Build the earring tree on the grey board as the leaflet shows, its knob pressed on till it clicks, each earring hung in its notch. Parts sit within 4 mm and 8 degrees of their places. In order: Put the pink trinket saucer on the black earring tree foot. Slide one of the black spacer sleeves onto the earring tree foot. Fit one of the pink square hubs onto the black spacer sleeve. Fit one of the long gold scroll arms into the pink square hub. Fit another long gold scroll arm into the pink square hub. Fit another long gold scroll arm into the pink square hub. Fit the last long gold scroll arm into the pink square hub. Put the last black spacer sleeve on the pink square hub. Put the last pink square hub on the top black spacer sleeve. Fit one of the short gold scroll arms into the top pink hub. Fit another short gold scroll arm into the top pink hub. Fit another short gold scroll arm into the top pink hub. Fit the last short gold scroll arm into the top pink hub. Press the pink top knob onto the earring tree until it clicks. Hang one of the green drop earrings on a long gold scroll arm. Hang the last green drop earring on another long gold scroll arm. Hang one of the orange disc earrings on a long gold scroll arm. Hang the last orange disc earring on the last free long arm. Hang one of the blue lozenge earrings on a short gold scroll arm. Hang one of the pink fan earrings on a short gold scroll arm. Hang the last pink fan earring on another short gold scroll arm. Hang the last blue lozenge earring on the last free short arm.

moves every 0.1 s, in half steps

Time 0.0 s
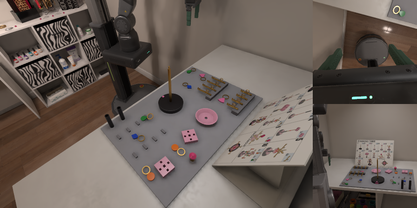C545 R540591492500600500451500413110e464492525

R497498500
R497494500
R499480501e500482500
R500464500e500464500
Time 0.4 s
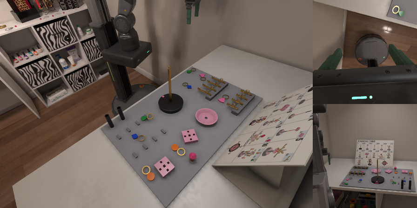C545 R540588492500600500452500413110e464490526

R500456500e500458500
R497460500e500460500
R497470500e503466500
Re503482500
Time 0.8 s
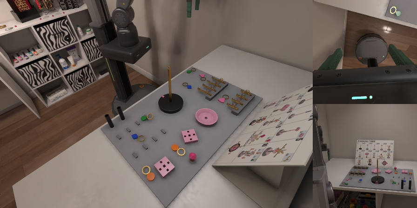C545 R540580492500600500451500413110e464482525

hold
hold
hold
hold
B500500499
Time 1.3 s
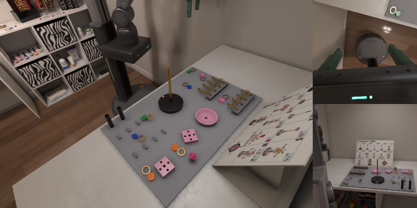C545 R540580492500600500451500413110e464481525

B504499493
B512496480
B520493466
R501500496 B526490453
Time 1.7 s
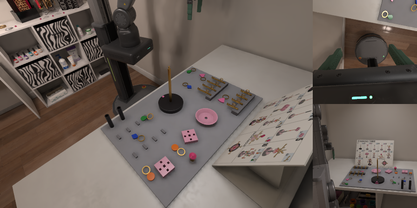C545 R541580479500600500445500417110e466481519

B532488443
B536487435
B538485430
B539484428
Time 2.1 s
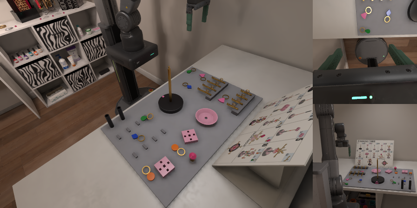C545 R538580447500600500431500428110e472481498

B539485430
B537486434
B533488441
B527490450
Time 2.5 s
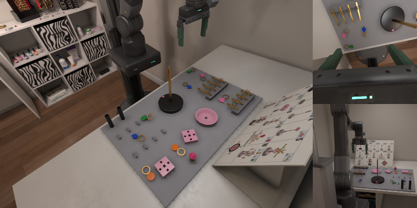C545 R526580408500600500417500445110e473481475

B521492462
B514495475
B506498489
hold
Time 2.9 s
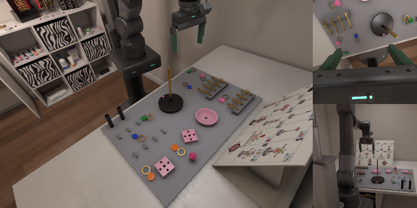C545 R520580397500600500413500450110e472481466

hold
hold
hold
hold
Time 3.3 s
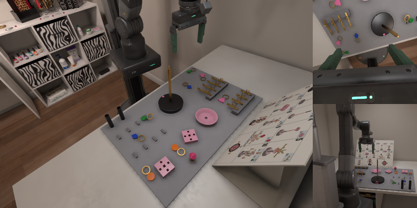C545 R521580398500600500413500450110e472481466

hold
R513512473495514505500
R527530443487530509500
R533554430480544513500
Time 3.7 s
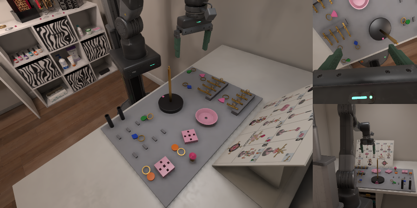C545 R525585390494600494407493464110e478483461

R531570428473556516500
R527574435470558513500
R524572442466556510500
R520570447465554507500
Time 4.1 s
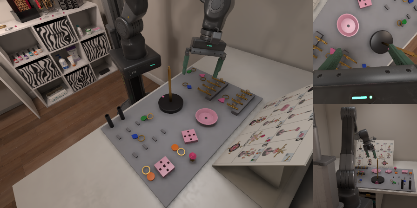C545 R530602375478595478403480510110e494493449

R519570451463554507500
R519570453462552504500
R519574453460548502500
R516580455459546499500
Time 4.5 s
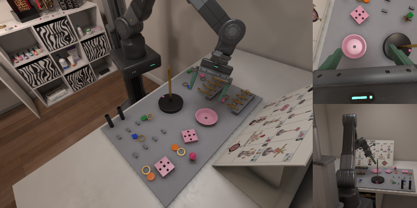C545 R535618364463586464416486552110e509506440

R517582459461542498500
R513570468470530496500
R508552479478518496500
R503526490488510499500
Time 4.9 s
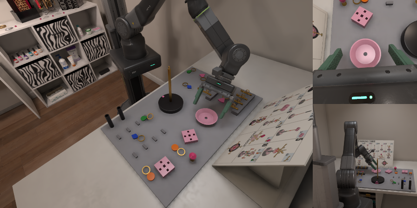C545 R537631358456578456428499569110e520521433

R501506498496502499500
hold
R496498501
R498504499
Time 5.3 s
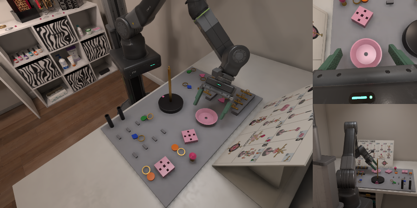C545 R538633358456578455428500570110e520522432

R498522501
R495542503
R496544501
R498534499
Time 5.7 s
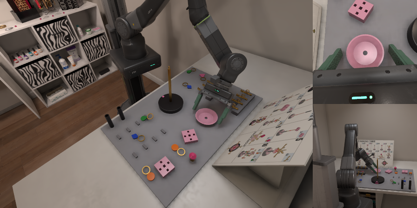C545 R537641358456578455428500570110e522526430

R498516501500500500500
R498504501
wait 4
R498498501
R495496503
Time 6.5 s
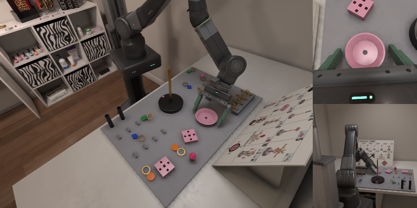C545 R537642358456578455428500570110e523528429

hold
hold
hold
R500500500500500500460
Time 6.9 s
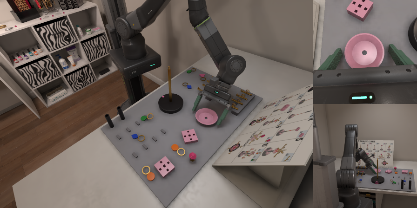C545 R537642358456578455428500570110e523528430

R498498499500500500460
R498498501500500500460
R498498501500500500460
R498500501500500500460
R498498499500500500490
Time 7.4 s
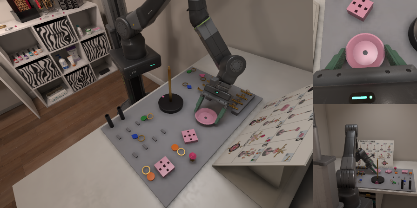C545 R537642358456578455428500570089e523528430

R496480501500500500490
R493446504500500500490
R485412510
R477390517500502500500
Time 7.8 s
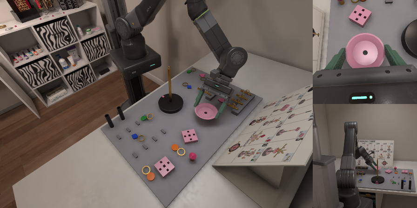C545 R536634359456578455428500570089e519520433

R467382522500504500500
R460382525500504500500
R453386529
R445390535500504500500
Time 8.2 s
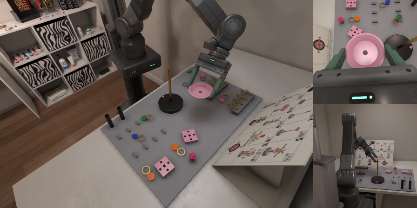C545 R528606365456578456430500571089e506502443

R437398541
R430406546499504502500
R421422549
R413444556
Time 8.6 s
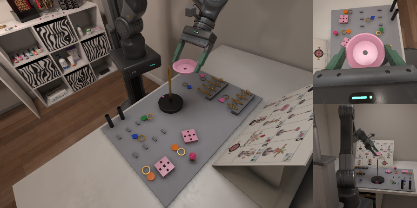C545 R512585375454578456431500573089e488488456

R423476550500502500500
R447508536
R472520520502502501500
R490512508
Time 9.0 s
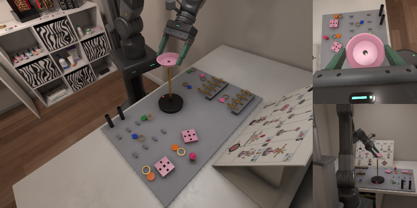C545 R501584382454578457432500573089e479484462

hold
hold
hold
R500512500
R500528500498500501500
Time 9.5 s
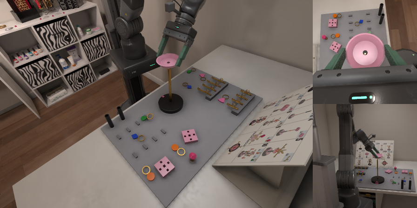C545 R500585383454578458432500573089e480484462

R500542500
R499552502
R500566500
R498582501
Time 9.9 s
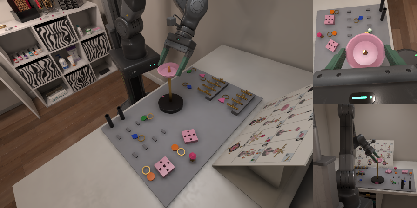C545 R500598383453577457432500574089e487487456

R498588501
R498588501
R499586502501500498500
R499586502
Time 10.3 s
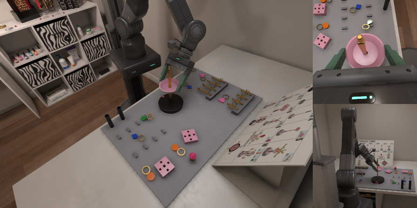C545 R500618383453577457432500574089e497496446

R498584501
R498580501
R499558502
R498534501
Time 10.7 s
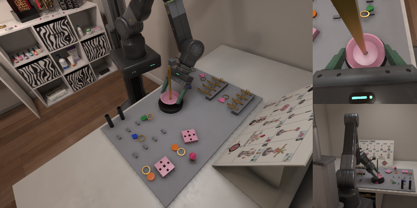C545 R500634383453577457432500574089e506506437

R498516501
hold
hold
R498498499500500500521
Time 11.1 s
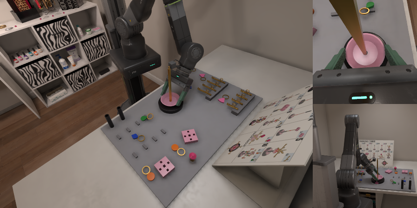C545 R500637383454577457432500574089e507508436

hold
hold
hold
hold
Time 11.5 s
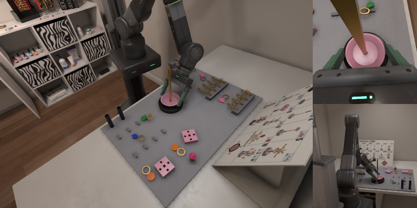C545 R500637383454577457432500574108e507508436

hold
R501496504
R513476514
R522450525
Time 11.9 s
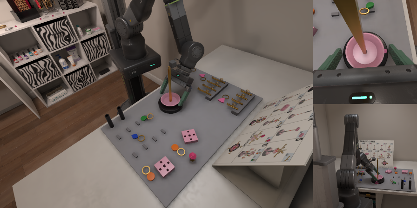C545 R501636383453577457432500574110e507506438

R518418527500502500500
R505396522500506500500
R480388511500508500500
R456390501499508502500
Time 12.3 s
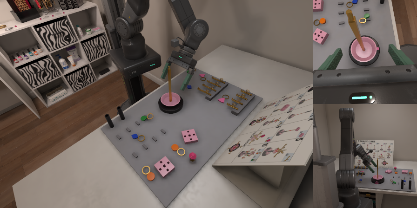C545 R502614388452578458435501576110e496493451

R429408486499510502500
R408430472499512502500
R393460459499512502500
R388484456497512503500
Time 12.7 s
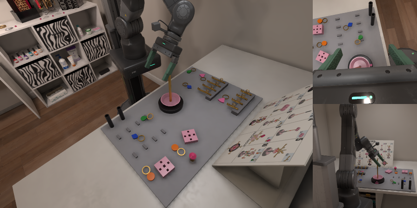C545 R484598383449577462441500581110e480486456

R386508453497512503500
R390528453499510502500
R396546454499510502500
R402560458499510502500
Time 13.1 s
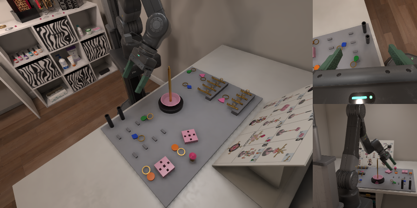C545 R460603372445576467448500586110e473488445

R415574463498508501500
R431582471498506501500
R453572481499504502500
R473552491500504500500
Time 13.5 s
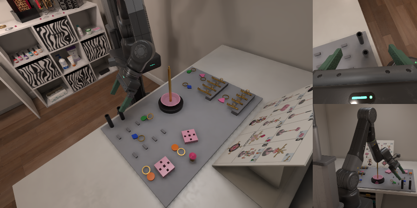C545 R444619365442576469453499588110e470496427

R490528499
hold
hold
hold
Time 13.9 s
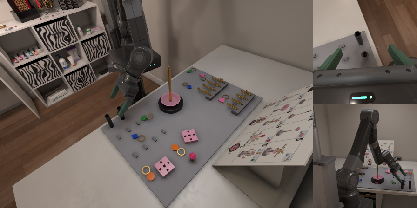C545 R443623365442576470454500589110e470498424

hold
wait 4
R502520501499500502460
R504540501499498502460
R504542501500498500460
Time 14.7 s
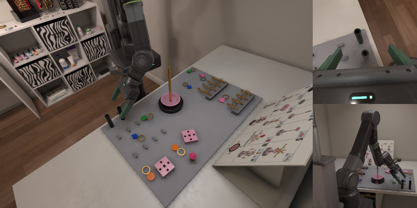C545 R443628365441575470453499588110e471502420

R499532502
R499518504498500499460
R499504504500500500467
R499498502
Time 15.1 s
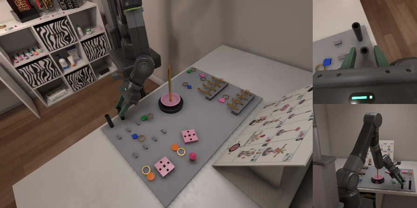C545 R443632365442575469453500588041e471504417

hold
hold
hold
R499498502498500499463
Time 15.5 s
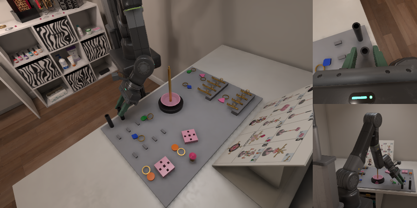C545 R443632365442575469453500588027e471505417

hold
R499498502500500500500
hold
R501482502
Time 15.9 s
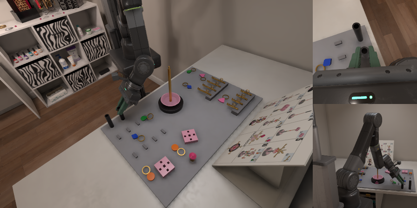C545 R443632365442575469453500588017e471504417

R503452503
R516422508500498500500
R538400514500494500500
R557390519500490500500
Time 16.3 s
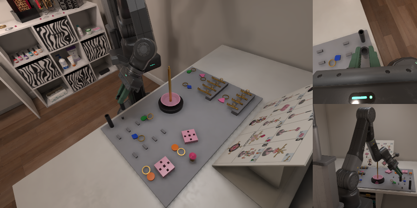C545 R449613366443575467450500587017e471495431

R572390523500488500500
R582396528499488502500
R587402529499488502500
R596410529500488500500
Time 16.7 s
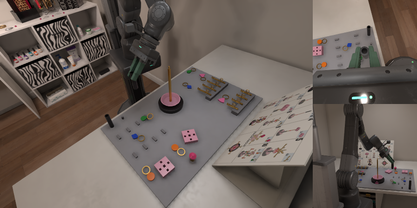C545 R468591372446575461442501581017e472485452

R601418531502486501500
R607428534502486501500
R611440535500490500500
R600460530500492500500
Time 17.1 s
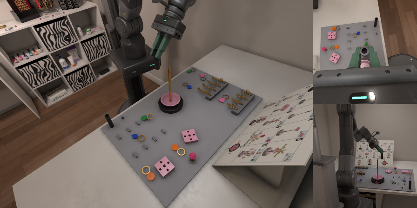C545 R492576380450575457434500575017e473482464

R574482524500494500500
R546496514
hold
R502502501
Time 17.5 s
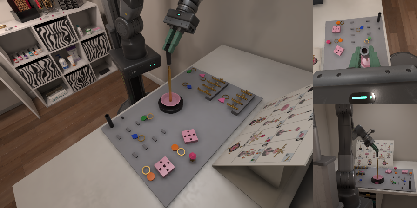C545 R500575382451575456433500574017e477482465

hold
hold
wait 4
R496514501
R496528501
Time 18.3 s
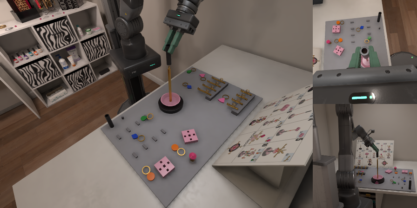C545 R500575382451575456433500574017e477483465

R498540501
R499550502
R499566502
R498580499
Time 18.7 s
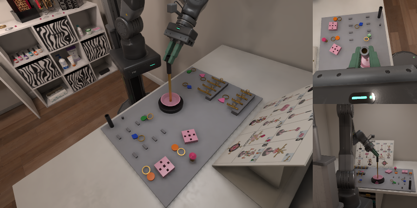C545 R500588383451575456433500574017e483485460

R498586499
R499586502
R498586501
R498584501
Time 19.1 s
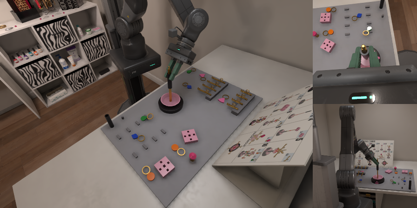C545 R500605382451575456433500574017e493492451

R498582501
R498576501
R498556501
R498534501
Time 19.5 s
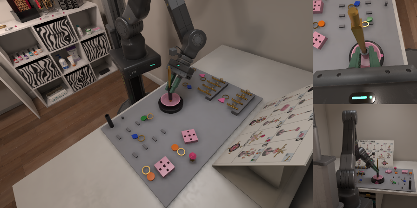C545 R500624382451575456433500574017e502500443

R498516501
hold
hold
R498500501500500500540
R498500501500500500540
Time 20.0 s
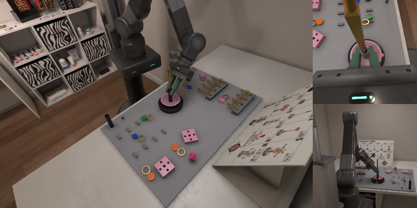C545 R500626382451575456433500574017e503501442

R498500501501500498540
R498498499501500498540
R500498500500500500524
R499498502
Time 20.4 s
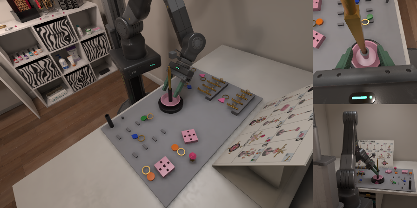C545 R500626382451575456433500574057e503501441

hold
hold
R501496502
R513476514
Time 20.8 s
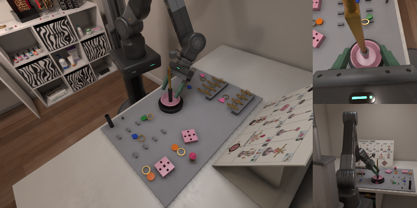C545 R500626383451575456433500574070e503501442

R531458523
R563458510501508498500
R588470486501518498500
R589488451502524499500
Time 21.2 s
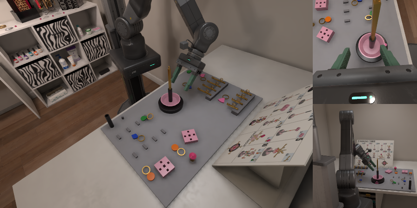C545 R511618385450576458436501577070e506501447

R573504420503528497500
R547518401503532495500
R526526393502532494500
R506536392502532494500
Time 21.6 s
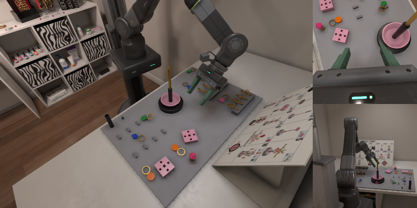C545 R525620366444578472455500590070e515516432

R489544394502532494500
R472550402501528496500
R462552416499524496500
R464542441499516498500
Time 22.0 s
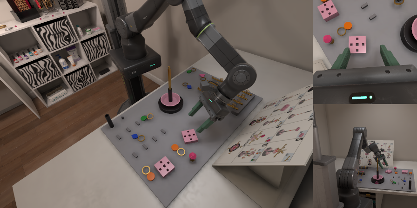C545 R521632341442581489480499598070e515535414

R470530463499508498500
R484514483499504498500
hold
R499498502
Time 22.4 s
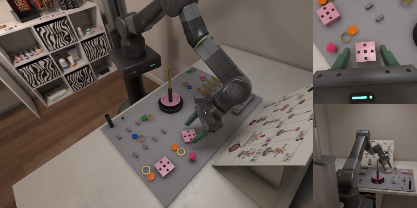C545 R517637336442581491484500599070e513540410

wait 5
R499498502
hold
hold
hold
R498512499
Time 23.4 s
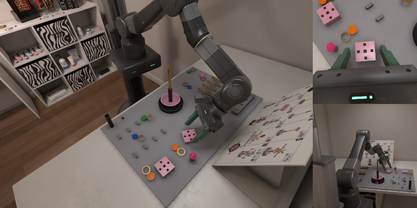C545 R517637336442581491484500599070e513540410

R498528499
R498530501499500502500
R499522502
R499510502
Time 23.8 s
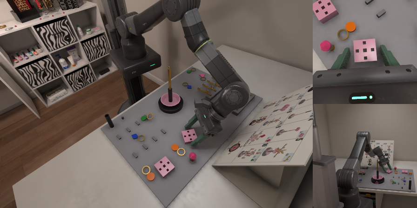C545 R517643336442581491484500599070e514544409

R498502501
hold
hold
R499498502500500500460
R499498502500500500460
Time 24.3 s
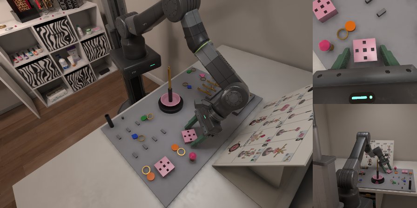C545 R517643336442581491484500599070e514544408

R499500502500500500460
R498500501500500500460
R498500501500500500490
R498500501500500500490
R498494501500498500490
R496464507500496500500
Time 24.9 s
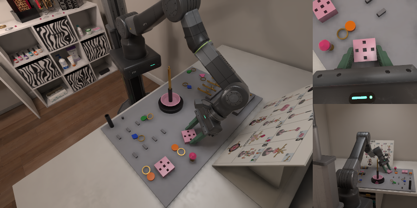C545 R517643336441581490483500599052e514544409

R494426515499492498500
R490398530499486498500
R484388545500480500500
R481386555501476502500
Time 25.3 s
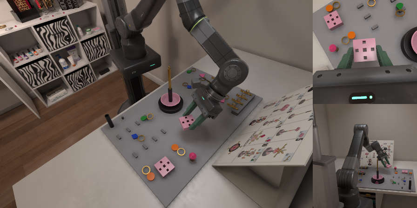C545 R515623342444581484473501596052e509524418

R478390560501474502500
R476394566500472500500
R475398572500470500500
R473404580500472500500
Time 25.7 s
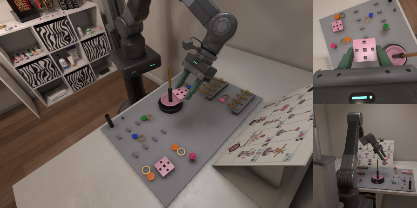C545 R511602355448581473455501589052e498501437

R469414585499474502500
R467430593501476502500
R467452593502478501500
R474484574500486500500
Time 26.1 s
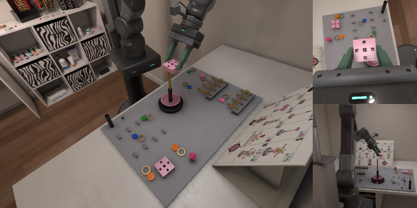C545 R503584377455580462436500577052e482486458

R483512549500492500500
R491516525
hold
hold
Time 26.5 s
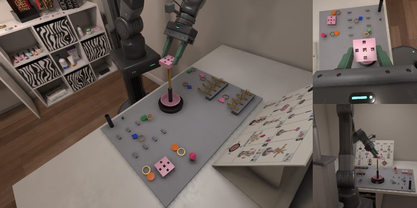C545 R501586384456580460433500574052e479484462

hold
R499510502
R499520502502502501500
R500520500
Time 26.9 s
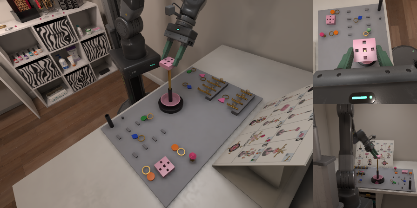C545 R501588384455581461434500575052e481484461

R500518500
R498518501
R498516501
R498510501
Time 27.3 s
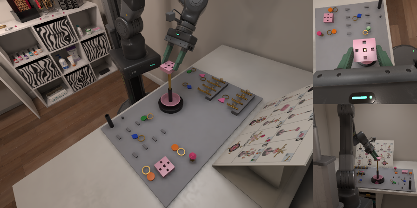C545 R501592384455581461434499575052e483485459

hold
hold
hold
R499526502
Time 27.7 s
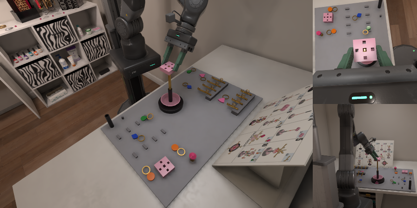C545 R501593384456581461434500575052e483486459

R499554502
R500568500
R498570499
R498568501
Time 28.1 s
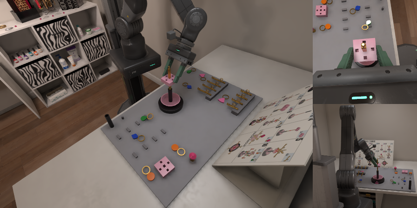C545 R501607384455581461434499575052e491490452

R499562502
R499544502
R498526501
R498510501
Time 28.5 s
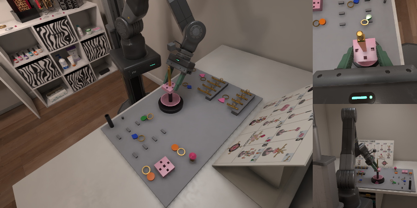C545 R501618384455581461434499575052e496495447

R498502501498500499500
hold
hold
R499498502500500500518
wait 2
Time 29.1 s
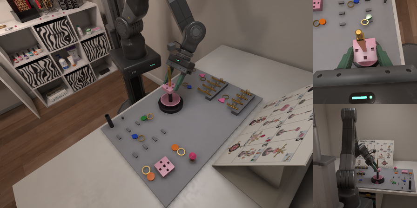C545 R501618384455580461434500575052e497495447

hold
hold
hold
R501496502
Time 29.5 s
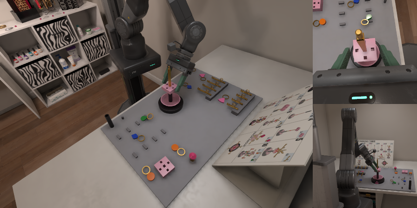C545 R501618384455580461434500575070e497495447

R513474514
R532452527502494499500
R566456540505470495500
R594476545510444492500
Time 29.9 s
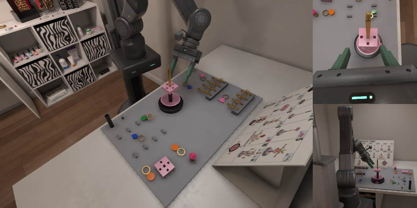C545 R513610390464583457423499563070e494491455

R598498542513430491500
R594512537517426492500
R588522534518426494500
R585528531518426494500
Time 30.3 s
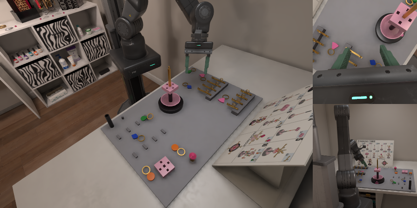C545 R531612397490588454402499519070e494489461

R577534529518428496500
R570536527516432500500
R563538527516438502500
R557540525514444504500
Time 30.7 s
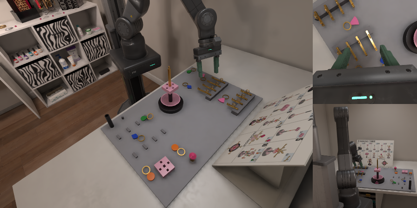C545 R549622404512594468407500463070e500492460

R552546524511448505500
R548548523509452504500
R537544518507462504500
R524536512505474503500
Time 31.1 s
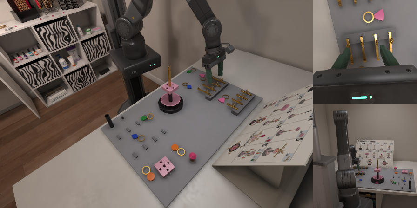C545 R559632409517596479424499435070e510499457

R511520507504486501500
hold
hold
R498498501500500500500
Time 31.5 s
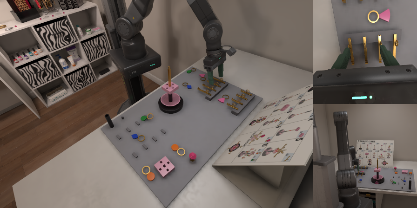C545 R560634409517597481426500432070e512501456

hold
R498498501500500500460
R498498501500500500460
R498498501500500500460
hold
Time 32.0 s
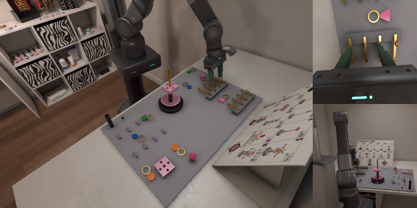C545 R560634409517597481426500432049e512501456

R498498499500500500475
hold
hold
hold
R498508501
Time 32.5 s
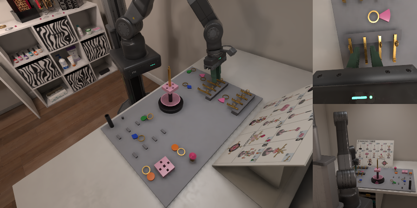C545 R560634409517597481426500432024e512501456

R496526501
R496534501
R498530501
R498520501
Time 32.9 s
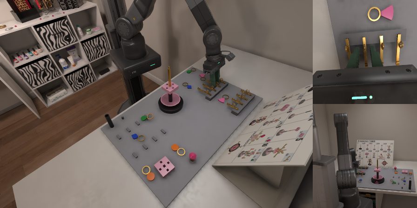C545 R560640409517597481426500432024e516505454

hold
hold
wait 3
R496498499
hold
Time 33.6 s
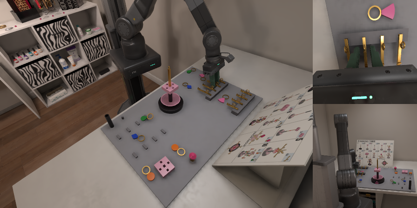C545 R560641409517597481426500432024e516505454

hold
hold
R498498501500500500476
hold
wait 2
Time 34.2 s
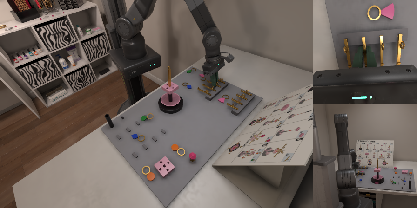C545 R560641409517597481427500432006e516505454

hold
hold
R498490499
R498472499
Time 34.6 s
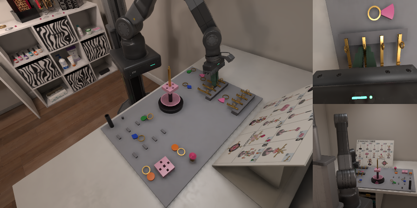C545 R560640409517597482427500432006e516505454

R486452496500512500500
R470436490500530500500
R451432481500546500500
R440434478500560500500
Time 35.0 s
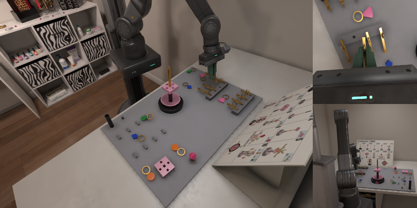C545 R552626406511597478411500454006e507497457

R434440476502566501500
R434446476502568501500
R432452476502570501500
R431458478501568502500
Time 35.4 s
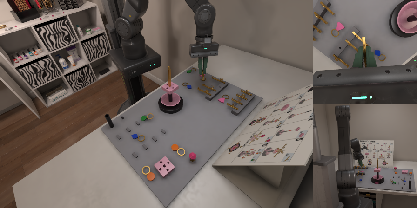C545 R539616401501597476400501499006e496491459

R429462477502568501500
R428466477502570501500
R422470473502568501500
R416478472500564500500
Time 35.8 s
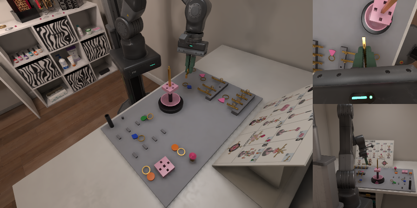C545 R521608395488598482417500555006e487487458

R424490476500554500500
R443506481500538500500
R464510488500522500500
R485506496
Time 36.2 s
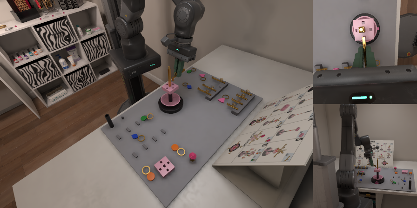C545 R510609391484598486433500575006e484487455

R496500501500502500500
hold
hold
R501514502
R501526502
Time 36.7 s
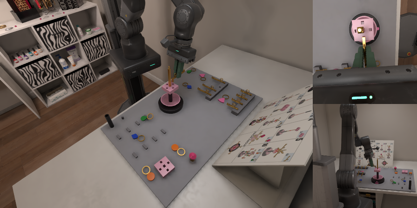C545 R510611391484598486434500575006e484487454

R501524502
R499514502
R498506501
R499504502
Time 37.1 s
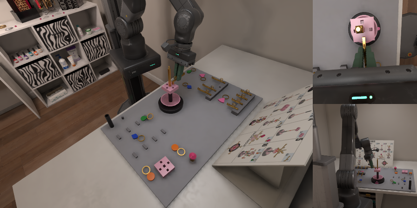C545 R510614391484598485434500575006e486489452

hold
hold
R500508500
R498516499
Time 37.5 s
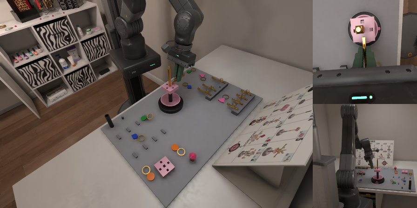C545 R510616391484598486434500575006e487489452

hold
hold
R499498502
hold
hold
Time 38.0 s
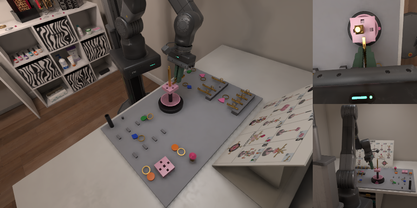C545 R510616391484598486434500575006e488490451

hold
R498500501500500500518
hold
hold
R500498500
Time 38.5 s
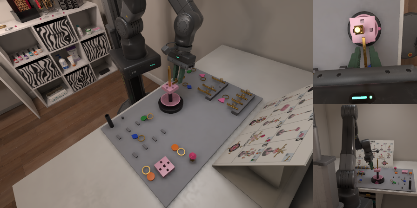C545 R510617391484598486434500575020e488490451

hold
hold
R501482502500496500500
R505450503500492500500
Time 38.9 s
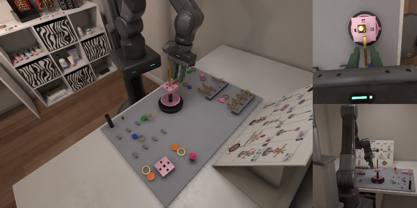C545 R510615391484598486433500574024e487489452

R528440505500476500500
R560462508498448501500
R578492508498428501500
R576514510499424502500
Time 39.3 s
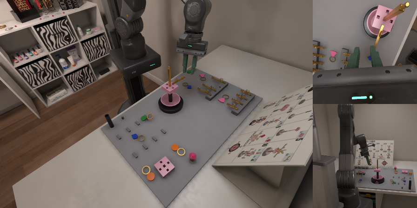C545 R524607393491597479408500539024e487487457

R566530509498424499500
R558538507498424499500
R550546507498424499500
R546554508499424498500
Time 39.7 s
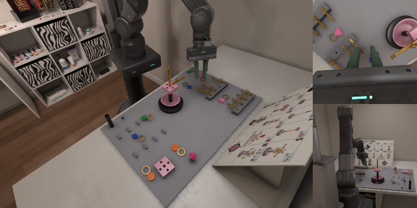C545 R537617394504597476402499481024e494491455

R541560509499426498500
R535564507499430498500
R525560507499442498500
R515548504498460499500
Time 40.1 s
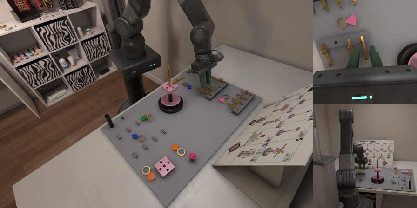C545 R544630395515597480420500441024e502497450

R505528503498476499500
R501510502
hold
hold
hold
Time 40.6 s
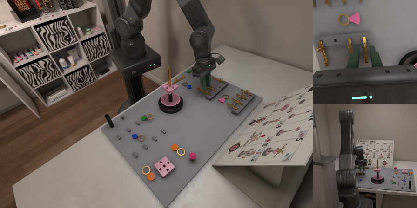C545 R545634396517597481426500432024e505500448

R498516501
R496534501
R498536501502500501500
R498528501
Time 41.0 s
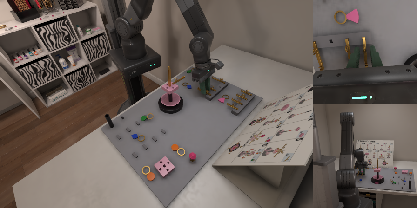C545 R545640396517597482426500432024e508503445

R498514501
hold
hold
R498498499500500500476
hold
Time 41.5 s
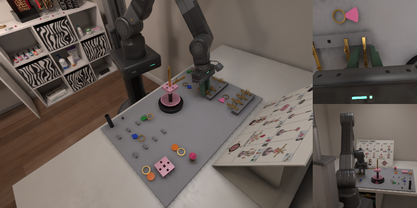C545 R545641396517597482426500432024e509504444

hold
hold
hold
R498498501
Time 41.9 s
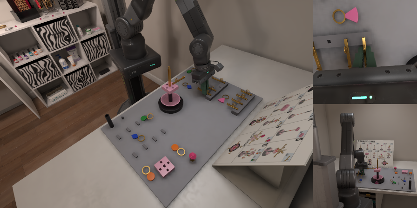C545 R545641396517597482426500432006e509504444

R498494501
R498480501
R495462505
R482440520
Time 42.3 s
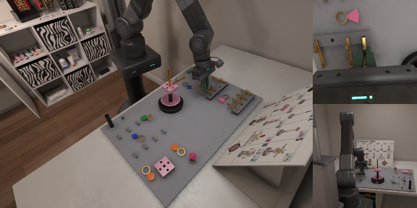C545 R544636396517597482426500432006e507502446

R467424539
R445416545
R427414541501502502500
R409420530503502503500
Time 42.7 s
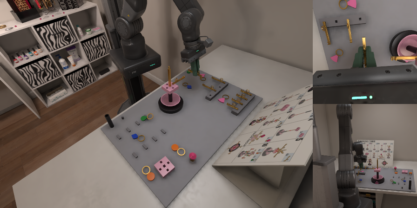C545 R531617405516597482426500433006e490488459

R398432519503502503500
R388446500
R383462480503502503500
R391482457
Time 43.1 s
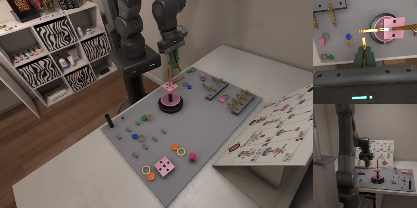C545 R507607404515597484425501434006e470480467

R406500440
R435512441
R463516453
R484510473
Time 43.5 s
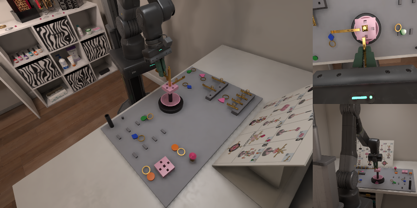C545 R494609393515598484425501434006e467481461

R494504492499502502500
hold
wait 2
R500498500
R500506500
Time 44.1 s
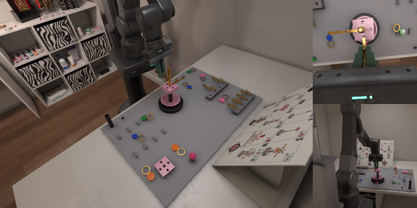C545 R494609392514598484424500434006e468482460

R499518502
R498524501
R500520500
R500512500
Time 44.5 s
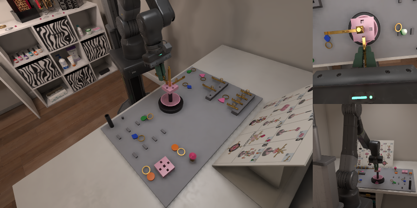C545 R494613392514598484424500434006e470483456

hold
hold
hold
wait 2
R499500502
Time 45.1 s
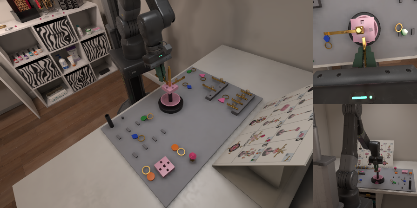C545 R494614392514598484424500434006e470483456

hold
hold
hold
R500508500500498500500
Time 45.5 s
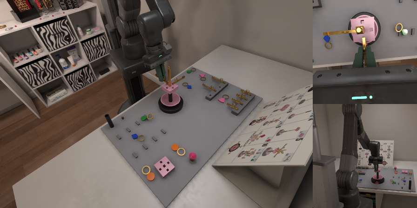C545 R494614392514598484424500434006e470483456

R500516500
R500512500
hold
hold
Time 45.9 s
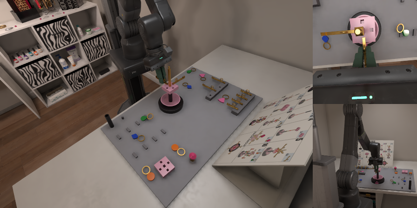C545 R494617392514598484425500434006e472484454

hold
R499500502500500500518
hold
hold
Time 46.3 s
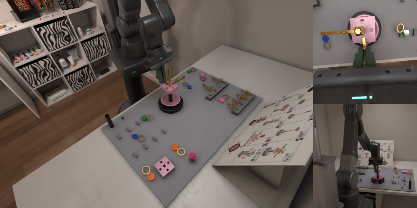C545 R494617392514598484425500434007e472484454

hold
hold
hold
R501486504
R502458509
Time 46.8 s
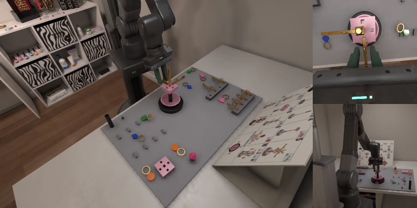C545 R494616392514598484425500434024e471484455

R518446527
R548462560
R577488576498498499500
R596510567499498498500
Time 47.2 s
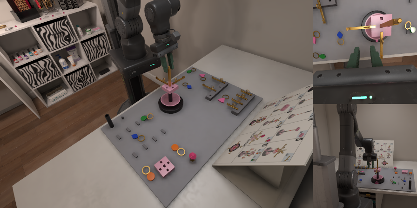C545 R504608403514598483425499433024e469480467

R608526547499498498500
R612540530499498498500
R612550515
R610556500499500496500
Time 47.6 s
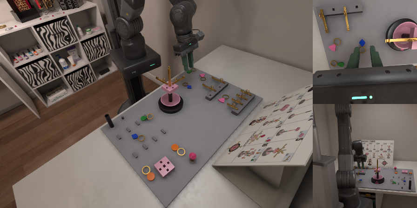C545 R529616411515597482426499433024e485485464

R603562486
R592566473499498498500
R575562466499498498500
R548548467
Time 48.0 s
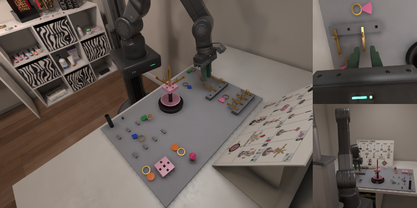C545 R549630406516597482426499432024e504497455

R525528476
R509510488499500498500
hold
hold
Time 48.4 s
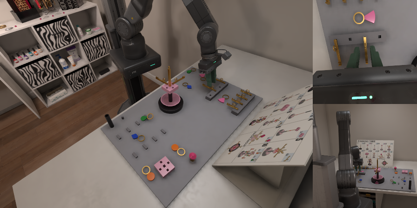C545 R553634403517597481426500432024e508500452

hold
hold
hold
R496498499
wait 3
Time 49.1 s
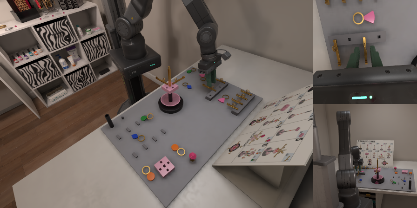C545 R552634402517597481426500432024e508500452

R497518503
R497534503
R498536501
R496526501
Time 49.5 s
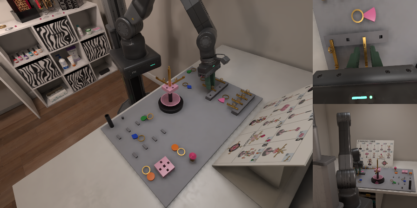C545 R552639402517597481426500432024e512504450

R496514501501500498500
hold
hold
hold
R499498502500500500476
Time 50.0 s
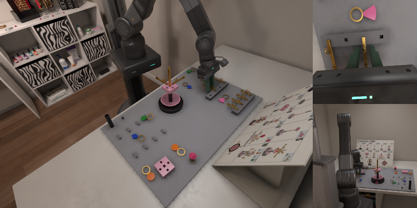C545 R552641402518597481426500432024e513505449

hold
hold
hold
hold
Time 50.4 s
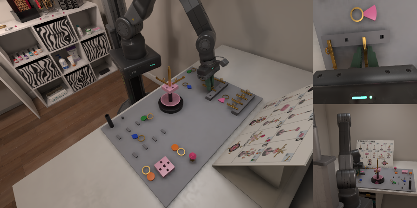C545 R552641403518597481426500432012e513505449

hold
hold
hold
R498488499
R498472499
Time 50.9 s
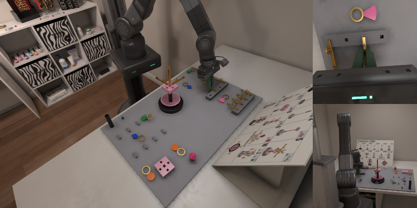C545 R552641403518597481426500432006e512504449

R500462485501496502500
R501464463504486507500
R499464440508476510500
R494458422511466513500
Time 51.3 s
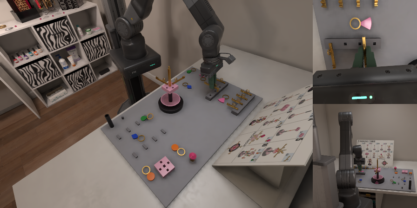C545 R553633395515598486434499425006e508502447

R482450412510456515500
R466446408509450515500
R452446415505446514500
R440448422504442509500
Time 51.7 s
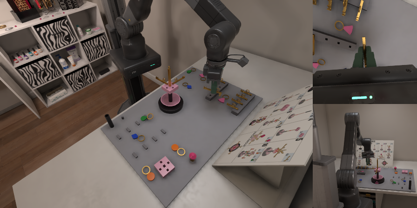C545 R546622375507600497466499406006e503504437

R427450433500440506500
R415452447499442502500
R408458465500442500500
R404466481501444496500
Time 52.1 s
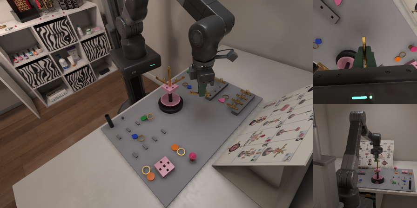C545 R528611363505600501510500401006e492501432

R399474498502446494500
R396480516504446491500
R401490538505450489500
R407500556507454487500
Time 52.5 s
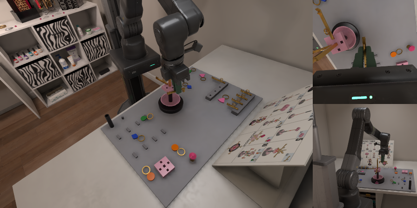C545 R506607366511599506549500413006e478494434

R422506560507462487500
R448508548506474491500
R471506532505486497500
hold
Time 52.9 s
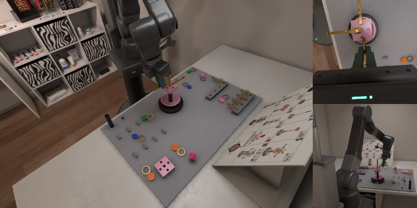C545 R493609376516598514566500425006e471491437

hold
R499498502
hold
R499506502
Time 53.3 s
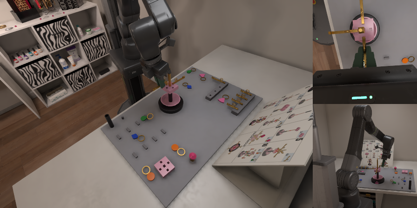C545 R493609376516598514566500425006e471491437

R498520501501500498500
R498524501
R498520501
R499512502
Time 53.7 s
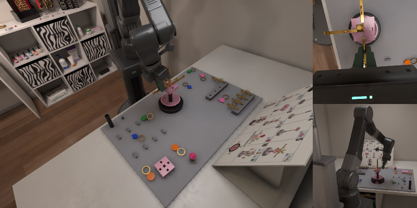C545 R493614376517597515566500425006e472492435

hold
hold
hold
hold
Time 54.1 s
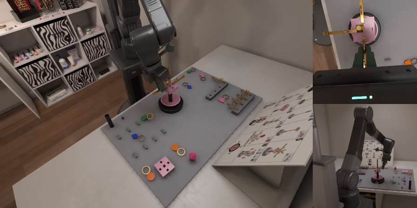C545 R493614376517597515566500425006e472493434

hold
R499498502
R501498504
hold
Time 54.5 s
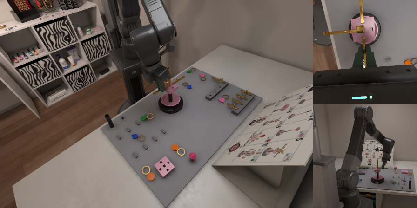C545 R493614377517598515566500425006e472493434

R499498502
hold
hold
R499508502
R501516502
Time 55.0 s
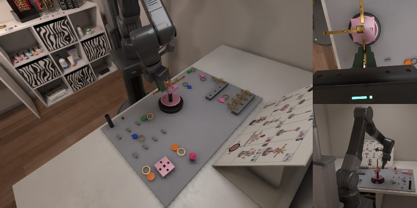C545 R493614376517598515566500425006e473493434

R501512502
hold
hold
R499498502500498500500
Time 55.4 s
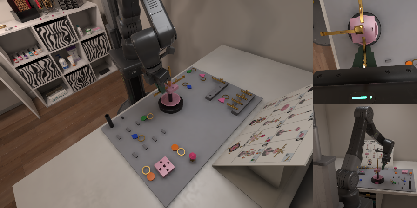C545 R493617376517598515566500425006e473493433

hold
hold
hold
R499500502500500500518
hold
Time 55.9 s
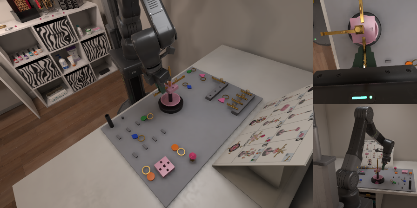C545 R493617376516598515567500426006e473494433

hold
hold
hold
hold
R502484501
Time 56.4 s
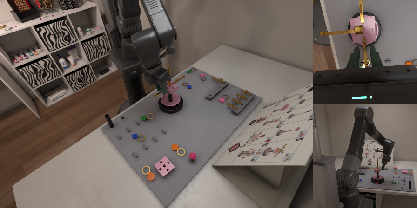C545 R493616376516598515567500426024e473494433

R507456498498498499500
R527440484498490501500
R562446462495476505500
R593460454492466506500
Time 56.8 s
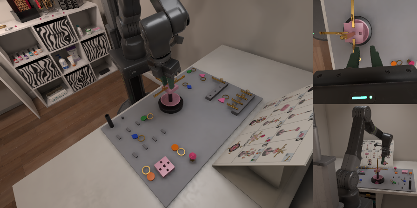C545 R503605370512598514576500435024e475492436

R609470463492458506500
R615480481490452506500
R617494502488450505500
R617506520486448505500
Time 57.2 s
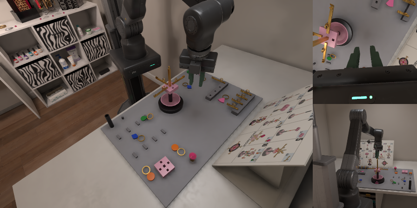C545 R529602367503600509594500467024e489498435

R613518534485444502500
R607526549485442500500
R598534561484444500500
R587542570484444498500
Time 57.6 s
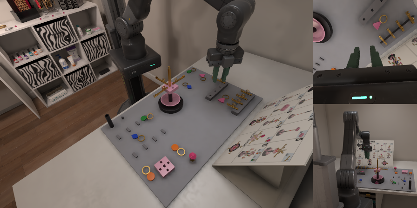C545 R552609379500600497599500510024e502501441

R576548580486444496500
R562554587487446495500
R548560593487450493500
R534562598489454493500
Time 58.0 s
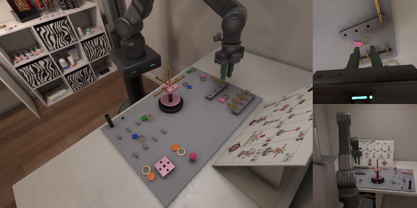C545 R565620396505599490589500545024e510502451

R520560598491460494500
R506552586493468494500
R496540563495478495500
R494524538499488496500
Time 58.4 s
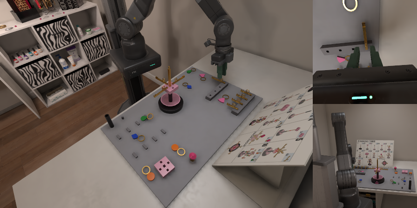C545 R568632414512598486575500566024e515503459

R496508515501494498500
hold
R498498501
hold
R496506499
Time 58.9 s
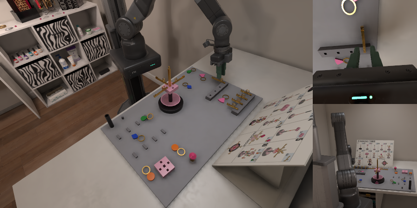C545 R567634416513598486573500568024e516503460

R496524499500502500500
R496536499
R498532501
R498520499
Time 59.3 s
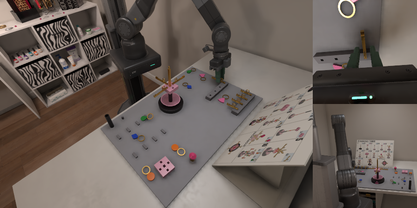C545 R567640416513598486574500567024e519506458

R496510501
hold
hold
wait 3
R498496499
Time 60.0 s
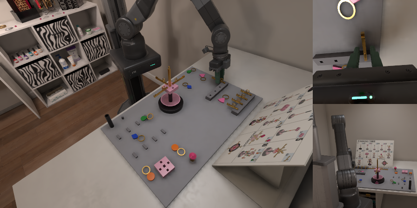C545 R567642416513598486574500567024e520507457

hold
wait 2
R498498499500500500476
hold
hold
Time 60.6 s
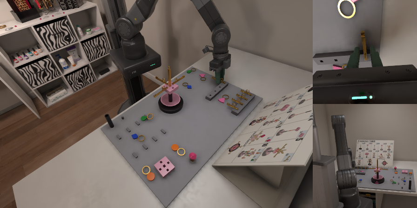C545 R567641416512598486574500567019e520507457

hold
hold
hold
R496490501
R496472501
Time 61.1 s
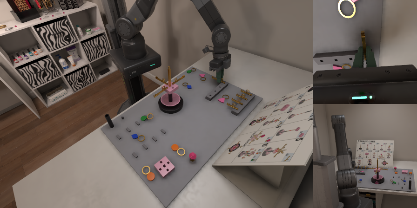C545 R567641416512598486574500567006e520507458

R489456495500512500500
R474448483500536500500
R462446473500554500500
R455452467500566500500
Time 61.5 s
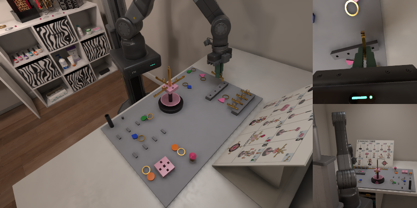C545 R562630412509598484588500548006e512500459

R451458466499572502500
R452462469501572502500
R454466471502572501500
R454470471500572500500
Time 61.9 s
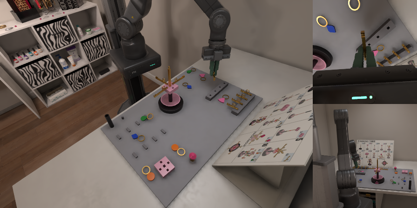C545 R552622405499599483600500494006e506497457

R456472472500572500500
R458472472500574500500
R455476474500574500500
R457478474500572500500
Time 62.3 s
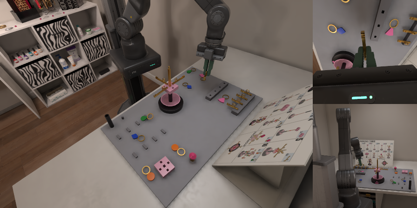C545 R544617400491599485585500447006e501495455

R457478474502572501500
R457478474502572501500
R457480474501572498500
R457482474499572498500
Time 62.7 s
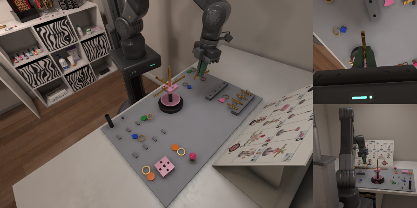C545 R533612393485599494537500407006e497494451

R455482474500572500500
R454482471500572500500
R454484469500572500500
R450486468500572500500
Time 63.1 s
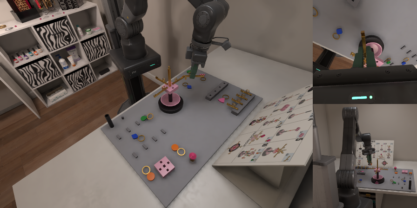C545 R525609387485599501488500401006e492494446

R449492466501572498500
R446496463498570499500
R447502465500562500500
R458508472500546500500
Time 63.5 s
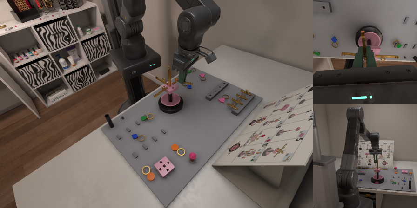C545 R514607379488599509438500421006e487494440

R474508481498528499500
R489504493498512499500
R496500501
hold
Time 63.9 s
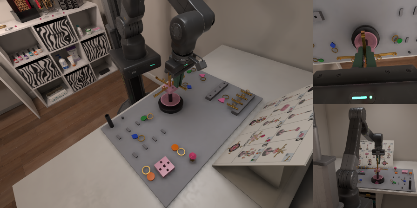C545 R509609376491599511425500434006e485495437

hold
R500512500
R500524500500498500500
R500524500
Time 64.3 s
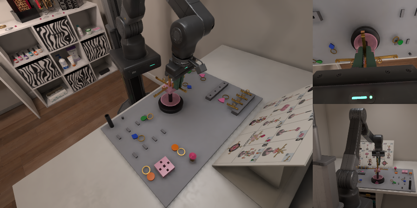C545 R509612375490599511426500433006e486496436

R499514502
R499506502
hold
hold
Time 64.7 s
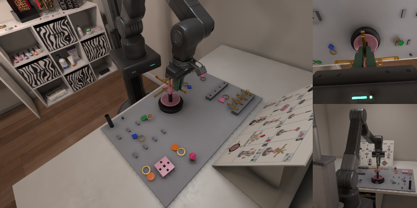C545 R509614375490599511426500433006e487497435

hold
R499510502
R499518502
R500514500
hold
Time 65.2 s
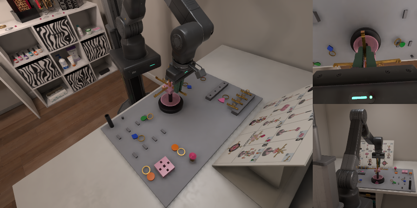C545 R509617376490599511426500433006e488498434

hold
hold
R500498500498500499532
hold
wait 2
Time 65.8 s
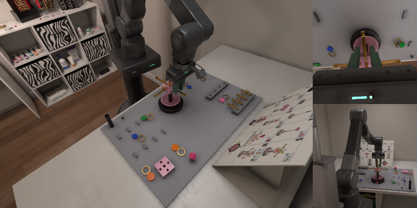C545 R509617375490599510426500433033e488498434

R498498501
hold
R498482499
R495452495500502500500
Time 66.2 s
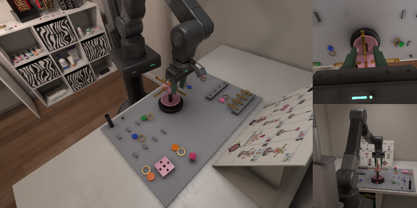C545 R509614375490599510425500433038e488497435

R478434475501506498500
R451434444499512498500
R424452426497516497500
R403474429495518497500
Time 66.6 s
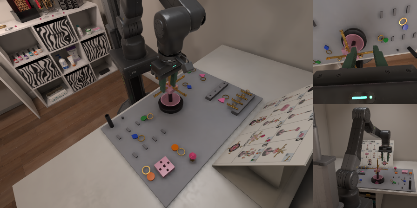C545 R496602362494599509419500441038e480495434

R391494442495522497500
R384510453495522497500
R384524461494522498500
R383532471492524498500
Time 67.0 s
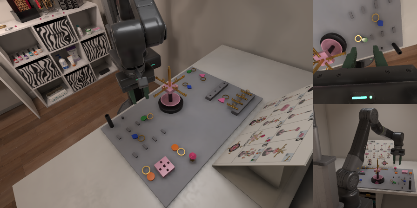C545 R471605352497600507410501456038e469496427

R382540483492524498500
R384546494494522498500
R389552504494520498500
R396558518494518500500
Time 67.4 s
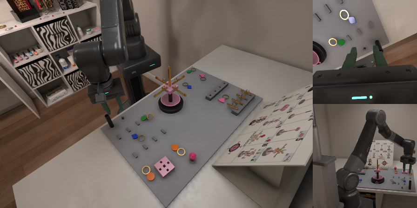C545 R445616351500600502404501472038e457499421

R417550526494514500500
R443538526496510501500
R468524520498506501500
hold
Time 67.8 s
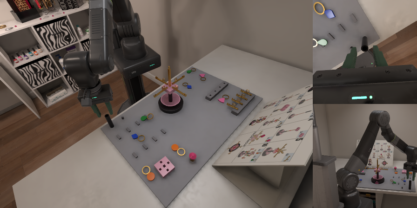C545 R434624355500600500402500478038e450500419

hold
hold
R501498504
R501502504
R501520504
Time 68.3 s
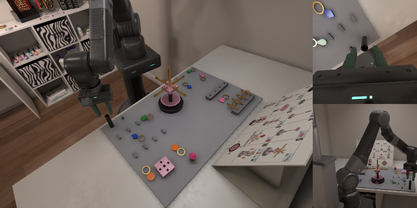C545 R434624355500600500402500478038e450500419

R501540504
R501542502
R501532502
R501516502500500500500
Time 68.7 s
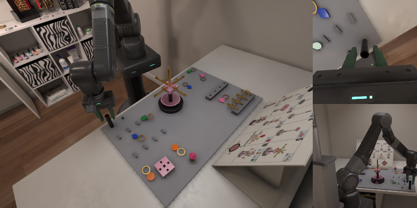C545 R434633356500600500402500478038e450504414

hold
hold
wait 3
R501498504
R503498505
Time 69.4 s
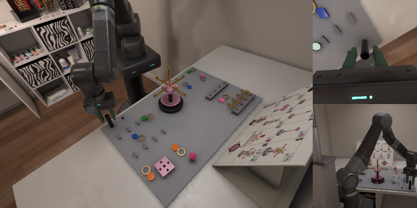C545 R434633356500600500402500478038e451504414

hold
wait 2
R499498502500500500462
hold
hold
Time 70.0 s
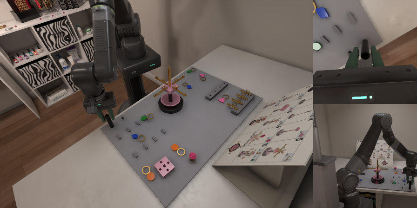C545 R434633356500600500402500478028e451504414

hold
hold
hold
R503484505
R505456505
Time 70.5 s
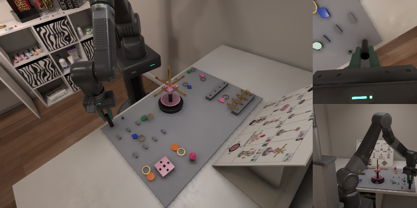C545 R434631356500600500402500478017e451504415

R522430512500496500500
R548414521500490500500
R570408531500484500500
R582408536500480500500
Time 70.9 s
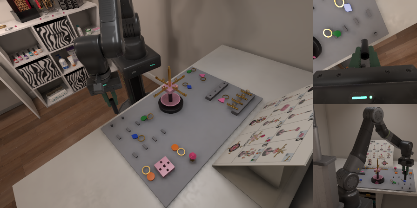C545 R446612361500600500405500469017e455494428

R585412539500478500500
R589416540501478498500
R593420541501476498500
R597422542502476501500
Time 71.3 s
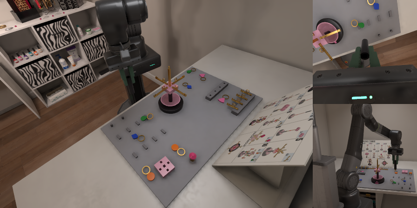C545 R466594369500600499412499453017e461485445

R598426542502476501500
R600432543501476498500
R602440545501478498500
R604448546501482498500
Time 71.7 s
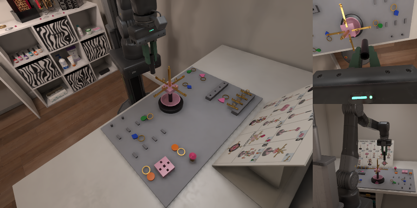C545 R488579379500600499421499438017e464482458

R591464538501486498500
R569484529501490498500
R543496518
R516498508500498500500
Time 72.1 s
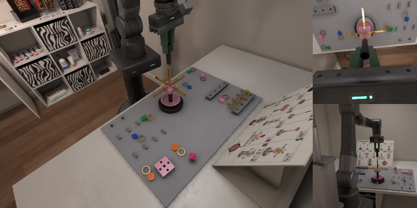C545 R502576384500600500425500434017e467481462

R501500502
hold
hold
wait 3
R498500499
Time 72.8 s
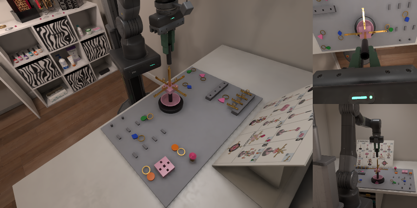C545 R502576384500600500425500433017e467481462

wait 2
R499498502
R499500502
R498512501504500501500
R498524501506500502500
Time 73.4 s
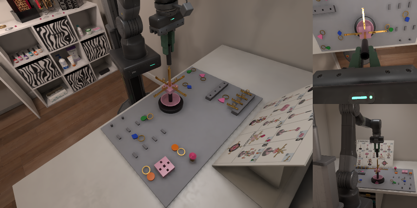C545 R501577384500600500425500433017e468481461

R498534501
R498542501
R499558502
R499572502
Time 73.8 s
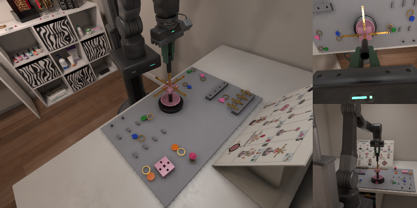C545 R501588384499600502425501433017e471483457

R499574502
R499568502
R499550502
R498530501
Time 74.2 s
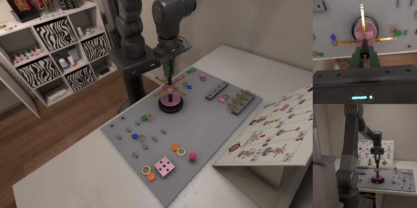C545 R501602384499600502425501433017e475486450

R499512502
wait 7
R499498504500500500540
R499498504500500500540
R499498504500500500540
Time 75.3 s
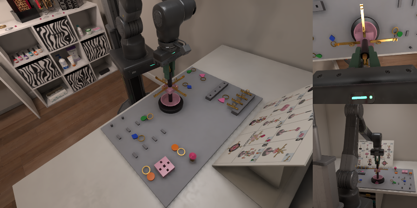C545 R501604384499600502425501433017e476486450

R499498504500500500540
R499498504500500500540
R499500502500500500534
hold
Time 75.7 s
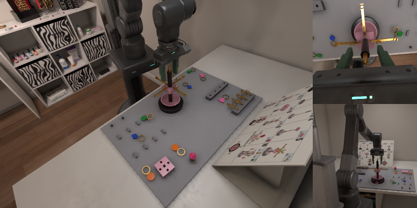C545 R501604384499600502425501433057e476486450

R498498499
hold
hold
R499482502
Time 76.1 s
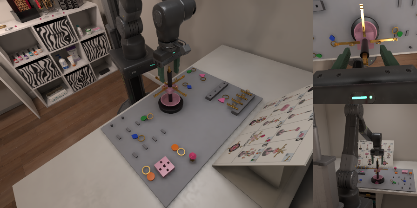C545 R501604384499600502425501433069e476486449

R500450500
R496438470498512499500
R489452425500532500500
R488484389500550500500
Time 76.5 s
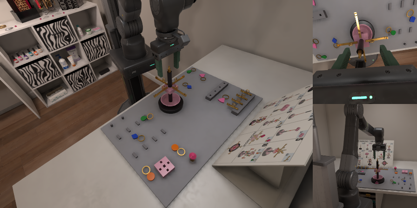C545 R501594379499600502421500439069e474486449

R485520376500562500500
R485544378498568499500
R485558384498572499500
R486566389498576501500
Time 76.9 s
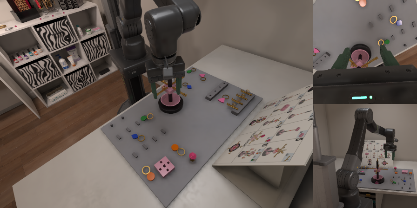C545 R497601349501600502400501490069e478498427

R485572393498578501500
R486578395498576499500
R486584397498574499500
R486588403498570501500
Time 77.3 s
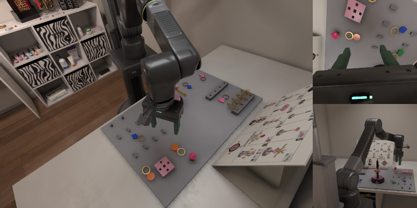C545 R494618325501600502412500547069e480518406

R488590410498562501500
R491580425496550501500
R495564449496534501500
R499538473498518499500
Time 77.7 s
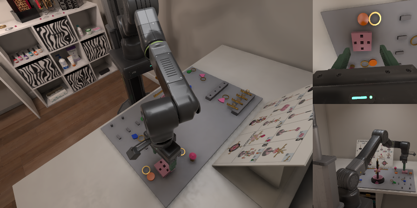C545 R492636308500600501436499577069e481539393

R501516490
hold
hold
hold
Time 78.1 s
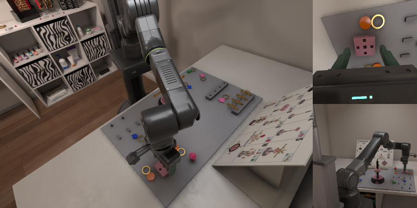C545 R492638307500600500438500578069e481542391

hold
hold
R501498502
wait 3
R499514502499502502500
R498528501498504501500
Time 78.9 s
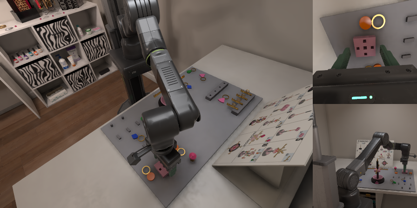C545 R492639307500600500438500579069e482543391

R499530502
R499520504
R499510504
R499502502
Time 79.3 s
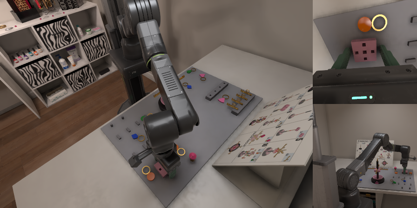C545 R492644307500600499439500579069e482545390

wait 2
R499498502500500500460
R499498502500500500460
R501498502500500500460
hold
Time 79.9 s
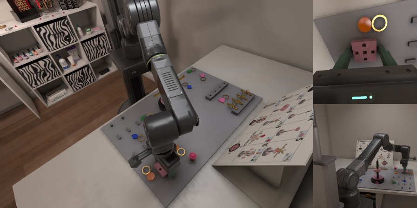C545 R492645307500600500439500579053e482545390

R499498502500500500460
R499498502500500500490
R501480511500500500490
R504448526500500500490
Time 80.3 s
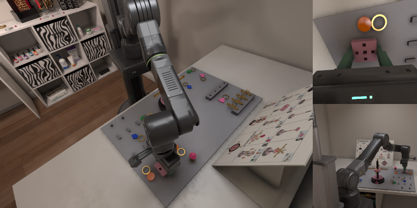C545 R492643307500600500439500579051e482544391

R505418545
R509402569500498500500
R511400586500496500500
R513402592
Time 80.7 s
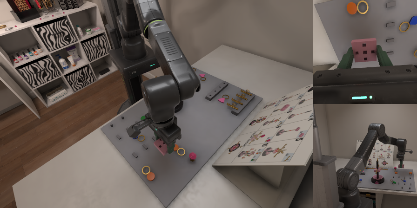C545 R493626318500600499438501579051e481522403

R512406596502498501500
R513410599502496501500
R513414601502496501500
R514418605
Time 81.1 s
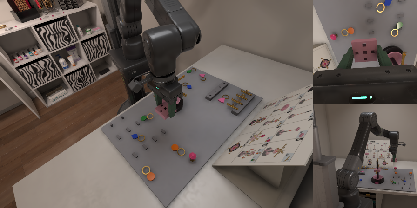C545 R496604342500600499436501577051e479502423

R513422609502498501500
R514426611502496501500
R515438616
R515456618502498501500
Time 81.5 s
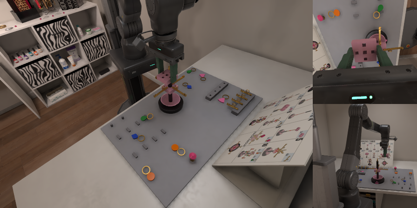C545 R499590363500600499435501576051e474487446

R512478604
R509502577
R505512545500498500500
R502508517
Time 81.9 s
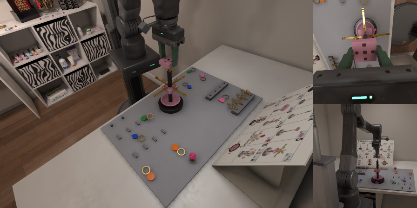C545 R501587383500600499434500575051e470483458

hold
hold
hold
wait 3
R500508500
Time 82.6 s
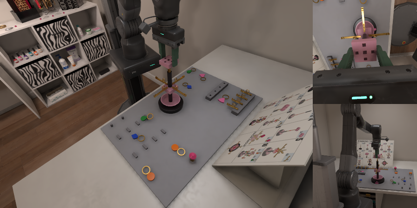C545 R502587384500600499433500575051e470482458

R500518500
R500522500
R498520501
R498518501
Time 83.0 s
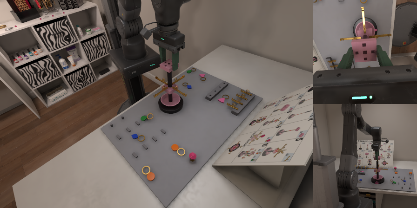C545 R502592384500600499433500575051e472483456

R499516502
R499510502
hold
hold
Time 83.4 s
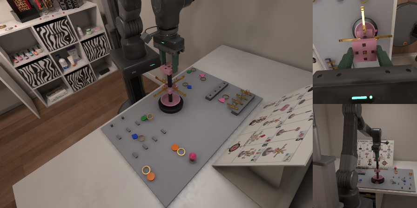C545 R502595384500600499433500575051e472484455

R499506502
R499514502
R499512502
hold
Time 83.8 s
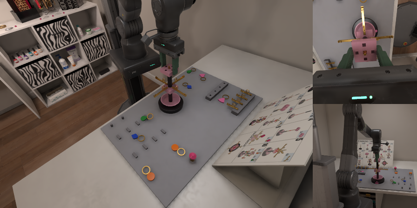C545 R502597384499600499433500575051e473484454

hold
R499500502500500500518
hold
hold
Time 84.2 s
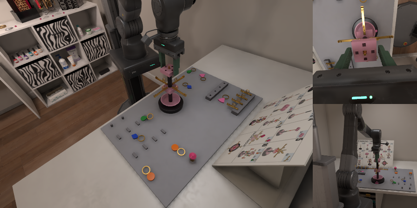C545 R502597384500600499433500575070e473484454

hold
R498494501
R499466502
R510442501500496500500
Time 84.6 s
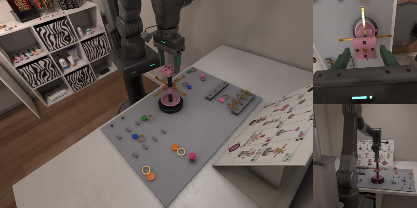C545 R502592384500600499433500574069e472484455

R552452493500480500500
R596478482498460501500
R618504475498444501500
R620524478498436501500
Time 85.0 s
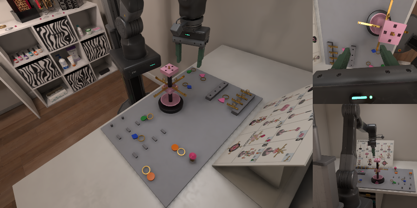C545 R523589380499600498412500548069e480486453

R613540478498430501500
R609550479496428499500
R603562479496426499500
R596572482496426499500
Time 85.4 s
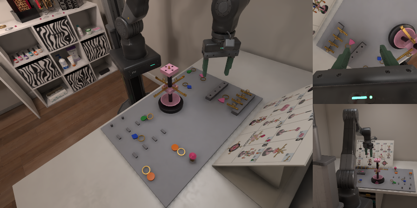C545 R547601375499600496400499494069e497497444

R587584484495426497500
R578594485495428497500
R566600486497436497500
R553602489497446497500
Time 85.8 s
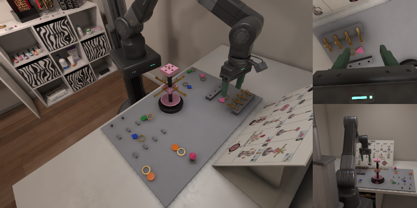C545 R563620372503600494414500450069e512511436

R533584494499460498500
R517558498499474498500
R507528498499488498500
hold
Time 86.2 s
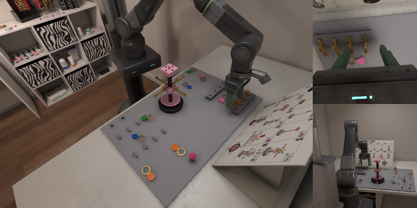C545 R568634371505600494427500432069e518520432

hold
R496498501
R496498501500500500460
R498498501500500500460
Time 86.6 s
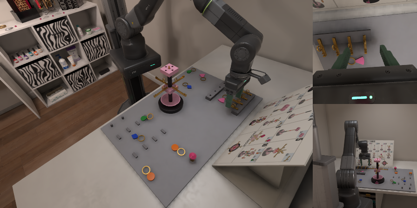C545 R568634371506600494427500432069e518519432

R498498499500500500460
R498498499500500500462
hold
hold
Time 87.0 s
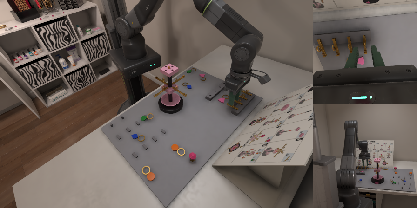C545 R568634371505600494427500432029e518520432

hold
hold
R498502501
R498516501
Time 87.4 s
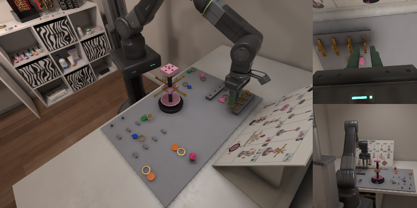C545 R568634371505600494427500432024e518520432

R496532501
R496534501
R498528501
R498514501
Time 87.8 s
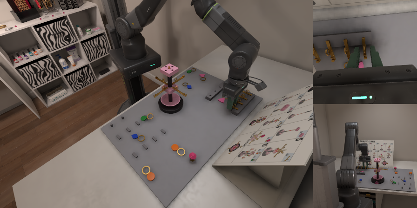C545 R568641371505600494427500432024e520523430

hold
hold
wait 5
R498498501498502499476
hold
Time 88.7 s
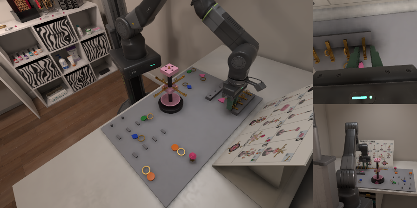C545 R568641371506600493426499433024e520523431

hold
hold
hold
R496498499
R496488499
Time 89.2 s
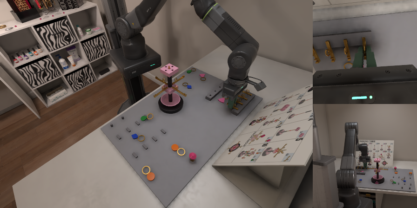C545 R568641371506600493426500433006e520523431

R496470499
R484446504500510500500
R466426512500526500500
R447414519502542501500
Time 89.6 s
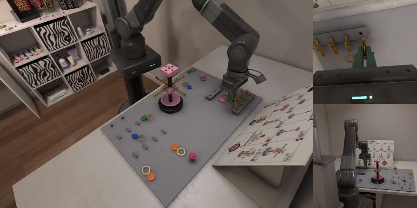C545 R565633371505600493422500437006e515516434

R432408523502558501500
R423410525502568501500
R421416527504572501500
R420422529504572501500
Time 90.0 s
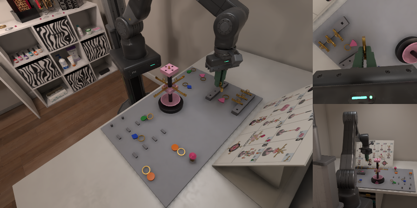C545 R548611377502600493401501485006e501500442

R420426529504572501500
R418428530504574501500
R413430531502574501500
R408434534502570501500
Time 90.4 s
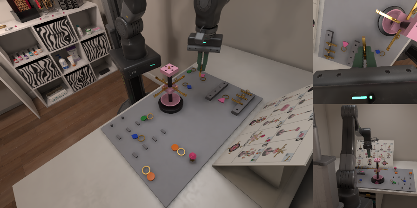C545 R530596384498600495409501540006e486489452

R402442536502564499500
R411458532502552499500
R431480525502534501500
R459494516501520502500
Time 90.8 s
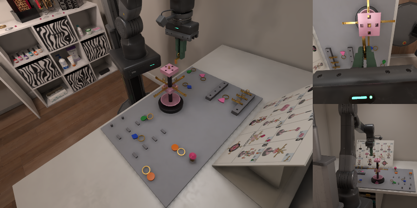C545 R512586391498600497431501572006e472482462

R484498506
R496500501
hold
hold
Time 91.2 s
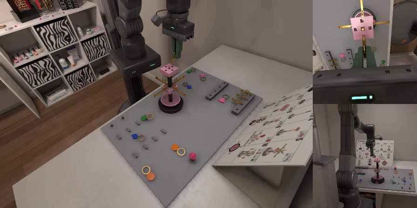C545 R510587391497600498434500575006e472482462

R500512500
R502524501501498498500
R499522502
R498516501
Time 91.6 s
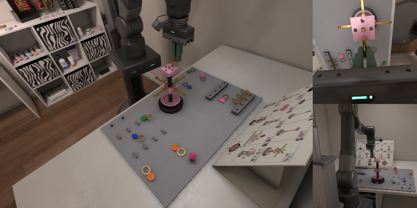C545 R510590391498600498433500574006e473482461

hold
hold
R499498502
hold
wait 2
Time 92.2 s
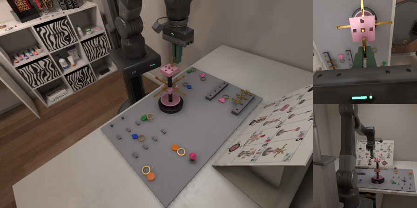C545 R510591391498600498433500574006e473483460

R500508500
R500516500
R499512502499502502500
R498504501
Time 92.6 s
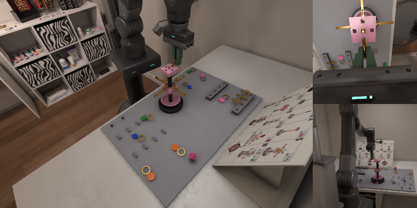C545 R510594391497600498433500575006e474483459

hold
hold
hold
R499500502500500500518
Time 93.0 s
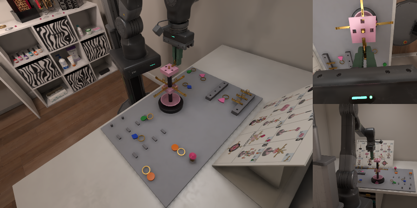C545 R510594391497600498434500575006e474483459

hold
hold
hold
R500486500
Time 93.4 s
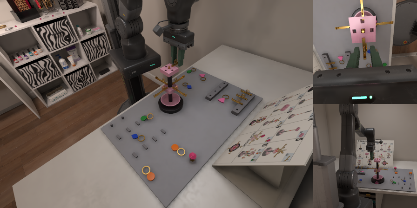C545 R510594391497600498434499575024e474483459

R504458499498496499500
R524446496498488499500
R565464488500470500500
R600496481500452500500
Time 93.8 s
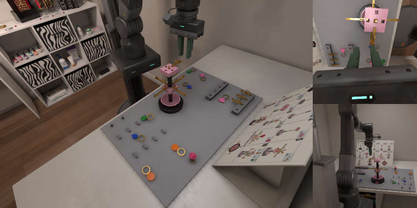C545 R517585390497600497425500566024e475483460

R609530477499440502500
R603554478498432501500
R596566480498428499500
R589570482499428498500
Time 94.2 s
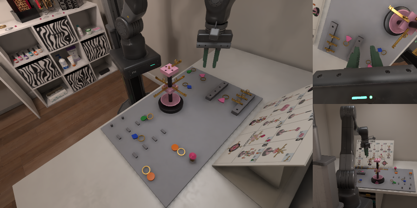C545 R543598384498600495401499515024e492491451

R585574483497428497500
R583578483497428497500
R583582483496430499500
R581588484496432499500
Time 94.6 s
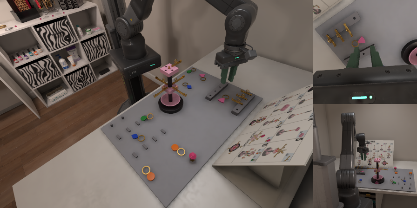C545 R562616380502600493408499462024e508504443

R574590486499438498500
R561584487499450498500
R544564491499466498500
R524540496499480498500
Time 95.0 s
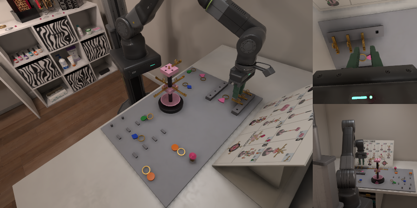C545 R575632378505600494425499434024e520518437

R509518498
hold
hold
R496516501
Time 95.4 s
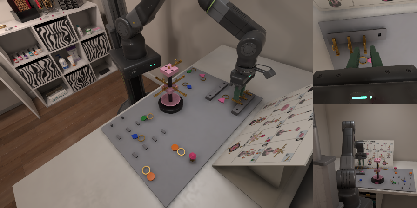C545 R575634377506600493426500432024e521520436

R496532501
R498534499
R498526499501502498500
R498514501
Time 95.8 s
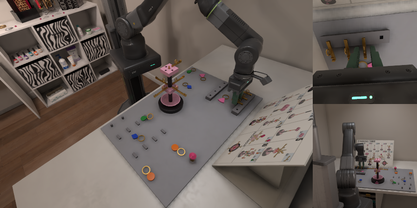C545 R575641377506600494426500433024e523523435

R498504501500500500500
hold
hold
R498498499500500500476
hold
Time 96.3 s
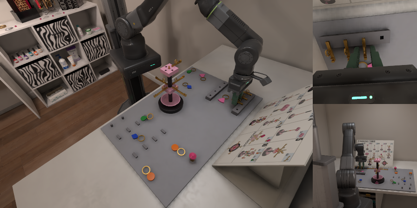C545 R575641377506600494426500433024e524524435

R498498501
hold
hold
hold
R498486499
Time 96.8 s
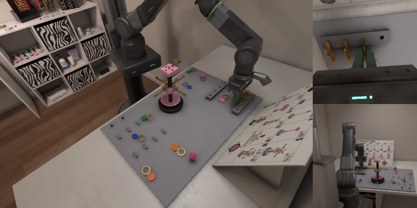C545 R575641377506600494426500433006e524524435

R496466499
R484444492
R461424477
R437410471
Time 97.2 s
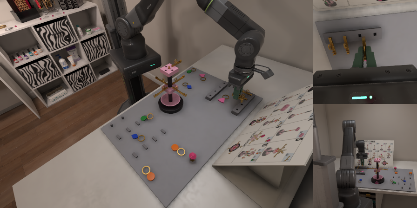C545 R571630375506600494426500433006e518517436

R418402472502502501500
R408402482
R401406491501502502500
R397412500
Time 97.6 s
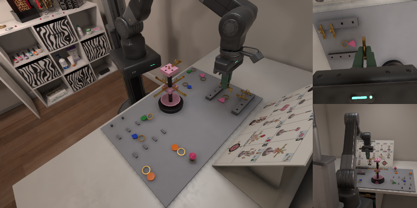C545 R555612371506600494425501433006e502503439

R391416506501500502500
R387422514503502503500
R385430521
R383438529
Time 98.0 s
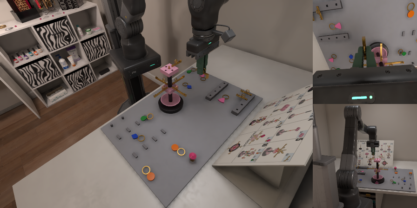C545 R527592373505600496424501434006e484490447

R382446539501502502500
R383462552
R390482564
R410500565501500502500
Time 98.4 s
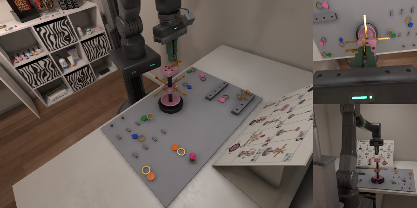C545 R502584384504600496424501435006e468481461

R442516557
R471518538
R490508516
R497502503
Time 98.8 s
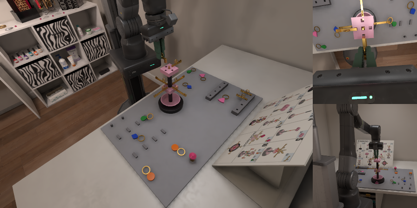C545 R494586392503600496424500435006e463479468

hold
hold
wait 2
R501500502
hold
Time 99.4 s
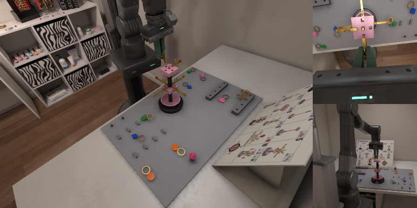C545 R494586392503600497424500435006e463479468

hold
hold
R500512500
R500524500499502502500
R500524500
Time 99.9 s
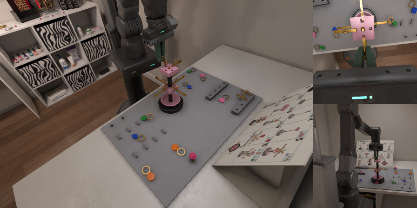C545 R494589392503600497424500436006e464480466

R500516500500500500500
R499508502
hold
hold
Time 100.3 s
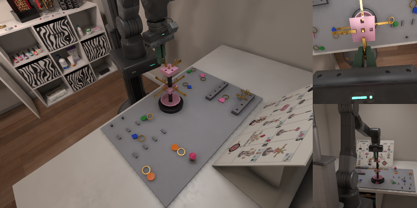C545 R494592392503600497424500436006e465480465

hold
R498508501500498500500
R498516499500494500500
R498512499
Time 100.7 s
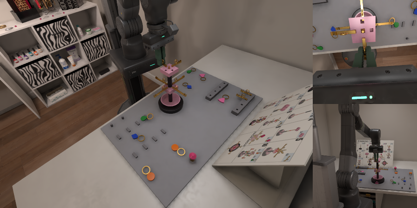C545 R494594392503600497425500434006e465480464

hold
hold
R499498502500500500518
hold
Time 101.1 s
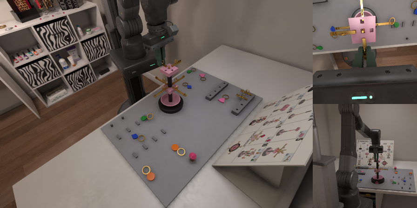C545 R494594392503600497425500434006e466480464

hold
hold
hold
hold
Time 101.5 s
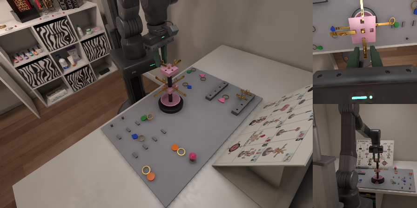C545 R494594392503600497425500433024e466480464

R499494502
R505468505
R519444515
R558452532499500498500
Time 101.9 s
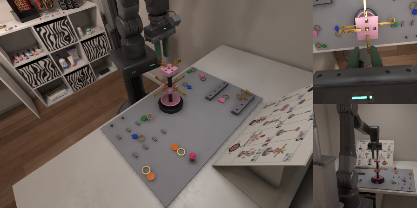C545 R498586394503600496425500434024e464479468

R596478544
R618508539
R624530524
R623546512501498498500
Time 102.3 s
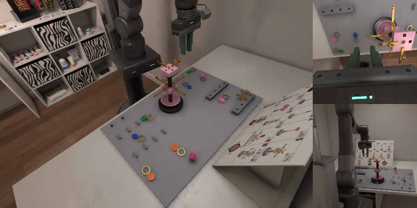C545 R520588401503600496425500434024e472481467

R619556502499498498500
R615564495
R612570490499500498500
R610574483
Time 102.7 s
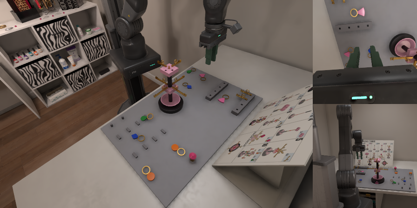C545 R546601400503600495426499433024e492489458

R605576478499498496500
R601578471
R597580463499500498500
R588584457497500497500
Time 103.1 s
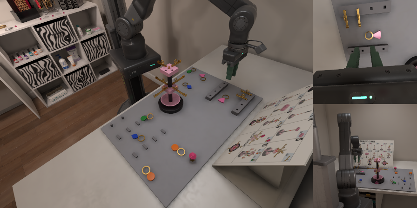C545 R572621393505600495426500432024e512505449

R577580452
R555564457
R532544465
R511522480
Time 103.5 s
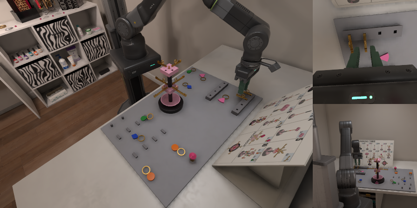C545 R583633385505600494426500432024e524520441

R502506494
hold
hold
R498500499
hold
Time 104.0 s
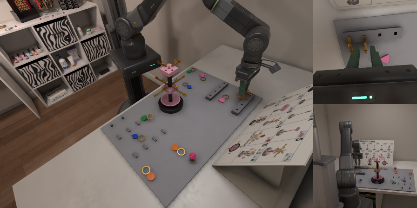C545 R583634384506600494426500432024e525521440

R496498499
hold
R496498499
hold
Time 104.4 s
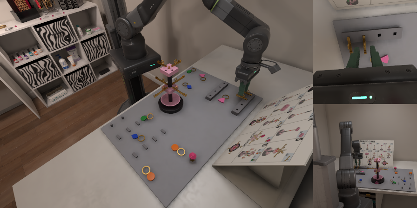C545 R583634384506600494426500432024e525521440

hold
hold
R498516501
R497534503
R497536503
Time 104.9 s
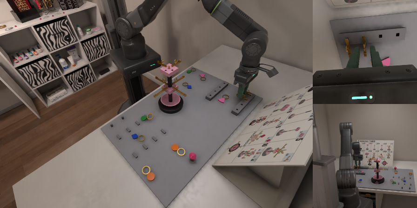C545 R582639384506600494426500432024e526523439

R498524501
R498512501
hold
hold
hold
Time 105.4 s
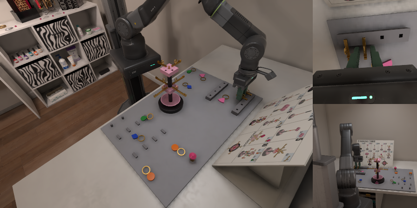C545 R583641384506600494426500432024e527525439

R498498499
R498498499500500500476
hold
hold
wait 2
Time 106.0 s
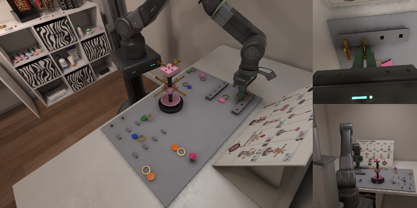C545 R583641384506600494426500432006e527525439

hold
R498488501
R496468501
R480444499500492500500
R452426496500478500500
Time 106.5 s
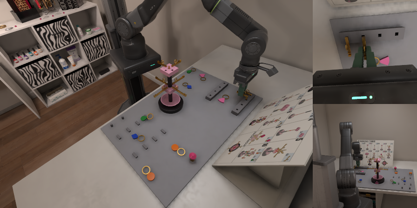C545 R582637384506600494427500432006e524521440

R425416495502466501500
R407412492501454502500
R399412492501446502500
R394414493501442502500
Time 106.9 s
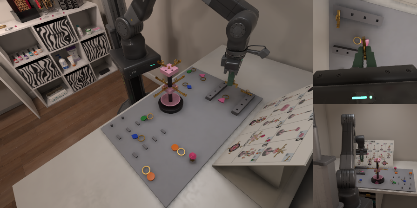C545 R562616382507600497455500411006e508505442

R392416492499438502500
R389420491499436502500
R385426490501434504500
R383430490501434504500
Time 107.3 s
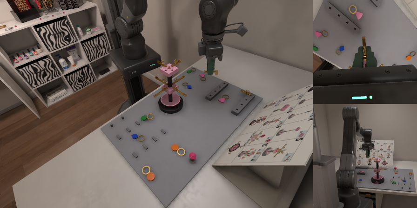C545 R538599381507600500502500400006e490492447

R381434489499436502500
R379440489499440502500
R374454490499444504500
R374470490499450504500
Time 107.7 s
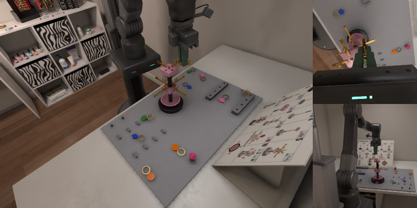C545 R511586378505600502547499412006e475485452

R390488492499460502500
R420508491499472502500
R454516494499484502500
R482510499
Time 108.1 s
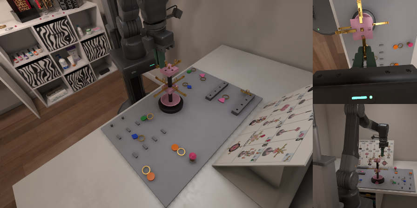C545 R493586376504600503565500424006e468484453

hold
hold
hold
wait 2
R501498502
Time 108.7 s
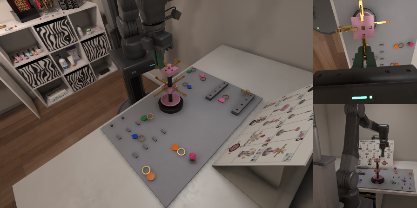C545 R493587376503600503566500425006e468484453

hold
hold
hold
R497512503
R497524503
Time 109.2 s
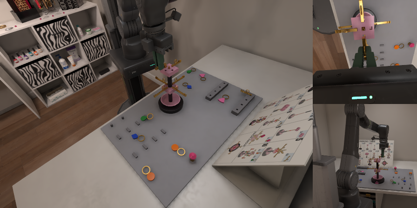C545 R493588377503600503566500425006e468484453

R499524502
R499516502
hold
hold
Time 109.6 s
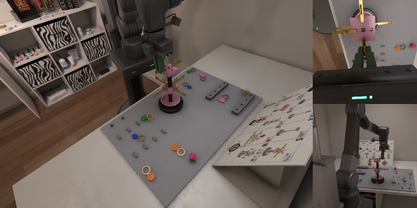C545 R493591377504600503566500425006e469484451

hold
R500510500499498502500
R500518500
R500512500
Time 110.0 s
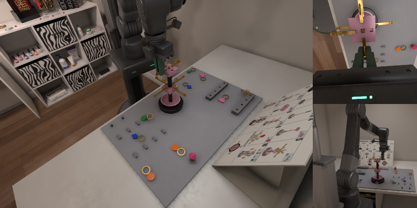C545 R493594376503600503566501425006e470485450

hold
hold
R498498501499500498518
hold
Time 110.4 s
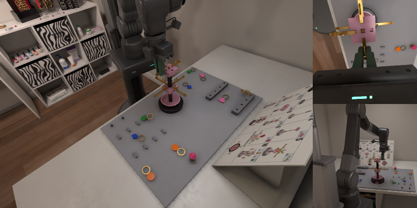C545 R493594376503600503566500425006e470485450

R498498501500500500500
hold
hold
hold
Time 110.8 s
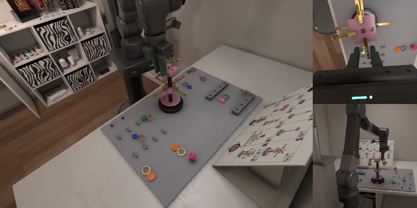C545 R493594376503600503566500425024e470485450

R500494500
R507470504499498502500
R519442505498494501500
R559450511495480503500
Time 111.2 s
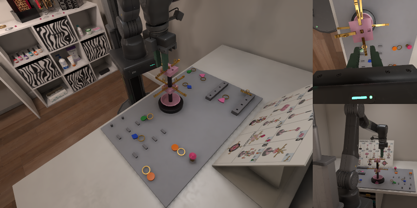C545 R496586377502600502569499428024e469484453

R603478519495464505500
R624508522494454507500
R625530520492448506500
R623546520489442503500
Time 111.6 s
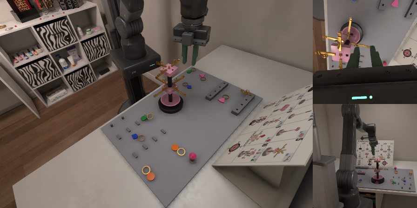C545 R520588380498600497588501453024e480486453

R621554521487438503500
R617558520487438501500
R615562518487436501500
R613568517486436498500
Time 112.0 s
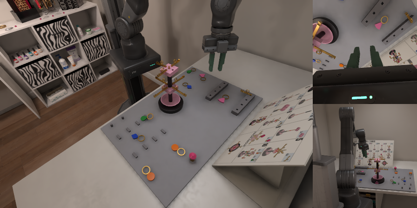C545 R547601384499599487600501499024e496493451

R613572517486436496500
R609574516487438495500
R607578516487442493500
R603580517490448491500
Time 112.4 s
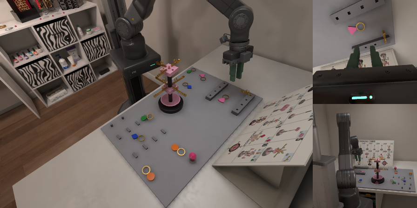C545 R575620389511597479587501549024e513504450

R595580517492454492500
R574568511493466494500
R548550506497478495500
R520526503499490496500
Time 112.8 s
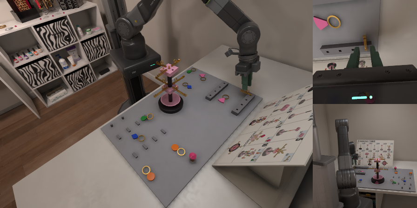C545 R589632391519596479574500567024e525515449

R504508501499498498500
hold
hold
R496498499
hold
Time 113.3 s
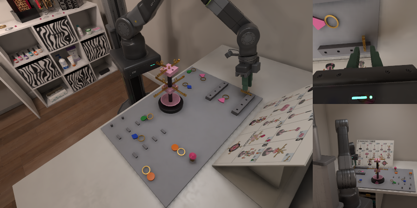C545 R590634391520596479574500568024e525516448

R496496499
R494496498
hold
hold
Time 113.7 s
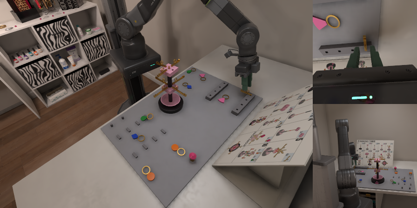C545 R590633391520596479574500568024e525516448

hold
R500518500
R499534502
R499536502
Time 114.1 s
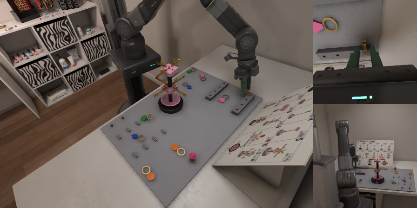C545 R590638391520596479574500568024e527518448

R498526501
R498514501
hold
hold
hold
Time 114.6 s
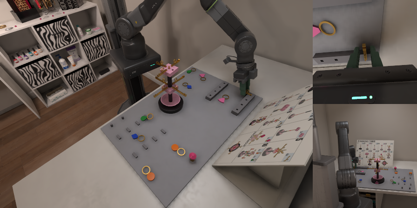C545 R590641391520596479574500568024e528521447

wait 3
R500498500
hold
R498498501
hold
R498498501500500500476
hold
hold
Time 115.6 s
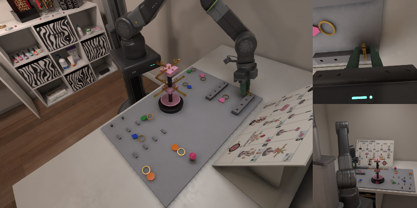C545 R590641391520596479574500568024e528521447

hold
hold
hold
hold
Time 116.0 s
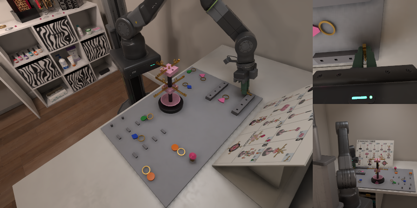C545 R590641391519596478574500567006e528521447

hold
R498488501
R498470501
R486450496500514500500
R465436491501536498500
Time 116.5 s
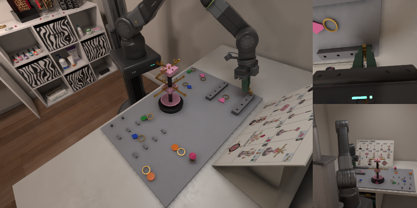C545 R590637391519596478575500566006e526517448

R445434488500554500500
R434436485502566501500
R434442485502570501500
R434446485501572502500
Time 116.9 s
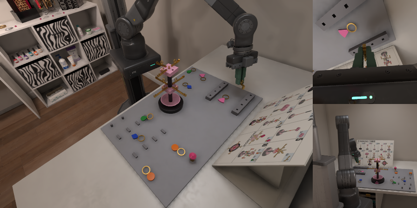C545 R576622388507596473598499522006e517508450

R435450487501574502500
R437454490500574500500
R439458490500574500500
R440460491501572502500
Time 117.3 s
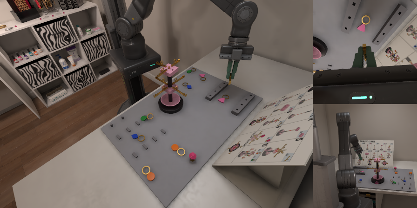C545 R564613385493596473596499473006e511503451

R440460491502572501500
R440462491502574501500
R440462492502574501500
R442464493500572500500
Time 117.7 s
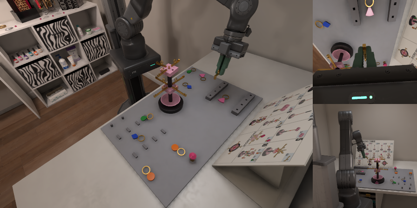C545 R551604383480596482566500425006e506500449

R442464493500572500500
R440466492502572501500
R439466490500572500500
R439466490500572500500
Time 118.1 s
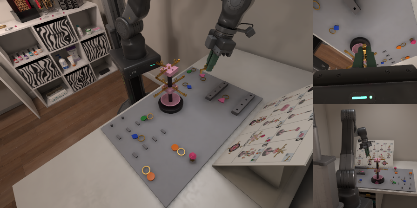C545 R537596381474597497509500400006e499497446

R436466491501572498500
R432466490501572498500
R426468489500572500500
R423472488500570500500
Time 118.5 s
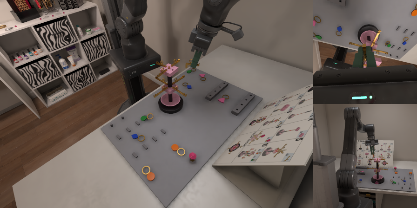C545 R522589378478597511455500411006e490494443

R427480487500560500500
R439492490500546500500
R458498493500528500500
hold
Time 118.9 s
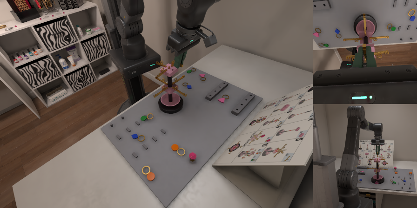C545 R510586376483597518427500432006e483492442

hold
hold
R498498501500500500500
R499506502500494500500
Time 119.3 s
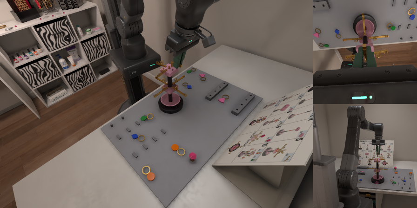C545 R509586376483597519426500433006e483492442

R503520505500484500500
R504524507500482500500
R503520505
R499510502
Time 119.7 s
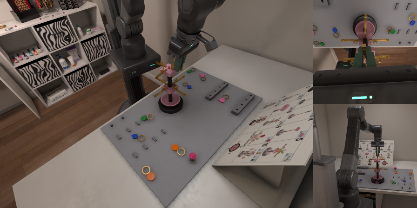C545 R509591376482597517433500426006e484493441

R498504501
hold
hold
R498498501
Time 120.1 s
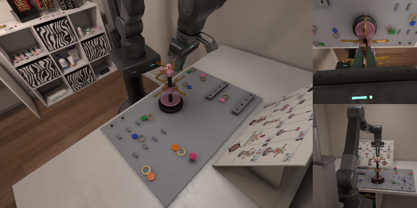C545 R509592376482597517433500426006e484493441

R497488503
hold
hold
R499502502
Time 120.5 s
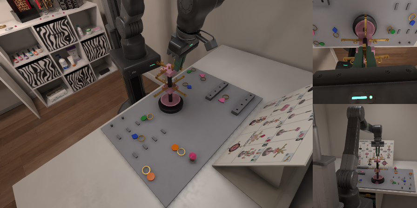C545 R509590377482597517432500426006e484492442

R499504502
R498504501
R498506501
hold
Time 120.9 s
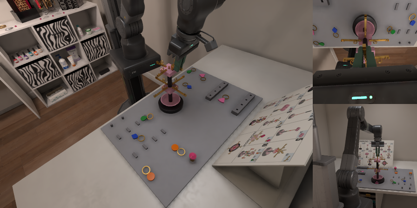C545 R509591377481597517432500426006e484493441

hold
hold
hold
R497498503
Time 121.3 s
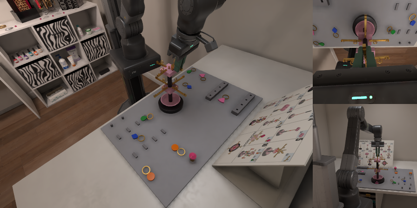C545 R509591376481597517432500426006e484493441

R499494504
hold
R501496502
R502500501
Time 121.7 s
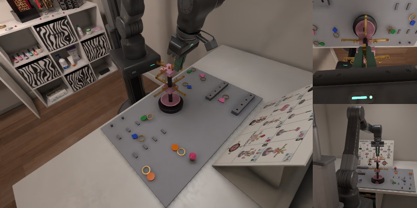C545 R509590377482597517433500426006e484492442

R500504500
R499504502
R499504502
hold
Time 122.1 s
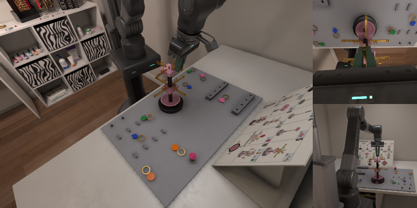C545 R510591377482597517433500426006e485493441

hold
R497498503
R498492501
hold
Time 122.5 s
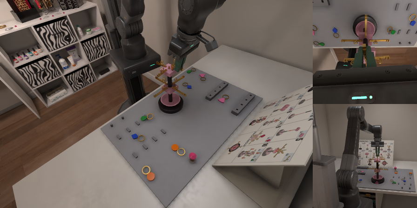C545 R510590377482597517433500426006e484492441

R496496499
R496500499
R498504499
R498506501
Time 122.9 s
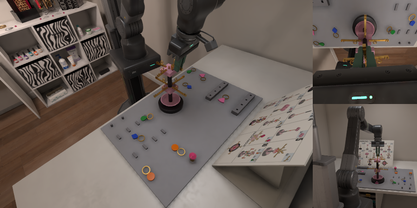C545 R509591376482597517432500426006e484493441

R498504501
hold
hold
R499498502
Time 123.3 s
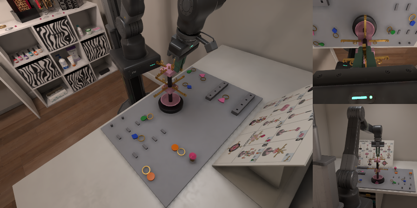C545 R509591376482597517432500426006e484493441

R499492502
R499492502
R501496502
R501502502
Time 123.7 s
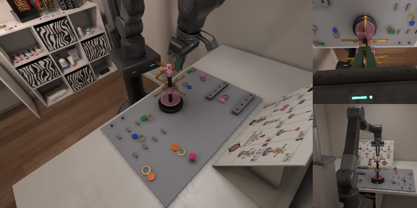C545 R510590376482597517433500426006e484492441

R499504502
R499504502
R499504502
hold
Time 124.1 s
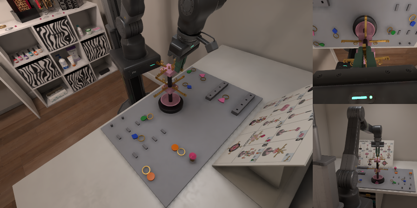C545 R510591376482597517433500426006e485493441

R498500501
hold
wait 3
R499500502
hold
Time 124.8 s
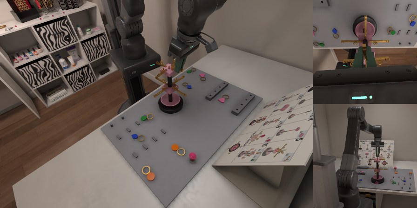C545 R510592376482597517432500426006e485493441

hold
hold
R496508499500510500500
R493516496500520500500
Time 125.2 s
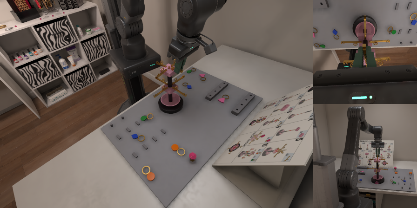C545 R509593376482597518429500430006e485493440

R493512496500516500500
R496502501
hold
R499498502
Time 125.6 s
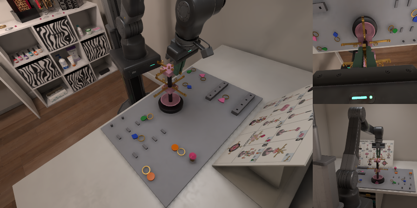C545 R509594376483597519425500433006e484494439

hold
R499500502500500500534
hold
hold
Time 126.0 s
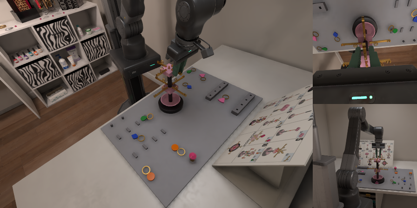C545 R509594376483597519425500433029e485494439

hold
hold
hold
R499486498
R501460490500502500500
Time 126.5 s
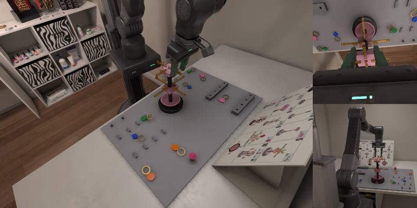C545 R509592375483597519425500434040e484494439

R503454466499508498500
R510486422495518497500
R515526388491526496500
R518550378489532493500
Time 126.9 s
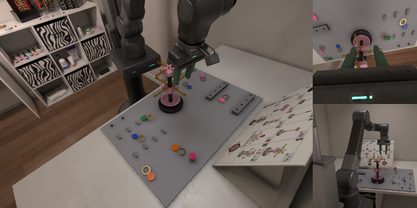C545 R512592356489598517416500446040e486500430

R516562384487536493500
R514574392487538493500
R512582398487540495500
R513590402485540496500
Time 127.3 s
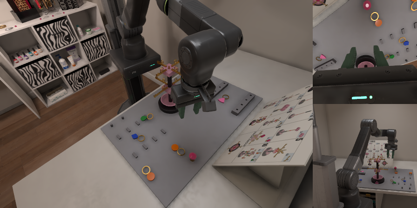C545 R515609332497599510404500473040e490517412

R513596412485536496500
R510600424486532496500
R508596438488528499500
R504576460492520500500
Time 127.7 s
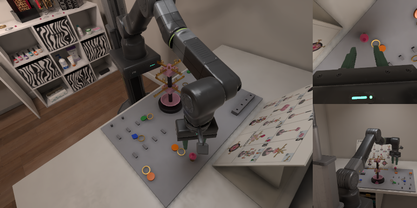C545 R517630316499600502400500496040e494536399

R504550478494510498500
R502522492
hold
hold
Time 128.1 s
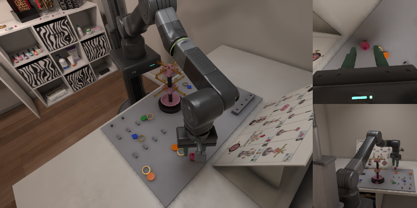C545 R517634314500600500400500498040e494541397

hold
R499514502
R499530502500502500500
R499532502
R499524502
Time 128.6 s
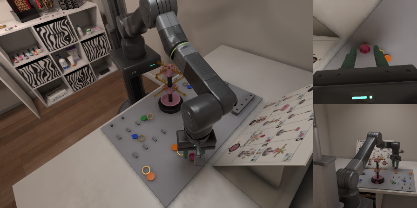C545 R517640314500600501400500499040e495544396

hold
R499502502
hold
hold
R499498502498500499460
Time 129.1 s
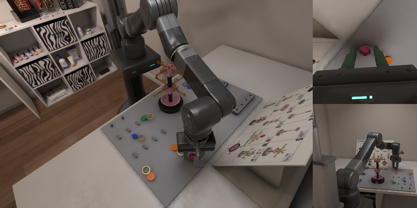C545 R517641314500600500400500499040e495545396

hold
hold
hold
hold
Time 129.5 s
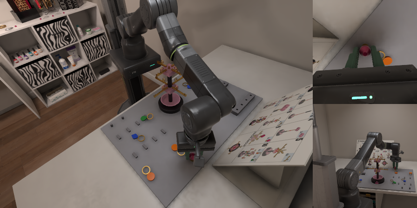C545 R517641314500600500400500499025e495544396

hold
R498478506
R496442514
R493408527
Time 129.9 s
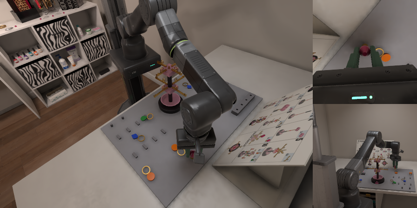C545 R517636315500600499400500499024e494540398

R490390545502502501500
R486384560
R484386570502502501500
R481394580500504500500
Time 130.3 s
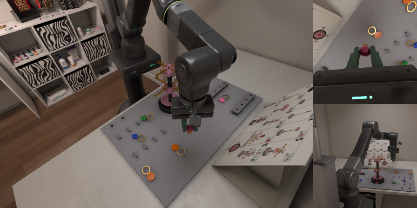C545 R514611327501600500400501501024e490518410

R479402588
R479408596501504502500
R477416602
R475426609502502501500
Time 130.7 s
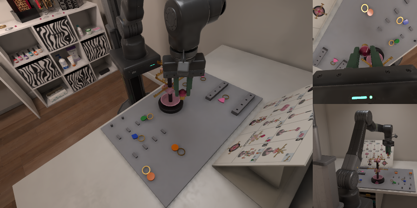C545 R510591348500600499400500503024e482498430

R474438615502504501500
R473454619
R472476621502502501500
R476498605
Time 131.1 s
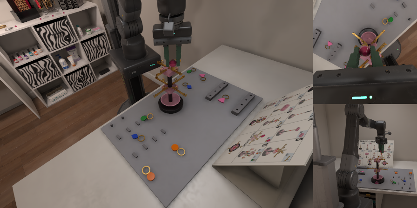C545 R504581373500600499400500505024e472485452

R483516574
R491520541
R496510515
hold
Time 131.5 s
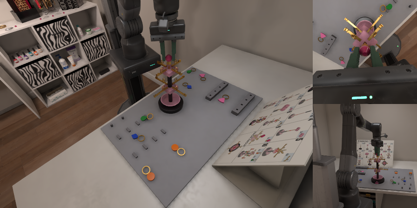C545 R501584384500600500400500505024e469482459

hold
R499510502
R498520501
R498520501498500499500
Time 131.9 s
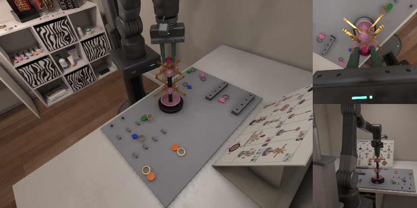C545 R501586384500600500400500505024e470482458

R499514502
hold
hold
hold
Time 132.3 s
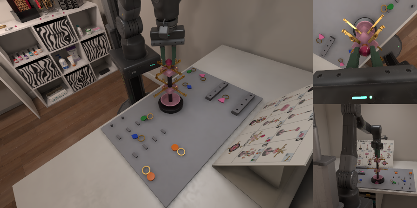C545 R501588384500600499400500505024e470483458

R498504501
R498510501
R498510501
R498514501
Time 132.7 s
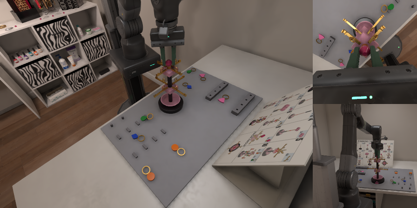C545 R501589384500600499400500505024e470483457

R498518501
R499522502
hold
R498520501
R498514501
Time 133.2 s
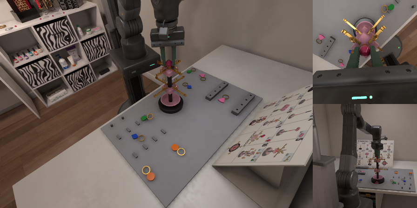C545 R501589384500600499400500505024e471483457

R498506501
R498500501
R497494503
R497492503
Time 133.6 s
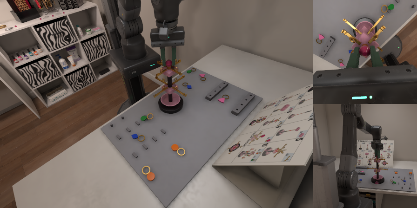C545 R501589384500600499400500505024e470483458

hold
hold
R498492501500500500519
hold
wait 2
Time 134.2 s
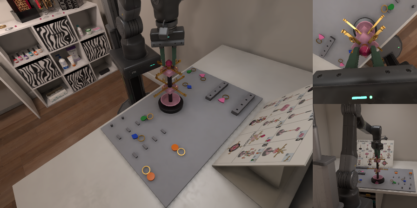C545 R501589384500600499400500505038e470483458

hold
hold
R499486502
R499456502
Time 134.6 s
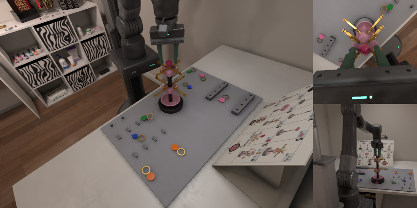C545 R501587384500600499400500505043e470482458

R514450479497514503500
R537472439492536506500
R548504411489552512500
R541528405488562515500
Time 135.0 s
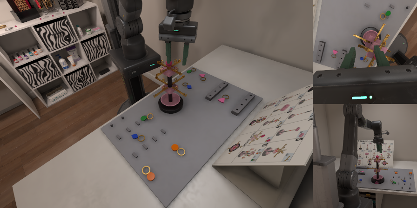C545 R509582370492600494406495535043e475486452

R523546413487566517500
R503558426487568517500
R486566443489568518500
R472572457493566519500
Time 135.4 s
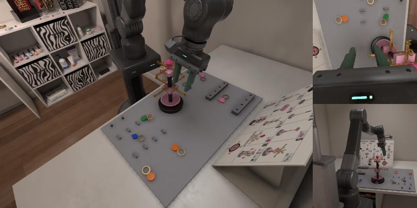C545 R509596354475597495438488577043e488497435

R462576471496566522500
R457574482498568522500
R452572496503568521500
R447572507505566520500
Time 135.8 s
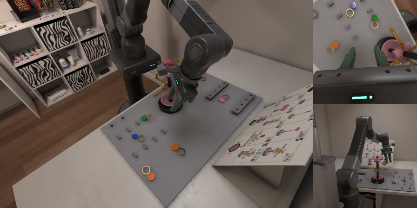C545 R499612351461591514487480597043e493511420

R442572518508566519500
R437570527510568517500
R433568536512566516500
R430566546513562514500
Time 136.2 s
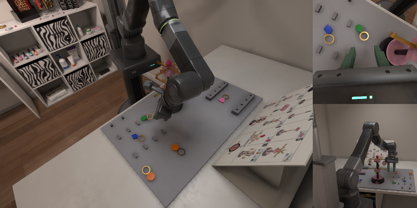C545 R487626356462585538534475591043e490523407

R436554547512550509500
R452536539509534506500
R473518524505520503500
R491506512
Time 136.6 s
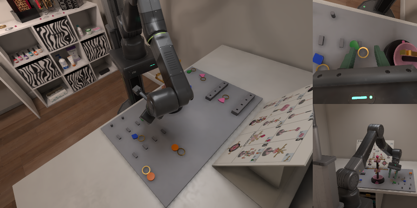C545 R476635364471579553559471575043e484527401

R497500503
hold
hold
R500512500500496500500
R502524501501492498500
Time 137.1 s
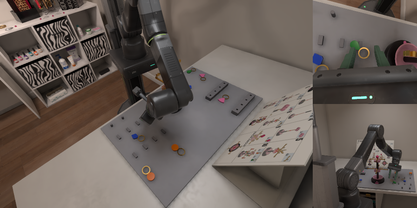C545 R476638364470579553558471576043e484528401

R501524502
R499518502500498500500
hold
hold
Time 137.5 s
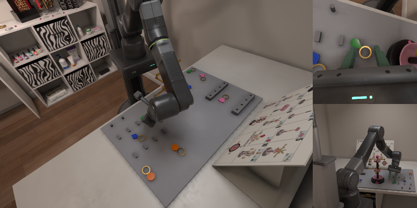C545 R476641364470579553557470577043e485530399

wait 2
R499500502500500500460
R499500502500500500460
R499498502500500500460
R499498502500500500469
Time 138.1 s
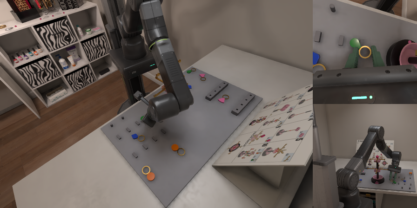C545 R476641364470579553557470577029e485530399

R497494503499502498500
R483470516497510487500
R467446531494522476500
R460442551488534460500
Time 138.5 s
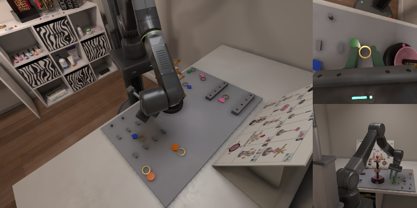C545 R472635368482583553560466573028e478522403

R464452567485544446500
R474460574482548444500
R485466575479548445500
R497470576475548446500
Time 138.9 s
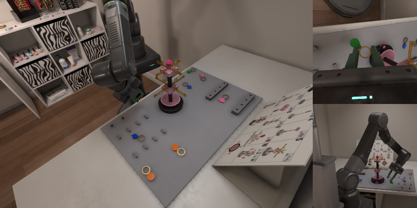C545 R466626383534586538565449557028e457502417

R507472576473550445500
R521474576471548447500
R537474572468546450500
R560476555468542456500
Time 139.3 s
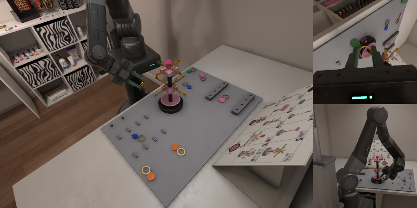C545 R469621397570571505561437547028e442493431

R573478536472536464500
R562484514480526474500
R545490503486516484500
R527494501492508492500
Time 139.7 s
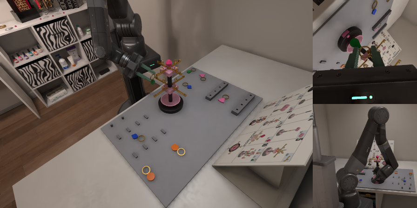C545 R484617404582550472557432545028e440493430

hold
hold
hold
hold
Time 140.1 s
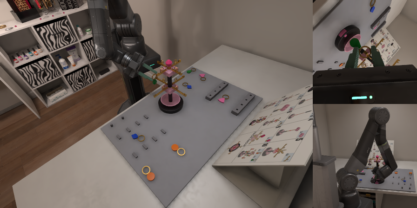C545 R485617404582549471557431545028e440494429

hold
R502500501
hold
R502500501
hold
R501500502
R502500501
R507500496501500498500
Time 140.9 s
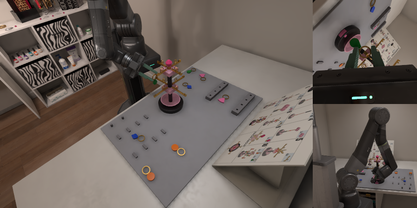C545 R485617403582549471557431545028e440494429

R513502489501498496500
R511504490
R507506496501500498500
R504508499
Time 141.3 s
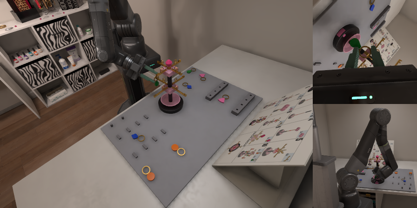C545 R487618401583548472555430545028e441496426

R502506501
R499502502
R499500502
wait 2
R501500502500500500514
hold
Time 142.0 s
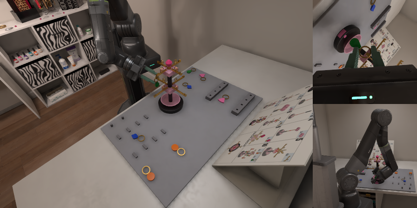C545 R487619401583547472555429545028e440497424

hold
hold
hold
hold
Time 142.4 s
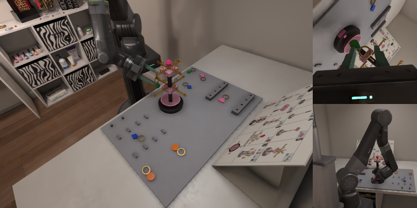C545 R487619401583547472555429545042e440497424

R492494514501496502500
R475484541504490507500
R488480567510476517500
R530482584517456531500
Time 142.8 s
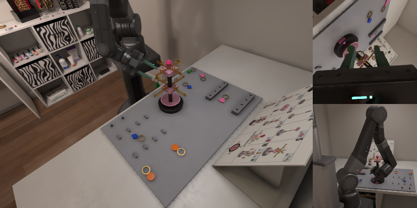C545 R485616412582556487555432548042e442492432

R559488584520442542500
R563492575519438546500
R557496565514438547500
R552498555508440548500
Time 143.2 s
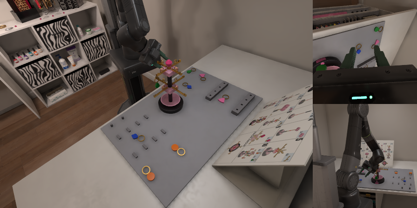C545 R497615426558578524551442563042e462484451

R549500550504440549500
R548502546500438548500
R545508541496438547500
R544512536492440547500
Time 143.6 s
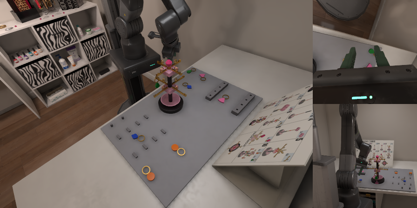C545 R509616437503592540532461586042e478484458

R545514533486440546500
R546518529482440543500
R545528526479440542500
R546536522475440541500
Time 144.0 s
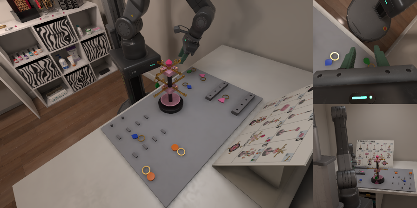C545 R520621443457589516498481598042e500491465

R546546520472440536500
R543560516469442533500
R534564511470448527500
R525558507476460519500
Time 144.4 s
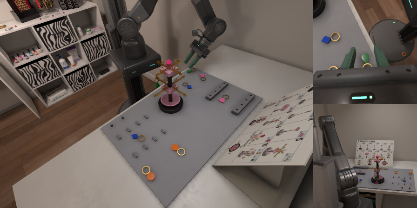C545 R529634446439575475460497591042e525507478

R512540503485476509500
hold
R498502499500498500500
R498500499500500500500
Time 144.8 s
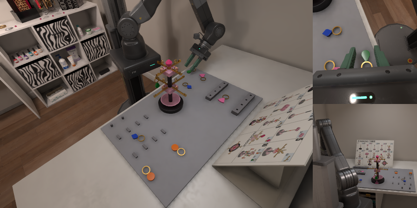C545 R530638446438572467453500588042e531513482

hold
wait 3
R496498499
R494496498
hold
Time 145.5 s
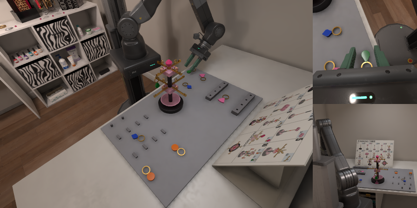C545 R530638446439572467453500588042e531512482

hold
hold
R498500499500500500494
hold
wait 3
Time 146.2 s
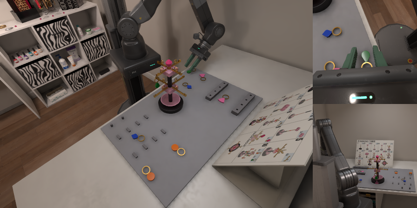C545 R530638446438572468453500588036e531512482

hold
R500506500
R500520500500496500500
R500526500
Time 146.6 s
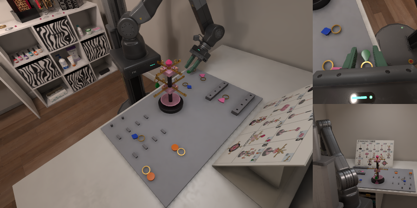C545 R530641446439572466452500588036e532514482

R499522502500498500500
R498514501
hold
hold
hold
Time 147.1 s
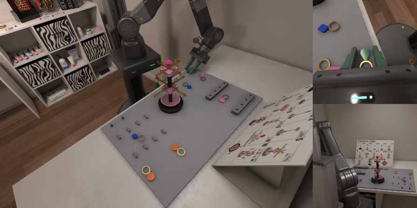C545 R530643446439572466452500587036e534517482

R498498499501500498463
hold
hold
hold
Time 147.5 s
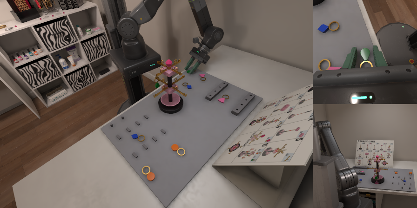C545 R530643446439572466452500587029e534516482

hold
hold
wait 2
R507486489506496502500
R523462469516490502500
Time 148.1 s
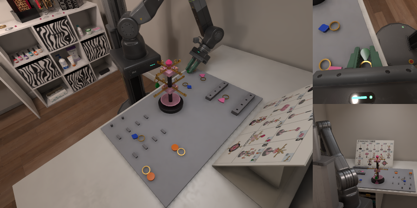C545 R531642445440572467450498587022e533516481

R531452444528482503500
R532458424538474504500
R529470413545470503500
R523478411547466502500
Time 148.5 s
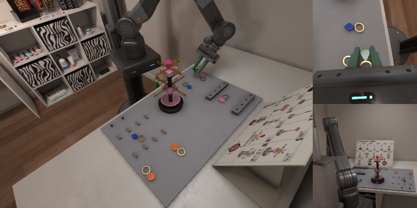C545 R537634432442578476438478576022e527511468

R516482415548464500500
R511484418548462500500
R507488419548462498500
R502490420549462494500
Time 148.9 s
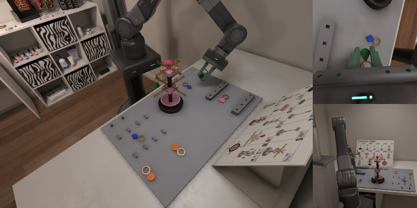C545 R541630411447585493420453538022e524512453

R499490419548460492500
R495492418548458490500
R490494419547458487500
R485494415547458486500
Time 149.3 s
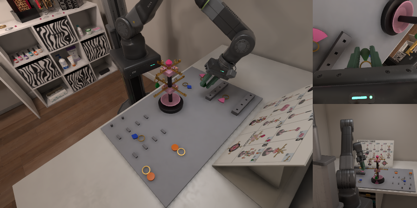C545 R541629392453588510411454494022e520517438

R479492414548456484500
R470492411547456479500
R455492412545458477500
R436492415543460476500
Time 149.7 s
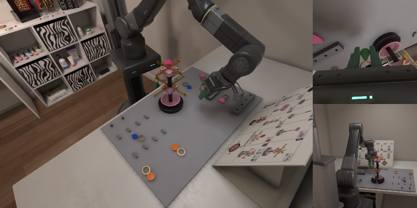C545 R534627372461587528415478452022e515526421

R428492436534466480500
R435492464524476486500
R456494486513484491500
R480498497
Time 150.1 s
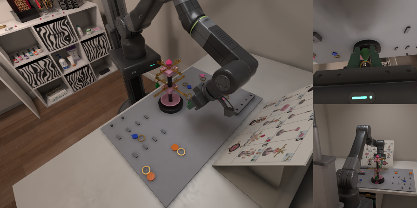C545 R521626362465585539425499433022e507529412

hold
R499498502500500500500
hold
R497500505502500501500
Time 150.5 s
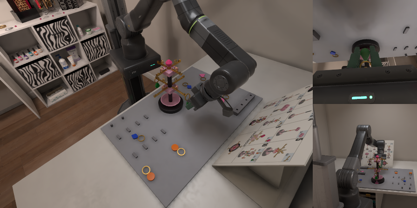C545 R520626362465585539426500433022e507529412

R493500513
R490502516502500501500
R491502510
R495506505502500501500
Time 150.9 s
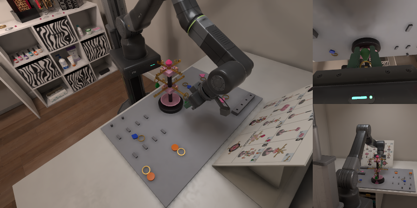C545 R519627364464585540426500433022e506528413

R498506501
R499504502
hold
R499500502
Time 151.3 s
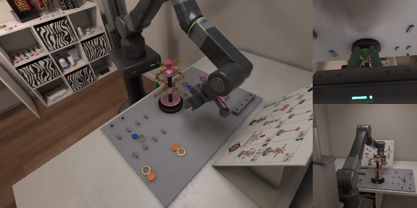C545 R519628365464584540426501433022e506529412

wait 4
R499498504
hold
hold
hold
R499498502500500500519
hold
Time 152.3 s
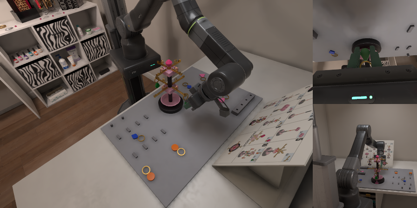C545 R519628365464584540426501433022e507529412

hold
hold
hold
hold
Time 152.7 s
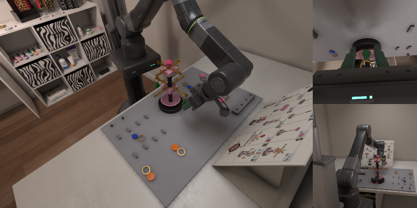C545 R519628365464584540426501433041e507529412

R504490486499500498500
R516472463497500497500
R505468433488500489500
R475480407475502477500
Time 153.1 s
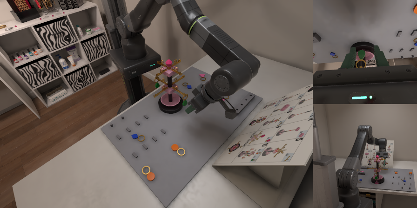C545 R520623354470589535426501433041e505530410

R446492391464502470500
R432504389458502464500
R427510392453504459500
R424514395451504458500
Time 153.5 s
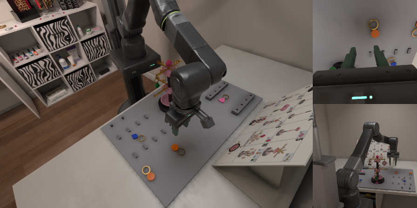C545 R508624332493599509425501434041e490523407

R423520399451504458500
R423524401451504460500
R421530407452504463500
R425538414457502466500
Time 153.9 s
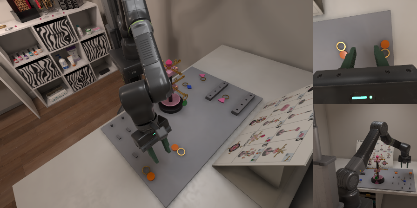C545 R489631308526592470423501436041e473521402

R438542430465502474500
R457538451477502484500
R476524475486502490500
R492510492
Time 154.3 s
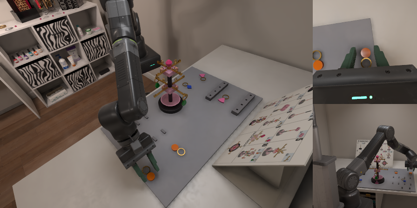C545 R480638298535583457422500437041e464528395

hold
R501498502
hold
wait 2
R503498503
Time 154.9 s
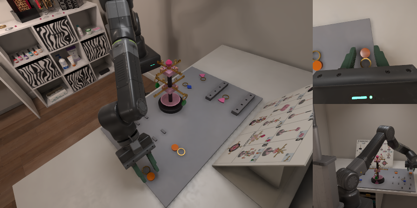C545 R481638298535583457422500437041e464528395

hold
hold
hold
R499510504500502500500
R499522504500504500500
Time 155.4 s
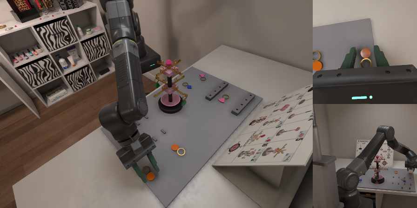C545 R481638298535583456422500437041e464529395

R501524502
R501518502
hold
R499500502
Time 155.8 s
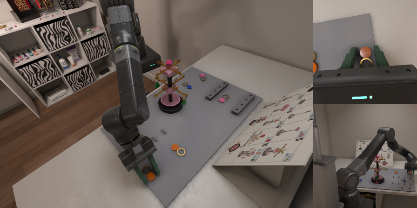C545 R481644298535583456421500438041e464531393

hold
hold
R501496502500500500460
hold
hold
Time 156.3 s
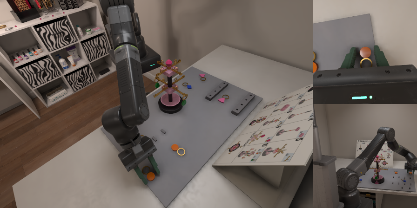C545 R481643298535583456421500438036e464531393

R499498502
hold
hold
R501494504
R498476514505508505500
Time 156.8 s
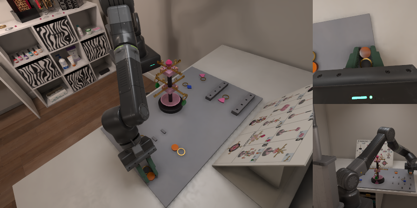C545 R481643298535583456421500438026e464531393

R495456526512516509500
R491454541519524513500
R486466552529532516500
R485474564537540518500
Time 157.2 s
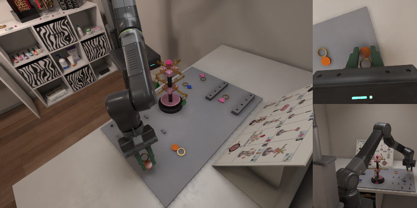C545 R479635306520591464412501453026e469522400

R483478574543546518500
R482482582550550515500
R486486583553552512500
R490488584556552507500
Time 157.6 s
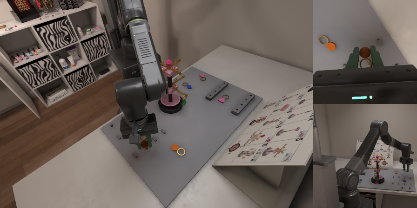C545 R475631321503600490401501484026e472519403

R493490583556552500500
R497490582555552494500
R503490583555552488500
R507488584553554481500
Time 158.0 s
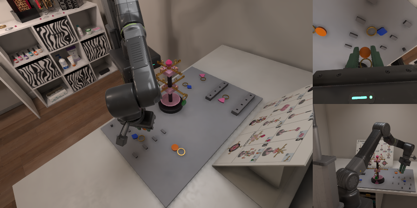C545 R475629341511593534405500530026e469523399

R513488584552554476500
R521486586549552471500
R525486585543548470500
R527486571532540473500
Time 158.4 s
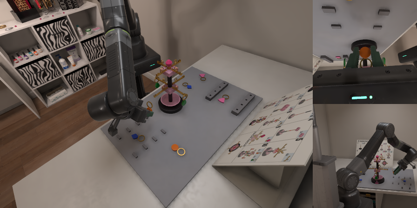C545 R478626359544572553423500564026e460522399

R526488552520528478500
R517492529511514488500
hold
R501498504501502498500
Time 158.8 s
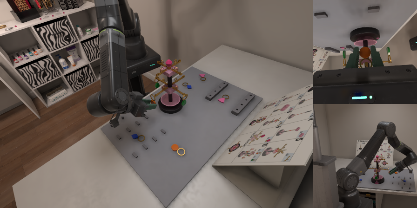C545 R482625366558562553432499574026e457520400

hold
R499498502
R501500502
R508502508
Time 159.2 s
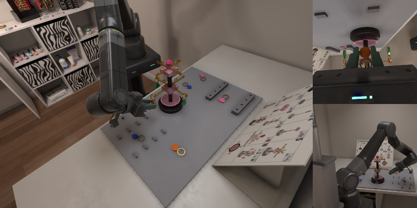C545 R482625366559562553433500574026e456520400

R512502516500498500500
R509504513
R504506507
R503506505
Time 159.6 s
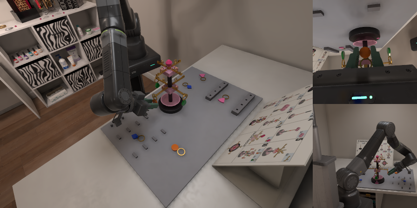C545 R484626368558561553432500574026e457520400

R501506502
hold
hold
hold
R501498502500500500515
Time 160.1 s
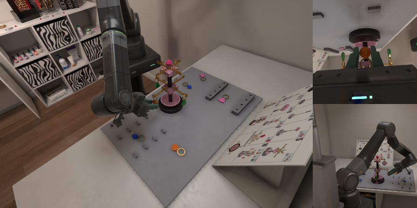C545 R484627368558561553432500574026e458521399

hold
hold
hold
hold
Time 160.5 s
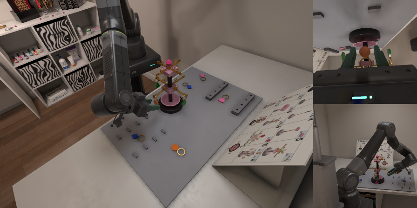C545 R484627368558561553432500574041e458521399

hold
R492492492499502502500
R475482471500504506500
R475480446503514519500
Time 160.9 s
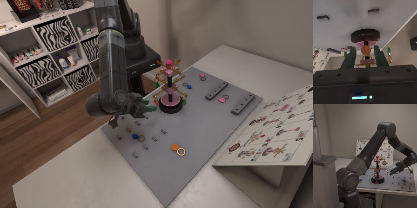C545 R481625365557563553433498575041e456521399

R496488431504528538500
R518496430505538551500
R531502438504546555500
R535508445500548554500
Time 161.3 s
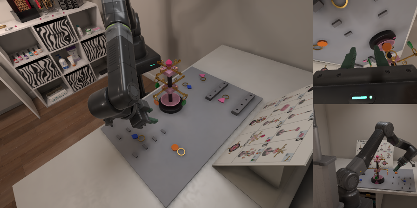C545 R483624350545579542461476589041e462521400

R538510450497550551500
R539514454494552546500
R538516456491554543500
R538518458489556541500
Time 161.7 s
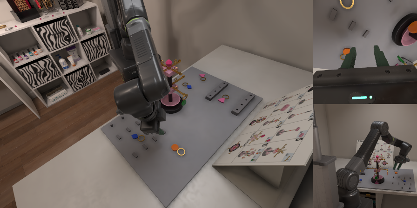C545 R492628337525594522514474595041e472520402

R539522461488556538500
R537530460485554535500
R537538462482552530500
R531538469483544525500
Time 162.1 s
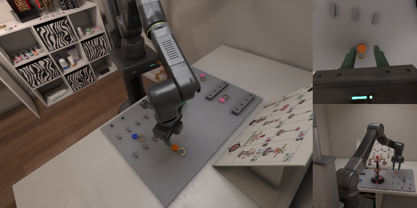C545 R500635328506600506556492583041e483525402

R520534478487530517500
R509524488491518510500
R503510497495508503500
hold
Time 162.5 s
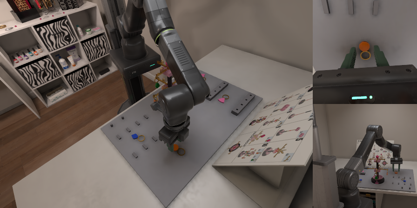C545 R502639326500600500565500576041e487529401

hold
hold
R499512502500498500500
R499524502500496500500
R498526501
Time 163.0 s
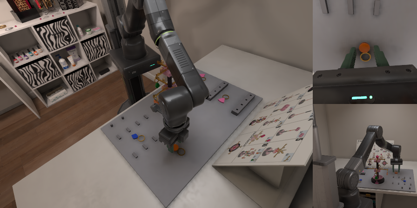C545 R502642326500600500564500577041e488530400

R498518501
R499508502
hold
hold
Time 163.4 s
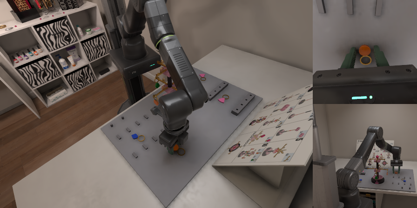C545 R502645326500600500564500577041e488532400

hold
R499498502500500500460
hold
hold
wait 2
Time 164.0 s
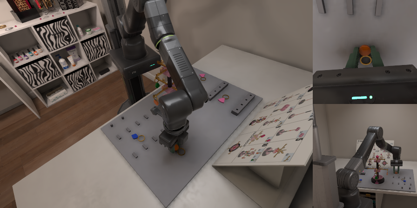C545 R502645326500600500564500577026e488532400

hold
R505484503497490503500
R516456508494474507500
R526440517493456513500
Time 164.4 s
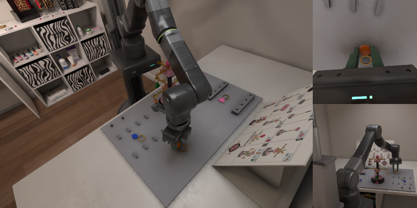C545 R504641326498600498556503583026e489529402

R536444528491440518500
R538452535490430522500
R537460539491428525500
R535468540495428528500
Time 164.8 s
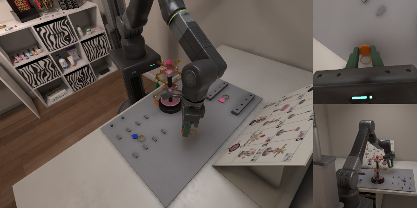C545 R513629334484598485500515599026e495519412

R533476540498430531500
R529480541500430533500
R526482542503432534500
R526484542505434536500
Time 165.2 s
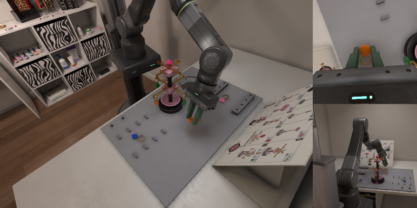C545 R520625343470592474446507584026e502515422

R524488542506434539500
R522490543510436542500
R520490542512438542500
R520492542514440543500
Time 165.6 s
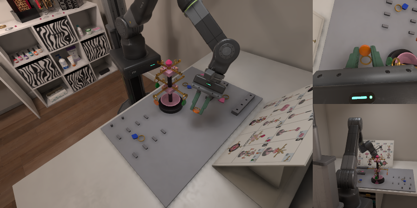C545 R525623352458583462415478547026e509514429

R518494542517440546500
R517496544518442548500
R517496544520446551500
R515496543522448551500
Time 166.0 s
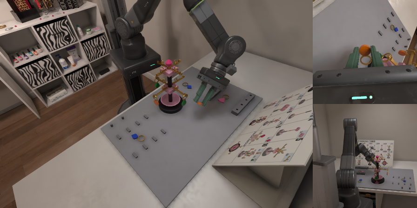C545 R529622362447571453419441503026e516515435

R513496545523450554500
R513496545525454556500
R513498547526456557500
R512500549528458557500
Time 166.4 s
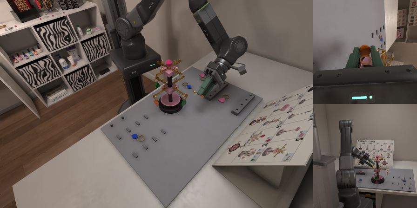C545 R533622372439556444457417464026e523518441

R510500548530462560500
R508502550532466560500
R505502551532468560500
R502502554533470563500
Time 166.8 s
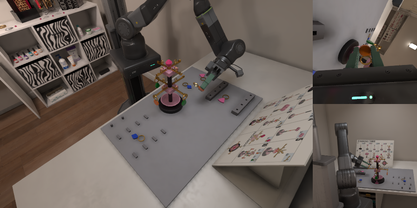C545 R535622383432540439509421439026e531524448

R498502555535472563500
R491504558535476565500
R480506559537480565500
R465506553537484565500
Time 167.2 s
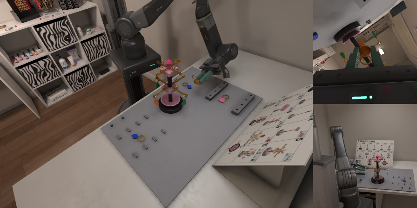C545 R532623396428522434553457427026e538529455

R446502542537488564500
R440498525533492556500
R446496510524494543500
R462498502514498526500
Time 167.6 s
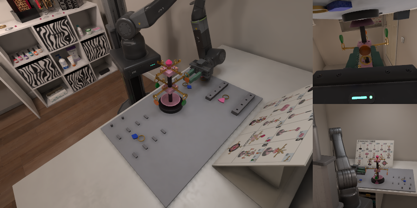C545 R521623401426508433567497426026e541533457

R483498502506500510500
hold
R498498501
hold
R493500496
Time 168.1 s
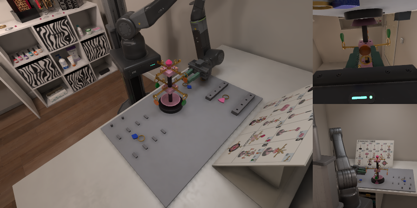C545 R520623401426507433567500426026e541533456

R487502488
R485504488499500502500
R490504491
R493506496
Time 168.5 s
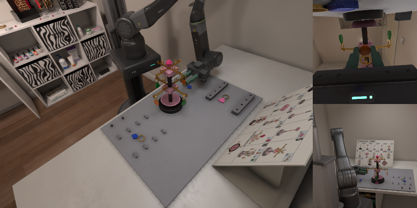C545 R518624399426506433567501426026e540534453

R496506499
R498504501
hold
hold
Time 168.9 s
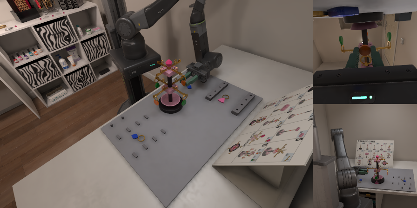C545 R518626398426506433567500426026e541535453

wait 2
R496500499
R494500498
hold
R496498499
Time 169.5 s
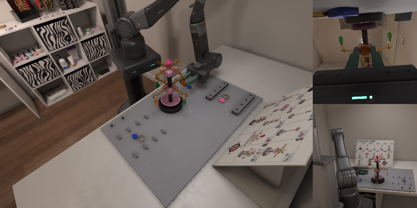C545 R517626398426506433567500426026e541535453

hold
hold
R498500501
hold
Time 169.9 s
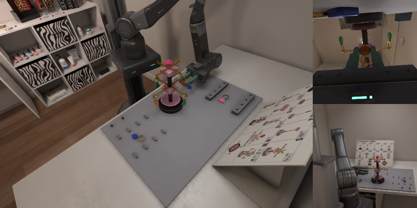C545 R517626398426506433567500426026e541535453

R499498502
hold
hold
hold
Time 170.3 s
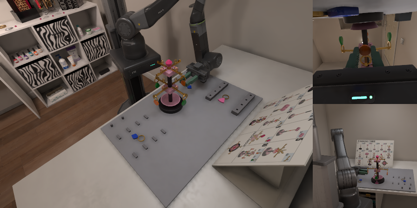C545 R517626398426506433567500426026e541535453

R498500499498502499515
hold
R496498501500500500500
R496498501
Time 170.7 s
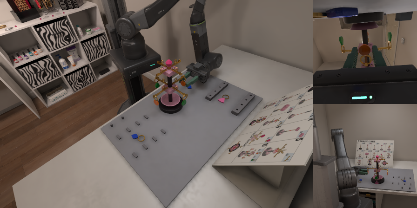C545 R517626398425506434566500425034e541535453

hold
hold
R510498511503502497500
R527498530506508493500
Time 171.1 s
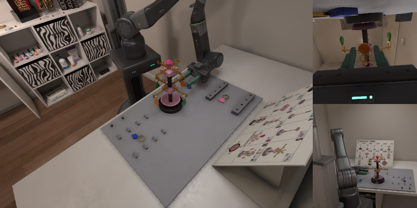C545 R518626399425507434566500425041e541535454

R531502541510522484500
R519508536520540470500
R511510530524552457500
R509508529521554452500
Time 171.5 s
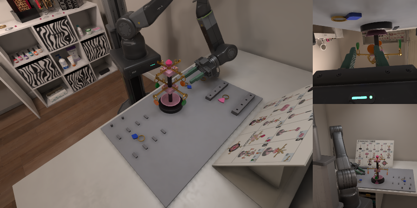C545 R524628408414536464538499408041e538529456

R508506531517554451500
R507504529513556450500
R502506523507556448500
R498510516501554449500
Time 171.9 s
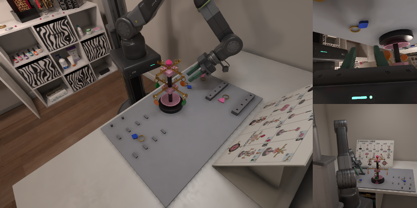C545 R525629413428569502497500400041e527517450

R496514509495554449500
R499516504490556450500
R501520502484556450500
R504520501479554453500
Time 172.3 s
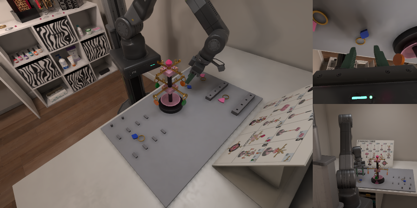C545 R526634414464592517455499410041e513506446

R507520498474554456500
R507522496471552459500
R505518495472546466500
R503514495478534475500
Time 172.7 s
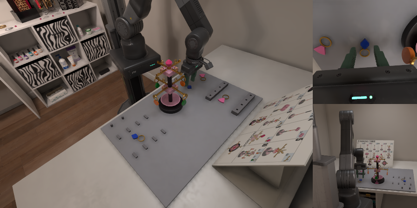C545 R527638413496600505425500433041e505500448

R502510499485520486500
R500504500493508494500
hold
hold
hold
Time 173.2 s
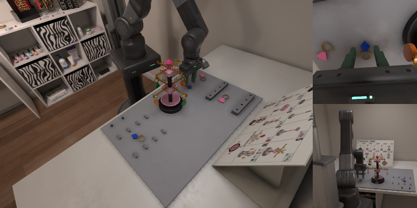C545 R528639413500600500422500438041e504499449

R499498502500500500496
hold
hold
hold
hold
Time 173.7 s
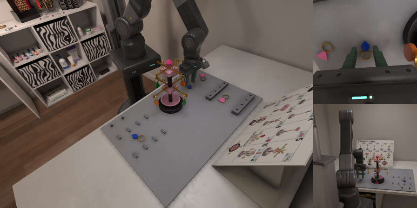C545 R528639413500600500421500438037e504499449

hold
R498506501
R496520501
R496526499
R498522499
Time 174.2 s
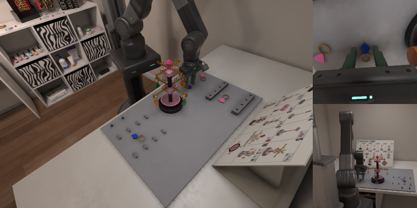C545 R528643413500600500421500438037e506501447

R498512501
R498504501
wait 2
R499500502500500500463
hold
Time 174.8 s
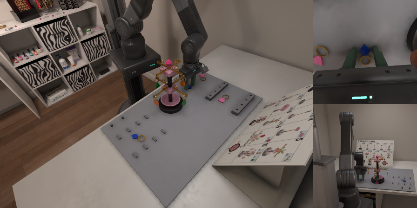C545 R528645413500600500421500438037e508502446

hold
hold
hold
hold
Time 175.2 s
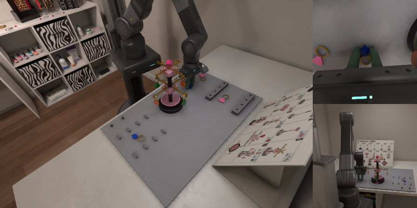C545 R528645413500600500421500438023e508502446

R492484506502508501500
R485462519505522503500
R473450530513540507500
R466450536520556509500
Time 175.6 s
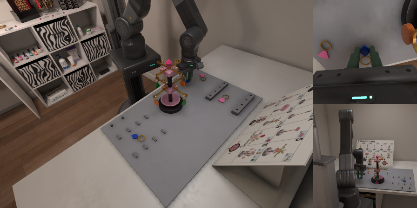C545 R524637417497600507409500458023e503498449

R461456537525564509500
R460460535525568507500
R459464529526568503500
R462466525527568499500
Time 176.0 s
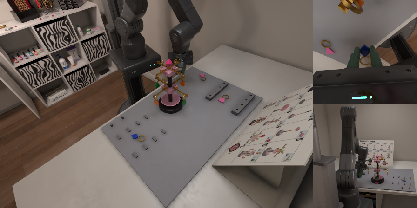C545 R515629424503596527400501508023e492492450

R466468520528568495500
R467468516527568493500
R465470514525568490500
R466470510522566487500
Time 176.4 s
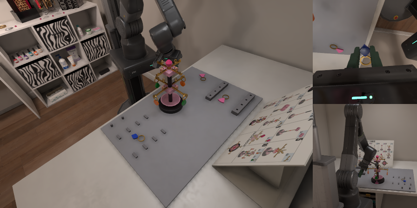C545 R508622428527589538418500558023e480488448

R468470504519566482500
R469470498518568480500
R469472494516568479500
R470472490512566478500
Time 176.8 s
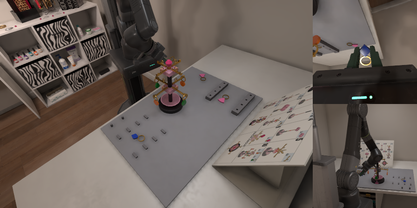C545 R502616427554579529453500588023e466484450

R467472485509566475500
R466470479505566474500
R466470470502568476500
R466470464498568475500
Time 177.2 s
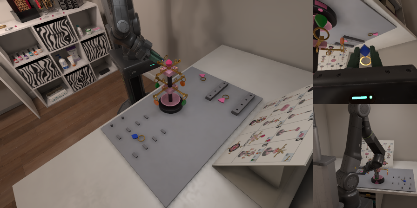C545 R493609421577564492510500599023e454482454

R467470454495566474500
R469470444492566475500
R475472438489566479500
R484474434487560480500
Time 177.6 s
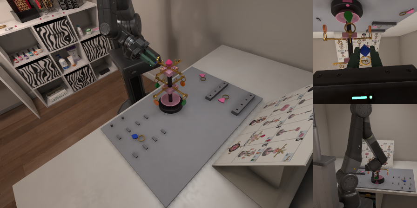C545 R488603410574550455552500585023e446481456

R491480442490548485500
R495488457492534492500
R500492477495518495500
R502496492497506497500
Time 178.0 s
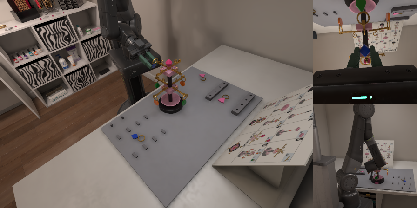C545 R486600400562541433574500568023e445483452

hold
R502500501
hold
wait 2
R503500503
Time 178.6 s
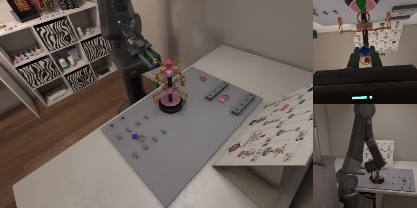C545 R486600400562540433574500568023e445483451

R506500502
R504500501
hold
hold
R506500493
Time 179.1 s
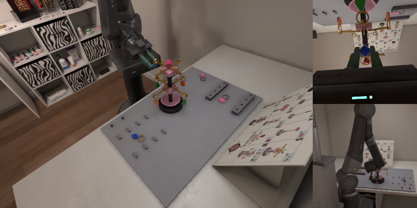C545 R487600400562540433574500568023e445483451

R512500487498498499500
R511502490
R505504495
R502506499
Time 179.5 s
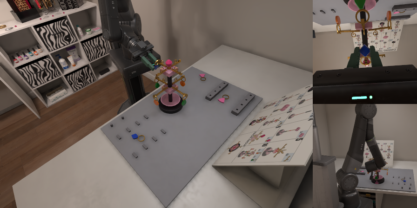C545 R488601398563540433573500568023e445484448

R500506500
R499504502
hold
hold
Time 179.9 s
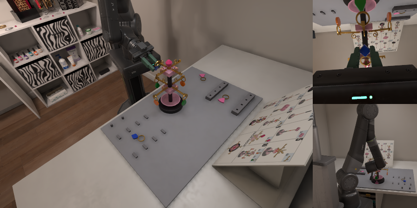C545 R488602398563539433573500568023e445485446

hold
R500500500
hold
R500500500500500500523
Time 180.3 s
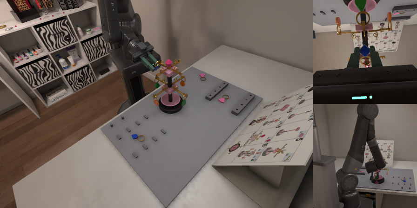C545 R488602398563539433573500568023e445485446

hold
hold
hold
hold
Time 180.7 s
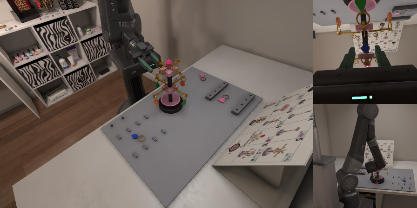C545 R488602398563539433573500568046e445485445

hold
R501498502
R492492516500496500500
R476484535501492502500
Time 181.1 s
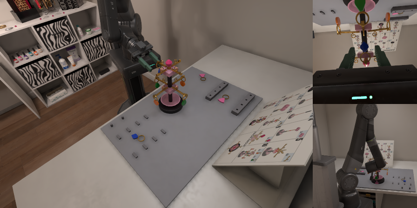C545 R487601400564540434571500570046e444484447

R488474546503474505500
R514470547504452507500
R531478546507438512500
R540488546509430515500
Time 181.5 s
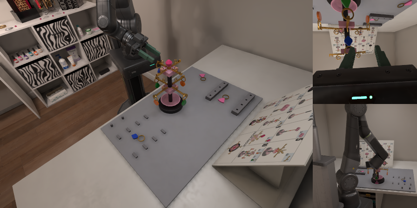C545 R490595410581547463541501591046e448480463

R544496545506426516500
R543502540504426516500
R540508537502426517500
R536512536498426516500
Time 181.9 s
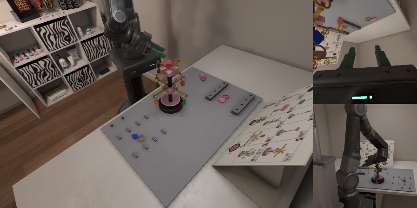C545 R498596418582556506492501600046e453480460

R533514533496426515500
R529514530494426515500
R526516527493426513500
R522518525491426512500
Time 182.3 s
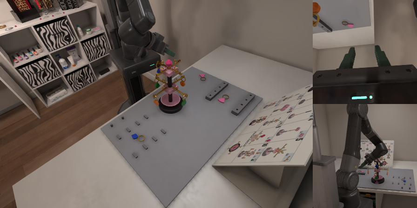C545 R505600425556567549433501575046e463483451

R521518522489428512500
R520516520487428509500
R518518517486428507500
R519518513486428505500
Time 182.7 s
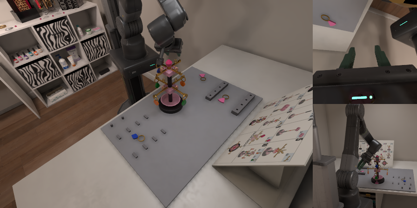C545 R509604429518576563404501527046e476487448

R518518511485426502500
R516520508484426500500
R518520509484428498500
R519518507485428496500
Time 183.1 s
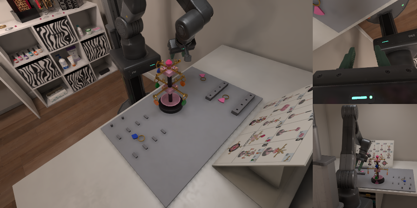C545 R514609431484583554404501471046e488490450

R519518505485428494500
R520520503486428492500
R522520502486428490500
R524520502488428489500
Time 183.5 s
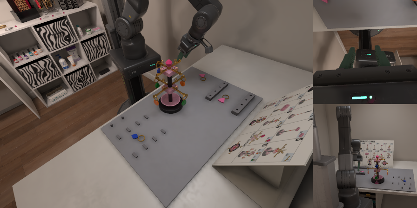C545 R518613431467588533430500429046e496491457

R524522502491428487500
R527522501491428485500
R529522501494426484500
R530522504496426482500
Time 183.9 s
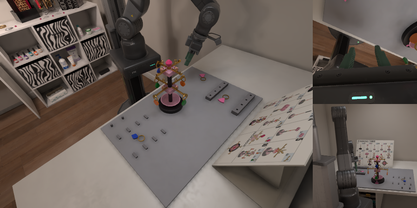C545 R525618431465593508480500402046e500492464

R530522504500428484500
R532522504502428484500
R534524505502428484500
R533526507504428485500
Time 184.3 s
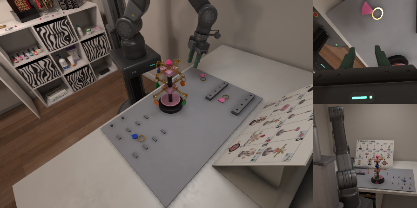C545 R534624432479597491542500409046e502492469

R535528509508428486500
R535528509510428486500
R535530509511428488500
R536532512513428491500
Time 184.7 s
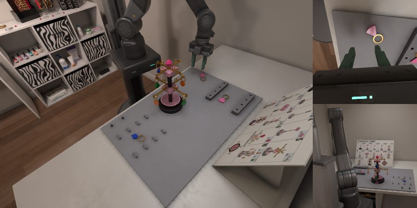C545 R542631434493599491584501446046e506494469

R536534514513430491500
R532534513514436493500
R524530512511448497500
R518524509507462498500
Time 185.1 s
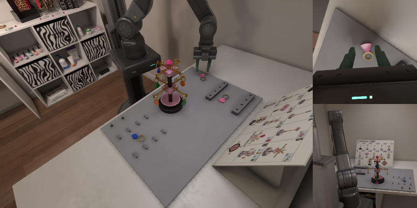C545 R549638437499600498599501488046e513499466

R509514506505478497500
hold
hold
hold
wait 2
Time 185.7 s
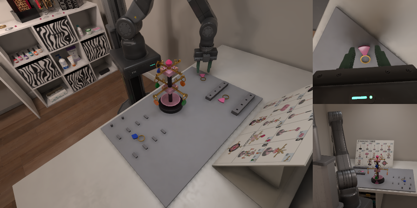C545 R550640438500600500600500494046e514500466

R494498498
hold
hold
hold
R498510499
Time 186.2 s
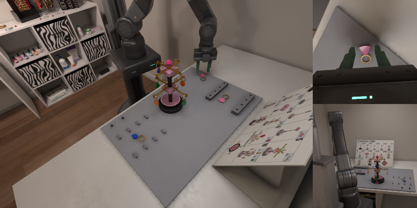C545 R549640437500600500600500494046e514500466

R496524499500498500500
R496524499
R498516499
R498508499
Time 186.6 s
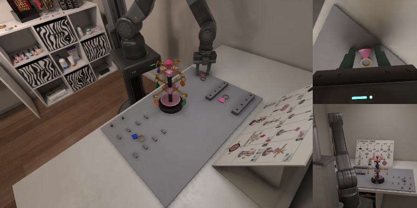C545 R549644437500600500600500495046e518503464

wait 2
R498498501
R498498501500500500460
R498498501500500500460
R498498499500500500460
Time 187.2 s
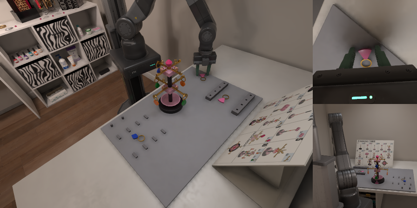C545 R549645437500600500600500495046e518503464

hold
R498500499500500500468
hold
R498494499498502499500
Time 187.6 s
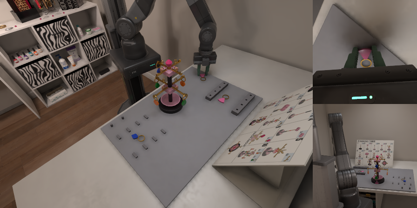C545 R549645437500600500600500494031e518503464

R495470497492504500500
R492442492483508502500
R488432484472514503500
R487434478465518505500
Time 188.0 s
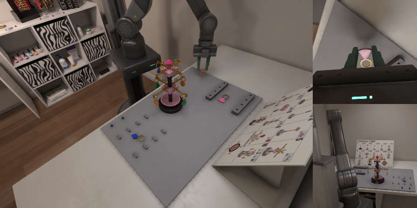C545 R548635435498599487599500488031e511497469

R482436475459520508500
R478434467452524510500
R470430457446528515500
R460430448441530520500
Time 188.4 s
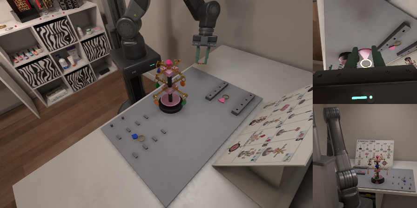C545 R542618426482585451594501467031e505493475

R452440440438532523500
R445452434439534527500
R440464430441534534500
R433472431443532537500
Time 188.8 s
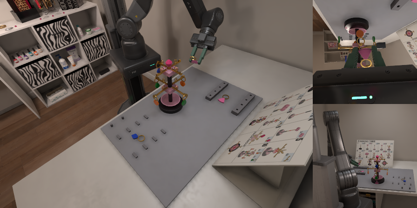C545 R532609414455555430585500447031e514499473

R428476429446532540500
R427480431452532539500
R439484442465524532500
R453486459477516525500
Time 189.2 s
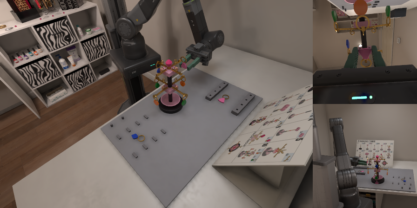C545 R517603398429512430570500429031e527513459

R472490480488510513500
hold
hold
R496500501
hold
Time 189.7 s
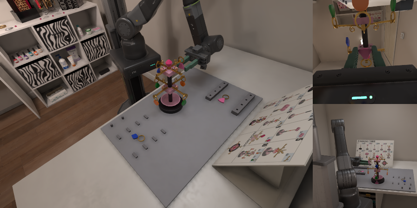C545 R515603397427507432568500427031e528515456

hold
R496500501
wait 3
R491500494
R487502488
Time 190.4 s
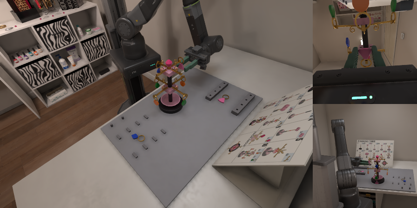C545 R514603396427507432568500427031e528516455

R488504491
R493506496498498499500
R496506499
R498506499500500500500
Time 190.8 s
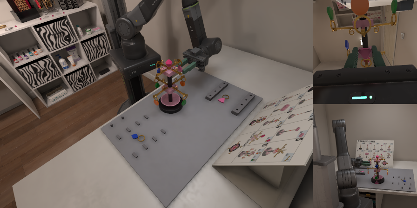C545 R513604394427506431569500427031e528517453

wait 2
R496498501
hold
R498498501500500500515
hold
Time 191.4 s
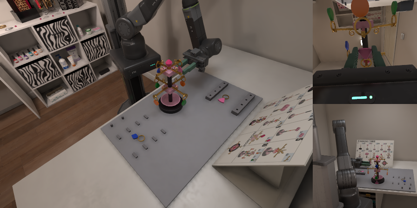C545 R513605394427506432568500427031e528517453

hold
hold
R501500504
R520500520497500495500
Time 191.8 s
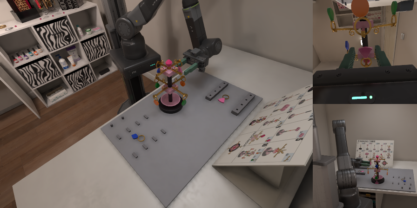C545 R513605395427506432568500427046e528517453

R541502532491502485500
R549508525480504466500
R549514511469508446500
R544518499464512439500
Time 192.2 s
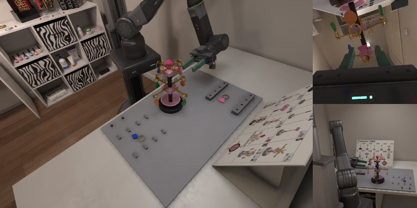C545 R524607399428514433562472427046e531518459

R541518494462514438500
R536518491462516438500
R534518488464518439500
R531516485466520439500
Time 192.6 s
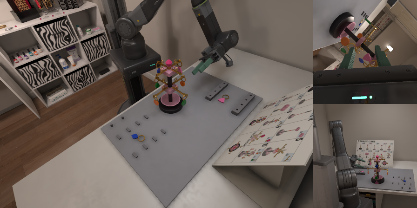C545 R532611398429527435535434434046e531518459

R529516485466522439500
R526518486466526441500
R526518486468530442500
R527518484468532442500
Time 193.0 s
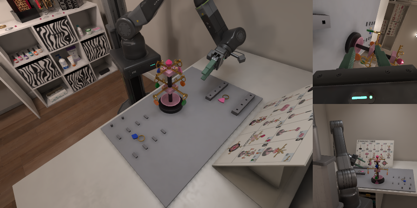C545 R539616394434544440482412456046e530518457

R525518484468534442500
R525520484469536444500
R525520484471538445500
R525522484473540447500
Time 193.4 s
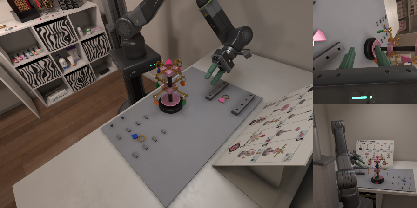C545 R545620391439556444442420484046e530518454

R523522483474542448500
R523524483474544448500
R523526483476548450500
R525528484477550453500
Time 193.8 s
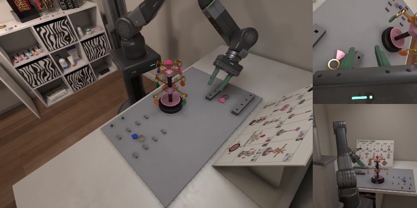C545 R551626386447570452415455528046e530520451

R525530484479550453500
R524536486481552456500
R522538487482550458500
R517534490486540467500
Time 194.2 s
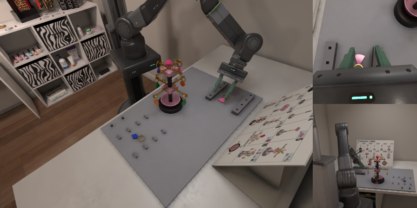C545 R557633383454579460422486561046e531524446

R510526494492528477500
R504514499497516489500
R500502500
hold
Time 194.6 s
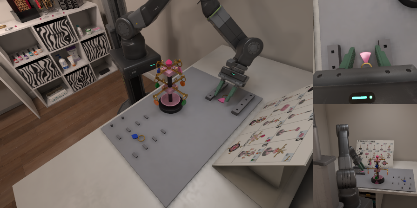C545 R559638382458583463434500575046e532527445

hold
R498512501499498498500
R499524502
R499524502500498500500
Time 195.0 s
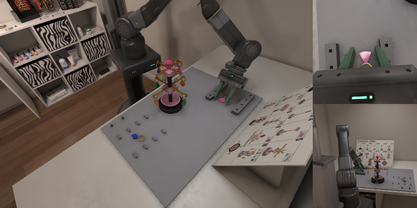C545 R559641382459583463434501575046e533528445

R498516501
R498506501
hold
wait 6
R498498501500500500460
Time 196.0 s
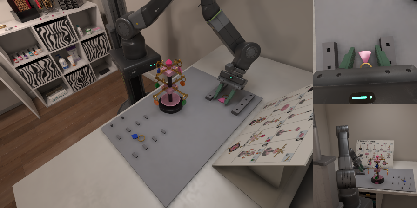C545 R559643382459583463433500574046e534529444

R499498502500500500460
R500498500500500500460
R498498499
R496498501500500500460
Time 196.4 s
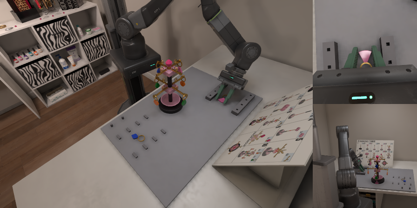C545 R560643382458583463433500574031e534530444

R498498501500500500490
R495480495503500497490
R490448483506500491490
R477420471513500483500
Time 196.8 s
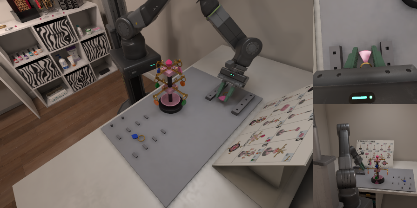C545 R558636380462586466433500574031e530525444

R461410461523500475500
R448410453529500468500
R438416453532500463500
R427422456535500462500
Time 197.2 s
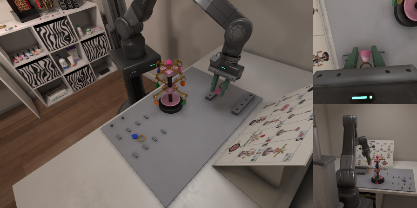C545 R546617370486598487433501574031e511509438

R419428460537498460500
R412438466540498457500
R404446471540498457500
R397452475540498457500
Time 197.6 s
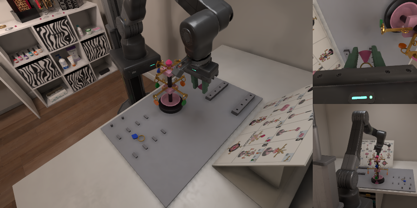C545 R526604362519597516432501574031e489501430

R394460480540500457500
R389470489540500459500
R384482500537498462500
R388500518534498465500
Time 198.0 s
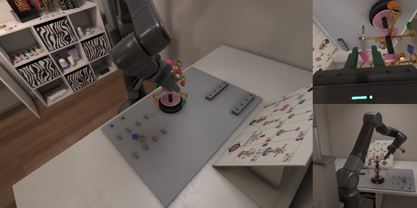C545 R501598360547578541432502574031e470503418

R397518539531498469500
R423528548525498476500
R455528546517498484500
R481520534510498492500
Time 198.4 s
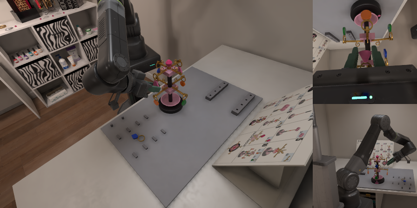C545 R487604369558562553432501573031e458508411

R495508517
hold
hold
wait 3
R503500505
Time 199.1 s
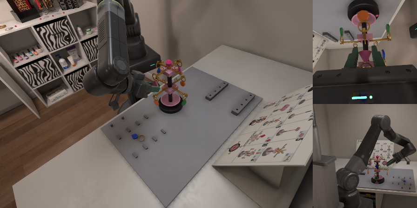C545 R487605370558561554432501573031e458508410

hold
hold
hold
R506498510498502499500
R512498516
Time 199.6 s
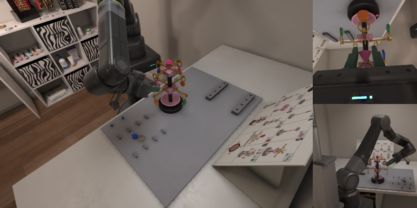C545 R487605371559561553432501574031e458507411

R511500513
R507504506
R503506503
R501506502
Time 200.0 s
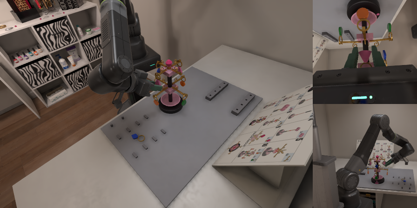C545 R489605372559561553432501574031e459507412

hold
hold
hold
R499498502499500502515
hold
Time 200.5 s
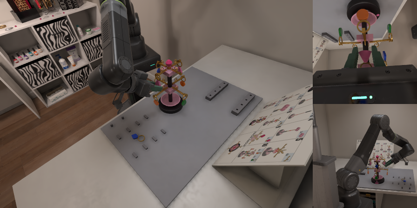C545 R489606372559561553432501574031e459507411

hold
hold
hold
hold
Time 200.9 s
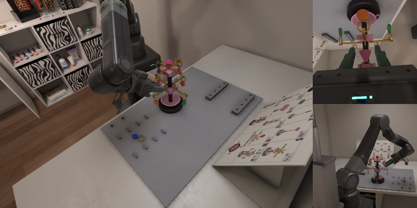C545 R489606372558562553432501574046e459507411

R489494493498502501500
R468486471495504503500
R453490450488516513500
R450510439477532531500
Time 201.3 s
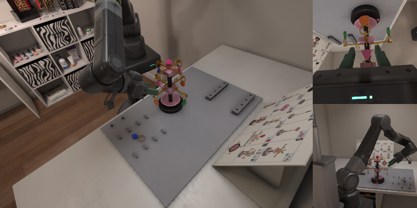C545 R483605366558567547437501578046e456507412

R454528440472542542500
R459538444473544549500
R464544449476546552500
R468546456479546555500
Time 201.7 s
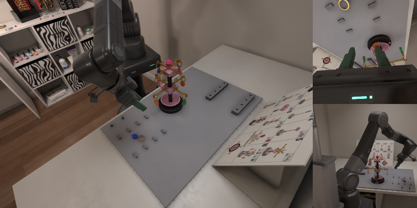C545 R474611354543588519461500592046e457502417

R468546463486544554500
R473544470489542551500
R476544475493540550500
R478544480497538549500
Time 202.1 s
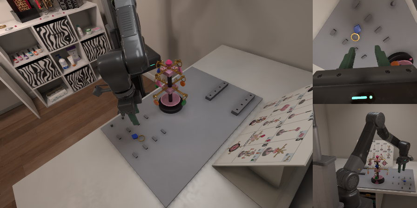C545 R467621346509600501493499600046e466504416

R478550482501540550500
R477556484505542551500
R480556489507536545500
R485548494507526535500
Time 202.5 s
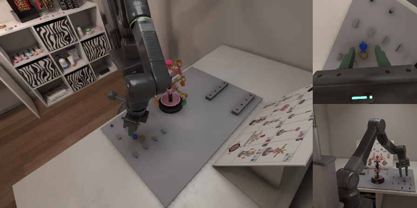C545 R462634341470595509527500596046e475517405

R490530497505516522500
R496512501502508509500
hold
R499498502
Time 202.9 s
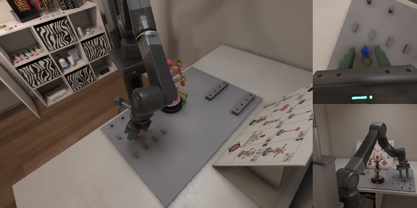C545 R460639341462591514534500594046e477523401

hold
R501498502500498500491
hold
R499498502
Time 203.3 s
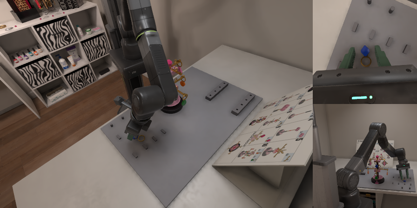C545 R461638341462591514534500594043e477523401

hold
hold
hold
R501506502
R501518502
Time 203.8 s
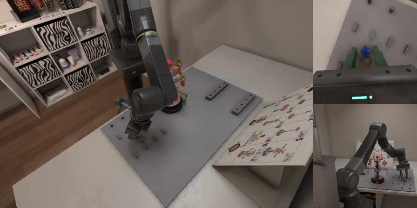C545 R461640341462591514534500594037e478524401

R499524502
R499522502
R499512502
R499504502
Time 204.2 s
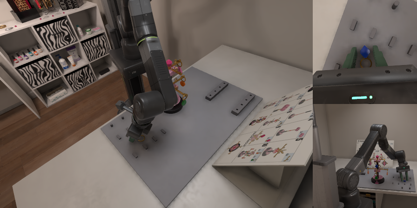C545 R461644341462591514534500594037e478527399

hold
hold
hold
R501498502500500500463
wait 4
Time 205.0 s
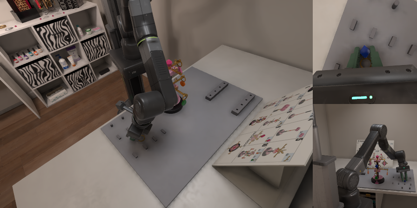C545 R461644341462591514534500594023e478527399

hold
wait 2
R505482503504494499500
R516454508511480497500
R532438513518464494500
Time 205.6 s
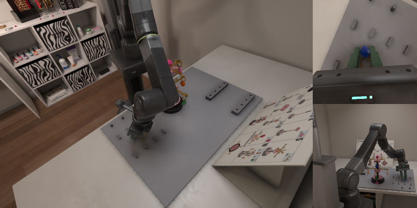C545 R462640341462591515527496596023e479524401

R547438517527450491500
R556446517532442488500
R554454516534438488500
R552458516533438486500
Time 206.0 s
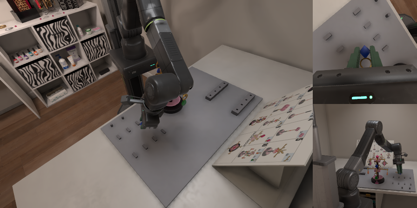C545 R473628344462591519483473595023e483519406

R552462516533440486500
R552466516533440484500
R550470515533440484500
R547470517534440482500
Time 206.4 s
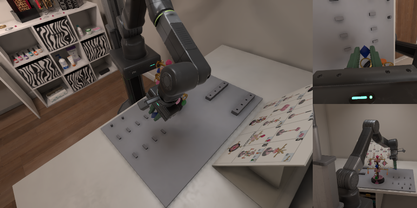C545 R485620347463590524440457567023e488518409

R547472517534440482500
R549472517532440481500
R549472517532440480500
R551472520532440480500
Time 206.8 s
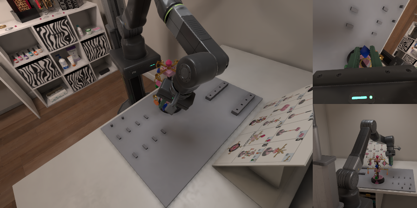C545 R496614351463588529412457520023e492519411

R550472521532440480500
R554470524533440478500
R553470526533442476500
R554468531533442476500
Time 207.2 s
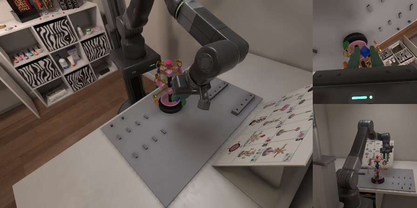C545 R508607356464587534409474468023e498519414

R554464537531444475500
R545466541526452480500
R529472541519464484500
R513482530513480489500
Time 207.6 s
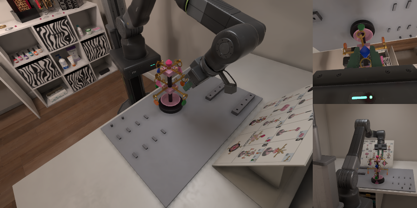C545 R518601364464585538425497434023e501517419

R503490513505492495500
R499498502
hold
hold
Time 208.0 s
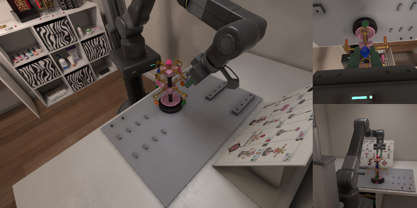C545 R519600365464585539427500432023e501516420

hold
hold
R496498501
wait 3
R492500508
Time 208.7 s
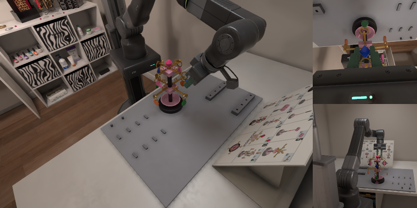C545 R518600365464585539427500432023e501516420

R486502515500502500500
R488502513
R494502507
R497506503
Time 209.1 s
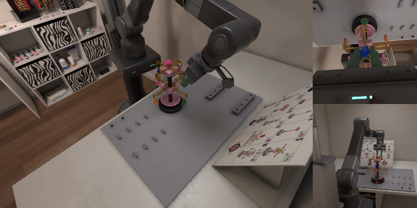C545 R516600367464585539426500432023e500514421

R498508501
hold
R499500502501500498500
R499498502
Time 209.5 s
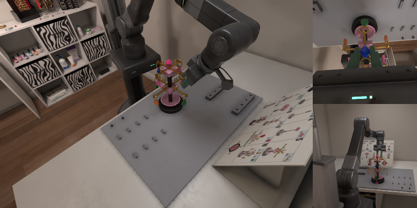C545 R516602368465585539426501432023e500514421

hold
R499498502500500500514
hold
hold
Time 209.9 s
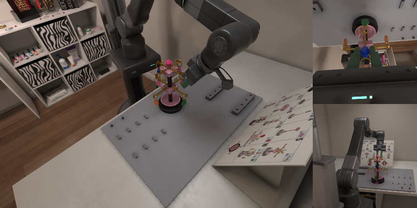C545 R516602368465585539426501432023e500514421

R498498501
hold
hold
R502496499
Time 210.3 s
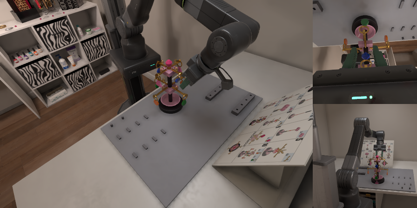C545 R516602368465585539426501432037e500514421

R514482485498500499500
R527464470495500495500
R537452460480500482500
R540450457466500470500
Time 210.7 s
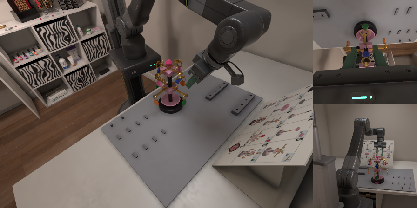C545 R522595361470589533426501432037e500514421

R534466465468500471500
R524490473478500480500
R512500485488500489500
R503500495
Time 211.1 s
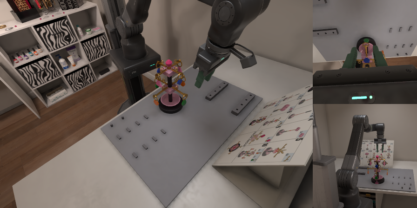C545 R528591355485597517427501432037e497509425

hold
hold
hold
hold
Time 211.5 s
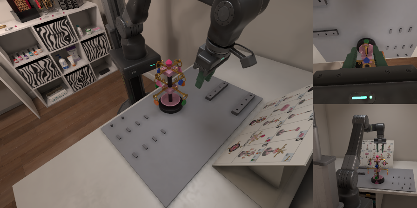C545 R528591355485597517427501432037e497508425

hold
hold
hold
hold
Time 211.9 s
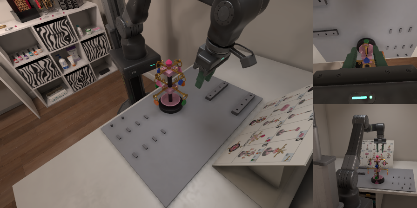C545 R528591355485597517427501432037e497508425

hold
hold
hold
hold
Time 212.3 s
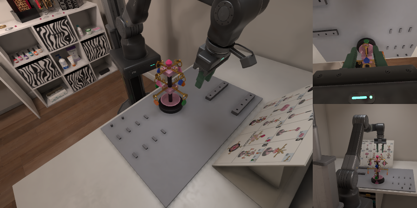C545 R528591355485597517427501432037e497508425

hold
hold
hold
hold
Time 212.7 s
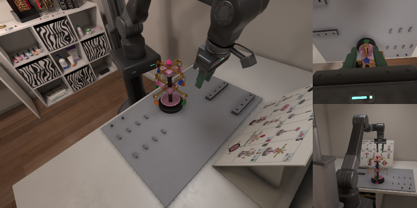C545 R528591355485597517427501432037e497508425

done
